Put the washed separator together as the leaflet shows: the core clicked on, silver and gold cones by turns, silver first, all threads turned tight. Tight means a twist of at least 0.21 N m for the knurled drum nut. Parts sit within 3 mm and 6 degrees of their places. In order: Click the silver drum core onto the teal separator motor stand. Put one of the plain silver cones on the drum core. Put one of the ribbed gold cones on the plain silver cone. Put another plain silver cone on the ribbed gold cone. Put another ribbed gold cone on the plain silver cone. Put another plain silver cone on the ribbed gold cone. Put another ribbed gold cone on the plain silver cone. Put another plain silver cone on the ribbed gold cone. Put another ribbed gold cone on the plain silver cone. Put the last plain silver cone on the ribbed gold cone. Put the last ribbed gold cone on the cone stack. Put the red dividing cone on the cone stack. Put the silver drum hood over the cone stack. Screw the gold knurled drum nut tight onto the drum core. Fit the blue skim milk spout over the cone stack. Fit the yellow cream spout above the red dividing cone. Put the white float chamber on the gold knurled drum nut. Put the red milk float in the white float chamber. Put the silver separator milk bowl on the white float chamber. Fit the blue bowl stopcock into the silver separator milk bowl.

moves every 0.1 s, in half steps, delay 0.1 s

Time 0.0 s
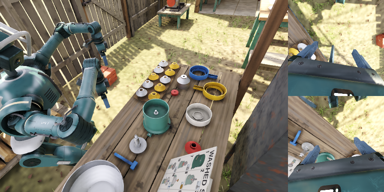C544 R434642394501600501459500591110e435600319 L419632476500600500460500592110e353588512

hold
R500494500 L500494500
R500480500e500482500 L500480500e500482500
R500464500e500464500 L500464500e500464500
R500454500e500456500 L500454500e500456500
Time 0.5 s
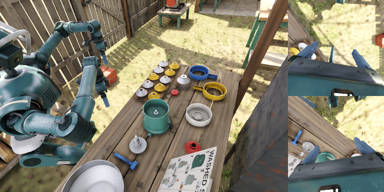C544 R434639394500600501459499591110e435598319 L419629477500600500460500592110e353586512

R500454500e500456500 L500454500e500456498
R500456500e500458500 L500456500e500458498
R500466500e500464500 L500466500e500464500
R500482500e502474498 L500482500e500474502
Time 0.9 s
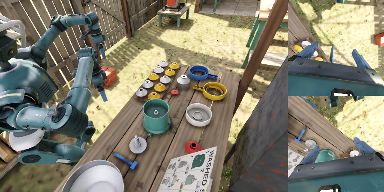C544 R434628394501600501459499591110e435586319 L419618476500600500460500592110e353575512

hold
hold
hold
hold
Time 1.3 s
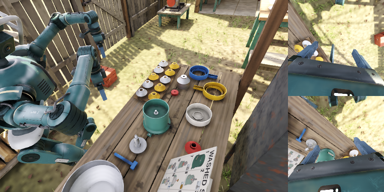C544 R434628394501600501459500591110e435585319 L419618477500600500460500592110e353573512

hold
B502501497
B508505489
B515509478
B522513468
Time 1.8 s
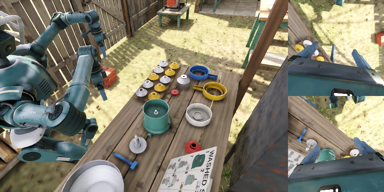C544 R436627393501600501462499593110e434585319 L423618476500600500463500593110e360573514

B529517459
B535520451
B540523443
B544525436
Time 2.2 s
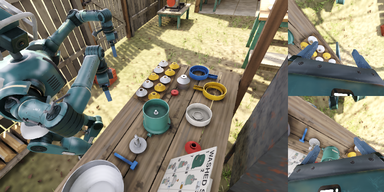C544 R444627392501600501474499597110e433585318 L442618476500600500475500597110e379573520

B548526431
B552528427
B554529424
B555529422
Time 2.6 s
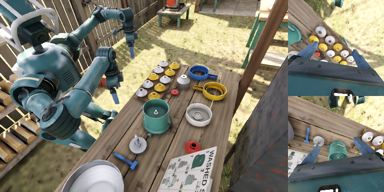C544 R457627386501600501496499600110e431585316 L473618469500600500497500600110e420573526

B555529422
B554529423
B552528426
B550527430
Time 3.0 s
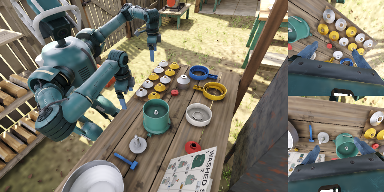C544 R470627377501600500520499598110e427585315 L505618453499600500521500598110e467573521

B546526435
B541523441
B536520448
B530517456
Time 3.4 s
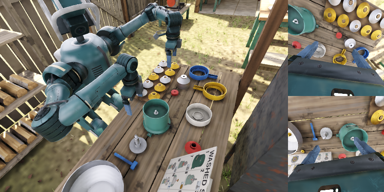C544 R478627367501600500538500592110e425585315 L528618435499600500539500592110e506573508

B524514465
B517511475
B510507485
hold
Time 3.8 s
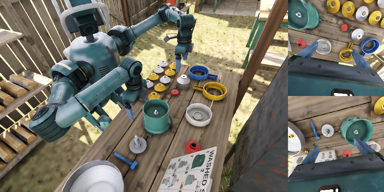C544 R482627362501600500547499588110e423585315 L538618424499600500548500588110e525573498

hold
hold
hold
hold
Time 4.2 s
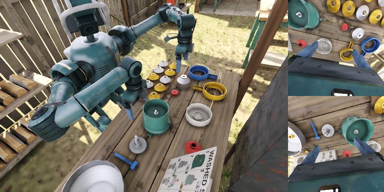C544 R482627362501600500548499588110e423585315 L538618424500600500549500587110e527573497

R495520489500500500460
R488542479500500500460
R481564468500500500460
R478578459500500500460
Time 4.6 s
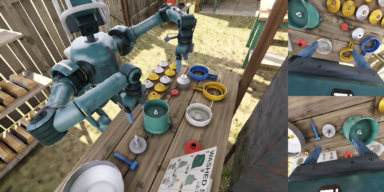C544 R480634358501600500548500588095e421588314 L538618424500600500549500587110e527573497

R476584457500498500460
R478584459500498500465
R483568470
R490548483
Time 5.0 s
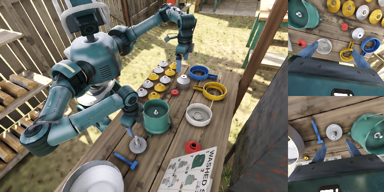C544 R475652349501600500547500588059e411597311 L538618424500600500549500587110e527573497

R497524492e488502497
R500508498
R500500500
hold
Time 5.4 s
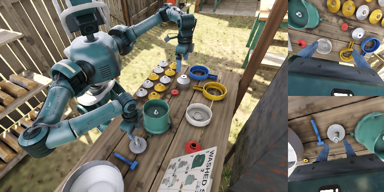C544 R475657348501600500547500588046e409599310 L538618424500600500549500587110e527573497

hold
R502516500
R502534498
R502554498502500500500
R500566500
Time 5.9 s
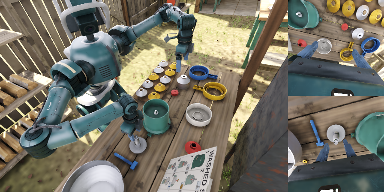C544 R475661348501600500547500588046e409600310 L538618424500600500549500587110e527573497

R500564500
R500552500
R500538500
R500524500
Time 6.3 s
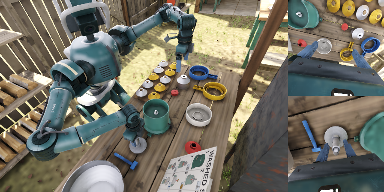C544 R475675347500600501547499588046e410606310 L538618424500600500549500587110e527573497

R500512500
hold
hold
R500498502500500498463
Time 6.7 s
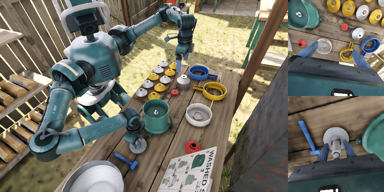C544 R475677347501600501547499588046e410607310 L538618424500600500549500587110e527573497

hold
R500500500
hold
hold
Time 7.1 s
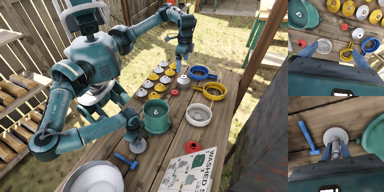C544 R475677348502600501547499588021e410607310 L538618424500600500549500587110e527573497

hold
hold
hold
R500484500 L495502513502496502483
R500464500500500500500 L489508529503490506500
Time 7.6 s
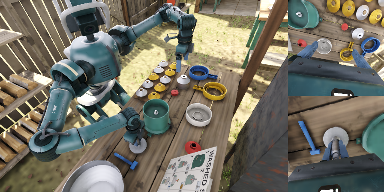C544 R475677348501600500547499588021e410607310 L538618424500600500549500587110e527573497

R500436500 L483524546505484511500
R502416502e498464500 L478546560506478515500e499514524
R507402509e506458501 L475560568506476517500e496534560
R510400515e516460504 L474566572504474519500e495546568
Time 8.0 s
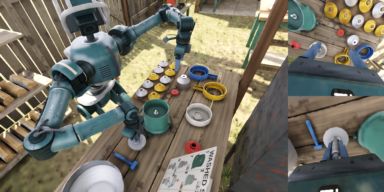C544 R475662348501600500547499588021e410600310 L534625435490599504536499593093e526578509

R519404526e529462507 L474570572504474519500e491546567
R528412537e547462511 L473570567504474519500e485542565
R540434555e568464519 L473570567504476519500e479540564
R553456570e584470527 L475570568502476518500
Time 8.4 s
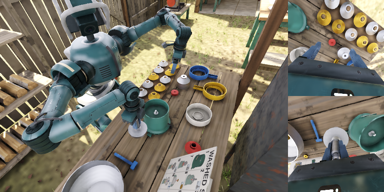C544 R479644353501600500547499588021e416594312 L529638449477597504519500598093e524586520

R558470577e592472538 L475572566502476518500
R560478579 L475572564502476518500
R560488579 L478570560500476516500
R556498574 L480566554499480514500
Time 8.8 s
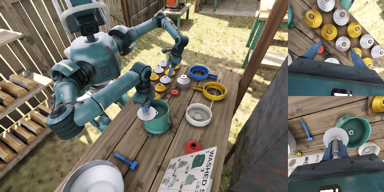C544 R493636372501600501547499588021e440587322 L523656465462592499498500600093e516597537

R540522557500500500500 L484556540499486510500
R525542533 L489542525499490506500
R511548513 L497522512
R504542502
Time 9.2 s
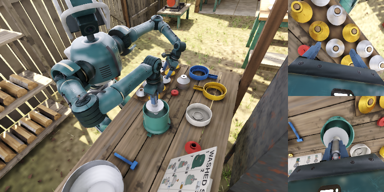C544 R501641383501600500547499588021e448589328 L520667472456590494488501599093e512601542

R500524500
hold
R498498500
hold
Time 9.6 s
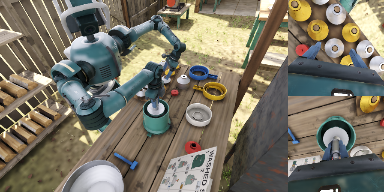C544 R501647383501600501547499588021e449592328 L520668473456590494487501599093e512601542

R500498500
hold
hold
R500506500
R502512500
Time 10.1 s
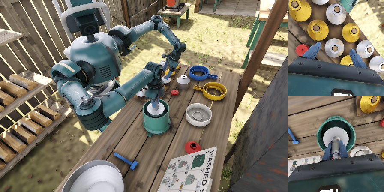C544 R501647383501600501547499588021e449592328 L520667473456590494487501599093e512601542

R502516502
R500514502
hold
hold
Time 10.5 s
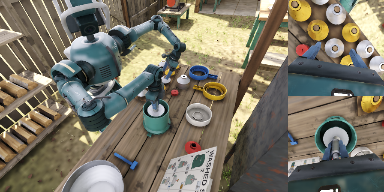C544 R501650384501600501547499588021e450594328 L520667473456590494487501599093e512601542

R500498500
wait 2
R500506500
R500516500
R500520500e500500500
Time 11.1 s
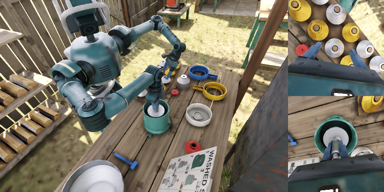C544 R501652383501600501547499588021e450595328 L520667473456590494487501599093e512601542

R500518500e500500500
R500520500
R500528500
R500538500
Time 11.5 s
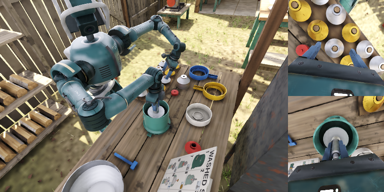C544 R501653383501600500547499588021e450594328 L520667473456590494487501599093e512601542

R500544500
R500546500
R500542500
R500532500
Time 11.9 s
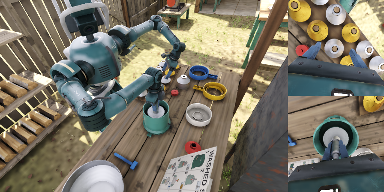C544 R501654383502600500547499588021e450594328 L519667473456590494487501599093e512601542

R500518500
R500506500
R500496500
R500494500
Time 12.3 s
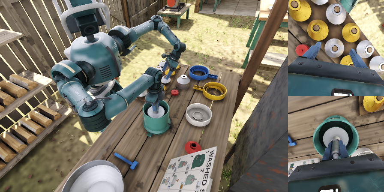C544 R501654383502600500547499588021e450594328 L520668473456590494487501599093e512601542

hold
hold
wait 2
R500496500 L498518500
R500500500502500502515 L498536498
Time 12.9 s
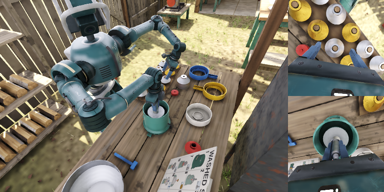C544 R501654383502600500547499588021e450594328 L520667473456590494487501599093e512601542

L500548498
L500550500
L500540502
L500528500500500500500
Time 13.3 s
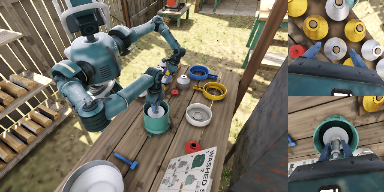C544 R501654383501600501547499588036e450594328 L520677472456590494487500599093e513603540

R500502500 L500514500
hold
hold
L500500500500500500482
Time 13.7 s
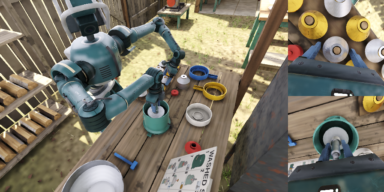C544 R501654383501600501547499588036e450595328 L520680472456589494487500599093e514604539

hold
hold
hold
hold
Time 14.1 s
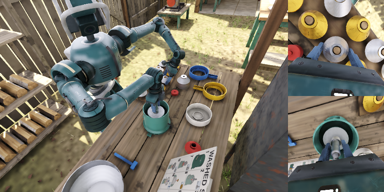C544 R501654383501600501547499588036e450595328 L520680472456589494487500599078e514604539

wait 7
R500478500
R500454500
R500430500
R500418498 L500496500e502492498
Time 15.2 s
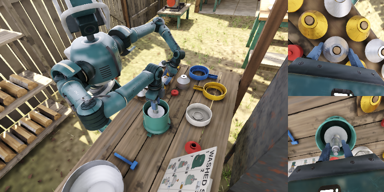C544 R501647383501600501547499588036e449592328 L520680472456589494487500599078e514604539

R502424496500504500500 L500482500
R507444493500510500510 L500466500
R518474482502524502500 L500452496
R529496471502536504500 L499442490
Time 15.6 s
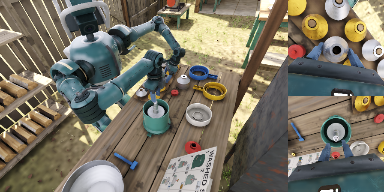C544 R502632382501600501552499585041e448585329 L520675473456590494487500599078e514602540

R536514466503544506500 L493442467
R538522462504548504500 L486446442
R540528460504550502500 L482448424e538472450
R540532460506552503500e506514503 L481448415
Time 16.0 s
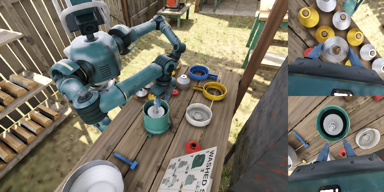C544 R510636374498600504578499562046e450586329 L518663463456590494488500599078e516599537

R540534460506552503500e508516503 L481452414
R542534460506550501500e510518503 L479454411
R542538460506550501500 L479456409
R542536460506550501500 L479458409
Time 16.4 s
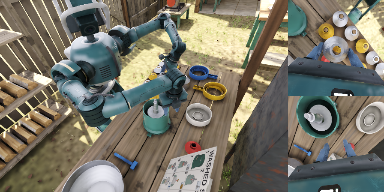C544 R521644364498599511597499522046e452591330 L512651442456590495488500599078e526591518

R542536462504550500500 L479458411
R542540462504550500500 L479458411
R542540460506550499500 L479460409
R542540460506550497500 L478462407e507474412
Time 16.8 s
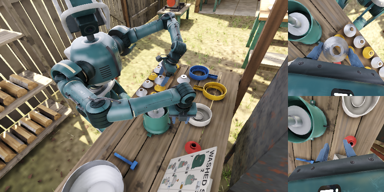C544 R529652356502599515599500488046e454595331 L508643424456590495488500599078e530587504

R544540460504550496500 L478464407e501474412
R544540460504550496500 L480468407e495480411
R542542460504548496500 L480474407e491488411
R540542462504546496500 L478478405e485490410
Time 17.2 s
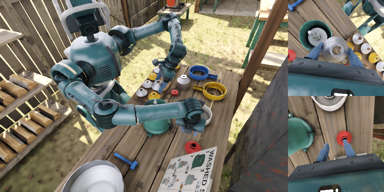C544 R539661347510598517587500451046e458601334 L503635404456590495488499599078e530582484

R531538471502536496500 L478494409e481496412
R520534482502524496500 L481510417
R511518491 L488526444
R504506498 L495534473
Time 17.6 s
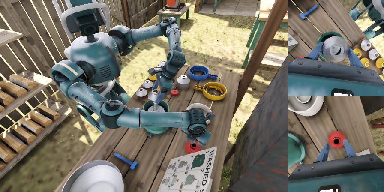C544 R545669342516597517573500432046e461607338 L499635385455589495488499599078e526582464

L499524492
hold
hold
hold
hold
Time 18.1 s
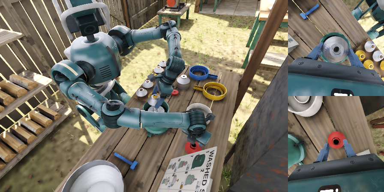C544 R545669342516597517573499432046e461607339 L498639383456589495488500599078e526584460

L500516504
L500536504
L500556502
L500568502e505528494
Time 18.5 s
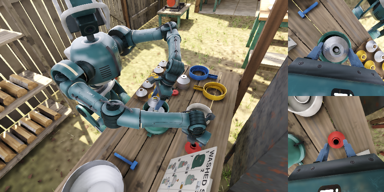C544 R545669342516597516573499432046e461607339 L498644383456589495488500599078e527586461

L500566502
L500554500
L500538500
L500526500500500500510
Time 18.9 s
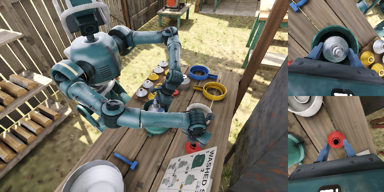C544 R545669342516597516573499432046e461607339 L498658383455589495488500599078e527593460

L500512500500500500509
hold
hold
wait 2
L500484502
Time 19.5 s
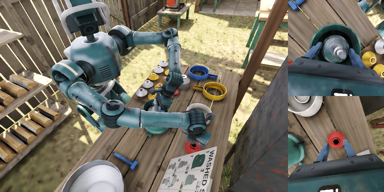C544 R545669342516597516573499432046e461607339 L498659383455589494488500599087e528594460

L500458502
L500426500e495458506
L500406504500498500506e493446507
L498400516
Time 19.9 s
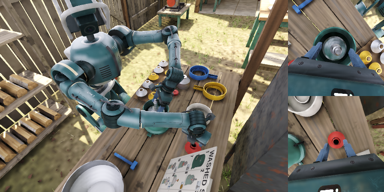C544 R545669342516597516573499432046e461607339 L498650383455589495488500599087e527590460

L499410532500500502500
L500442554500500504500
L498480574499500506500
R500500500 L499516586499500506500e517506582
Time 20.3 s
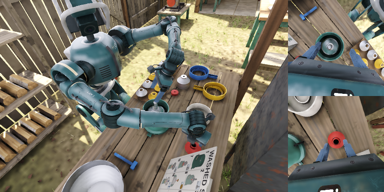C544 R545669342516597517573499432046e461607339 L498632391455589494487500599093e528581469

L499542588501502506500
L497558586499502506500
L497568582499500506500
L498572576499500506500
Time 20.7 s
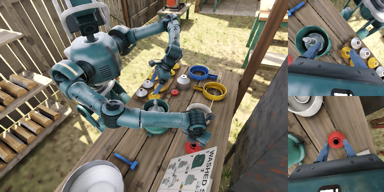C544 R545669342516597517573499432046e461607339 L498640410451587494487500599093e531585488

L498576572e499538566
L499578566502500504500e496534558
L500576558502500504500e495534548
L500566540e497530532
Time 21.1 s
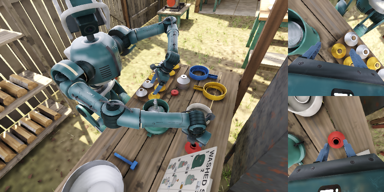C544 R545669342516597517573499432046e461607339 L497656426448585493487500599093e531594503

L498550520e499518510
L499526508500500500500e500510504
hold
L502500500
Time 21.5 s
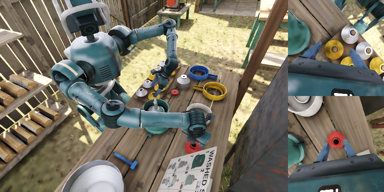C544 R545669342516597517573499432046e461607339 L497667432447584493487500599093e531599507

hold
hold
hold
L498516498
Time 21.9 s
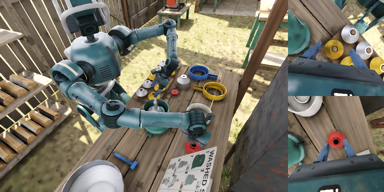C544 R545669342516597516573499432046e461607339 L497667432447584493487500599093e531599507

L498536496
L500548498
L500550500
L500540500500502500500
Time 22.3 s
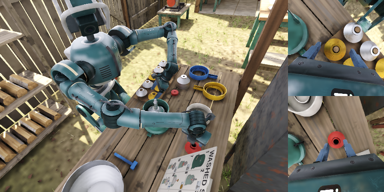C544 R545669342516597516573499432046e461607339 L497675431446584493487500599093e531602506

L500526500
L500514500
hold
hold
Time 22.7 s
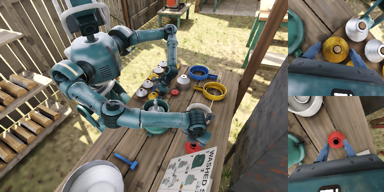C544 R545669342516597516573499432046e461607339 L497680431446584493488500599093e532606504

L500498500500500500482
hold
hold
hold
hold
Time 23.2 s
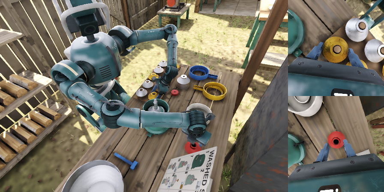C544 R545669342516597516573499432046e461607339 L497680431446584493488500599078e532605504

hold
L502486500
L502468500498498498500
L500448498e497468512
L501432492500500500500
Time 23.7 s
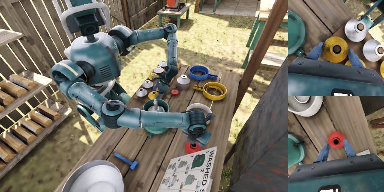C544 R545669342516597517573499432046e461607339 L497677431447584493487500599078e531604505

L501422470
L499420450
L501420436
L501420430e503460436
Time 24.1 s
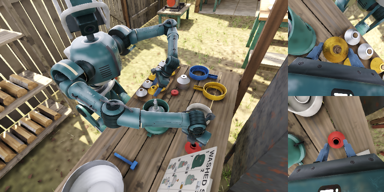C544 R545669342516597516573499432046e461607339 L497660425447585493487500599078e532596502

L502422428
L502424426
L502428424
L502432422
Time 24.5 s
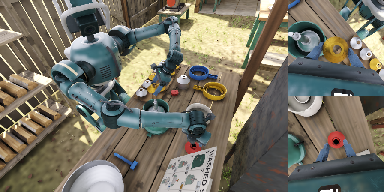C544 R545669342516597516573499432046e461607339 L498641407447585493487500599078e531587483

L501442416
L501458416e481482417
L502494428e483498432
L502528446e489516451
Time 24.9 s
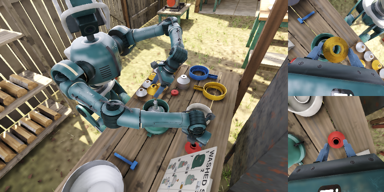C544 R545669342516597516573499432046e461607339 L498630391447585494487500599078e529583470

L501546470e495520469
L501546488
L500528498
hold
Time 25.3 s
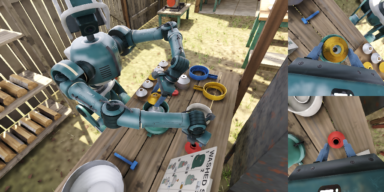C544 R545669342516597516573499432046e461607339 L498639383447584493487500599078e527588462

hold
hold
hold
L500516500
L500534500
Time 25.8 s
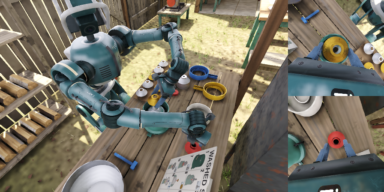C544 R545669342516597516573499432046e461607339 L498639383447585493487500599078e527588462

L500552500502500502500
L500562500
L500560500
L500550500
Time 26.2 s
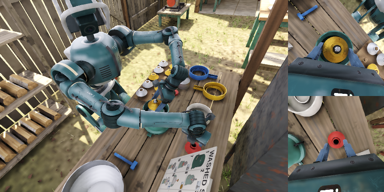C544 R545669342516597516573499432046e461607339 L498650383446584494487499599078e528594461

L500536502
L500524500500500500509
L500512500
Le498492496
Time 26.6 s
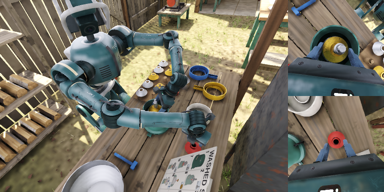C544 R545669342516597516573499432046e461607339 L498658383446584494487499599083e528598461

hold
hold
hold
L500478500
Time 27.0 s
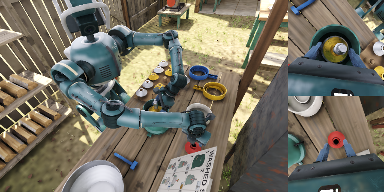C544 R545669342516597516573499432046e461607339 L498659383446584494487499599087e528597460

L500456500
L500432502
L499416506500504500506
L494412521500512500500
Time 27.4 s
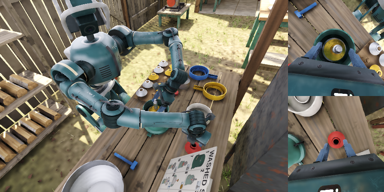C544 R545669342516597517573499432046e461607339 L498650383446584494487499599087e528593461

L484422539500522500500e497456514
L476452558500534500500
L470484573500544500500
L469512583500550500500
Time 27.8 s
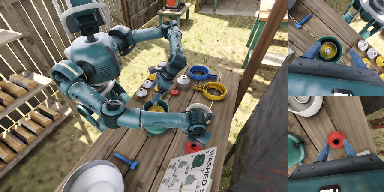C544 R545669342516597517573499432046e461607339 L495634392446584502504500600093e528585465

L469532585502550500500
L469546583502550502500
L471554581500550502500
L471556579500548500500e508520519
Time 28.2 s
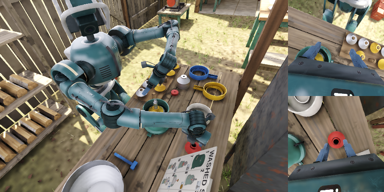C544 R545669342516597517573499432046e461607339 L488640410451584522541500591093e530588471

L471558579500548500500e506516517
L474558578500546500500
L474560576500546500500
L476558572500544500500
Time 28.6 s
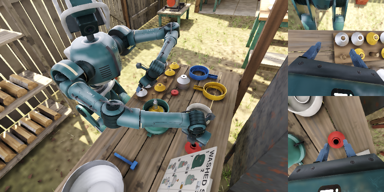C544 R545669342516597517573499432046e461607339 L482653428462584538571500570093e532593475

L477556566500540500500
L483546548500530500500
L489534531500520500500
L497518514
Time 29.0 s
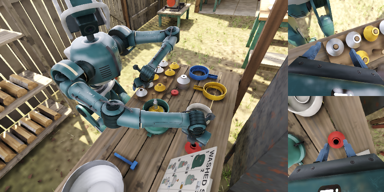C544 R545669342516597517573499432046e461607339 L477665442475585547589501547093e532599476

L500506504
hold
hold
hold
L500518500502500500500
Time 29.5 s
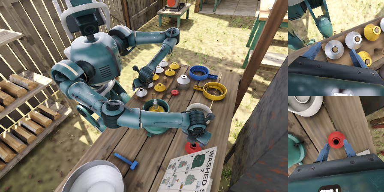C544 R545669342516597516573499432046e461607339 L477667444477585548590501543093e533601476

L500536500
L500546500
L500548500
L500540500
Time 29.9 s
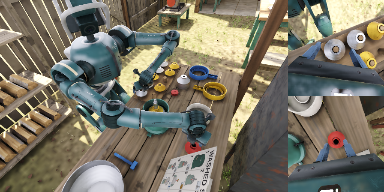C544 R545669342516597516573499432046e461607339 L477674444476584549590500543093e532605475

L500528500
L500514500
hold
hold
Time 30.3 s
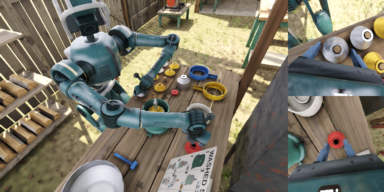C544 R545669342516597516573499432046e461607339 L477680444476584549590501543093e532609474

L500500500500500500482
hold
hold
hold
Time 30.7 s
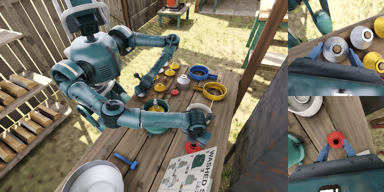C544 R545669342516597516573499432046e461607339 L477680444476584549590501543078e532609474

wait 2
L500482498e502482500
L500460498500498500500
L503436492500496500500
L506420485500492500500
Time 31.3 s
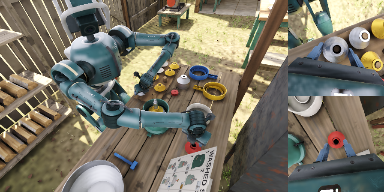C544 R545669342516597517573499432046e461607339 L477676444476584548590501544078e532605474

L514416461500480500500
L520422440500470500500
L526428426500462500500
L529434419500460500500e492468479
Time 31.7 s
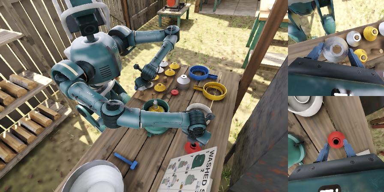C544 R545669342516597516573499432046e461607339 L480658436470585544583500556078e532596476

L529440415500458500500e491468475
L529442413500456500500e491474475
L532446411500456500500e489478471
L534448409500454500500
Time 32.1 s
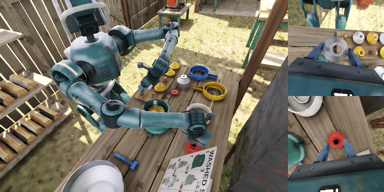C544 R545669342516597516573499432046e461607339 L486644417457584533561500579078e530590471

L534454405500454500500
L536462405498454500500
L534482409498454498500
L531504419500458498500
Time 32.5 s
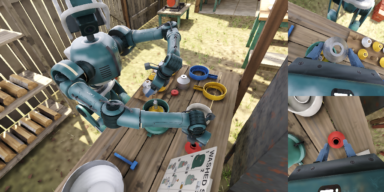C544 R545669342516597516573499432046e461607339 L494634396448584516530500595078e527586462

L520526446500472500500e491510473
L511540473498488500500
L505528492
hold
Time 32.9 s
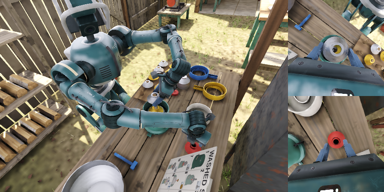C544 R545669342516597516573499432046e461607339 L498638383446584505508500600078e525588456

L500502500500500500500
L500502500
hold
hold
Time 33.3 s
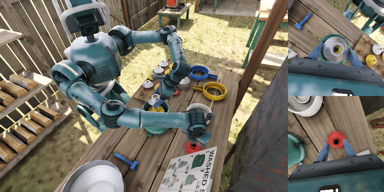C544 R545669342516597516573499432046e461607339 L498639383446584504508500600078e525589456

hold
L498514500
L498532502
L498550502
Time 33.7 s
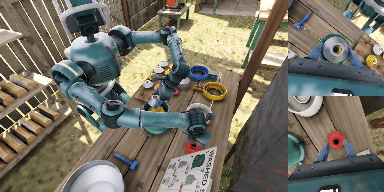C544 R545669342516597516573499432046e461607339 L498641383446584504508500600078e525590456

L500560500
L500558500
L500548500e500518496
L500534500
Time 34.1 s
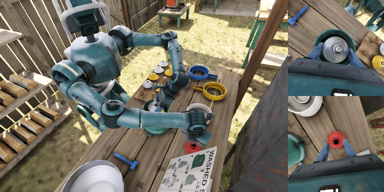C544 R545669342516597516573499432046e461607339 L498653383446584504508500600078e526596456

L500522500500500500509
L500512500
hold
hold
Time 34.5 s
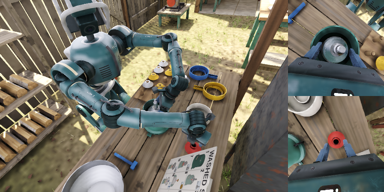C544 R545669342516597516573499432046e461607339 L498658383446584504508500600087e526599455

hold
hold
L500478500
L502454500
L502428504
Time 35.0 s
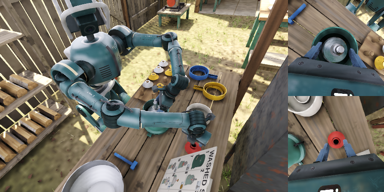C544 R545669342516597517573499432046e461607339 L498654383446584504508500600087e526598455

L501410510500500500506e499448514
L503412528
L507428549
L510462574
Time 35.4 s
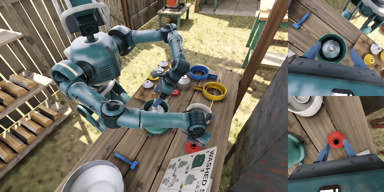C544 R545669342516597517573499432046e461607339 L498636388446584504508500600093e526588459

L515494590
L514520596
L514536594e514512592
L515548590e509516589
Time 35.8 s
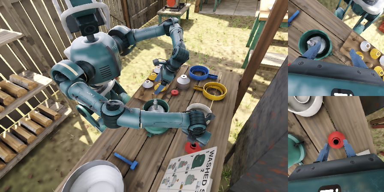C544 R545669342516597517573499432046e461607339 L501636408446584504508500600093e531587478

L513552588e503520585
L513556588
L513556586
L513556586
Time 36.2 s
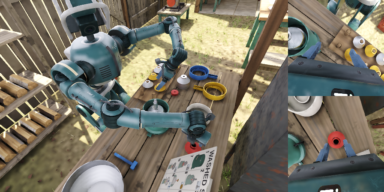C544 R545669342516597517573499432046e461607339 L505648427446584504508500600093e532591497

L513558584
L513558582
L512556576
L508548557e483512542
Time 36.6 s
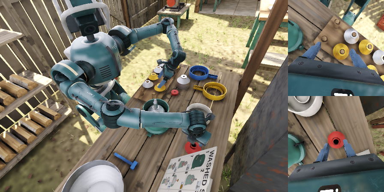C544 R545669342516597517573499432046e461607339 L507661446446584504508501600093e529598515

L504534535500500498500
L502518516
L501506506
hold
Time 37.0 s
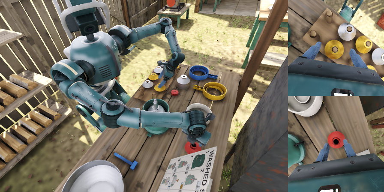C544 R545669342516597516573499432046e461607339 L508667452447585504508500600093e526600522

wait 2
L500518498
L500536498
L500546500500500502500
L500550500
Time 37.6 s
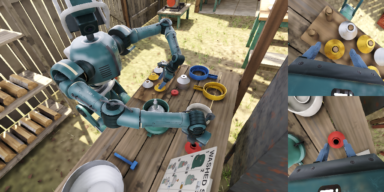C544 R545669342516597516573499432046e461607339 L508672452447584504508500600093e526603520

L500542500
L500526500
L502512500
hold
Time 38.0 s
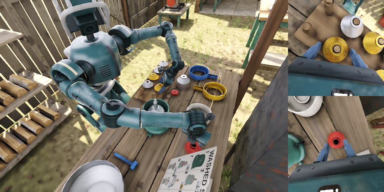C544 R545669342516597516573499432046e461607339 L508680452446584504508501600093e527606519

hold
L500500500500500500482
hold
hold
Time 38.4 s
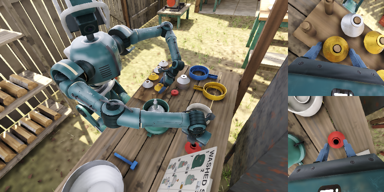C544 R545669342516597516573499432046e461607339 L509680452446584504508501600080e527606519

hold
hold
L498500500502500500495
hold
L500500500500500500500
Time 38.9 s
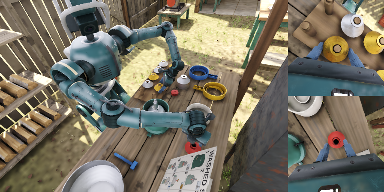C544 R545669342516597516573499432046e461607339 L508680452446584504508500600079e527606519

hold
L500498500
L500482500
L500464500498500500500
L499444494
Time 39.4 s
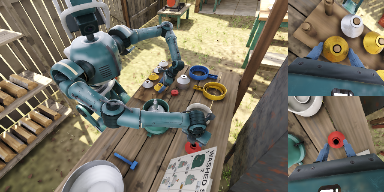C544 R545669342516597517573499432046e461607339 L508679452446584504508500600079e527605519

Re502500500 L498428484e500468498
L494424461e511464471
L491426437
L490434423
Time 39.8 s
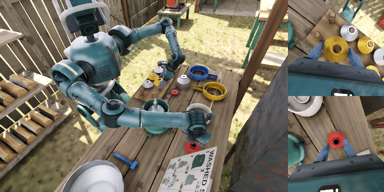C544 R545669342516597516573499432046e461607339 L508664448446584503508501600079e527599518

L489440418
L487440416
L487442414e510470421
L487446412e505468416
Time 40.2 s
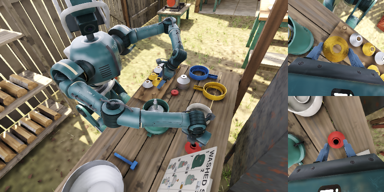C544 R545669342516597516573499432046e461606339 L505650430446584504508500600079e532594502

L487448410
L487450410
L488454408
L486460406
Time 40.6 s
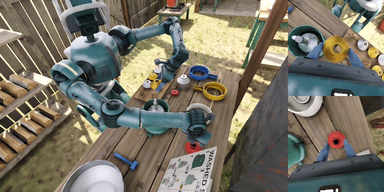C544 R545669342516597516573499432046e461607339 L502638411446584504508500600079e532588483

L486470406e478486407
L487492412e475496415
L490518425e476506427
L493536453e487518454
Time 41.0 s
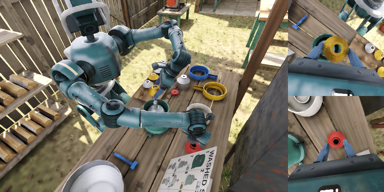C544 R545669342516597516573499432046e461607339 L499632390446584504508500600079e527585463

L498540480
L500526496
L500510500
L500502500500500498500
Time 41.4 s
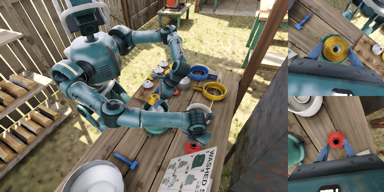C544 R545669342516597516573499432046e461607339 L498639383446584504508500600079e525589456

hold
hold
L502522500
L504546500500500502500
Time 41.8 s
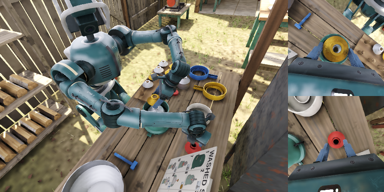C544 R545669342516597516573499432046e461607339 L498639383447585504508500600079e525589456

L504564500
L502568500
L500556500
L500536500500500500510
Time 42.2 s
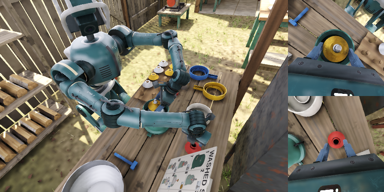C544 R545669342516597516573499432046e461607339 L499653383446584504508500600079e526598456

L500518500500500500508
Le498494496
hold
hold
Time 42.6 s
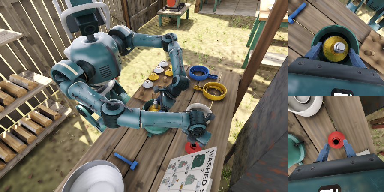C544 R545669342516597516573499432046e461607339 L499657383445584504508500600087e526598455

hold
L500478500
L500452500
L500428504
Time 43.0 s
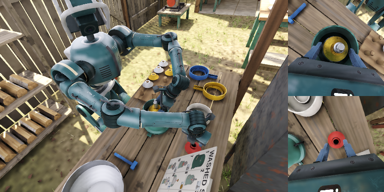C544 R545669342516597517573499432046e461607339 L499655383446584504508500600087e526597455

L499414512500498500506
L496416534
L492430557502496502500e514458560
L490458577502494504500e518468580
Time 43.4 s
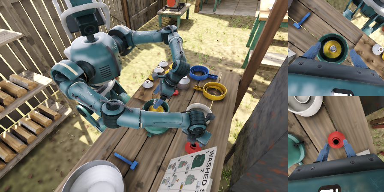C544 R545669342516597517573499432046e461607339 L498638387446584503507501600093e527589460

L486488591502494504500
L486510597500494504500
L486524597500494504500
L486536595502492504500
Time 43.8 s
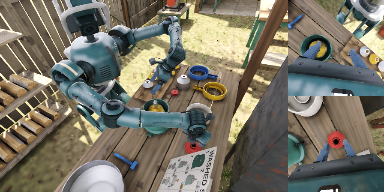C544 R545669342516597517573499432046e461607339 L496633406444583501502500600093e531585481

L486542593502492504500
L488544591502494504500e492522594
L488546589502494504500e484520591
L486548589500494504500
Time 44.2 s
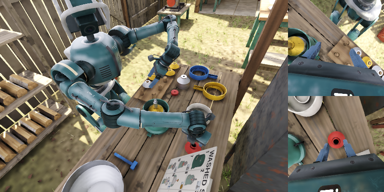C544 R545669342516597517573499432046e461607339 L493642427442581498496500600093e531590503

L486548589500494504500
L489550587502494504500
L489552585502494502500
L489554581500496502500
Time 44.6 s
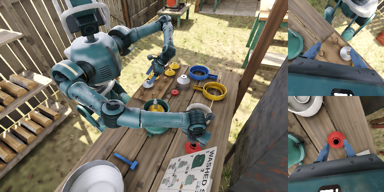C544 R545669342516597517573499432046e461607339 L490653447440579494491500600093e524597524

L490554573500496502500
L492548553502496502500
L495538532
L499520514
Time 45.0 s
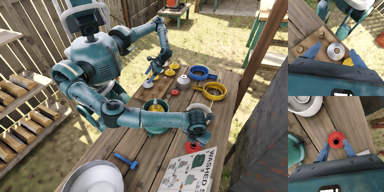C544 R545669342516597516573499432046e461607339 L488664462438578492487500599093e514603539

hold
hold
L500500498
hold
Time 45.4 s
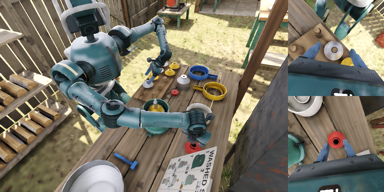C544 R545669342516597516573499432046e461607339 L487667464438578492487500599093e513604540

hold
L500518498
L500536498
L500548500e511506487
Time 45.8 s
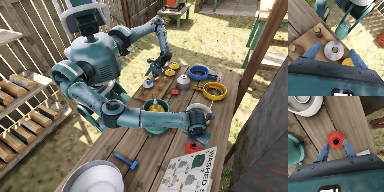C544 R545669342516597516573499432046e461607339 L487670463438578492487500599093e514604539

L498550500498500500500
L500540500
L500526500
L500514500
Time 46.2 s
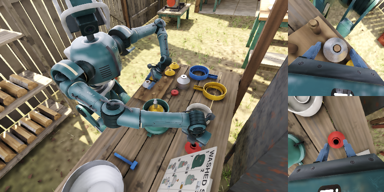C544 R545669342516597516573499432046e461607339 L487679463438578491487501599093e516606537

hold
hold
L500498500500500500482
hold
L500500500
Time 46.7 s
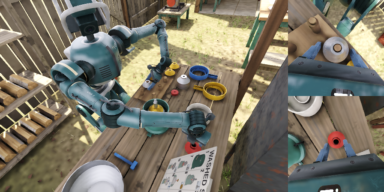C544 R545669342516597516573499432046e461607339 L487680463438578491487501599087e516607537

hold
hold
hold
L500484500
L500466500502500500500
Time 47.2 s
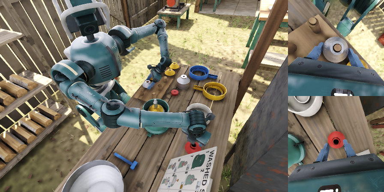C544 R545669342516597516573499432046e461607339 L487680463438578491487501599078e516606537

L500450496
L501440490500498500500
L503440468500496502500
L508442443500496502500
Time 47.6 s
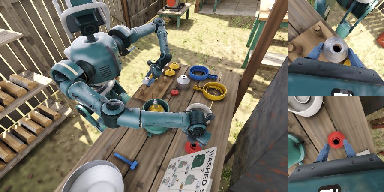C544 R545669342516597517573499432046e461607339 L488670462439579491486500599078e515604538

L512444425500494500500e540474444
L511446415500492500500e543470432
L511446413500490500500e538470430
L512450411498490500500
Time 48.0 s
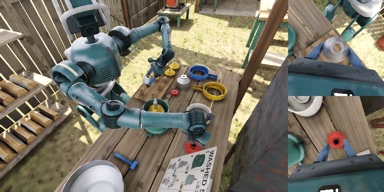C544 R545669342516597517573499432046e461607339 L489657447439578489482499598078e523599527

L514452411498492502500
L514452409500492502500
L514454409500490500500
L514456409498490500500
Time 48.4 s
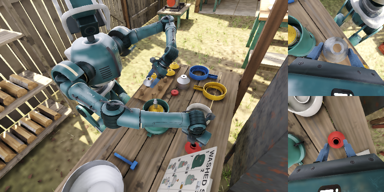C544 R545669342516597516573499432046e461607339 L492646427439578486476499597078e530593510

L512458409498492500500
L512462407500492500500
L514466405500490498500e501476418
L514472403498490500500e497480419
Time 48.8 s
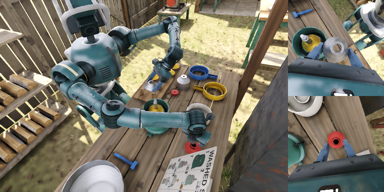C544 R545669342516597516573499432046e461607339 L495637407440578482469499595078e532589492

L514490407498490500500
L513510417498492500500
L508526445498494500500
L505536474
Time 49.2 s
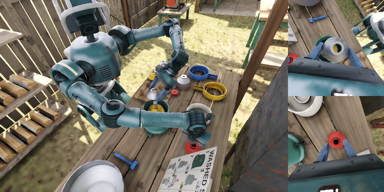C544 R545669342516597516573499432046e461607339 L498634386441578478463499593078e531588474

L503526494
hold
hold
hold
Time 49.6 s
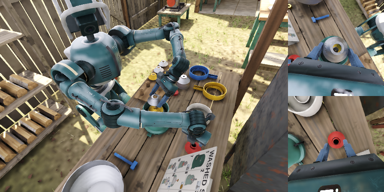C544 R545669342516597516573499432046e461607339 L498639383442578476462500592078e530591471

hold
L502522500502500498500
L502544500
L500560500e502524498
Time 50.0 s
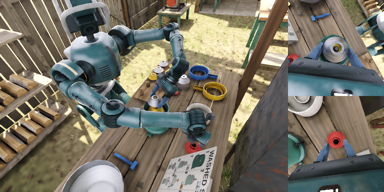C544 R545669342516597516573499432046e461607339 L498642383443579477462499592078e531591471

L500564500e502526498
L500552500e501520494
L500534500500500498510e500512498
L500516500500500498509
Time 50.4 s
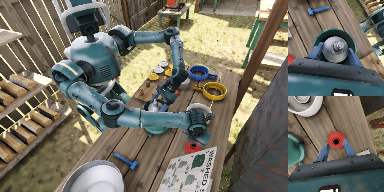C544 R545669342516597516573499432046e461607339 L498654383442578477462499592078e531596469

hold
hold
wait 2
L498478500
L500452502
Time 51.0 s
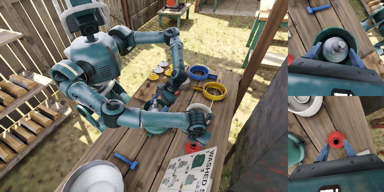C544 R545669342516597516573499432046e461607339 L498656383443579477462499592087e531597469

L501428508
L500414520500502500506
L499422544500504500500e501458546
L499440570500506498500e501460562
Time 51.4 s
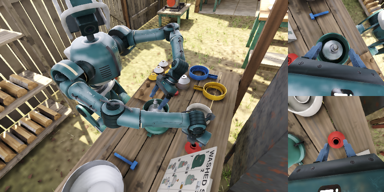C544 R545669342516597517573499432046e461607339 L498641385443579477462500593090e531591473

L501468589500506498500
L501492601502508498500
L501510605502508498500
L499522602502508498500
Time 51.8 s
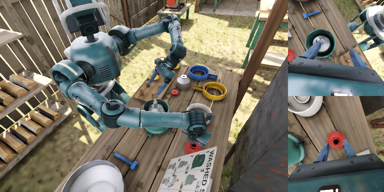C544 R545669342516597517573499432046e461607339 L498633404444580480466500594093e531586490

L499530600502508498500e488516591
L499536600502508498500e483518587
L500540599502508498500e477520586
L500542597502508498500e471520585
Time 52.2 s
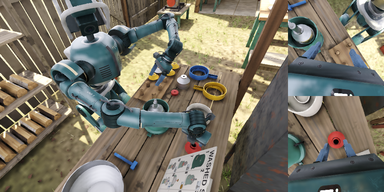C544 R545669342516597517573499432046e461607339 L498639426444581484472500596093e529589510

L502542597502508496500
L502542597502508496500
L500542597500508498500
L500544597500508498500
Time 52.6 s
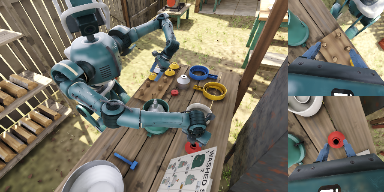C544 R545669342516597517573499432046e461607339 L499648448445583487477500597093e521595529

L500544595502508496500
L500544595502508496500
L500546591502508498500
L499546584502506498500
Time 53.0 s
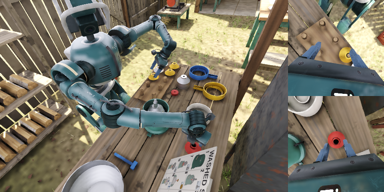C544 R545669342516597517573499432046e461607339 L499658469446584490483501599093e508601546

L499538564502504498500
L500528542500504498500
L502516522
hold
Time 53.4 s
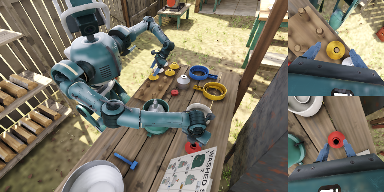C544 R545669342516597517573499432046e461607339 L499666483447584492486501599093e497605554

hold
hold
hold
L500518500
L500536498
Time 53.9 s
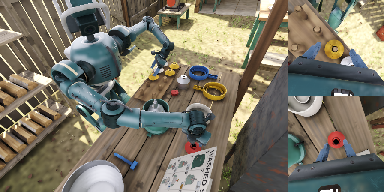C544 R545669342516597516573499432046e461607339 L499667484447585493487501599093e496605554

L498548498
L500550500
L500540502500500500500
L500526500
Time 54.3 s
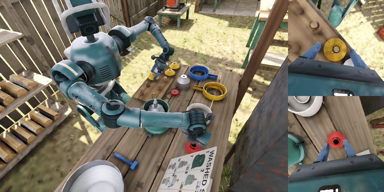C544 R545669342516597516573499432046e461607339 L499677484447584493487500599093e499605553

L500512500
L500504500
hold
L500500500500500500482
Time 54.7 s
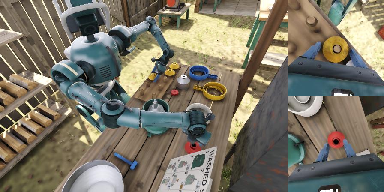C544 R545669342516597516573499432046e461607339 L499680484447584493487500599093e500606552

hold
hold
hold
hold
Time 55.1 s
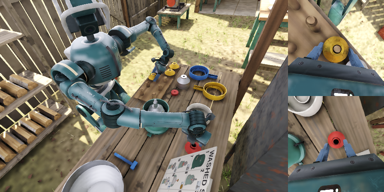C544 R545669342516597516573499432046e461607339 L499680484447584493487500599078e500606552

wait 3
L500480500
L500462498
L501448494
L499442486
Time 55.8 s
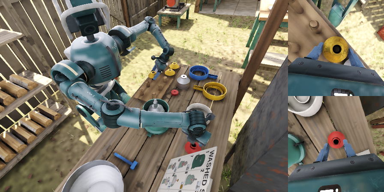C544 R545669342516597516573499432046e461607339 L499675484447585493487500599078e499605553

L500442460
L501446432e554484462
Re500496498 L501448416e570474443
L500450407
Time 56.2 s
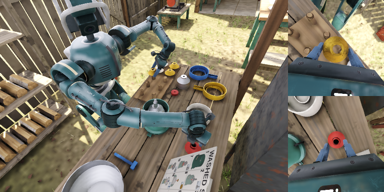C544 R545669342516597516573499432046e461607339 L499662473447584493487500599078e504603549

L500454403
L498456401
L501456400
L501458400
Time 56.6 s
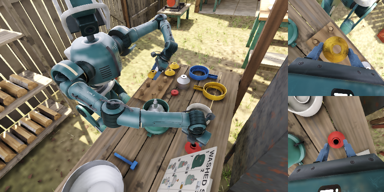C544 R545669342516597516573499432046e461606339 L499652452447585494487499599078e519596532

L500460401
L500460401
L499460399e525468400
L499462399
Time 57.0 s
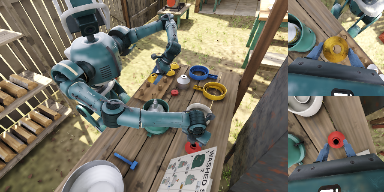C544 R545669342516597516573499432046e461606339 L498643430447584494487499599078e529591511

L501466400
L501470398
L501472396
L501478396e489486398
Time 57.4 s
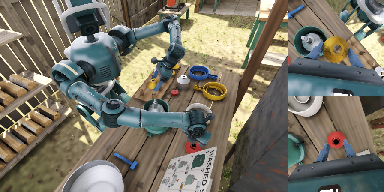C544 R545669342516597516573499432046e461606339 L498635407447584494487499599078e531586488

L501494400
L500510407
L501528436
L503536468
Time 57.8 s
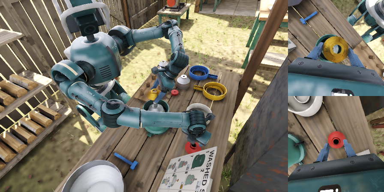C544 R545669342516597516573499432046e461606339 L498635386446584494488499599078e528585466

L503526490
hold
hold
hold
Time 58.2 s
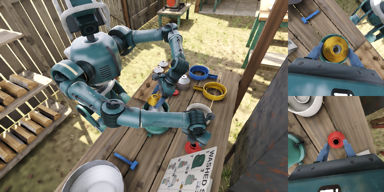C544 R545669342516597516573499432046e461606339 L498639383447584493487500599078e527588462

hold
L502520500
L502542500
L500558500e503524494
L500562500e501520492
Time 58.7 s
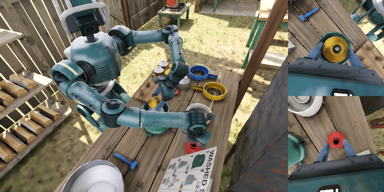C544 R545669342516597516573499432046e461606339 L498647383446584493487500599078e528592461

L500550502e502524496
L500532500500500498510e502518500
L500516500500500498509e500506498
hold
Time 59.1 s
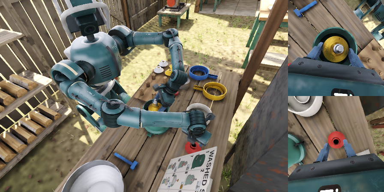C544 R545669342516597516573499432046e461606339 L498655383447584493487500599084e528596461

hold
hold
hold
L500478500
L500452500
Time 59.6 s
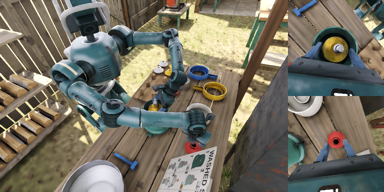C544 R545669342516597516573499432046e462606339 L498655383447585494487499599087e528596461

L501428506
L502416518502500502506
L505422545500498502500e505454545
L505440569500496500500e510458575
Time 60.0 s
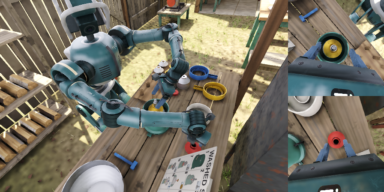C544 R545669342516597517573499432046e462606339 L499638386447584494487499599093e528589463

L507472589500496500500
L510500598500496500500
L511518600500496500500
L510526598502496502500
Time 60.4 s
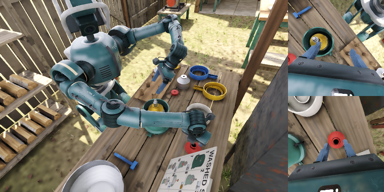C544 R545669342516597517573499432046e461606339 L501634406448585491483500599093e531584483

L508532597502494502500e494514598
L510532598
L510530598500496500500
L510532598502496500500
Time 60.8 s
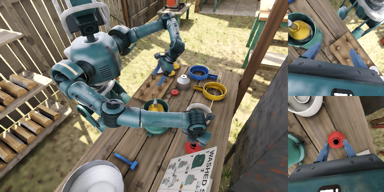C544 R545669342516597517573499432046e461606339 L503640428447584489480500598093e530588506

L508530597502496500500
L508530597500496500500
L510530598500496500500
L510530598502496500500
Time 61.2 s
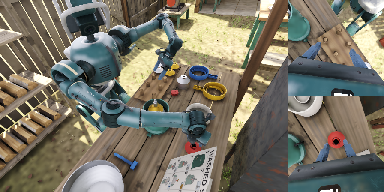C544 R545669342516597517573499432046e461606339 L505647449448584487476500597093e522594528

L510530598502496500500
L510530598500496500500
L508530597500496500500
L510530598502496500500
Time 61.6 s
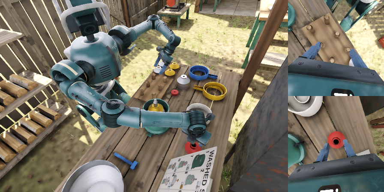C544 R545669342516597517573499432046e461606339 L507654471448584485473501596093e507601546

L510532596502496500500
L510532596502496500500
L508532593500496500500e430520533
L509534585500496498500e441520524
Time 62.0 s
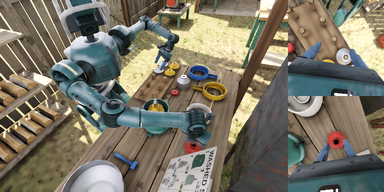C544 R545669342516597517573499432046e461606339 L509661492449584483469500595093e491605557

L507532563502496498500e462510514
L504528541502498500500e479502508
L502516520e490506503
Le500500500
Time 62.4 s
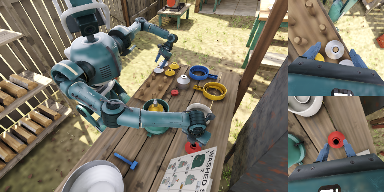C544 R545669342516597517573499432046e461606339 L510667504449584482467500594093e481608561

hold
hold
hold
L498518500
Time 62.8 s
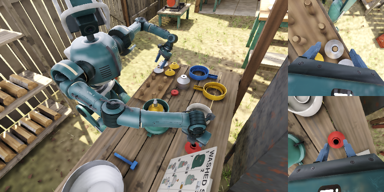C544 R545669342516597516573499432046e461606339 L511667505449584482467500594093e481608561

L498536498
L498546498
L500548500
L500540502
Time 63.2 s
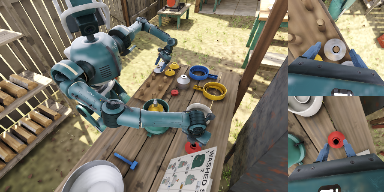C544 R545669342516597516573499432046e461606339 L510675504449584482467500594093e483607561

L500528500
hold
hold
L500500500500498500482
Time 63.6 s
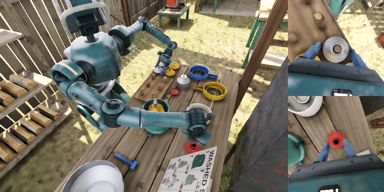C544 R545669342516597516573499432046e461606339 L510680504449584482467500594093e485606560

hold
hold
hold
hold
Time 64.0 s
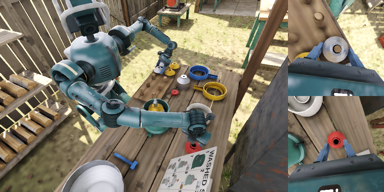C544 R545669342516597516573499432046e461606339 L510680504450584482466500594079e485606560

hold
L500500500500500500496
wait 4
L500482502
L498464500498502500500
L498452496e483512504
L499446488e492508503
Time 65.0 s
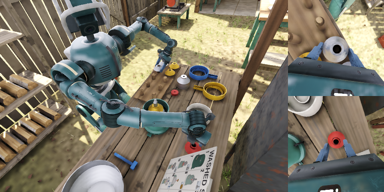C544 R545669342516597516573499432046e461606339 L510673504450584481467501594079e482608561

L498448464e508502497
L493452437
L493454419
L492458409
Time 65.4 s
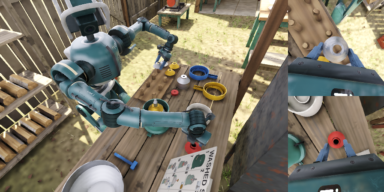C544 R545669342516597516573499432046e461606339 L509664494450584482467501594079e485607560

L492460403
L492460401
L491462400
L491464400
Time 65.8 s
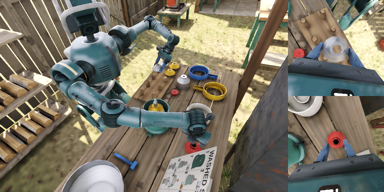C544 R545669342516597516573499432046e462606339 L507655473449584482467500595079e500603552

L492464401
L492464401e566466425
L493466399e561464420
L493468399e553464415
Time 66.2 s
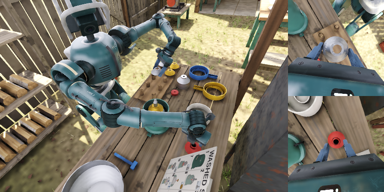C544 R545669342516597516573499432046e462606339 L504646449449584483467500595079e519594532

L492468401e548472409
Re500506500 L492468401e540472408
L491470398
L491472398
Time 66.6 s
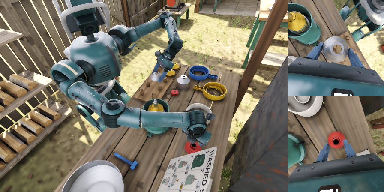C544 R545669342516597517573499432046e461607339 L503640429449584483468500595079e527589516

L491474398
L493476399
L493480397e503482398
L491488396e495484397
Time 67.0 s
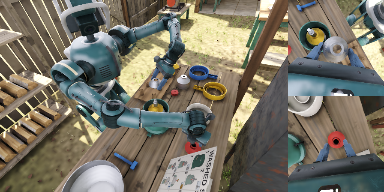C544 R545669342516597516573499432046e461607339 L500634407449584483468500595079e531585494

L491500400
L492512409
L497526437
L499534468
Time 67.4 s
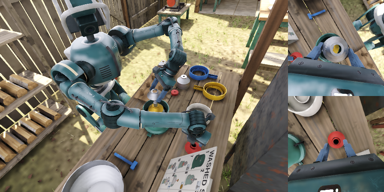C544 R545669342516597516573499432046e461607339 L498635386449584483468500595079e529584472

L501524488
hold
hold
L500502502
hold
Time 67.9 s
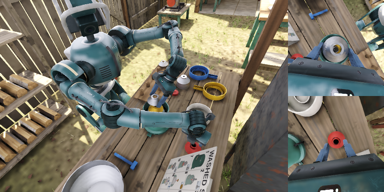C544 R545669342516597516573499432046e461607339 L498639383449584482467500594079e529587468

hold
hold
L502518500502500500500
L502540500504500500500
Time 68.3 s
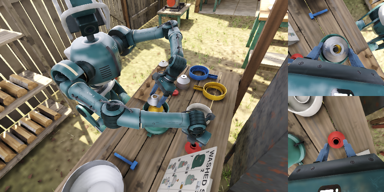C544 R545669342516597516573499432046e461607339 L498640383449584482467500594079e529587468

L500554500
L500554500e503522494
L500544502e501512492
L500530502500500498510e501510494
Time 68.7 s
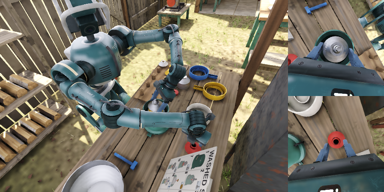C544 R545669342516597516573499432046e461607339 L498651383449584484467498594079e529592466

L500516500500500500508
hold
hold
hold
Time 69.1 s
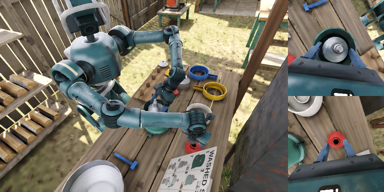C544 R545669342516597516573499432046e461607339 L498654383449584484467498595089e530594466

hold
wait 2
L500476500
L502452502
L503428508
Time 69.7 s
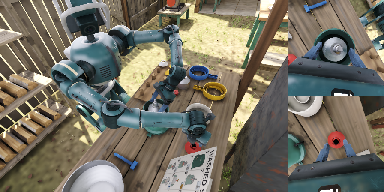C544 R545669342516597517573499432046e461607339 L498649383449584484467499594087e530591467

L506414521500500500506e497454524
L513424548e501454548
L520448577
L526478593
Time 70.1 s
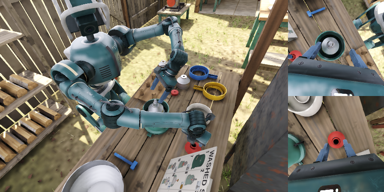C544 R545669342516597517573499432046e461607339 L501633394449585483467499594093e530583478

L530502598
L530520598
L528528597e496518594
L528532597e488514591
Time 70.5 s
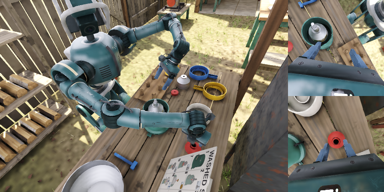C544 R545669342516597517573499432046e461607339 L507635413449584483467499594093e531585494

L528530596
L528532596
L528532597
L528532596
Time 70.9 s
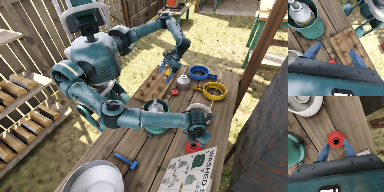C544 R545669342516597517573499432046e461607339 L513642434449584483467499594093e527590514

L528532596
L528534596500500500500
L526534595e457520566
L528534596e455516560
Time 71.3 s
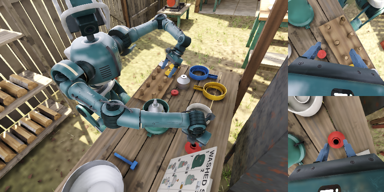C544 R545669342516597517573499432046e461607339 L520649455449584482467500594093e519596532

L528536594e456514552
L526538593
L528536594
L526540591
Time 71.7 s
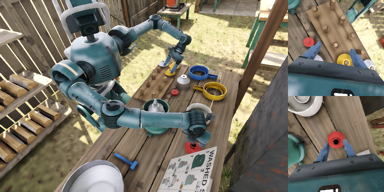C544 R545669342516597517573499432046e461607339 L526657476449584482467500594093e510600544

L523542583
L518538562
L512530539
L506518519
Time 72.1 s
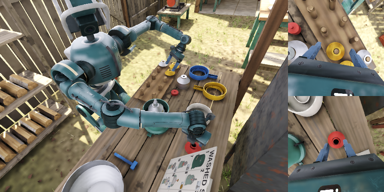C544 R545669342516597516573499432046e461607339 L531666492449584482467500594093e503603549

hold
L500500500
hold
hold
L500516498
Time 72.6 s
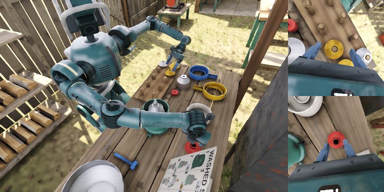C544 R545669342516597516573499432046e461607339 L531667493449584482467500594093e503603550

L500536498498498498500
L500548498
L500548500
L500538500
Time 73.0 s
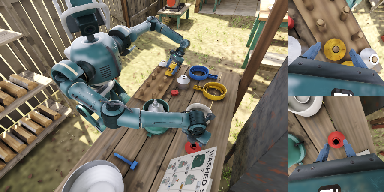C544 R545669342516597516573499432046e461607339 L531675493450585481466501594093e504604549

L500526500
L500514500
hold
hold
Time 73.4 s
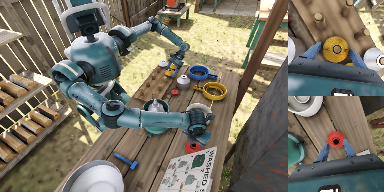C544 R545669342516597516573499432046e461607339 L531680493450585481466501594093e505605548

L500500500500500500482
hold
hold
hold
hold
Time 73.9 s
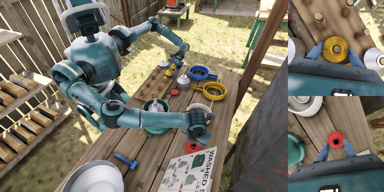C544 R545669342516597516573499432046e461607339 L531680493450585481466501594079e505605548

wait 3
L500484500500502502500
L500466500
L500452498
L499446492
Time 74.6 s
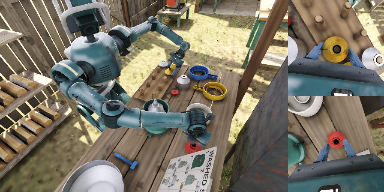C544 R545669342516597517573499432046e461607339 L531677493449584481467501594079e505604548

L491448471
L484452446
L478454425
L475456415e531482471
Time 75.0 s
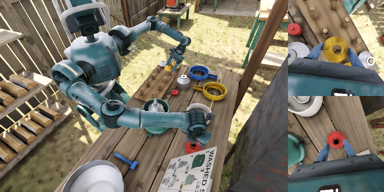C544 R545669342516597516573499432046e461607339 L529665487450584482467501594079e505603548

L475458413e536478464
L475460411e538478460
L473462411
L474464409
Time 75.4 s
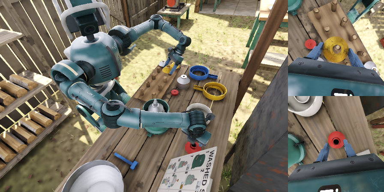C544 R545669342516597516573499432046e461607339 L524656468449584482467500594079e513599541

L474464409
L474466409
L474466409
L474466409e534472427
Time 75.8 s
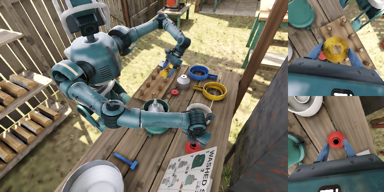C544 R545669342516597516573499432046e461607339 L517648448449584483467500594079e522595528

L474466409e530470423
L476468409e527476418
L474470409e521478418
L474472409e515476415
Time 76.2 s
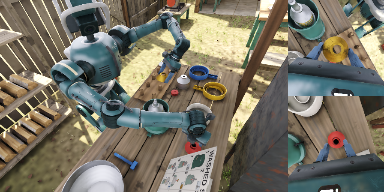C544 R545669342516597516573499432046e461607339 L511641427449584483467500594079e529589511

L474474407
L474476407
L474480405
L472486404
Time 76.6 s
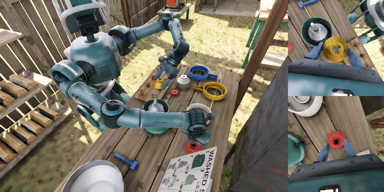C544 R545669342516597516573499432046e461607339 L505635407449584483467499595079e531584491

L472500408500500500500e490496408
L477514417e487502418
L486528444e492512447
L493534473e497514472
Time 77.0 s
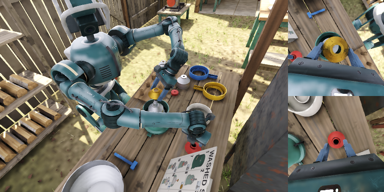C544 R545669342516597516573499432046e461607339 L499634387449584483467499595079e529584471

L497522492e501510492
hold
hold
hold
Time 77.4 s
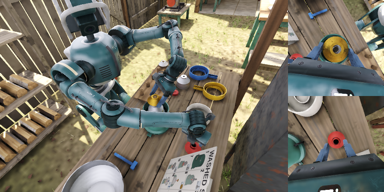C544 R545669342516597516573499432046e461607339 L498639383449584483467499594079e529586467

hold
L502518500
L502538500500500498500
L500550500
L498550500
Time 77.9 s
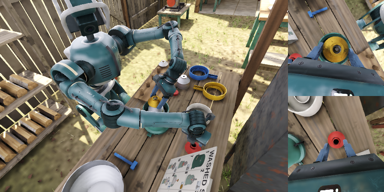C544 R545669342516597516573499432046e461607339 L498643383449584483467500594079e529588467

L500542500
L500528500500500498510
L500514500500500498508
hold
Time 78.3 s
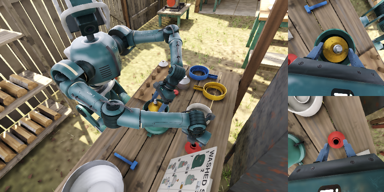C544 R545669342516597516573499432046e461607339 L498652383450585483467500594082e530593466

hold
hold
hold
L500476500
L502452504e497472508
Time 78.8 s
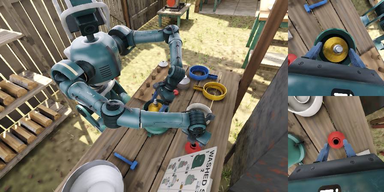C544 R545669342516597517573499432046e461607339 L498651383450585483467500594087e530592466

L502432516e498460520
L505426533500498500506e500458536
L510440561500496500500e505464565
L513462586502496500500
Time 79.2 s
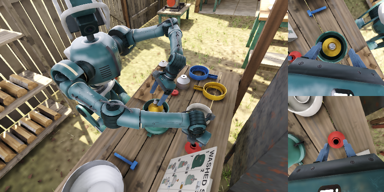C544 R545669342516597517573499432046e461607339 L499637388451585482466500594092e529585471

L517482600502496498500
L517496604500496498500
L517508604500496498500
L517516604502496498500e485508605
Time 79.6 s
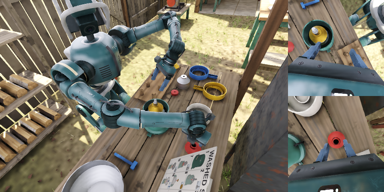C544 R545669342516597517573499432046e461607339 L503634410453586481463500593093e531583493

L517520604
L515522604502496500500
L515526604502496498500
L517528602502496498500
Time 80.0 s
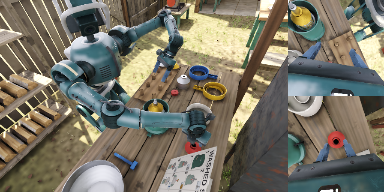C544 R545669342516597517573499432046e461607339 L506639433454586479460500591093e526586517

L517530602502496498500
L515530602502496498500
L515530602502496498500
L517530602502496498500
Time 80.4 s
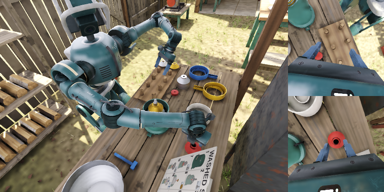C544 R545669342516597517573499432046e461607339 L510645456456587478456501590093e515595538

L517528602502496498500
L517528600
L517528600502496498500
L517528602502496498500
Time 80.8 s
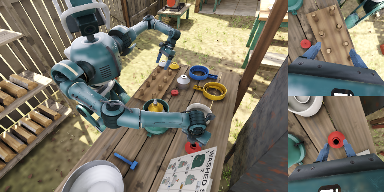C544 R545669342516597517573499432046e461607339 L514651478458588477454501589093e499603553

L517528602502496498500e430530531
L517530602502496498500e437528525
L519530603502496498500e442524520
L517530602502496498500e450516515
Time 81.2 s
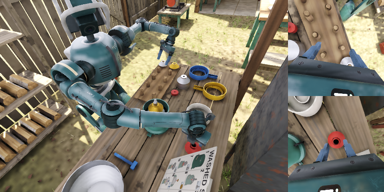C544 R545669342516597517573499432046e461607339 L518658501460589476451501587093e483609560

L518528598502496496500e459514510
L516530592e469512507
L513532570502498498500
L507530543
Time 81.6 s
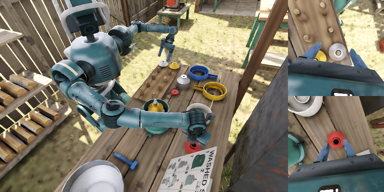C544 R545669342516597517573499432046e461607339 L521664521462589476448501586093e473612563

L504518521
hold
hold
L502500498
hold
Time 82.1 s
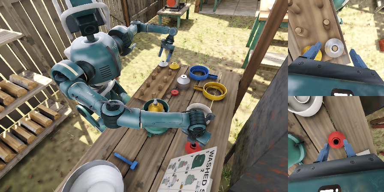C544 R545669342516597516573499432046e461607339 L522667525462590476448501585093e472612563

hold
hold
L500516498
L500534498
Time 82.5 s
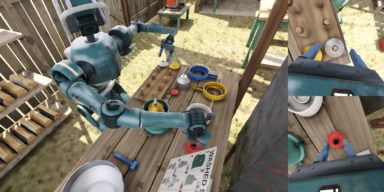C544 R545669342516597516573499432046e461607339 L522668525463590476448501585093e472612563

L500546500
L500550500
L500540500
L500526500
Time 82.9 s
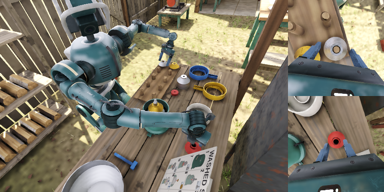C544 R545669342516597516573499432046e461607339 L522679525462589476448501585093e474611563

L500512500
L500504500
Le498506500
L500500500500498500482
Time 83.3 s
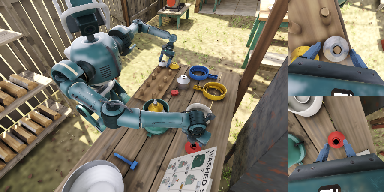C544 R545669342516597516573499432046e461607339 L522680525462590476448501585093e475611563

hold
hold
hold
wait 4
L500484500500502500500
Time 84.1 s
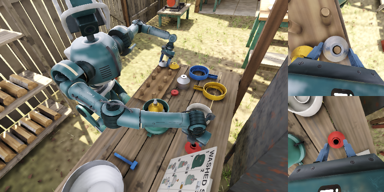C544 R545669342516597516573499432046e461607339 L522680525463590476447501585078e474612563

L500464498
L499446486
L497434474
L491432451e504502498
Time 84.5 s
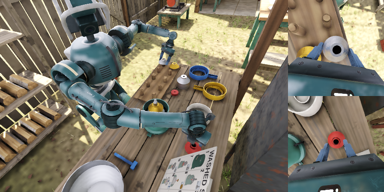C544 R545669342516597516573499432046e461607339 L522673524463590476448501585078e473612563

L488436428e517500496
L489446416e529494493
L485456410e537494490
L486460406
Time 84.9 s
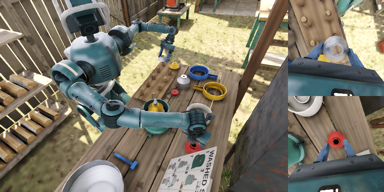C544 R545669342516597516573499432046e461607339 L520659510463590477448500585078e476611562

L486464406
L486468406
L484470404
L484472404500500500500
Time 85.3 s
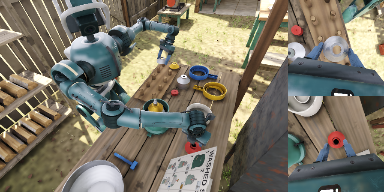C544 R545669342516597516573499432046e461607339 L516651489462590477448500586078e488607559

L486474404
L486474402
L484476402e568458443
L486478402
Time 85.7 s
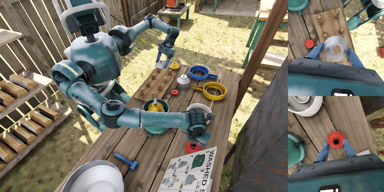C544 R545669342516597516573499432046e461607339 L512645468462590478448499586078e504600549

L486478402
L487480400
L487480400
L487480400
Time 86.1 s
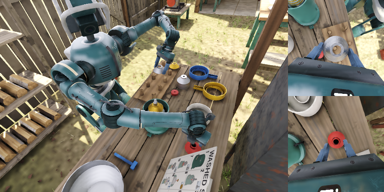C544 R545669342516597516573499432046e461607339 L508641446462590478448499586078e518591533

L487482400e538462406
L487482400
L487482400
L487484400
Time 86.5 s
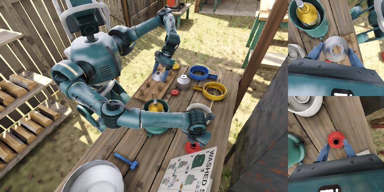C544 R545669342516597516573499432046e461607339 L505636425462590478448499586078e527583512

L487486400
L487490400
L487496400e498490401
L486506404e492494405
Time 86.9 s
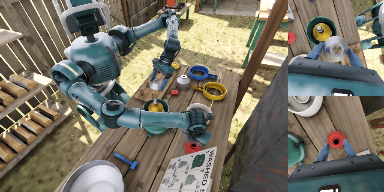C544 R545669342516597516573499432046e461607339 L501633403462590478448499586078e530580489

L487516414e491504415
L492526441e494514441
L497530468e497514468
L501522488
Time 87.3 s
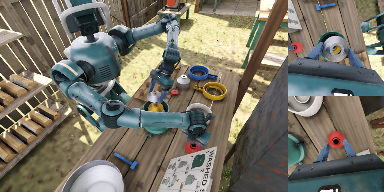C544 R545669342516597516573499432046e461607339 L498636384462590478448499586078e528580471

hold
hold
hold
L500500500
hold
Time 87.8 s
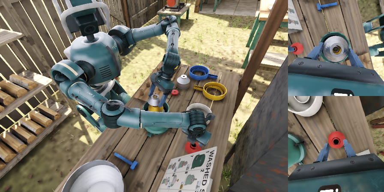C544 R545669342516597516573499432046e461607339 L498639383462590477448499586078e528582469

hold
L500516502
L500534502502500500500
L502546502
L500548500
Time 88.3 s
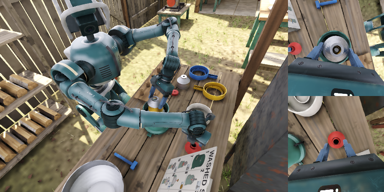C544 R545669342516597517573499432046e461607339 L498646383462590478448499585078e529585469

L500538500
L500526500500500500510
L500512500500500500509
L500504500
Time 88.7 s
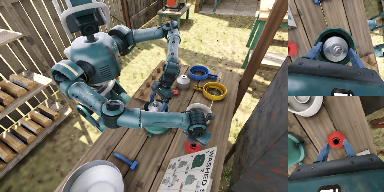C544 R545669342516597516573499432046e461607339 L498652383462590478448498585088e529588468

hold
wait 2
L500478500
L500458502
L504456515e498472518
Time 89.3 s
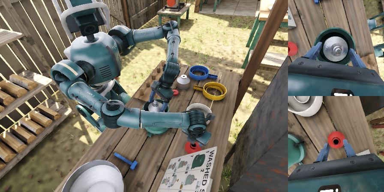C544 R545669342516597517573499432046e461607339 L498650383462590478448499586087e529587468

L509464529500500500506
L518478556
L526490579
L530498592
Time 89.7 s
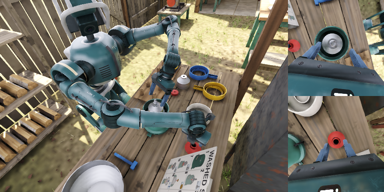C544 R545669342516597517573499432046e461607339 L501642390462590478448499585093e530583476

L532504596e502504597
L532510596e496508598
L532510596e490514595
L532512596e484516595
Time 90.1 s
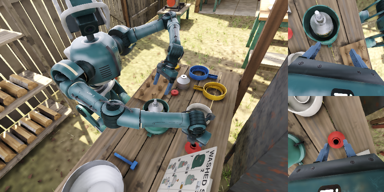C544 R545669342516597517573499432046e461607339 L508643411462590477448499585093e531584498

L530514596e478518592
L530514596e472522590
L532516596e467522585
L532516596e461522582
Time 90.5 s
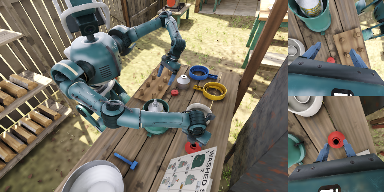C544 R545669342516597517573499432046e461607339 L515646432462590477448500585093e526589518

L532516594500500500500
L532516594
L532518596
L530518596
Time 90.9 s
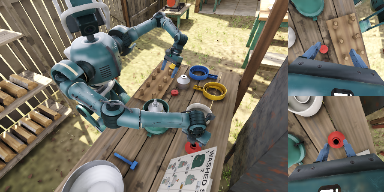C544 R545669342516597517573499432046e461607339 L522649453462590477448500585093e516594536

L530518596
L532518594
L532520594
L532520594
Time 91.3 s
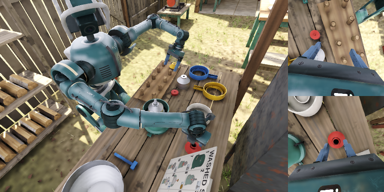C544 R545669342516597517573499432046e461607339 L529653474462590477448500585093e506600547

L532520594500500500500
L532522594
L530526594
L529530588
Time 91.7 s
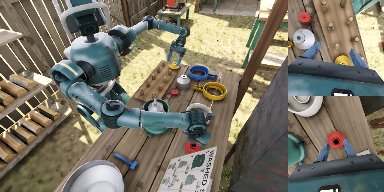C544 R545669342516597517573499432046e461607339 L537658495462589476448501585093e498603553

L526534579
L520536558
L512532536
L504518515
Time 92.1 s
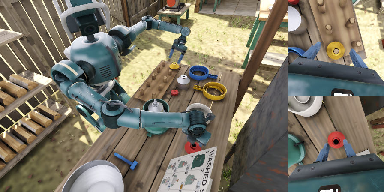C544 R545669342516597516573499432046e461607339 L542665512462589476448501585093e495604555

hold
hold
hold
hold
L502518498
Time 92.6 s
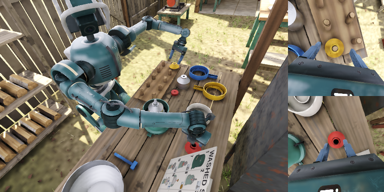C544 R545669342516597516573499432046e461607339 L543667514462590476448501585093e495604555

L502536498
L500546498
L500548500
L500540500
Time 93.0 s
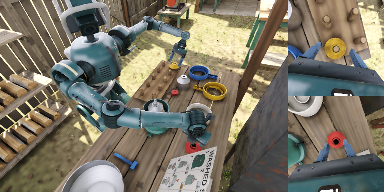C544 R545669342516597516573499432046e461607339 L543674513462589476448501585093e497605554

L500528500
L500514500
hold
L500500500
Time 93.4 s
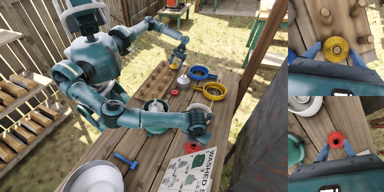C544 R545669342516597516573499432046e461607339 L543680513462589476448501585093e499605553

L500500500500500500482
hold
hold
hold
hold
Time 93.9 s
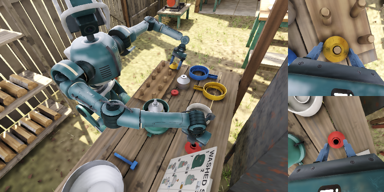C544 R545669342516597516573499432046e461607339 L543681513462589476448501585079e499605553

hold
L500500500500500500496
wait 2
L498482500
L498462500
L495442489
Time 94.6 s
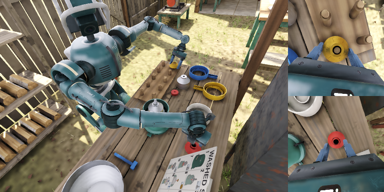C544 R545669342516597516573499432046e461607339 L543678513462589476448501585078e498605553

L489428473
L483428448
L476436427
L473446415
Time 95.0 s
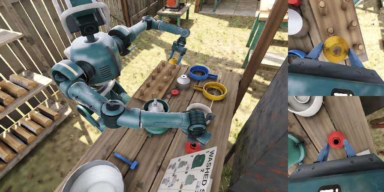C544 R545669342516597516573499432046e461607339 L540663505463590477448500585078e495604555

L471454412
L470458408
L470462406
L470466406
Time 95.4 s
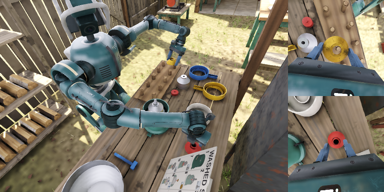C544 R545669342516597516573499432046e461607339 L532652483462590477448500585078e502602551

L470470404e540480466
L468472404e545474458
L468474404
L468474404
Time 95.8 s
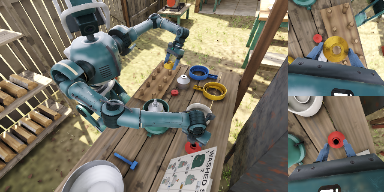C544 R545669342516597516573499432046e461607339 L526646465462590477448500585078e509599544

L468474404
L468476404
L470478402e544472428
L470480402e541472420
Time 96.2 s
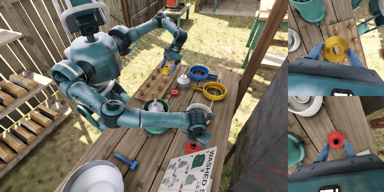C544 R545669342516597516573499432046e461607339 L518641443462590477448499586078e520594531

L468480402e535472419
L468480402
L468480402
L468482402
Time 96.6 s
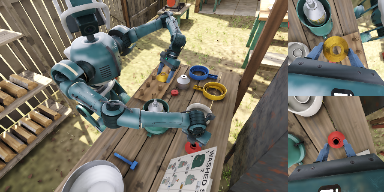C544 R545669342516597516573499432046e461607339 L510636419462590478448499586078e529587506

L468484402
L468488402e504480404
L468494402e498484405
L470504406e494494407
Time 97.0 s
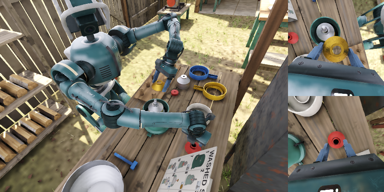C544 R545669342516597516573499432046e461607339 L504634400462590478448499586078e531584490

L471514412e491504415
L480526440e492510439
L491532469
L497520488
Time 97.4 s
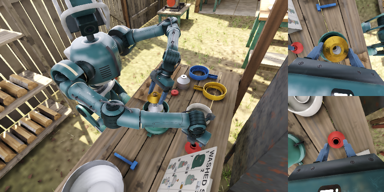C544 R545669342516597517573499432046e461607339 L498637384462590478448499585078e529584471

L500508498
hold
hold
hold
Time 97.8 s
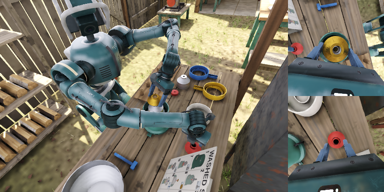C544 R545669342516597516573499432046e461607339 L498639383462589477448500585078e529585470

hold
R498514502500502500500 L500514500
R496530504 L502532500
R498540502 L502542500502500500500
R500540500 L500544500
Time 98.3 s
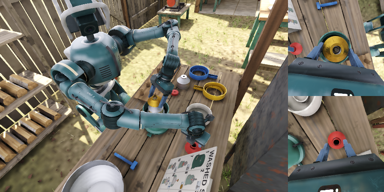C544 R544673342516597516573499431046e461610339 L499644383462590477448499585078e530588469

R500532500 L498534500
R500524500 L500524500
L500512500
R500504500
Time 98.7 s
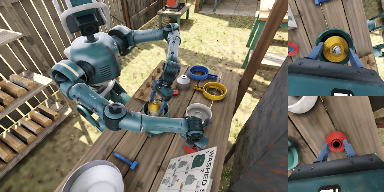C544 R544680342516597516573499431046e462613340 L498650383462590478448499585078e530591469

R500500500500500500476 L500502500500500500510
L500502500500500500509
hold
hold
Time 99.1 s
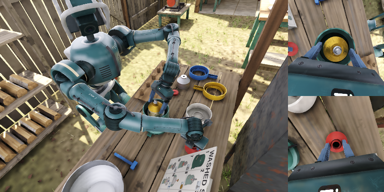C544 R544680342516597516573499431033e462613340 L498651383462590478448499585087e530591469

hold
hold
hold
hold
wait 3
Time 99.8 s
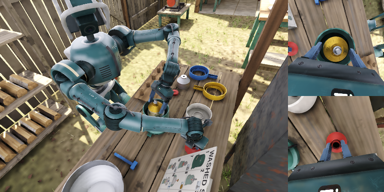C544 R544680342516597516573499431031e462613340 L498651383462590478448499585087e530591469

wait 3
R498484500 L500478500
R498464502 L502456502e496472504
R491442507 L507450511
R480426518 L514456524502500496519
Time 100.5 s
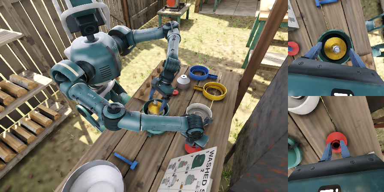C544 R544675343516597516573499431027e461611339 L499645383462590478448499585087e530588469

R469418529500500502494 L529472547505500492500
R458418540 L545488569505500490500
R453422545 L556504582507500491500
R451426549 L559510587507500489500e502492573
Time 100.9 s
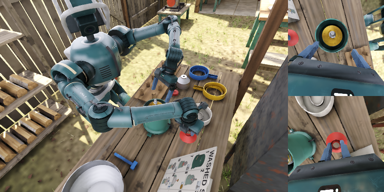C544 R536657350516597516573499431027e454600331 L507640395467592480448499585106e530584479

R448426551 L559516589507500487500e498492574
R446428551 L557518591509500487500
R446430553 L557520589509500489500
R446432553 L559522587507500489500
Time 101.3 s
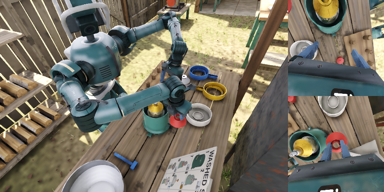C544 R525640361516597516573499431027e446591326 L520643415476596486447500585106e531584495

R444434554e475460493 L559522587507500487500
R442438556e476456497 L557522589509500487500
R439446560e478464498 L557524587509500489500
R439460562 L557526587507500489500
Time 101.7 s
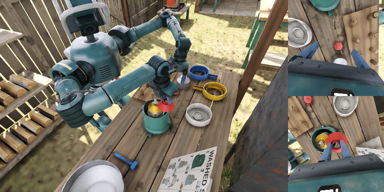C544 R512626373516597516573499431027e441582324 L533648434485598491447500585106e528586511

R448492553 L557526587507500487500e478510556
R460524540 L555528586509502487500
R476540522 L554534580507500489500
R491542509 L549540572507500491500
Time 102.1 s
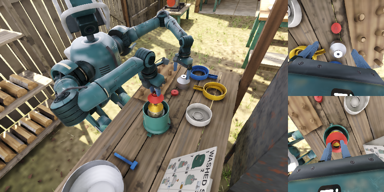C544 R501626384516597516573499432027e438579324 L545654453494600496448500585106e523589523

R498528504 L535540552505500492500
L521536528503500494500
L509522513
hold
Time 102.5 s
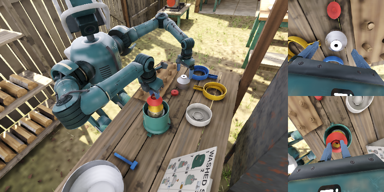C544 R501631384516597516573500432027e438582323 L552663463499600499448500585106e521594530

hold
hold
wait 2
R504514500 L500522498
R506530501 L500544498
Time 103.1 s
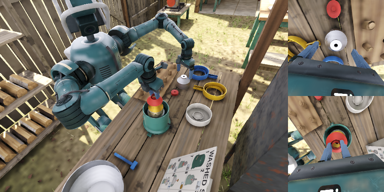C544 R501631384516597516573499432027e438582323 L552663463499600499448501585106e521594530

R504542500498500498500 L500560498e509510487
R500542500 L500564500
R498534500500500500500 L500552500
R500524500 L500536500
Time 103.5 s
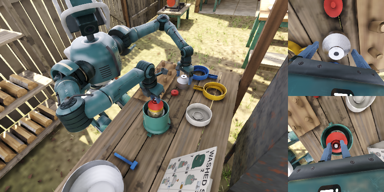C544 R502640384517597515573498432027e439585322 L552676462499600499448500585106e522597527

R500512500 L500516500
L500504500
hold
R500500500500500500512 L500500500500500500476
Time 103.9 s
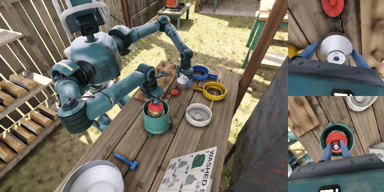C544 R502642384516597515573499432027e440587322 L552680462499600499448500585106e523598527

hold
hold
hold
hold
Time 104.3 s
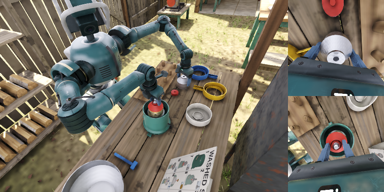C544 R502642384516597515573499432039e440587322 L552680462499600499448500585088e523598527

hold
L500500500500500500493
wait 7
R500478500 L500484500
R500454498 L498466500
R497442490500496500500 L491446489
R495446475500490500507 L481432474502500500500
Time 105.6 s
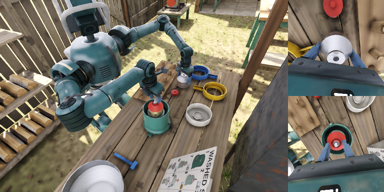C544 R502636384516597516573499432039e439585322 L552675462499600499448500585088e522597527

R486466446498478502500e465492484 L471428455e508468479
R478490419496466504500e452506475 L462434440e514464467
R476510405496460504500 L457438433500500500500e514466461
R475522399494458503500 L455442431
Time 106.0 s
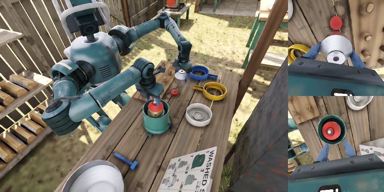C544 R498630370512598516585498448046e432583319 L545660452499600500448500585088e524591523

R475528399494458503500 L453446431
R474530401494458503500 L453448429
R474534401494458501500 L454448427
R476536401494458501500e461518488 L454450427e509464433
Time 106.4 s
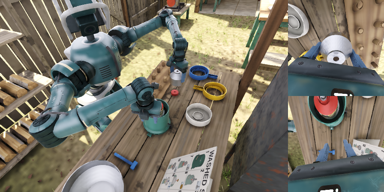C544 R492636348505599514597499477046e421590314 L534648436499600500448499585088e527585512

R476536403494460501500e465514490 L452452426e503462430
R476538403492460499500e469516493 L452452426e499464430
R478538403492458499500 L452454426e498470427
R478538403494458499500 L452454424e494470425
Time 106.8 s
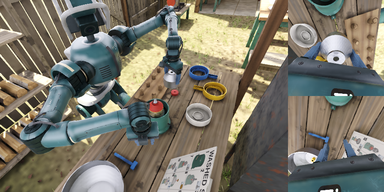C544 R487645326501599510600498508046e413594311 L523637420499600501448499585088e528577497

R478540403494460499500 L452458422e488470422
R478540403494460497500 L450462422
R478542405494460497500 L448466422
R480544405494460497500 L448474420
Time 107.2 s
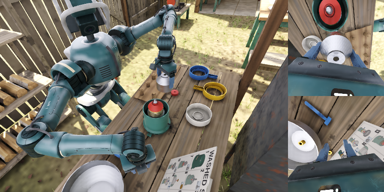C544 R482655301499600505591499541046e407599310 L511628401499600501448499585088e525569474

R480548407494460497500 L448490420
R481552410494462497500 L452508426e472498423
R483558418494466495500 L464536446e480510442
R485562430494470495500 L479558468e494524461
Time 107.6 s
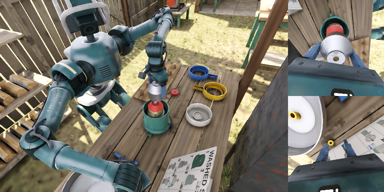C544 R477667281500600502576499565046e408603310 L500630385499600501448499585088e519570458

R491556455496478498500 L492560485e502524480
R498544478498488500500 L498546496
R501524492 L500524502
hold
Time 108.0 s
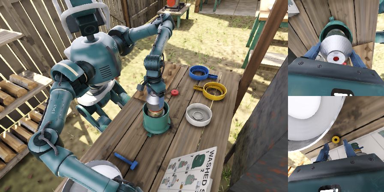C544 R476676275501600500568499573046e410607310 L499640383499600501448499585088e519573455

hold
hold
hold
L502516500
L502534500
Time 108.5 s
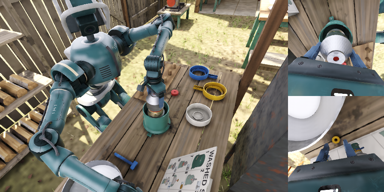C544 R476676275501600500568499573046e410607310 L499640384499600500448499585088e520574455

L502538500
L500532500
L500528500
L500526500
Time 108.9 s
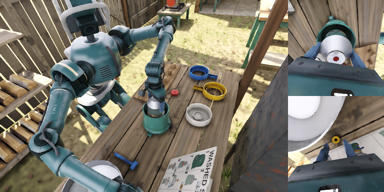C544 R476676275501600500568499573046e410607310 L500648384499600501448499585088e521578454

L500524500
L500520500
L500512500
hold
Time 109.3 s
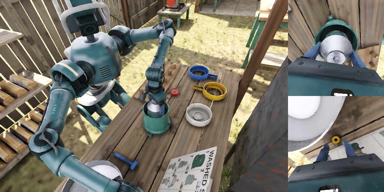C544 R476676275501600500568499573046e410607310 L500653384499600500448499585088e521580453

hold
R500516498 L500500500500500500512
R500530498
R500538498500500498500
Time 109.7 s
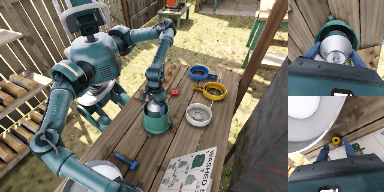C544 R476679275501600500568499573046e411608310 L500653384499600500448500585097e522581453

R500538500
R500532500
R500522500
R500510500
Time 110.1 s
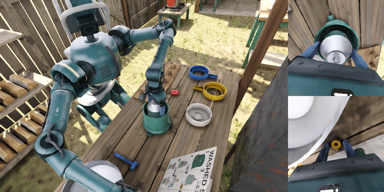C544 R476686275502600500569499573046e412611311 L500653384499600500448499585100e522581453

hold
hold
R500504500500498500476
hold
hold
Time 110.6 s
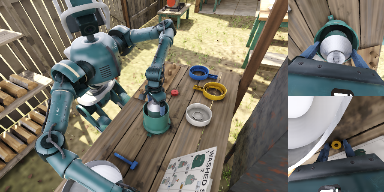C544 R476687274501600499568499573040e412611311 L500653384499600500448499585100e522581453

hold
hold
hold
R500502502500500500492
hold
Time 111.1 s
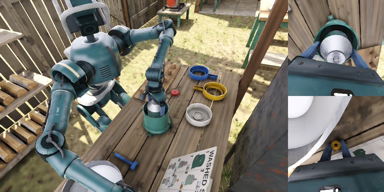C544 R476687274501600500568499573029e412611311 L500653384499600500448499585100e522581453

R500502500
hold
hold
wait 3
R500488500 L500478500
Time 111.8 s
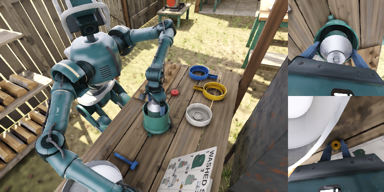C544 R476687275501600500568499573029e412611311 L500653384499600500448499585100e522581453

R500470500502500500500 L500452500
R502450504 L500428500e489460509
R505438513500498500500 L500414502
R508436537500492500500 L503426506500504498500
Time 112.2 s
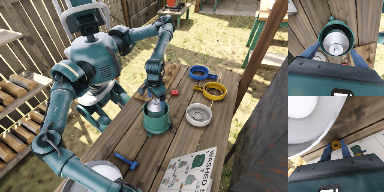C544 R476679275501600500568499573029e411609311 L500641384499600500448500585100e520576455

R513440564500488500500 L510448517500510500460
R518446578500484500500e482474496 L526474539500524500460
R521450585502482500500e490476501 L542494563500536500460
R521454589502482500500e500480500 L552510578500544500460
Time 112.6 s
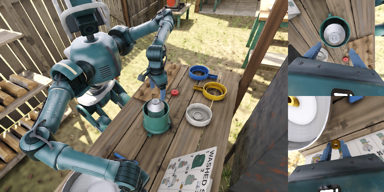C544 R480665292502600500559499581029e406602310 L505632392500600500463500593080e523571465

R521458589500482500500 L557518585502548500460
R521458591500480500500 L557520587502548500460
R522458591502480500500 L555524586500548500460
R522458591502482500500 L555526586500550500500
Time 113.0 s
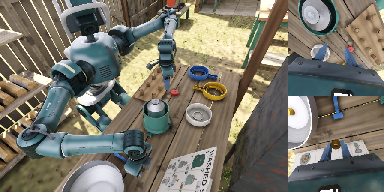C544 R484656309502600500547499588029e407600310 L516635408500600500495500600049e528576480

R521460591500482500500 L555528586502550500500e505526589
R521460591500480500500 L557528587502550500500e497524586
R521460591502480500500 L555528584500550500500
R522460591502482500500e547474513 L555528584500548500500
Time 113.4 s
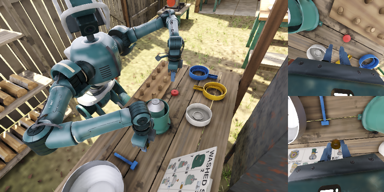C544 R489647330502600500534499594029e414596311 L529641427499600500532501595022e530582500

R522462591500482500500 L555530584502548500500
R522464593500480500500 L555530584502550500500
R522464593502480500500 L555532584500550498500
R521464591500482500500 L555532584500548498500e473522564
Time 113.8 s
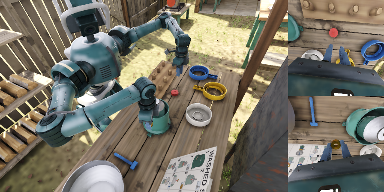C544 R494639350502600501520499598029e425591314 L541648446499600500565501576022e526590518

R520466593500482500500 L555532586500548500500e472516555
R522470593500480500500 L555530584500550500500
R522476593502480500500 L555532584500550500500
R519488583502484500500 L553536584500548500500
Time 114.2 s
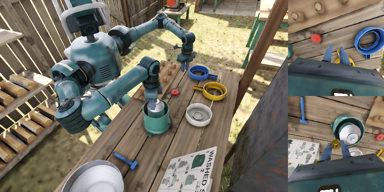C544 R498632371501600501505499600029e439586322 L554655465499600499588501547022e520595530

R515500564500486500500e543486535 L552538582500548498500
R510518537 L552540578502546498500
R504528515 L547544571502542500500
R500522502 L533544550500530500500
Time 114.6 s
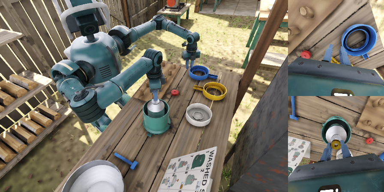C544 R501633383501600501497499600029e448584329 L565664482499600500599501514022e516599537

L519536530500518498500
L509520513
hold
hold
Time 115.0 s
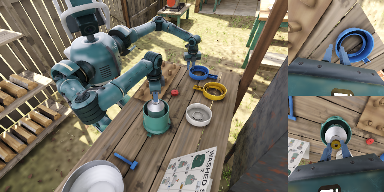C544 R501635383501600501497499600029e448585329 L569670488499600500600501503022e515601538

R500500498500498500500
L500500500
hold
hold
R500504502
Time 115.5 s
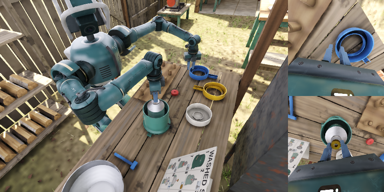C544 R501635383501600501496499600029e448585328 L569670488499600500600501503022e515601538

R500510502
R500514500
R500512500
R500506500
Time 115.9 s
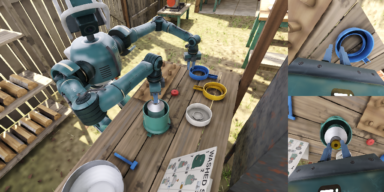C544 R501637383501600501496499600029e449586328 L569670488499600500600501503022e515601538

R500502500
hold
hold
R500500498500544500506
R500500498500586500500
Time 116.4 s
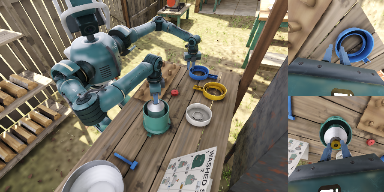C544 R501638384501600501501499600029e449587328 L569670488499600500600501503022e515601538

R500500498500600500500
R500500500500602500500e498482504
R500500500500600500500
R500500500500600500500
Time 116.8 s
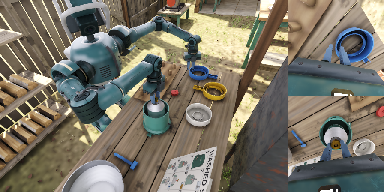C544 R501638383501600500570499572029e448584329 L569670488499600500600501503022e515601538

R500500500500602500500
R502500500500602500500e498482504
R502500500502600500500
R502500500502600500500
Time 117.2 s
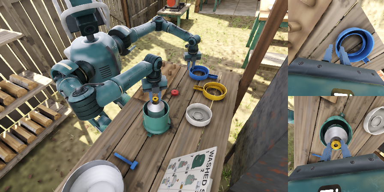C544 R501638383501600500600499503029e448581329 L569670488499600500600501503022e515601538

R502500500500602500500
R504500500500602500500e497478508
R504500500500600500500
R504500500500600500500
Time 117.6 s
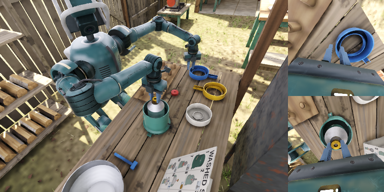C544 R501638383501600500574500433029e447577330 L569670488499600500600501503022e515601538

R504500500500602500500 L502500500
R504500500500602500500
R504500498502602500500e495476510
R504500498502602500500
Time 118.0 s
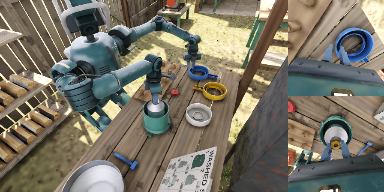C544 R501638384500600501496501400029e446572332 L569670488499600500600501503022e515601538

R504500498500600500500
R502500498500600500500
R502500498500602500500
R502500498500602500500
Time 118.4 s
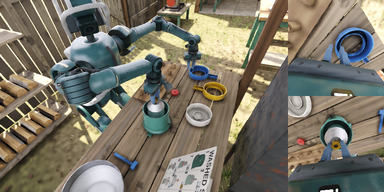C544 R501638384501600502435502424027e445569334 L569670488499600500600501503022e515601538

R502500498500600500500
R502500498500600502500e496470518
R502500498500602502500
R502500498500602500500
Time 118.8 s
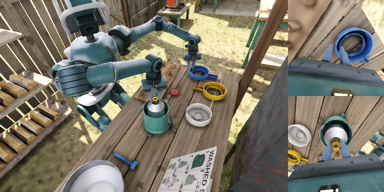C544 R501638384501600502400501491027e444564336 L569670488499600500600501503022e515601538

R502500498500602500500
R502500498500594500511
R504500498500552500500
R502500500500502500500
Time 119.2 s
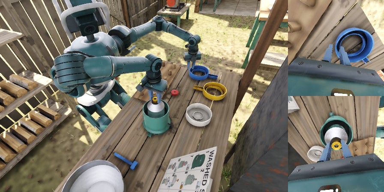C544 R501638383502600501418501557036e443558340 L569670488499600500600501503022e515601538

R498500500500450500500
R498500500500412500500
R500500500500396500500
R500500502498392500500
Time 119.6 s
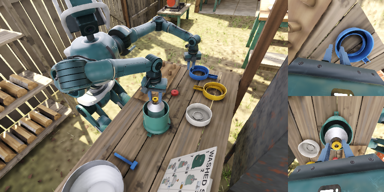C544 R501638383501600502400501506038e444562337 L569670488499600500600501503022e515601538

R500500500498392498500e505522488
R500500500500392500500
R500500500500392500500
R500502500500394498500
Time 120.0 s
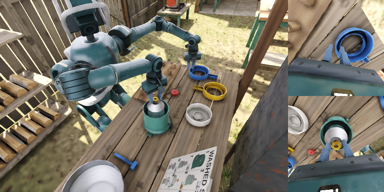C544 R501638384501600501421501438038e445566335 L569670488499600500600501503022e515601538

R500502500500394498500
R500500500500392500500e505518492
R500500500500392500500
R500500500498392498500
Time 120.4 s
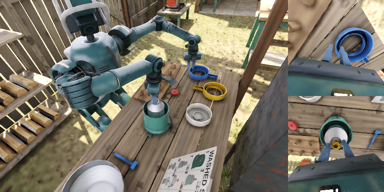C544 R501638383500600501501501400038e446573332 L569670488499600500600501503022e515601538

R500500500500392498500
R500500500500394500500
R500500500500394500500e502514496
R500500500500392500500
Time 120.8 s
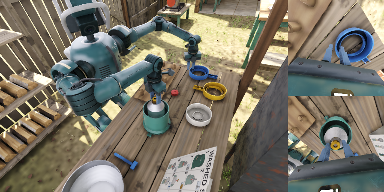C544 R501638383501600501574500433038e447577330 L569670488499600500600501503022e515601538

R500500500498392498500
R502500500500392498500
R500500500500394500500
R500500500498394500500e502510498
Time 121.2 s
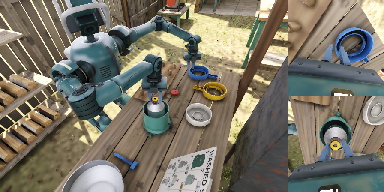C544 R501638383501600501600499508038e448582329 L569670488499600500600501503022e515601538

R500500502500392500500
R500500500500392500500
R500502498500392500500
R500502500500398500500e502510498
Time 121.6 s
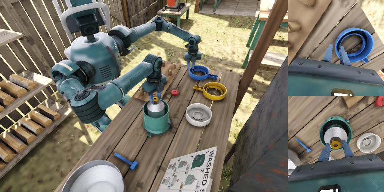C544 R501638383501600501569499572038e448584329 L569670488499600500600501503022e515602538

R500500500500424498500
R500500500500450498500
R500500500500462500500
R500500500498464500500
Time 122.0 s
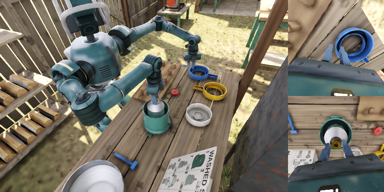C544 R501638383502600501523498597038e448586328 L569670488499600500600501503022e515601538

R500500502498466500500
R500500502500460500487
R500500500500434500500
R500500498500416500500
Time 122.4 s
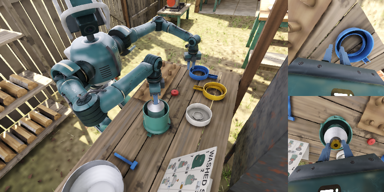C544 R501638384502600501491499600032e449588328 L569670488499600500600501503022e515601538

R500500498500442500500e500502500
R500500498500480500500
hold
R500500498500500500500
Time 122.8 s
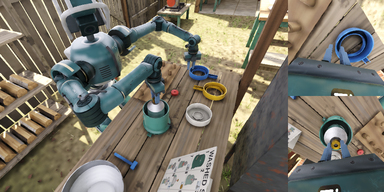C544 R501638384502600501458500591027e449589328 L569670488499600500600501503022e515602538

hold
hold
R500500498500548500500
R500500498500594500500
R500500498500608502500
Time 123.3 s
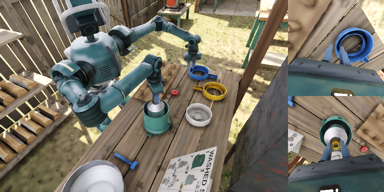C544 R501638384502600501481499598027e449588328 L569670488499600500600501503022e515602538

R500500498502608502500e498480504
R500500500502608500500
R500500500500608500500
R500500500500608502500
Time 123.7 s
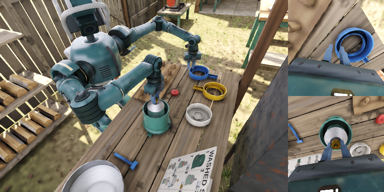C544 R501638383502600501559498581027e448585328 L569670488499600500600501503022e515601538

R500500500502610500500
R502500500502610500500
R502500500502608502500e497480506
R502500500500608500500
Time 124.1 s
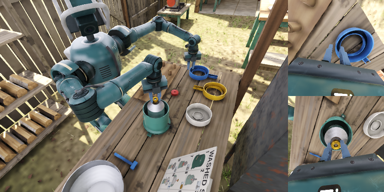C544 R501638383501600501599499511027e448583329 L569670488499600500600501503022e515601538

R502500500500608500500
R502500500500608500500
R504500500500608500500
R504500500502608500500e497478508
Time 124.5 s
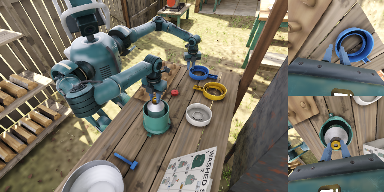C544 R501639383501600501575500434027e447579330 L569670488499600500600501503022e515602538

R504500500502604500500
R504500500500578500500
R504500498500552500500
R504500498500538500500
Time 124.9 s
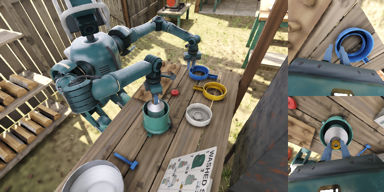C544 R501639384501600502514501401027e446574331 L569670488499600500600501503022e515602538

R504500498500536500500
R504500498500536500500
R504500498500540500500
R504500498500566500500
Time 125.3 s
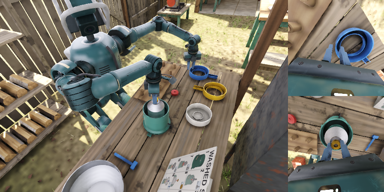C544 R501639384501600502490502401027e446573332 L569670488499600500600501503022e515602538

R504500498500594500500e495474510
R504500498500606500500
R504500496500608500500
R504500496500610500500
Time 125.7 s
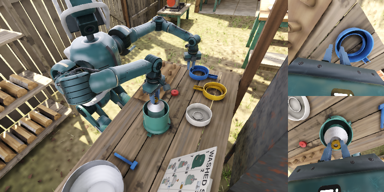C544 R501639384501600502428502430027e445569333 L569670488499600500600501503022e515601538

R504500496500604500500
R504498496500578500500
R504498496500552500500
R502498496498538500500e497484512
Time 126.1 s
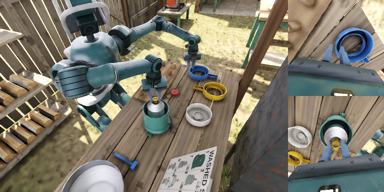C544 R501639384501600502400502490027e444565336 L569670488499600500600501503022e515601538

R502498496498536500500
R502498496500536500500
R502498496500540500500
R502498496498566500500
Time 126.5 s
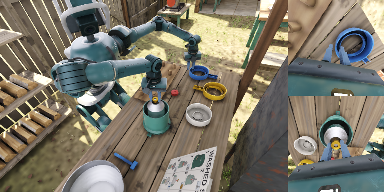C544 R501639384501600502403501523027e444562338 L569670488499600500600501503022e515602538

R502498496498586500511
R502498496500554500500
R502498496500504500500
R500500500500450500500
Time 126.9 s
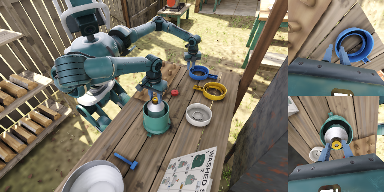C544 R501639383502600502418501558038e443559340 L569670488499600500600501503022e515602538

R500500502498410500500
R500502500498396500500
R500502500500394498500e504524484
R500500500500392498500
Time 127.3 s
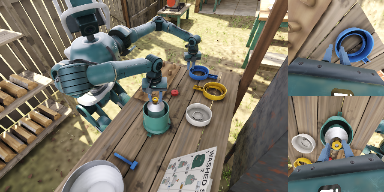C544 R501639384501600502400502496038e444563337 L569670488499600500600501503022e515602538

R498500500498392498500
R500500500498392498500
R500500500500392500500
R500500500500394500500
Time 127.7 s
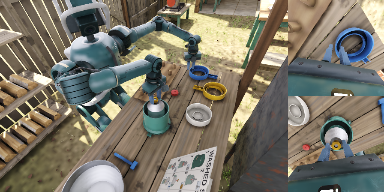C544 R501639384502600502435502424038e445569334 L569670488499600500600501503022e515602538

R500500500498394498500e503516492
R500500500498392498500
R500500500500392498500
R500502500500394500500
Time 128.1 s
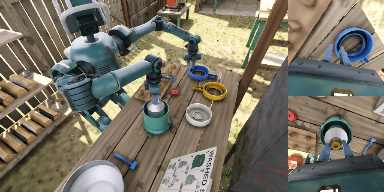C544 R501638384502600501512501401038e446573331 L569670488499600500600501503022e515601538

R500500500498392500500e504516496
R500500502500392498500
R500500500500392498500
R500502500498392500500
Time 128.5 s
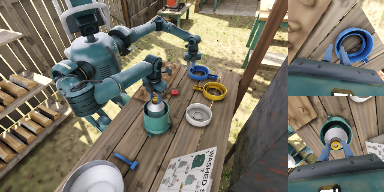C544 R501639384501600502581500441038e447578330 L569670488499600500600501503022e515602538

R500500500498394500500e504512498
R500500500500394498500
R500500500500392500500
R500500500500392500500
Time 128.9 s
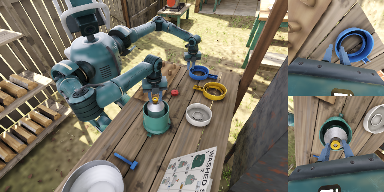C544 R501639383501600501598498519038e447582329 L569670488499600500600501503022e515602538

R500500500498392498500e502510498
R500500500498392498500
R500500500500394500500
R500500500500394500500
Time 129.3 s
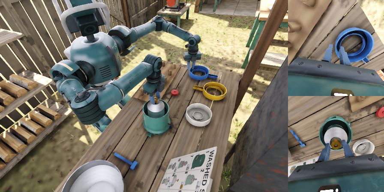C544 R501639384502600501553498585038e448585328 L569670488499600500600501503022e515601538

R500500500498392498487e502506500
R500500500498392498500
R500500500500400500500
R500502498500438500500
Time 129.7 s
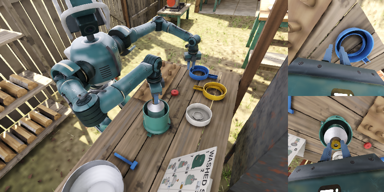C544 R501638384502600501475499597027e449588328 L569670488499600500600501503022e515601538

hold
hold
hold
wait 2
R500502498500546502500
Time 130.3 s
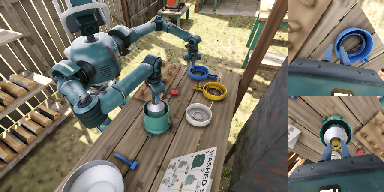C544 R501638384502600502458499591027e449589328 L569670488499600500600501503022e515601538

R500502498500592502500
R500502498500610502500e496480502
R500502498502606500500
R500502500502578500500
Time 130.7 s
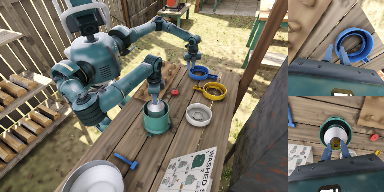C544 R501639384501600501521499598027e449587328 L569670488499600500600501503022e515601538

R500502500500550502500
R500500500500538502500
R500500500500536500500
R500500500502536500500
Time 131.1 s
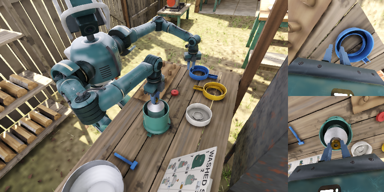C544 R501639383501600501558498582027e448585328 L569670488499600500600501503022e515601538

R502500500502540500500
R502500500500566500500
R502500500500594500500
R502500500502606500500e496480504
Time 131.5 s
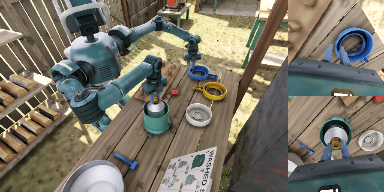C544 R501639383501600501591498541027e448584329 L569670488499600500600501503022e515601538

R502500502502602500500
R502500502502578500500
R502500502502552500500
R504500502500538500500
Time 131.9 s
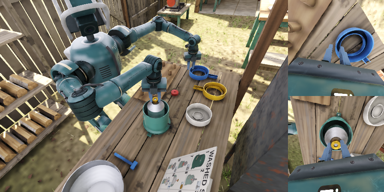C544 R501639383501600502599499485027e447581329 L569670488499600500600501503022e515602538

R504500500500534500500
R504500500502536500500
R504500500502542498500
R504500500500566498500
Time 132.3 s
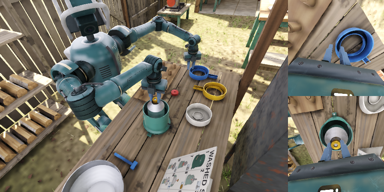C544 R501639383501600502591500458027e447580329 L569670488499600500600501503022e515601538

R504500500500592500500e497476508
R504500500502606500500
R504500500502608500500
R506500501502608500500
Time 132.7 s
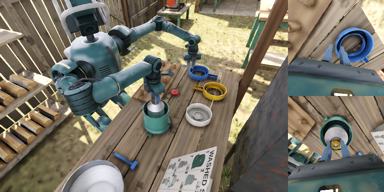C544 R501639384502600502543501409027e446577330 L569670488499600500600501503022e515601538

R506500501500610500500
R506500499500610500500e497476510
R506500499502608500500
R504500498502608500500
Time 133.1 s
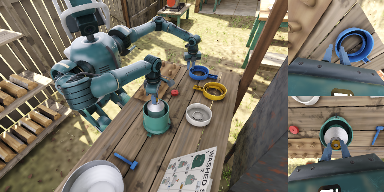C544 R501639384502600501462502407027e446572332 L569670488499600500600501503022e515601538

R504500496502610500500e495472513
R504500496500610500500
R504500496500608500500
R504500496500608500500
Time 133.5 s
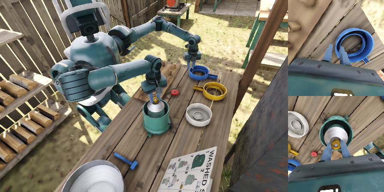C544 R501639384502600502403502475027e445566335 L569670488499600500600501503022e515601538

R504500496500610500500
R502500496500610500500
R502500496500602502511
R502500496500560502500
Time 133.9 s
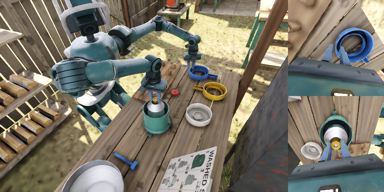C544 R501639384502600501411501545028e444561338 L569670488499600500600501503022e515601538

hold
hold
R500498500500496500500
R500500500500494500500
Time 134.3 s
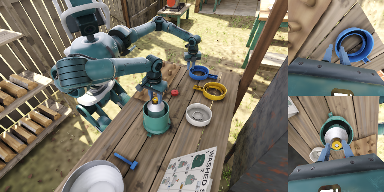C544 R501639383502600501420501559038e444560339 L569670488499600500600501503022e515601538

R500500500500486500500
R500500500500452498500
R500500500500414498500e501518486
R500502500498396498500
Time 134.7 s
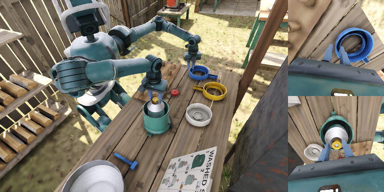C544 R501639383502600501407502536038e444561338 L569670488499600500600501503022e515601538

R500500500498392498500
R500500502498392500500
R500500500498392500500
R500500500498392498500
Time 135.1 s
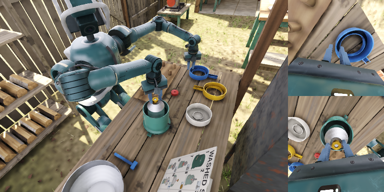C544 R501639384502600501410502456038e445567335 L569670488499600500600501503022e515601538

R500500500500394498500e501520488
R500502500500394498500
R500500500498392498500
R500500500498392500500
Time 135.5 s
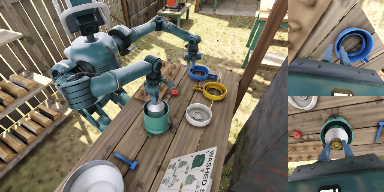C544 R501639383503600502471503404038e445572332 L569670488499600500600501503022e515601538

R500500500498392500500
R500500500500394498500e503518494
R500500502500394498500
R500500502498392498500
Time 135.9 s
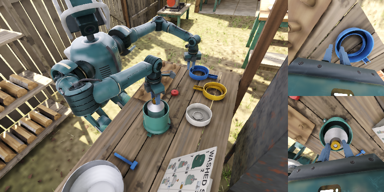C544 R501639383502600502550501413038e446577330 L569670488499600500600501503022e515601538

R500502500498392498500e502514496
R500500500498392500500
R500500500498392500500
R500500500500394498500
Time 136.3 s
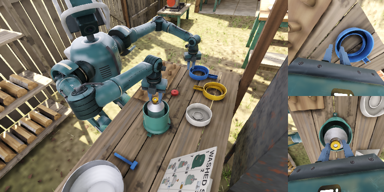C544 R501639384502600501598499478038e447580329 L569670488499600500600501503022e515601538

R500500498500394498500
R500500500498392498500e502510498
R500500500498392500500
R500500500498392500500
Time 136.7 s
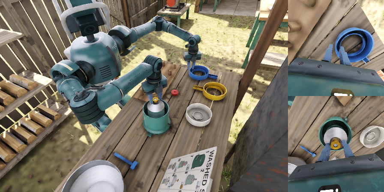C544 R501639384502600502582498556038e448584328 L569670488499600500600501503022e515601538

R500502500498392500500
R500500500498392498500e502512498
R500500500500394498487
R500500500500394500500
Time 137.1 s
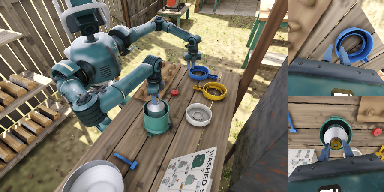C544 R501639384502600502505498600035e449588328 L569670488499600500600501503022e515601538

R500500500498400500500e502506500
R500500498498438498500
hold
R500500498500496500496
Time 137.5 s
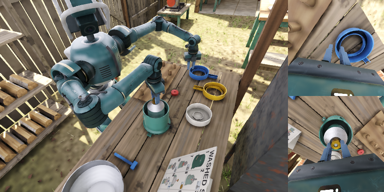C544 R501639384502600501458500591028e449589328 L569670488499600500600501503022e515601538

hold
hold
hold
R500500498500548500500
R500500498500594502500
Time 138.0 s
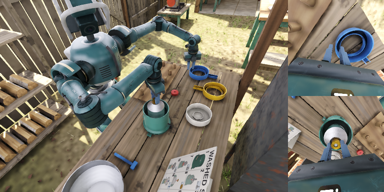C544 R501639384502600501457500590028e449589328 L569670488499600500600501503022e515601538

R500500498502610502500
R500500498502610502500e496482502
R500500500500608500500
R500500500500608500500
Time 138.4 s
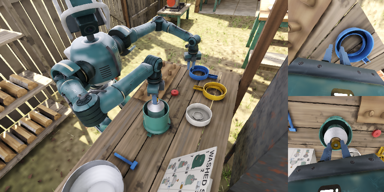C544 R501639383501600501531498595028e449587328 L569670488499600500600501503022e515601538

R500500500502608500500
R500500500502610502500
R502500502502610502500e498482504
R502500502502604500500
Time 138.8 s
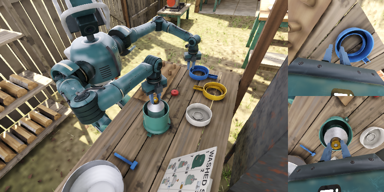C544 R501639383501600501591498541028e448584328 L569670488499600500600501503022e515602538

R502500500500576500500
R502500500500550500500
R502500500500538500500
R502500500500536500500
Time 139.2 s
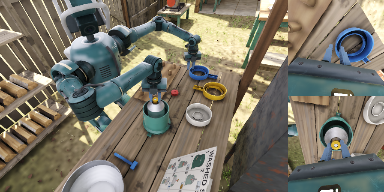C544 R501639383501600502598499479027e447581329 L569670488499600500600501503022e515601538

R504500500500536500500
R504500500502540500500
R504500500502566500500e496484504
R504500500500594500500
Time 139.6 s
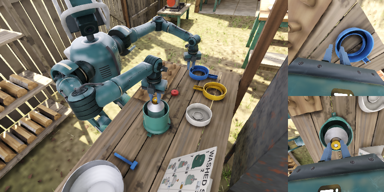C544 R501639383501600502589500455027e447581329 L569670488499600500600501503022e515601538

R504500500500606500500
R504500500502608500500
R504500500502608500500
R504500498500604500500
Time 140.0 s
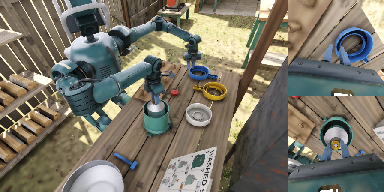C544 R501639384502600502523502403027e446576330 L569670488499600500600501503022e515602538

R504500498500578500500e497480508
R504500498500552500500
R504500498500540500500
R504500498500536500500
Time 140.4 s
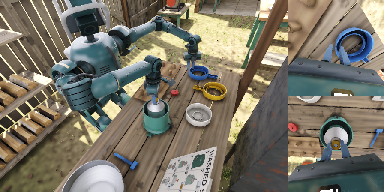C544 R501639384502600501474502404027e446573332 L569670488499600500600501503022e515602538

R504500498500534500500
R504500498500540498500
R504500498500566498500
R504500498502594500500
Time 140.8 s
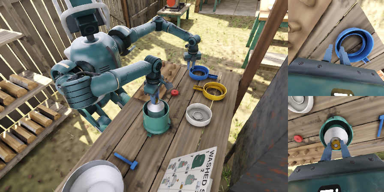C544 R501639384502600501447502415027e445572332 L569670488499600500600501503022e515602538

R504500498502606500500e495472513
R504500498502608500500
R504500496500610500500
R502498496500610502500
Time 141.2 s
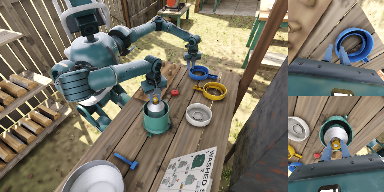C544 R501639384502600502403502475027e445566335 L569670488499600500600501503022e515602538

R502498496500608502500
R502498496500600500511
R502498496500558500500
R502498498500506500500
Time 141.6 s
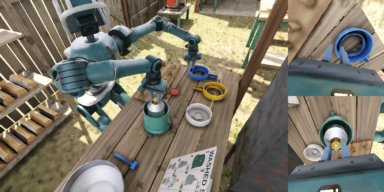C544 R501639384502600501418501557033e444561339 L569670488499600500600501503022e515602538

R500500500500452500500
R500502500498414498500
R500502500498402498500e503520486
R500500500498400500500
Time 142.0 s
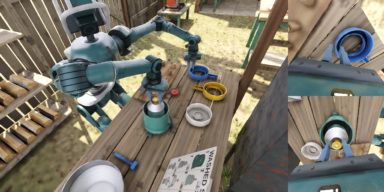C544 R501639383502600501404502527038e444563337 L569670488499600500600501503022e515602538

R500500500498398500500
R500500500500398498500
R500500500500398498500
R500500502498400498500
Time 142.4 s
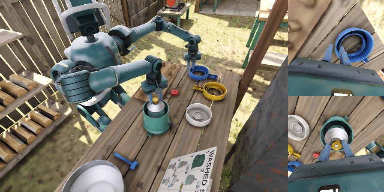C544 R501639383502600501412503452038e445569334 L569670488499600500600501503022e515602538

R500500500498400500500e503516492
R500500500498398500500
R500500500500398498500
R500502500500398498500
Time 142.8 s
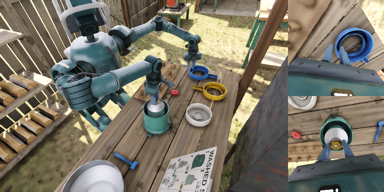C544 R501639384502600501470502405038e446573332 L569670488499600500600501503022e515601538

R500502500498400498500e503516494
R500500502498400500500
R500500500498398500500
R500500500500398498500
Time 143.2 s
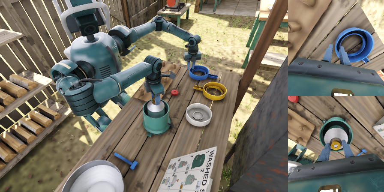C544 R501639384502600502545501411038e447577330 L569670488499600500600501503022e515601538

R500500500500398498500e502514496
R500500500498398500500
R500500500498400500500
R500500500500400498500
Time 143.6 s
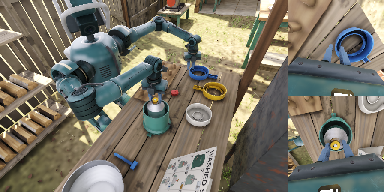C544 R501639383502600502595499469038e447581329 L569670488499600500600501503022e515601538

R500500500500398498500e502510498
R500500500498398500487
R500500500498400500500
R500500500500406498500
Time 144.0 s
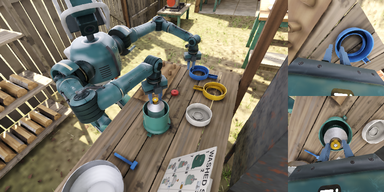C544 R501639383501600502590498544038e448584329 L569670488499600500600501503022e515601538

R502500500500442498500
R502500500500480500500
R502500500500498500495
hold
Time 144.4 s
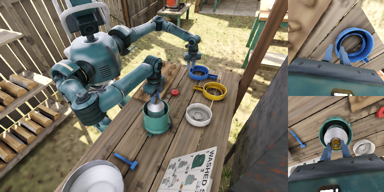C544 R501639383501600502561498579029e448586328 L569670488499600500600501503022e515601538

hold
hold
R502500500500544500500
R502500500500588500500e498484504
R502500500500604500500
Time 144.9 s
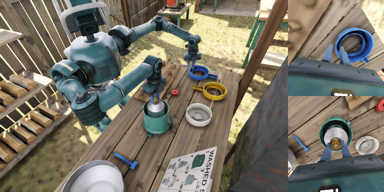C544 R501639383501600501577498563029e448586328 L569670488499600500600501503022e515601538

R502500500500604500500
R502500500500604502500
R502500500500606502500e499480506
R502500500500606502500
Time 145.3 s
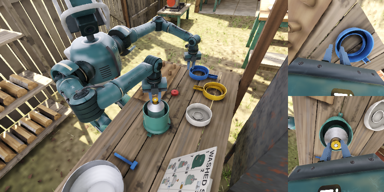C544 R501639383501600501600499491029e448583329 L569670488499600500600501503022e515602538

R502500500500606500500
R502500500500606500500
R504500500500604502500e497478508
R504500500500604502500
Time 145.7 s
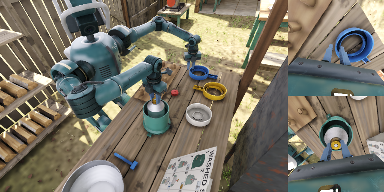C544 R501639384501600501564500423029e447579330 L569670488499600500600501503022e515601538

R504500500500606500500
R504500498500606500500
R504500498500606500500
R504500498500606500500e495476508
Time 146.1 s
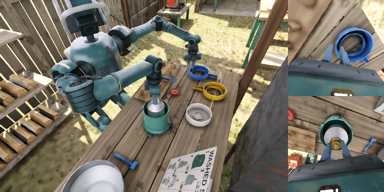C544 R501639384500600501492501400029e447575331 L569670488499600500600501503022e515602538

R504500498500606500500
R504500498500606500500
R504500498500606500500
R504500498500606500500e495472513
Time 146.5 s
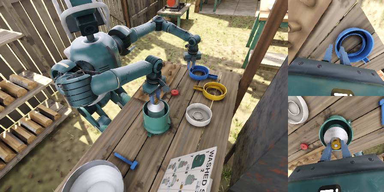C544 R501640384500600502424501435029e446571333 L569670488499600500600501503022e515601538

R502500496500606502500
R502500496500606502500
R502500496500606502500
R502500498500606502500
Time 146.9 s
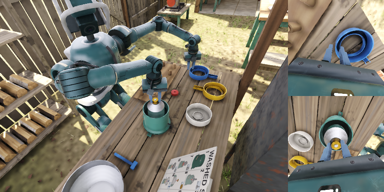C544 R501640383501600502400501508029e445565335 L569670488499600500600501503022e515601538

R504500500500598502500
R504500502500562500500
R500500498500470500500
hold
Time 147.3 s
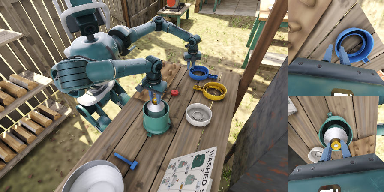C544 R501640384501600502416500554029e444561338 L569670488499600500600501503022e515601538

hold
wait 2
R500500498500504500490
R500500498500506500500
R500500500500508500500
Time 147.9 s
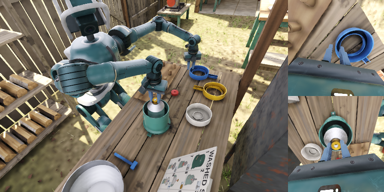C544 R501640384500600502408500540027e444563337 L569670488499600500600501503022e515601538

R500500500500510500500
hold
hold
R500500498500506500512 L500514498
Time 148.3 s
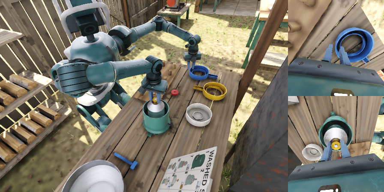C544 R501640384501600502409500542027e444563337 L569670488499600500600501503022e515601538

L502530498
L500538500
L500538500
R500500502 L500532500
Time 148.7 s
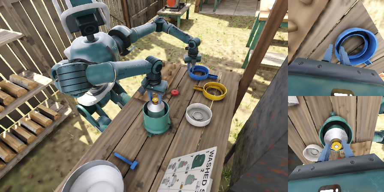C544 R501640383501600502410500544039e444562337 L569677488499600500600501503022e516603537

L500522500
hold
L500502500
L500500500500500500478
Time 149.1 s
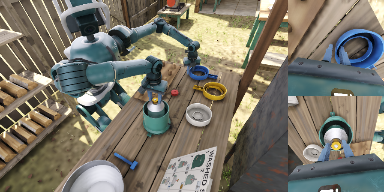C544 R501640383501600502410500544039e444562337 L569681488499600500600501503022e517604536

hold
hold
hold
hold
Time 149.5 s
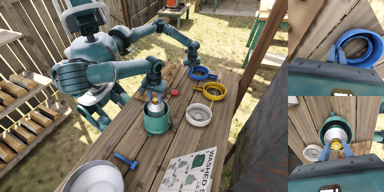C544 R501640383501600502410500544039e444562337 L570681488499600500600501503004e517604536

hold
hold
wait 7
R500480500 L500482500502502500500
R500458496 L500466498502500500500
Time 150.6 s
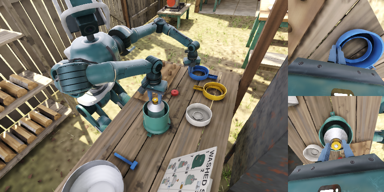C544 R501639383501600502410499544039e444562337 L569681488499600500600501503003e517604536

R500452482 L496458485500492500500
R498456464 L485456468500482500500
R499460438 L474452443500470498500
R497466415 L464450424500458500500e514480479
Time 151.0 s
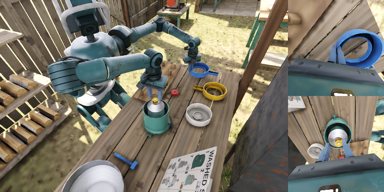C544 R501629378501600502410500544039e440560336 L567671483499600501599501512003e517602536

R496472403 L459450413500452500500e521480470
R496474401 L457452413500450500500e522478466
R499478399 L457454413500450500500
R499480399498500500500 L459454413500450500500
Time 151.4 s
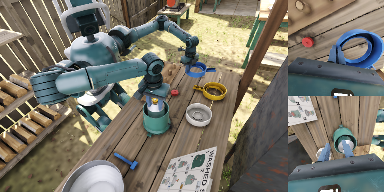C544 R500623356501600503410500544039e430562328 L558660465499600501588501547003e521598530

R497482399e474508481 L457456411498448500500
R496484401e478508484 L457458411498448500500
R497486399e485512486 L457458411500450500500
R499488399e491514489 L457458411500450500500
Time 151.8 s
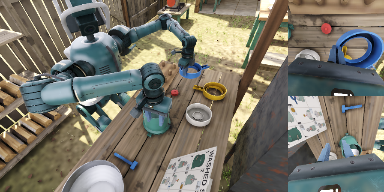C544 R499619334501600502410500544039e424565324 L548651445498600500564501577003e526593519

R498492401e497514492 L457458411500448500500
R498500409 L457458411500448500500
R497512431 L457458411500448500500
R498518458 L457460411500448500500
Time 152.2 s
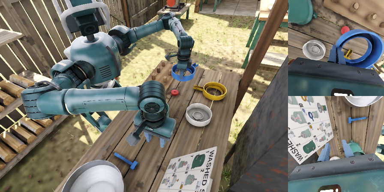C544 R499618313501600502410500545039e424568322 L538641425498600500529500596003e530587502

R500514480 L457460411500448498500e497468417
L457458411500448498500e489462414
L455460413500450500500e483464416
L455462411498450500500e477470415
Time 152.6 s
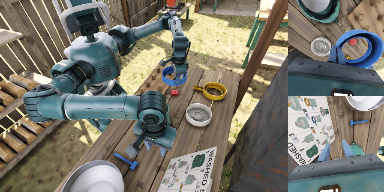C544 R499620309501600502410500545039e424570321 L527631403499600500485500599003e529578478

L457466409498448500500e471474412
L455472409500446500500
L453490409500446500500
L457510411500450498500
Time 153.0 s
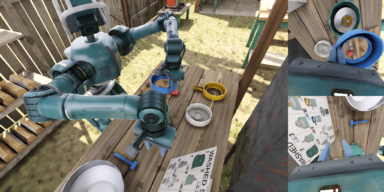C544 R499620309501600501410500545039e424570321 L518626385499600500451500587003e523574463

L467544430500460500500
L479570453498472500500e485526454
L490570479498486500500
L497552494
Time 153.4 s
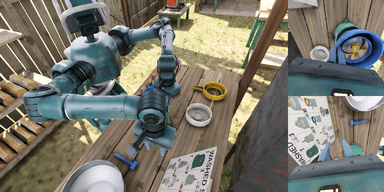C544 R499620309501600502410500545039e424570321 L512637372499600499429500571003e517577448

L500528500
hold
hold
hold
hold
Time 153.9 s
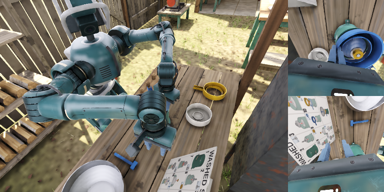C544 R499620309501600502410500545039e424570321 L512642371499600499429500570003e517580447

L500514502504496500500
L500530502504494500500
L500530502502496500500
L500522502
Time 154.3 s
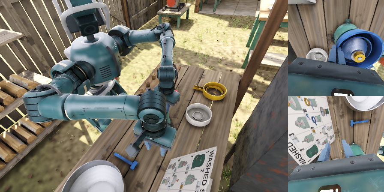C544 R499620309501600502410500545039e424570321 L512647372499600500427499568003e518583446

L500514502
L500510500
hold
hold
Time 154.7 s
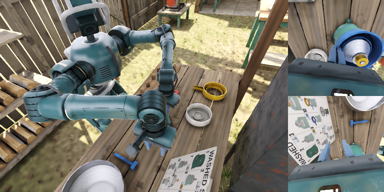C544 R499620309501600502410500545039e424570321 L512649372499600500427499568003e518584446

hold
L500500500500500500510
hold
hold
hold
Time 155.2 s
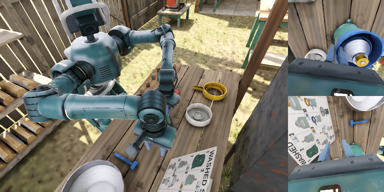C544 R499620309501600502410500545039e424570321 L512649372499600500427499568013e518584446

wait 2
L500478500
L500456502
L507448507500504500500
L519456512500510500508e501476514
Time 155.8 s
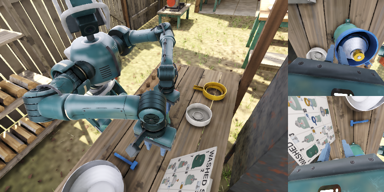C544 R499620309501600502410500545039e424570321 L512643372499600500427499569013e518582446

L541474529500524500500e513486528
L564496545500538500500e528504543
L579512555500548500500e535518552
L582520559502550500500e532522554
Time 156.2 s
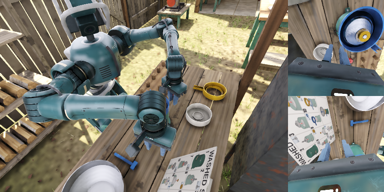C544 R499620309501600502410500545039e424570321 L525639381499600500448500586021e523581456

L582526559502550500500e529524553
L584530557500552500500e525524549
L584532557500552500500e521526547
L582532557500550500500e518526542
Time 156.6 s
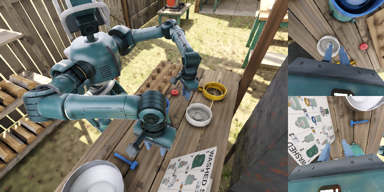C544 R499620309501600502410500545039e424570321 L541645392499600500480500598021e528585465

L580532557500550500500e514524538
L580534557500550500500
L582534557500550500500
L582536557500550498500
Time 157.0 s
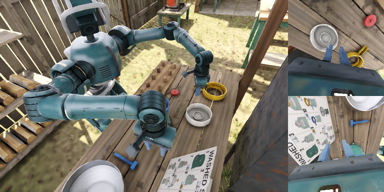C544 R499620309501600502410500545039e424570321 L559652405499600500518500598021e531591473

L580536557500550498500
L579538555500550500500
L573544552500548500500
L565548547500542500500
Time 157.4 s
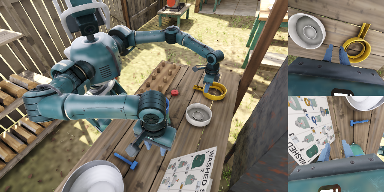C544 R499620309501600502410500545039e424570321 L577661417499600500553501585021e532598477

L547546533500530498500
L526540517500518498500
L511522507
L504506500
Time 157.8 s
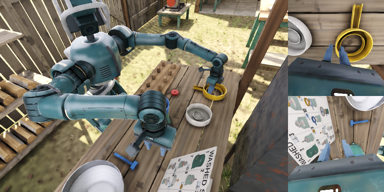C544 R499620309501600502410500545039e424570321 L587670423499600499568501573021e532605474

hold
hold
hold
L500514500500502500500e501500494
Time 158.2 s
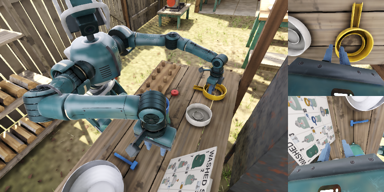C544 R499620309501600502410500545039e424570321 L587670423499600500568501573021e532606474

L500530500
L500538498
L500538500
L502530500
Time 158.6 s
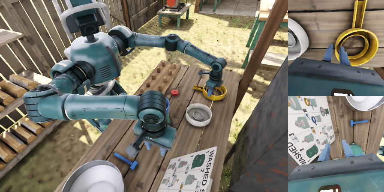C544 R499620309501600502410500545039e424570321 L587677423499600500569501572021e532608472

L500522500
L500512498
hold
L500500500
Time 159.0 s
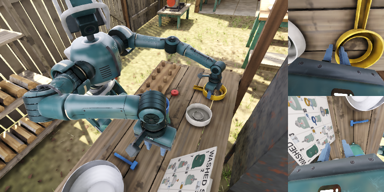C544 R499620309501600502410500545039e424570321 L587681423499600499569501572021e531611471

L500500500500500500478
L500500500
hold
hold
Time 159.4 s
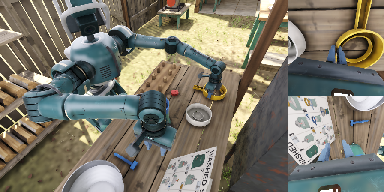C544 R499620309501600502410500545039e424570321 L587681423499600500569501572005e531611471

hold
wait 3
L500482500
L498464500500500502500
L489452493500498502500
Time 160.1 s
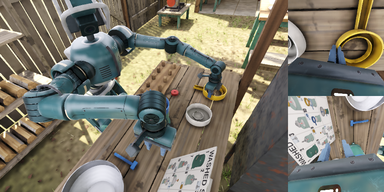C544 R499620309501600502410500545039e424570321 L587680423499600499569501572004e531610471

L472448481502494500500
Re500498500 L453442469502488500500e504456521
L438440459500484500500e502454520
L428440454500482500500e501458510
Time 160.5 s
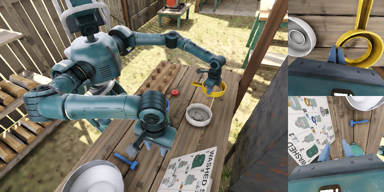C544 R499620309501600502410500545039e424570321 L581668419498600500565501576004e532603475

L427442452500482500500e498462502
L427444450500482500500e495462493
L425446450500482502500
L425448450500482502500
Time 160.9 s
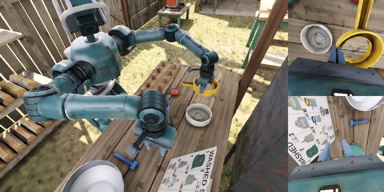C544 R499620309501600502410500545039e424570321 L564655409499600500554501584004e532594476

L425448450500482500500
L423448450500482500500
L423448450500480500500e486468464
L425450450502480500500e480464460
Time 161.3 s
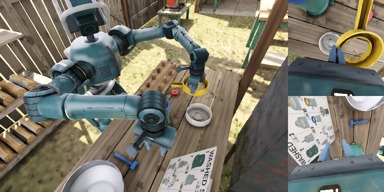C544 R499620309501600502410500545039e424570321 L545642396499600499540501592004e529585469

L425452448500482500500e478468457
L423454448500482500500e475470455
L421454447500480500500e471470453
L419458447500480500500e467472450
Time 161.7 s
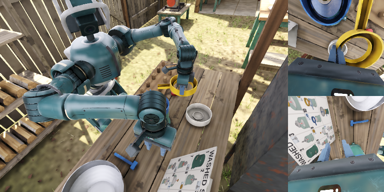C544 R499620309501600502410500545039e424570321 L530633387499600500528500596004e525580462

L419464447500480502500e465476448
L417474445500480502500e462480444
L417486445500480500500
L429512452500482500500
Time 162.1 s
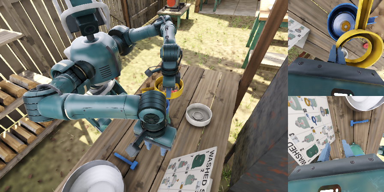C544 R499620309501600502410500545039e424570321 L512625375498600500512500599004e517574450

L444536462500486500500
L468548478500492500500
L487544493
L498526500
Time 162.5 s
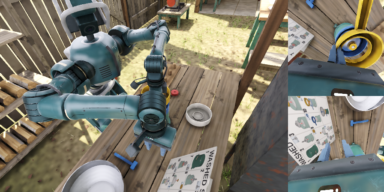C544 R499620309501600502410500545039e424570321 L500632367499600500501500600004e512577441

hold
L500500500
hold
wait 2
L502508500502494500500
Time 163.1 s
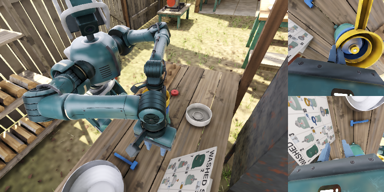C544 R499620309501600502410500545039e424570321 L499635366499600500501500600004e512579441

L502516500502492498500
L502518500
L500516500500498500500e498500498
L502514500
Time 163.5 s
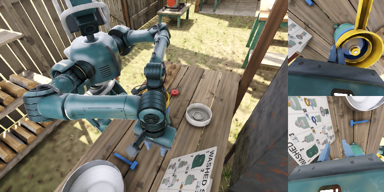C544 R499620309501600502410500545039e424570321 L500638366499600500498500600004e512580440

L500508500
L500504502
L500502502
hold
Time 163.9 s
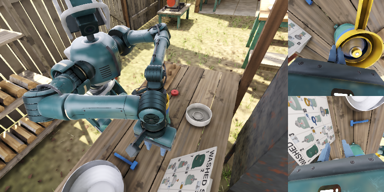C544 R499620309501600502410500545039e424570321 L500640366499600500497500600004e513580440

hold
L500502500500500500510
hold
hold
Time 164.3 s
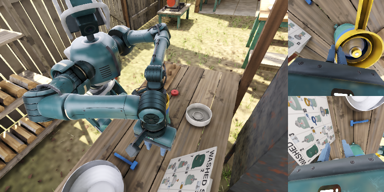C544 R499620309501600502410500545039e424570321 L500640367499600500497500600013e513580440

hold
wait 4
L500486500
L500466500
L500440500
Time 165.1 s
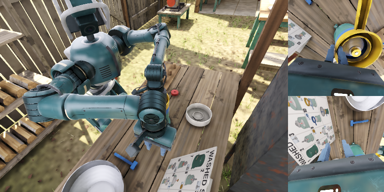C544 R499620309501600502410500545039e424570321 L500638367499600500497500600014e512580440

L500414500
L503410508
L510420523e496460522
R505496507500496500483 L523444547500500500540e515464546
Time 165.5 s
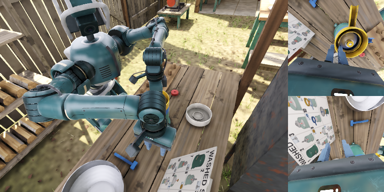C544 R499620309501600502410500545039e424570321 L500621368499600500497500600014e510573441

R512492517500492500500 L534472574500500500540e539478572
R524498537500486500500 L543498591500500500540e549492590
R538510556500478500500 L544514595500500500536e548502594
R545524567500472500500 L542524595e542510593
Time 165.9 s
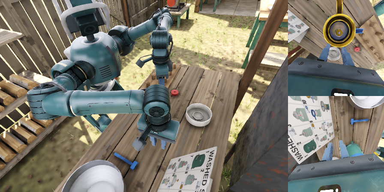C544 R503620315501600502407500537022e426570322 L508616385500600500497500600042e517568456

R548532574500470500500 L542530593e536514592
R552536576500470498500 L540534593e530520592
R552538576498470498500 L541536591e522522591
R550542574498470500500 L541542589e517526588
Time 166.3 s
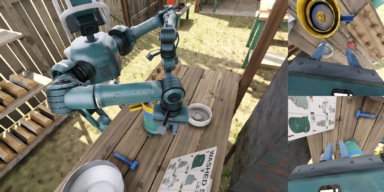C544 R514627331501600501401500515022e436571326 L517623405500600499497501600065e526571477

R550540574500470500500 L539546585
R551542572500470500500 L536552580
R551544572500470498500 L534562578
R549544572500470498500 L533570572
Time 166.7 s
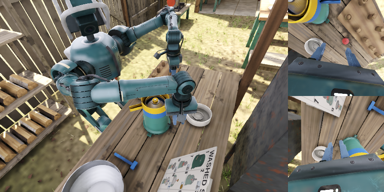C544 R525636348500600501400500491022e449575334 L526633424500600499497501600065e529578497

R549546572500470500500 L529576565
R549550572500472500500 L526582555e495536550
R547552569500472498500 L521592547e496538538
R545554565500472498500 L514596536e499542526
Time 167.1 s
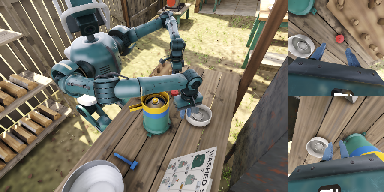C544 R536647364500600501405500469022e462582344 L532651437500600499497501600065e528587511

R544560563500474500500 L512596523e503540512
R540566559500478500500 L506584515e504534500
R535570550500480498500 L503564506e502522496
R524564535498484498500 L502540502
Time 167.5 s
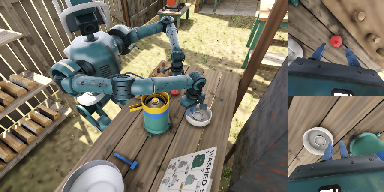C544 R545661377500600501412500452022e472592358 L534671442499600500497500600065e528596515

R514552520 L500514500
R507532509500498498500
hold
R500502498
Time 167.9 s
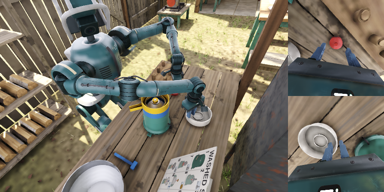C544 R548671381501600501415501447022e475601365 L534674442500600499497501600065e529597514

hold
hold
hold
R498514500
R496530500500500502500
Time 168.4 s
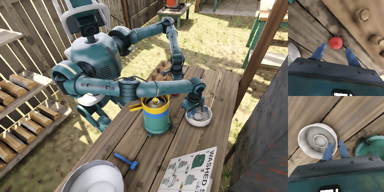C544 R548672381501600501415501447022e475602365 L534674442500600499497501600065e529597514

R498540500
R500538500
R500532502
R500522500
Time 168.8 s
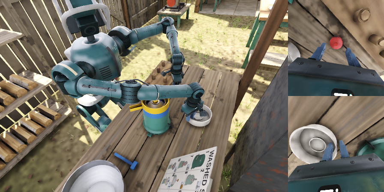C544 R547679381500600501415500447022e476606366 L534674442499600499497501600065e529597514

R500512500
hold
hold
R500500500500500500478
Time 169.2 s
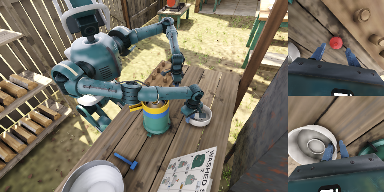C544 R547682381500600501415500447022e476608367 L534674442500600499497501600065e529597514

hold
hold
hold
hold
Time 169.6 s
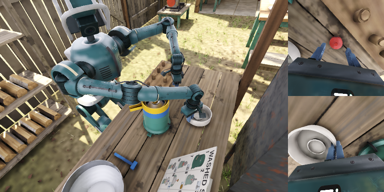C544 R547682381500600501415500447004e476608367 L534674442499600499497501600065e529597514

hold
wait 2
R500482500
R500460500498498500500
R498432498 L500500500
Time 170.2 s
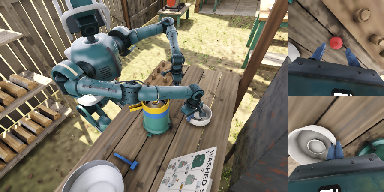C544 R547679381500600500415500447004e476607366 L534674442499600500497500600065e529597514

R494412495e494436481
R491400487
R484398478
R475402471
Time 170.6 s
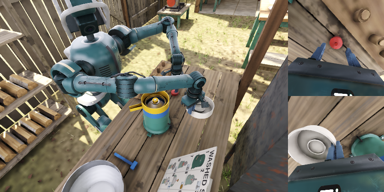C544 R546660379500600500416500446004e474594362 L534674442499600500497500600065e529597514

R470406465
R460412458
R451418453
R441426451
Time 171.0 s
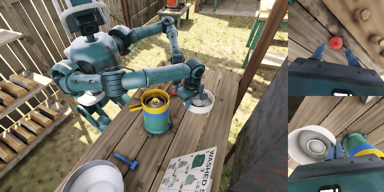C544 R538639371500600500416500446004e467581352 L534674442499600499497501600065e529597514

R430436456
R419444465
R410452474
R404464492
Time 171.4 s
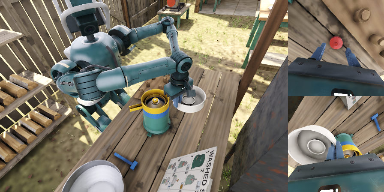C544 R521625362501600499416500446004e452571339 L534674442499600499497501600065e529597514

R402474510
R402482530e431474470
R405490544e440476481
R414502553
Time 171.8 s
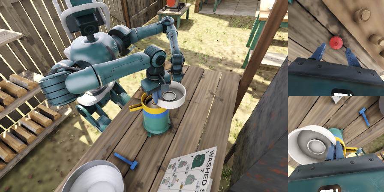C544 R500620365501600499416500446004e435564329 L534674442499600499497501600065e529597514

R428516553
R454528539
R480534520
R493524507
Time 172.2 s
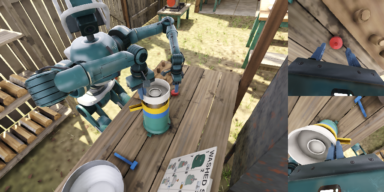C544 R486624375501600499416500446004e428562327 L534674442499600499497501600065e529597514

hold
hold
R502500500
hold
hold
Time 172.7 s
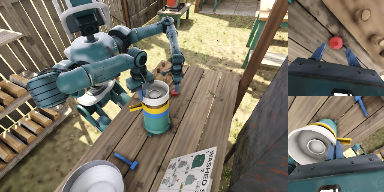C544 R486626375500600499416500446004e429563327 L534674442499600499497501600065e529597514

hold
R502510498
R504520496502500498500
R502520498
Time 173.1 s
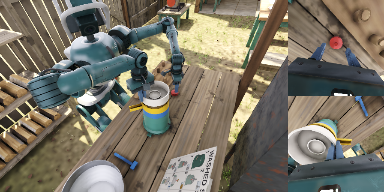C544 R487628375500600499416500446004e429564327 L534674442499600499497501600065e529597514

R500516498
R500512500
R502510500
hold
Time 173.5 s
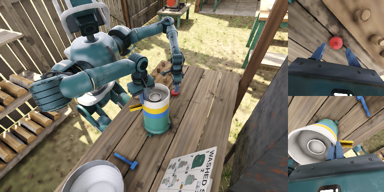C544 R487631374501600500416501446004e430565326 L534674442499600499497500600065e529597514

hold
hold
R500500500
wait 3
R500500500500500500510 L500514500500502502500
L500530500
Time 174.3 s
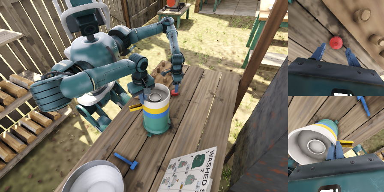C544 R487631375501600500416501446004e430566326 L534674442499600499497500600065e529597514

L500538500
L500538500
L502530500
L500522500
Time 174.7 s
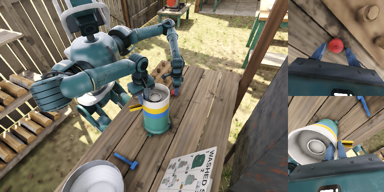C544 R487631375501600500416501446014e430566326 L534682442499600499498501600065e529600512

hold
L500504500
hold
L500500500500500500479
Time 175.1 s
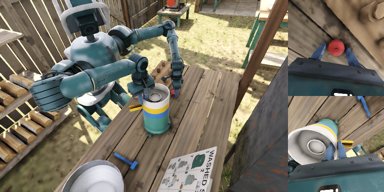C544 R487631375501600500416501446014e430566326 L534685442499600499498501600065e530602512

hold
hold
hold
hold
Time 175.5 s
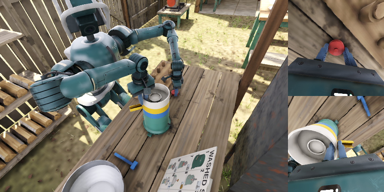C544 R487631375501600500416501446014e430566326 L534685442499600499498501600047e530602512

hold
L500500500500500500496
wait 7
R500480500 L500482502
R500460500 L500462502
R498448496 L498438500e495470510
R494450485498502500510 L498420496e495464508
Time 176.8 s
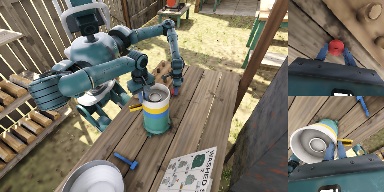C544 R487627375501600500416501446014e429564326 L534681442499600499498501600047e529600513

R484474462 L497406494e493460507
R476500439500500500500 L493402489e494460501
R470522422 L490400483e495460493
R467534414 L486400476e498460486
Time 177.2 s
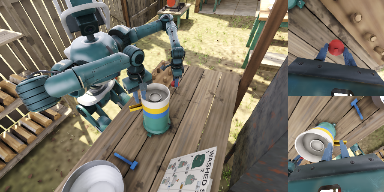C544 R484621367501600500415501447024e421564323 L533661441499600499498501600047e528592515

R467542412 L483404470e499458476
R467544412 L480408462e500456466
R467546414 L473416453500498500500e501458456
R467548414 L468422444e500456446
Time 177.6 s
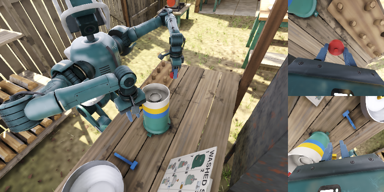C544 R476630347501600500415501447024e407574316 L530639434499600500498500600047e527582510

R467548414 L463432436e499458436
R469548414 L457442429e496462427
R469550416 L454454423e493466419
R468552418 L452464418e489470414
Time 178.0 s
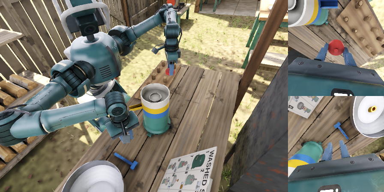C544 R469640328501600500415501447024e395584312 L521624421499600500497500600047e527573496

R470552420 L451472414e485474412
R474552427 L451480412e481480410
R480544446498502502500 L451488412e478486409
R487534466 L451500414e473494413
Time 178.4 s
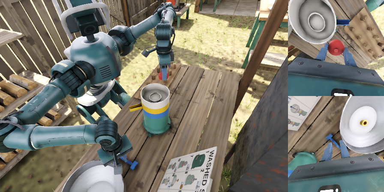C544 R462652310501600500415500447024e387592312 L510617402499600500497500600047e523567476

R494518485 L456522425e476504421
R498506496 L464542438
L480548464
L493542487
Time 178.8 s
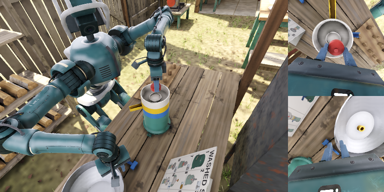C544 R460657305500600499415499447024e386593312 L500621385499600500497500600047e518568458

L498524498
L500508500
hold
R500500500
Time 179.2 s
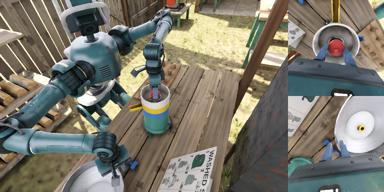C544 R461657305500600499415499447024e386593312 L499627384499600500497500600047e519570456

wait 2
R500516500500498498500 L500512500
R500534500 L500522502
R500546500 L500524502502500500500
R500548500e508518497 L500518500502500498510
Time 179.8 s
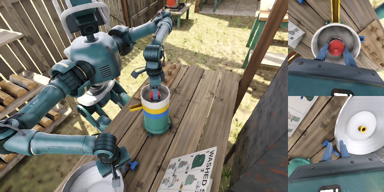C544 R461660305501600499415500447024e386594312 L499630384499600500497500600047e519571456

R500540500 L500510498
R500526500
R500512500
hold
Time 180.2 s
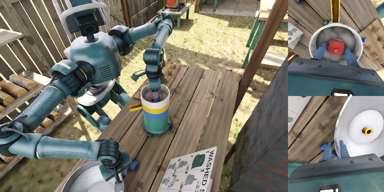C544 R461669305501600499415500447024e387597311 L499632384500600501497499600057e519572456

hold
R500498500502500500476
hold
hold
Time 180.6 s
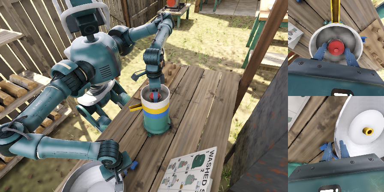C544 R461669305501600500415500447018e387597311 L499632384500600501497499600057e519572456

hold
hold
hold
hold
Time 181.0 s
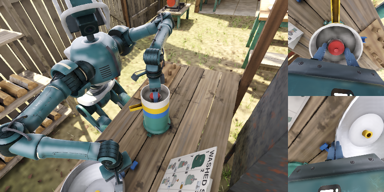C544 R461669305501600500415500447001e387597311 L499632384500600501497499600057e519572456

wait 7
R500484500498500500500 L500480500
R502464500 L504460502
R504438502498502502500 L515448510e496476518
R505418509498504502500 L532448520e501478528
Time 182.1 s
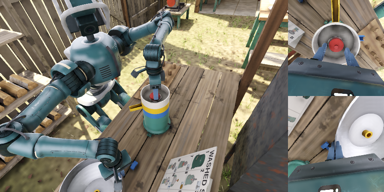C544 R461664305501600499415501447001e386596311 L500627384500600501497499600057e519571456

R516410520498508502500 L557460532e512488541
R525414531498512502500 L576472544e519498552
R534418542500516502500 L585482549e520506554
R537424548500518502500 L585490549500500500500e521510552
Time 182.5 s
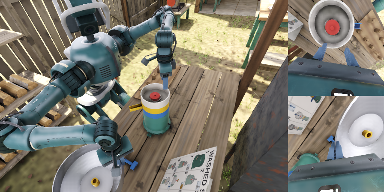C544 R465645311502600499411501454001e388592312 L514618392500600501497499600057e521568464

R541430551498520504500 L585494547e517510548
R545434553498520502500 L587496550e515512544
R546438557500520502500 L587498550500500500500e514514542
R548440557500522502500 L585500549e512514536
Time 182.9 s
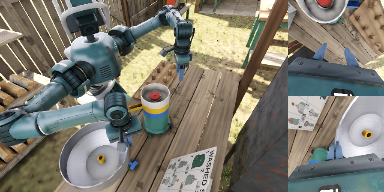C544 R476629324501600499404501471001e401581313 L536617403499600500498500600057e526571477

R548442559498522502500 L583504547e509514531
R548444561498522502500 L578508543e507514525
R550446562500524502500 L557514532e506514517
R552446562500524502500 L536516520
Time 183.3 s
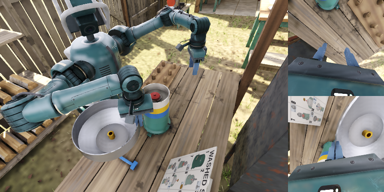C544 R486618336501600499401501487001e411573316 L551618412499600500498500600057e527574482

R550448562500524504500 L519510510
R550450564500524502500 L506504505
R552452564500524502500 L500502500498500500500
R552452564500524502500e561460555 L498500500
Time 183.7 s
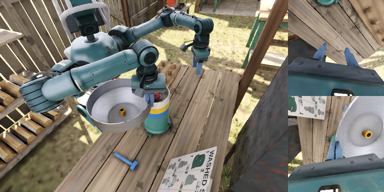C544 R497607351501600499400501506001e425564324 L554620414499600500498500600057e528575483

R551454566500524502500e560462561
R553456566500524502500
R555462568500526502500
R555466568500526502500
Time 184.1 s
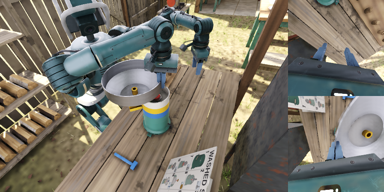C544 R509597365501600499403501526001e438557337 L554620414499600499498501600057e528575484

R553478568500526502500
R550494564500524502500
R536514544502516502500
R518528522502508500500
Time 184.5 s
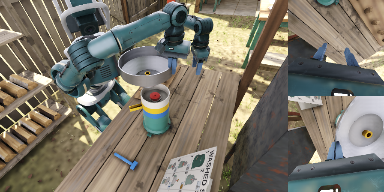C544 R521595380500600499410501545001e451555352 L554620414499600499498501600057e528575484

R505520507
hold
hold
R498498500502500504500 L500500500
hold
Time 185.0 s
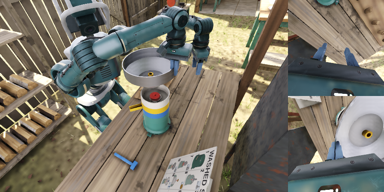C544 R522598382501600499412502547001e453556354 L554620414499600499498501600057e528575484

R498498502504500504500
hold
hold
R504504480
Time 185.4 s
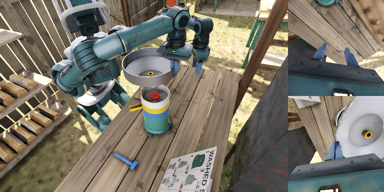C544 R522598382500600500412500547001e453556354 L554620414499600499498501600057e528575484

R510510459
R514518445504500504500
R514520445
R510520459
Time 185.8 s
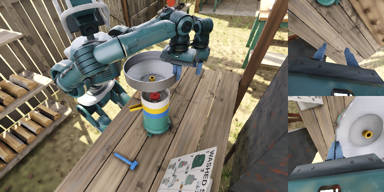C544 R525601372499600501411499546001e454560350 L554620413499600499498501600057e528575484

R505516476
R501514492
R498516498
R498516500
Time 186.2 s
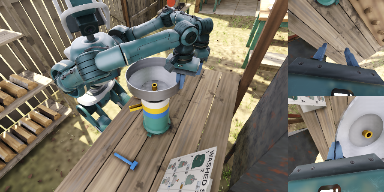C544 R526606368500600501411499547001e454562348 L554620413499600499498501600057e528575484

R498516500
R498512502
R496508504
hold
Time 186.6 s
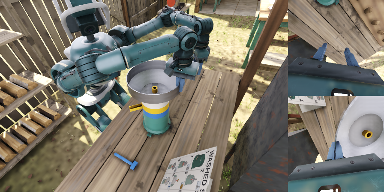C544 R526609368500600500412500547001e454563347 L554620413499600499498501600057e528575484

hold
R498500502
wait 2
R500498500
hold
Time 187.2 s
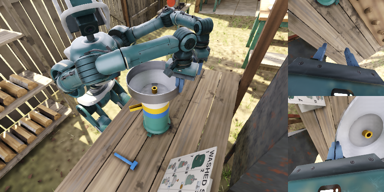C544 R526610368500600501412499547001e454563347 L554620413499600499498501600057e528575484

hold
hold
R498500500500500500514
hold
hold
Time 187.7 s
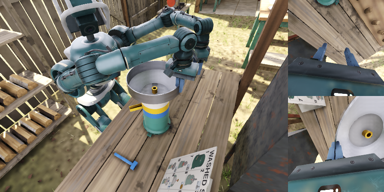C544 R526610368500600501411500547001e454563347 L554620414499600499498501600057e528575484

hold
hold
hold
R500480502
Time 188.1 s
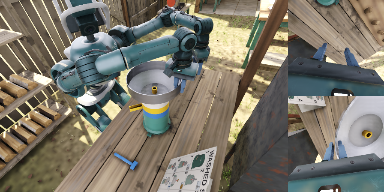C544 R526610368500600501412499547015e454563347 L554620414499600499498501600057e528575484

R498456502
R498434500
R499424494502498498500
R494440479506488497500
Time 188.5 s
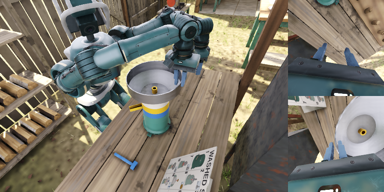C544 R526599368500600501411499546015e454560350 L554620414499600499498501600057e528575484

R490468459508478497513
R482504438515470496500
R477532429519462494500
R471550429521458494500
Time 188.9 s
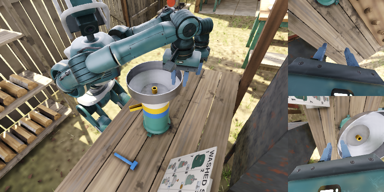C544 R523595357502599510404499529028e451560346 L554620414499600499498501600057e528575484

R465560434523458496500
R460566439522460498500
R457568447520460498500
R453570453520458500500
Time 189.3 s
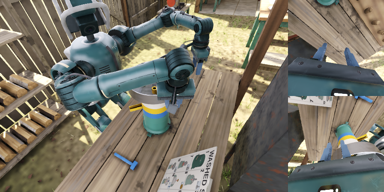C544 R513610342498596528400500493028e441574328 L554620413499600499498501600057e528575484

R446572456520458504500
R444572462519460506500
R441574468519460506500
R436574473519460508500
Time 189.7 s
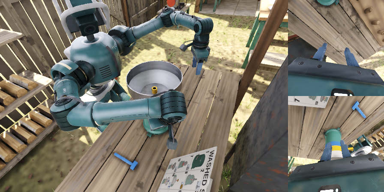C544 R503624334486591539406500466028e437582322 L554620413499600499498501600057e528575484

R432574477517462508500
R432572481515462510500e478534484
R429572484515464512500e483532486
R429572488515464512500e479532488
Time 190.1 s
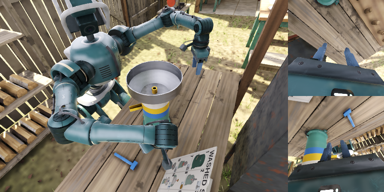C544 R486643328465583544422500438028e430593316 L554620414499600499498501600057e528575484

R428574492513466511500
R430574497511468513500e485524492
R432574499509470513500e490516495
R440574500507474511500e492522495
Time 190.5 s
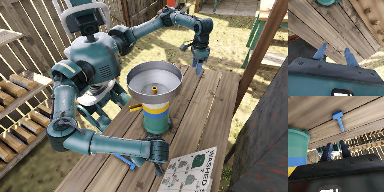C544 R472657327449576541438500422028e427598314 L554620413499600499498501600057e528575484

R448574500507478509500e494530495
R466562500506486505500e500524498
R484546500502492502500
R496522502
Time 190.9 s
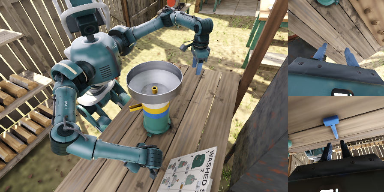C544 R462672327440571536449501414028e426604314 L554620413499600499498501600057e528576484

hold
R500500500
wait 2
R500514500
R500530498498502500500
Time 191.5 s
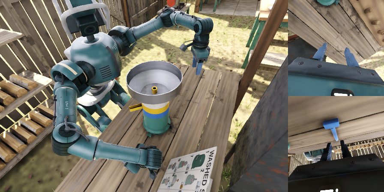C544 R462674328439571535450501413028e426605314 L554620413499600499498501600057e528576484

R500540498
R500540500
R502534500
R500524500500502500500
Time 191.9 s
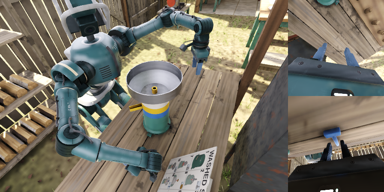C544 R462682327440571535449500414028e428609315 L554620413499600499498501600057e528576484

hold
R500502500500500500500
R502500500500500500478
hold
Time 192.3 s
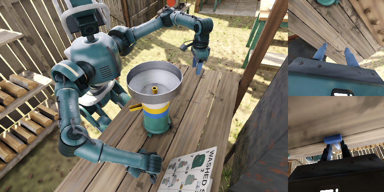C544 R462685327440571536449500414028e429610315 L554620413499600499498501600057e528576484

hold
hold
hold
hold
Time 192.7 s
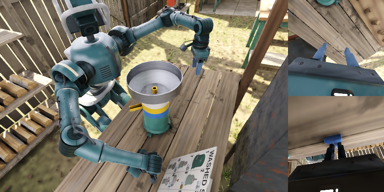C544 R462685327440571536449500414012e429610315 L554620414499600499498501600057e528576484

R500482500500498500500
R500462502498498498500
R502440504495500491500
R504422504493500487500
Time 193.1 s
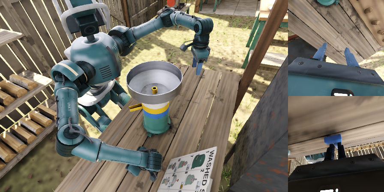C544 R462679328441573534449500414012e428608315 L554620414499600499498501600057e528576484

R507410507488500481500
R511406511485500474500
R513402511483500470500
R515402512481500470500e450450497
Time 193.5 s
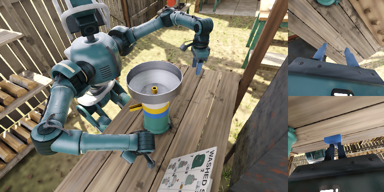C544 R464659330455585526450500414012e417598312 L554620414499600499498501600057e528576484

R517402514481500468500
R519402514481500468500
R519402514481500468500
R519402514481500468500
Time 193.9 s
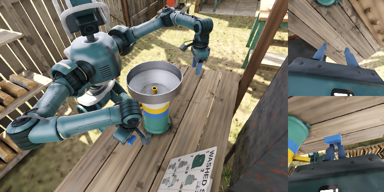C544 R468637332478597512449499414012e407588311 L554620414499600499498501600057e528575484

R521402514480500466500
R522400516480500466500e483462510
R524400519480498466500e487458513
R524400521480498464500
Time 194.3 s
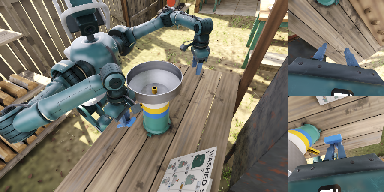C544 R472615336504600496449499414012e402581313 L554620414499600499498501600057e528575484

R526400523478500463500
R529400527478500463500
R533402534478500461500
R534406542478498459500e508454523
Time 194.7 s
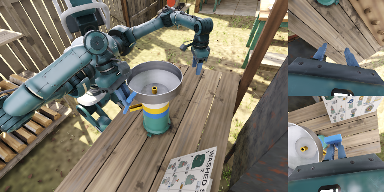C544 R479589343536591478449499414012e402570317 L554620414499600499498501600057e528575484

R539418552478498461500e513450526
R543432565478498463500
R546466579483498470500
R545500587488498477500
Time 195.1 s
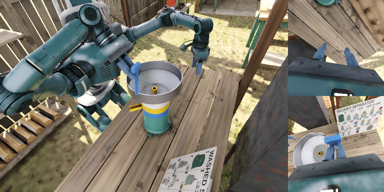C544 R488575357558574466450499413012e408559324 L554620414499600499498501600057e528575484

R543528585494498485500
R539548583497496494500e560470539
R534560576
R527562567502498502500
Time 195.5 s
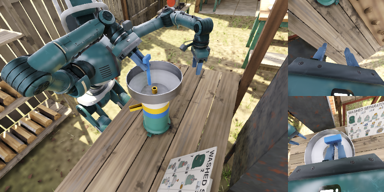C544 R496583374564568464452499413012e418553330 L554620414499600499498501600057e528575484

R521554550
R513538534502498502500
R504520517
R502506504502500502500
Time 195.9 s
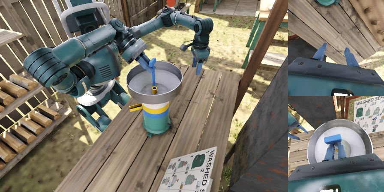C544 R500593384563570465453499412012e429552336 L554620414499600499498501600057e528575484

hold
R500500500500500500500
hold
hold
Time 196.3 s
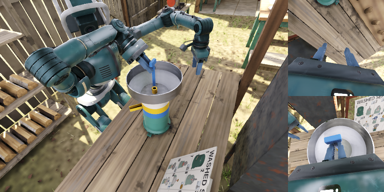C544 R500593384563570466452500412012e430552337 L554620414499600499498501600057e528575484

hold
R500508500
R500518498
R500520498
R500516500
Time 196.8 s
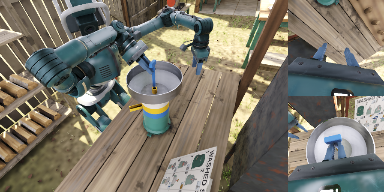C544 R500596384563570466452500412012e431553336 L554620414499600499498501600057e528575484

R500514502
R500514500
hold
R500502500
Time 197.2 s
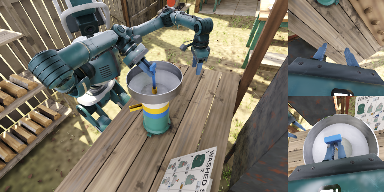C544 R500599384563570466453500412012e432553336 L554620414499600499498501600057e528575484

hold
hold
hold
R500512500
R500522500
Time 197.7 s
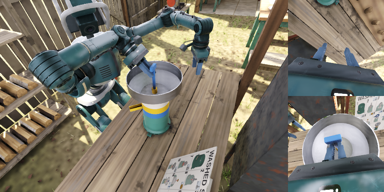C544 R500599384563570466452500412012e432554336 L554620414499600499498501600057e528575484

R500522500
R500518500e502500502
hold
hold
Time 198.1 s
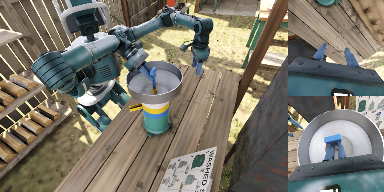C544 R501604384563570466452500412012e433554336 L554620414499600499498501600057e528575484

hold
R500500500502502500514
hold
R500500500500500500500
hold
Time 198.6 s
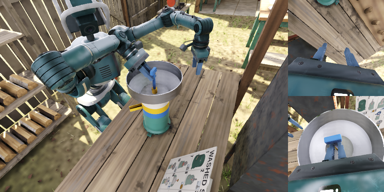C544 R500604384562570466452500412012e433554336 L554620413499600499498501600057e528575484

hold
hold
hold
hold
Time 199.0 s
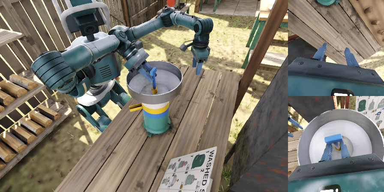C544 R500604384563570466452500412026e433554336 L554620414499600499498501600057e528575484

hold
R494492503
R487484507
R479478512
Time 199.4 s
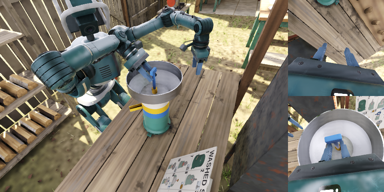C544 R500603384562570466452500412026e433554336 L554620413499600499498501600057e528575484

R476470514
R479458512
R485446508
R491428505
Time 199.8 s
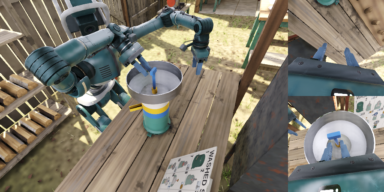C544 R495596387563570466452500412026e430551337 L554620414499600499498501600057e528575484

R496416502
R498416500e476478514
R500422500
R500438502
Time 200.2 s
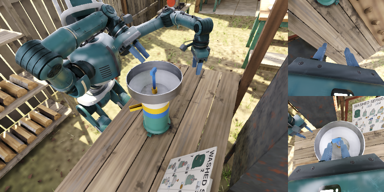C544 R494579388562570466452500412026e425547340 L554620414499600499498501600057e528575484

R500458500
R500478498
hold
hold
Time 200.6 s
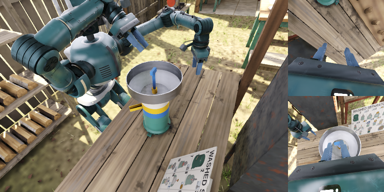C544 R494569388562570466452500412026e423544342 L554620414499600499498501600057e528575484

hold
hold
hold
hold
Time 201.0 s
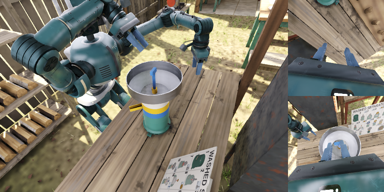C544 R494569388562570466452500412026e423544342 L554620414499600499498501600057e528575484

hold
hold
hold
hold
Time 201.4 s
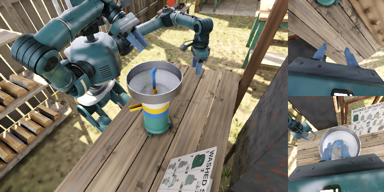C544 R494569388562570466452500412026e423544342 L554620414499600499498501600057e528575484

done
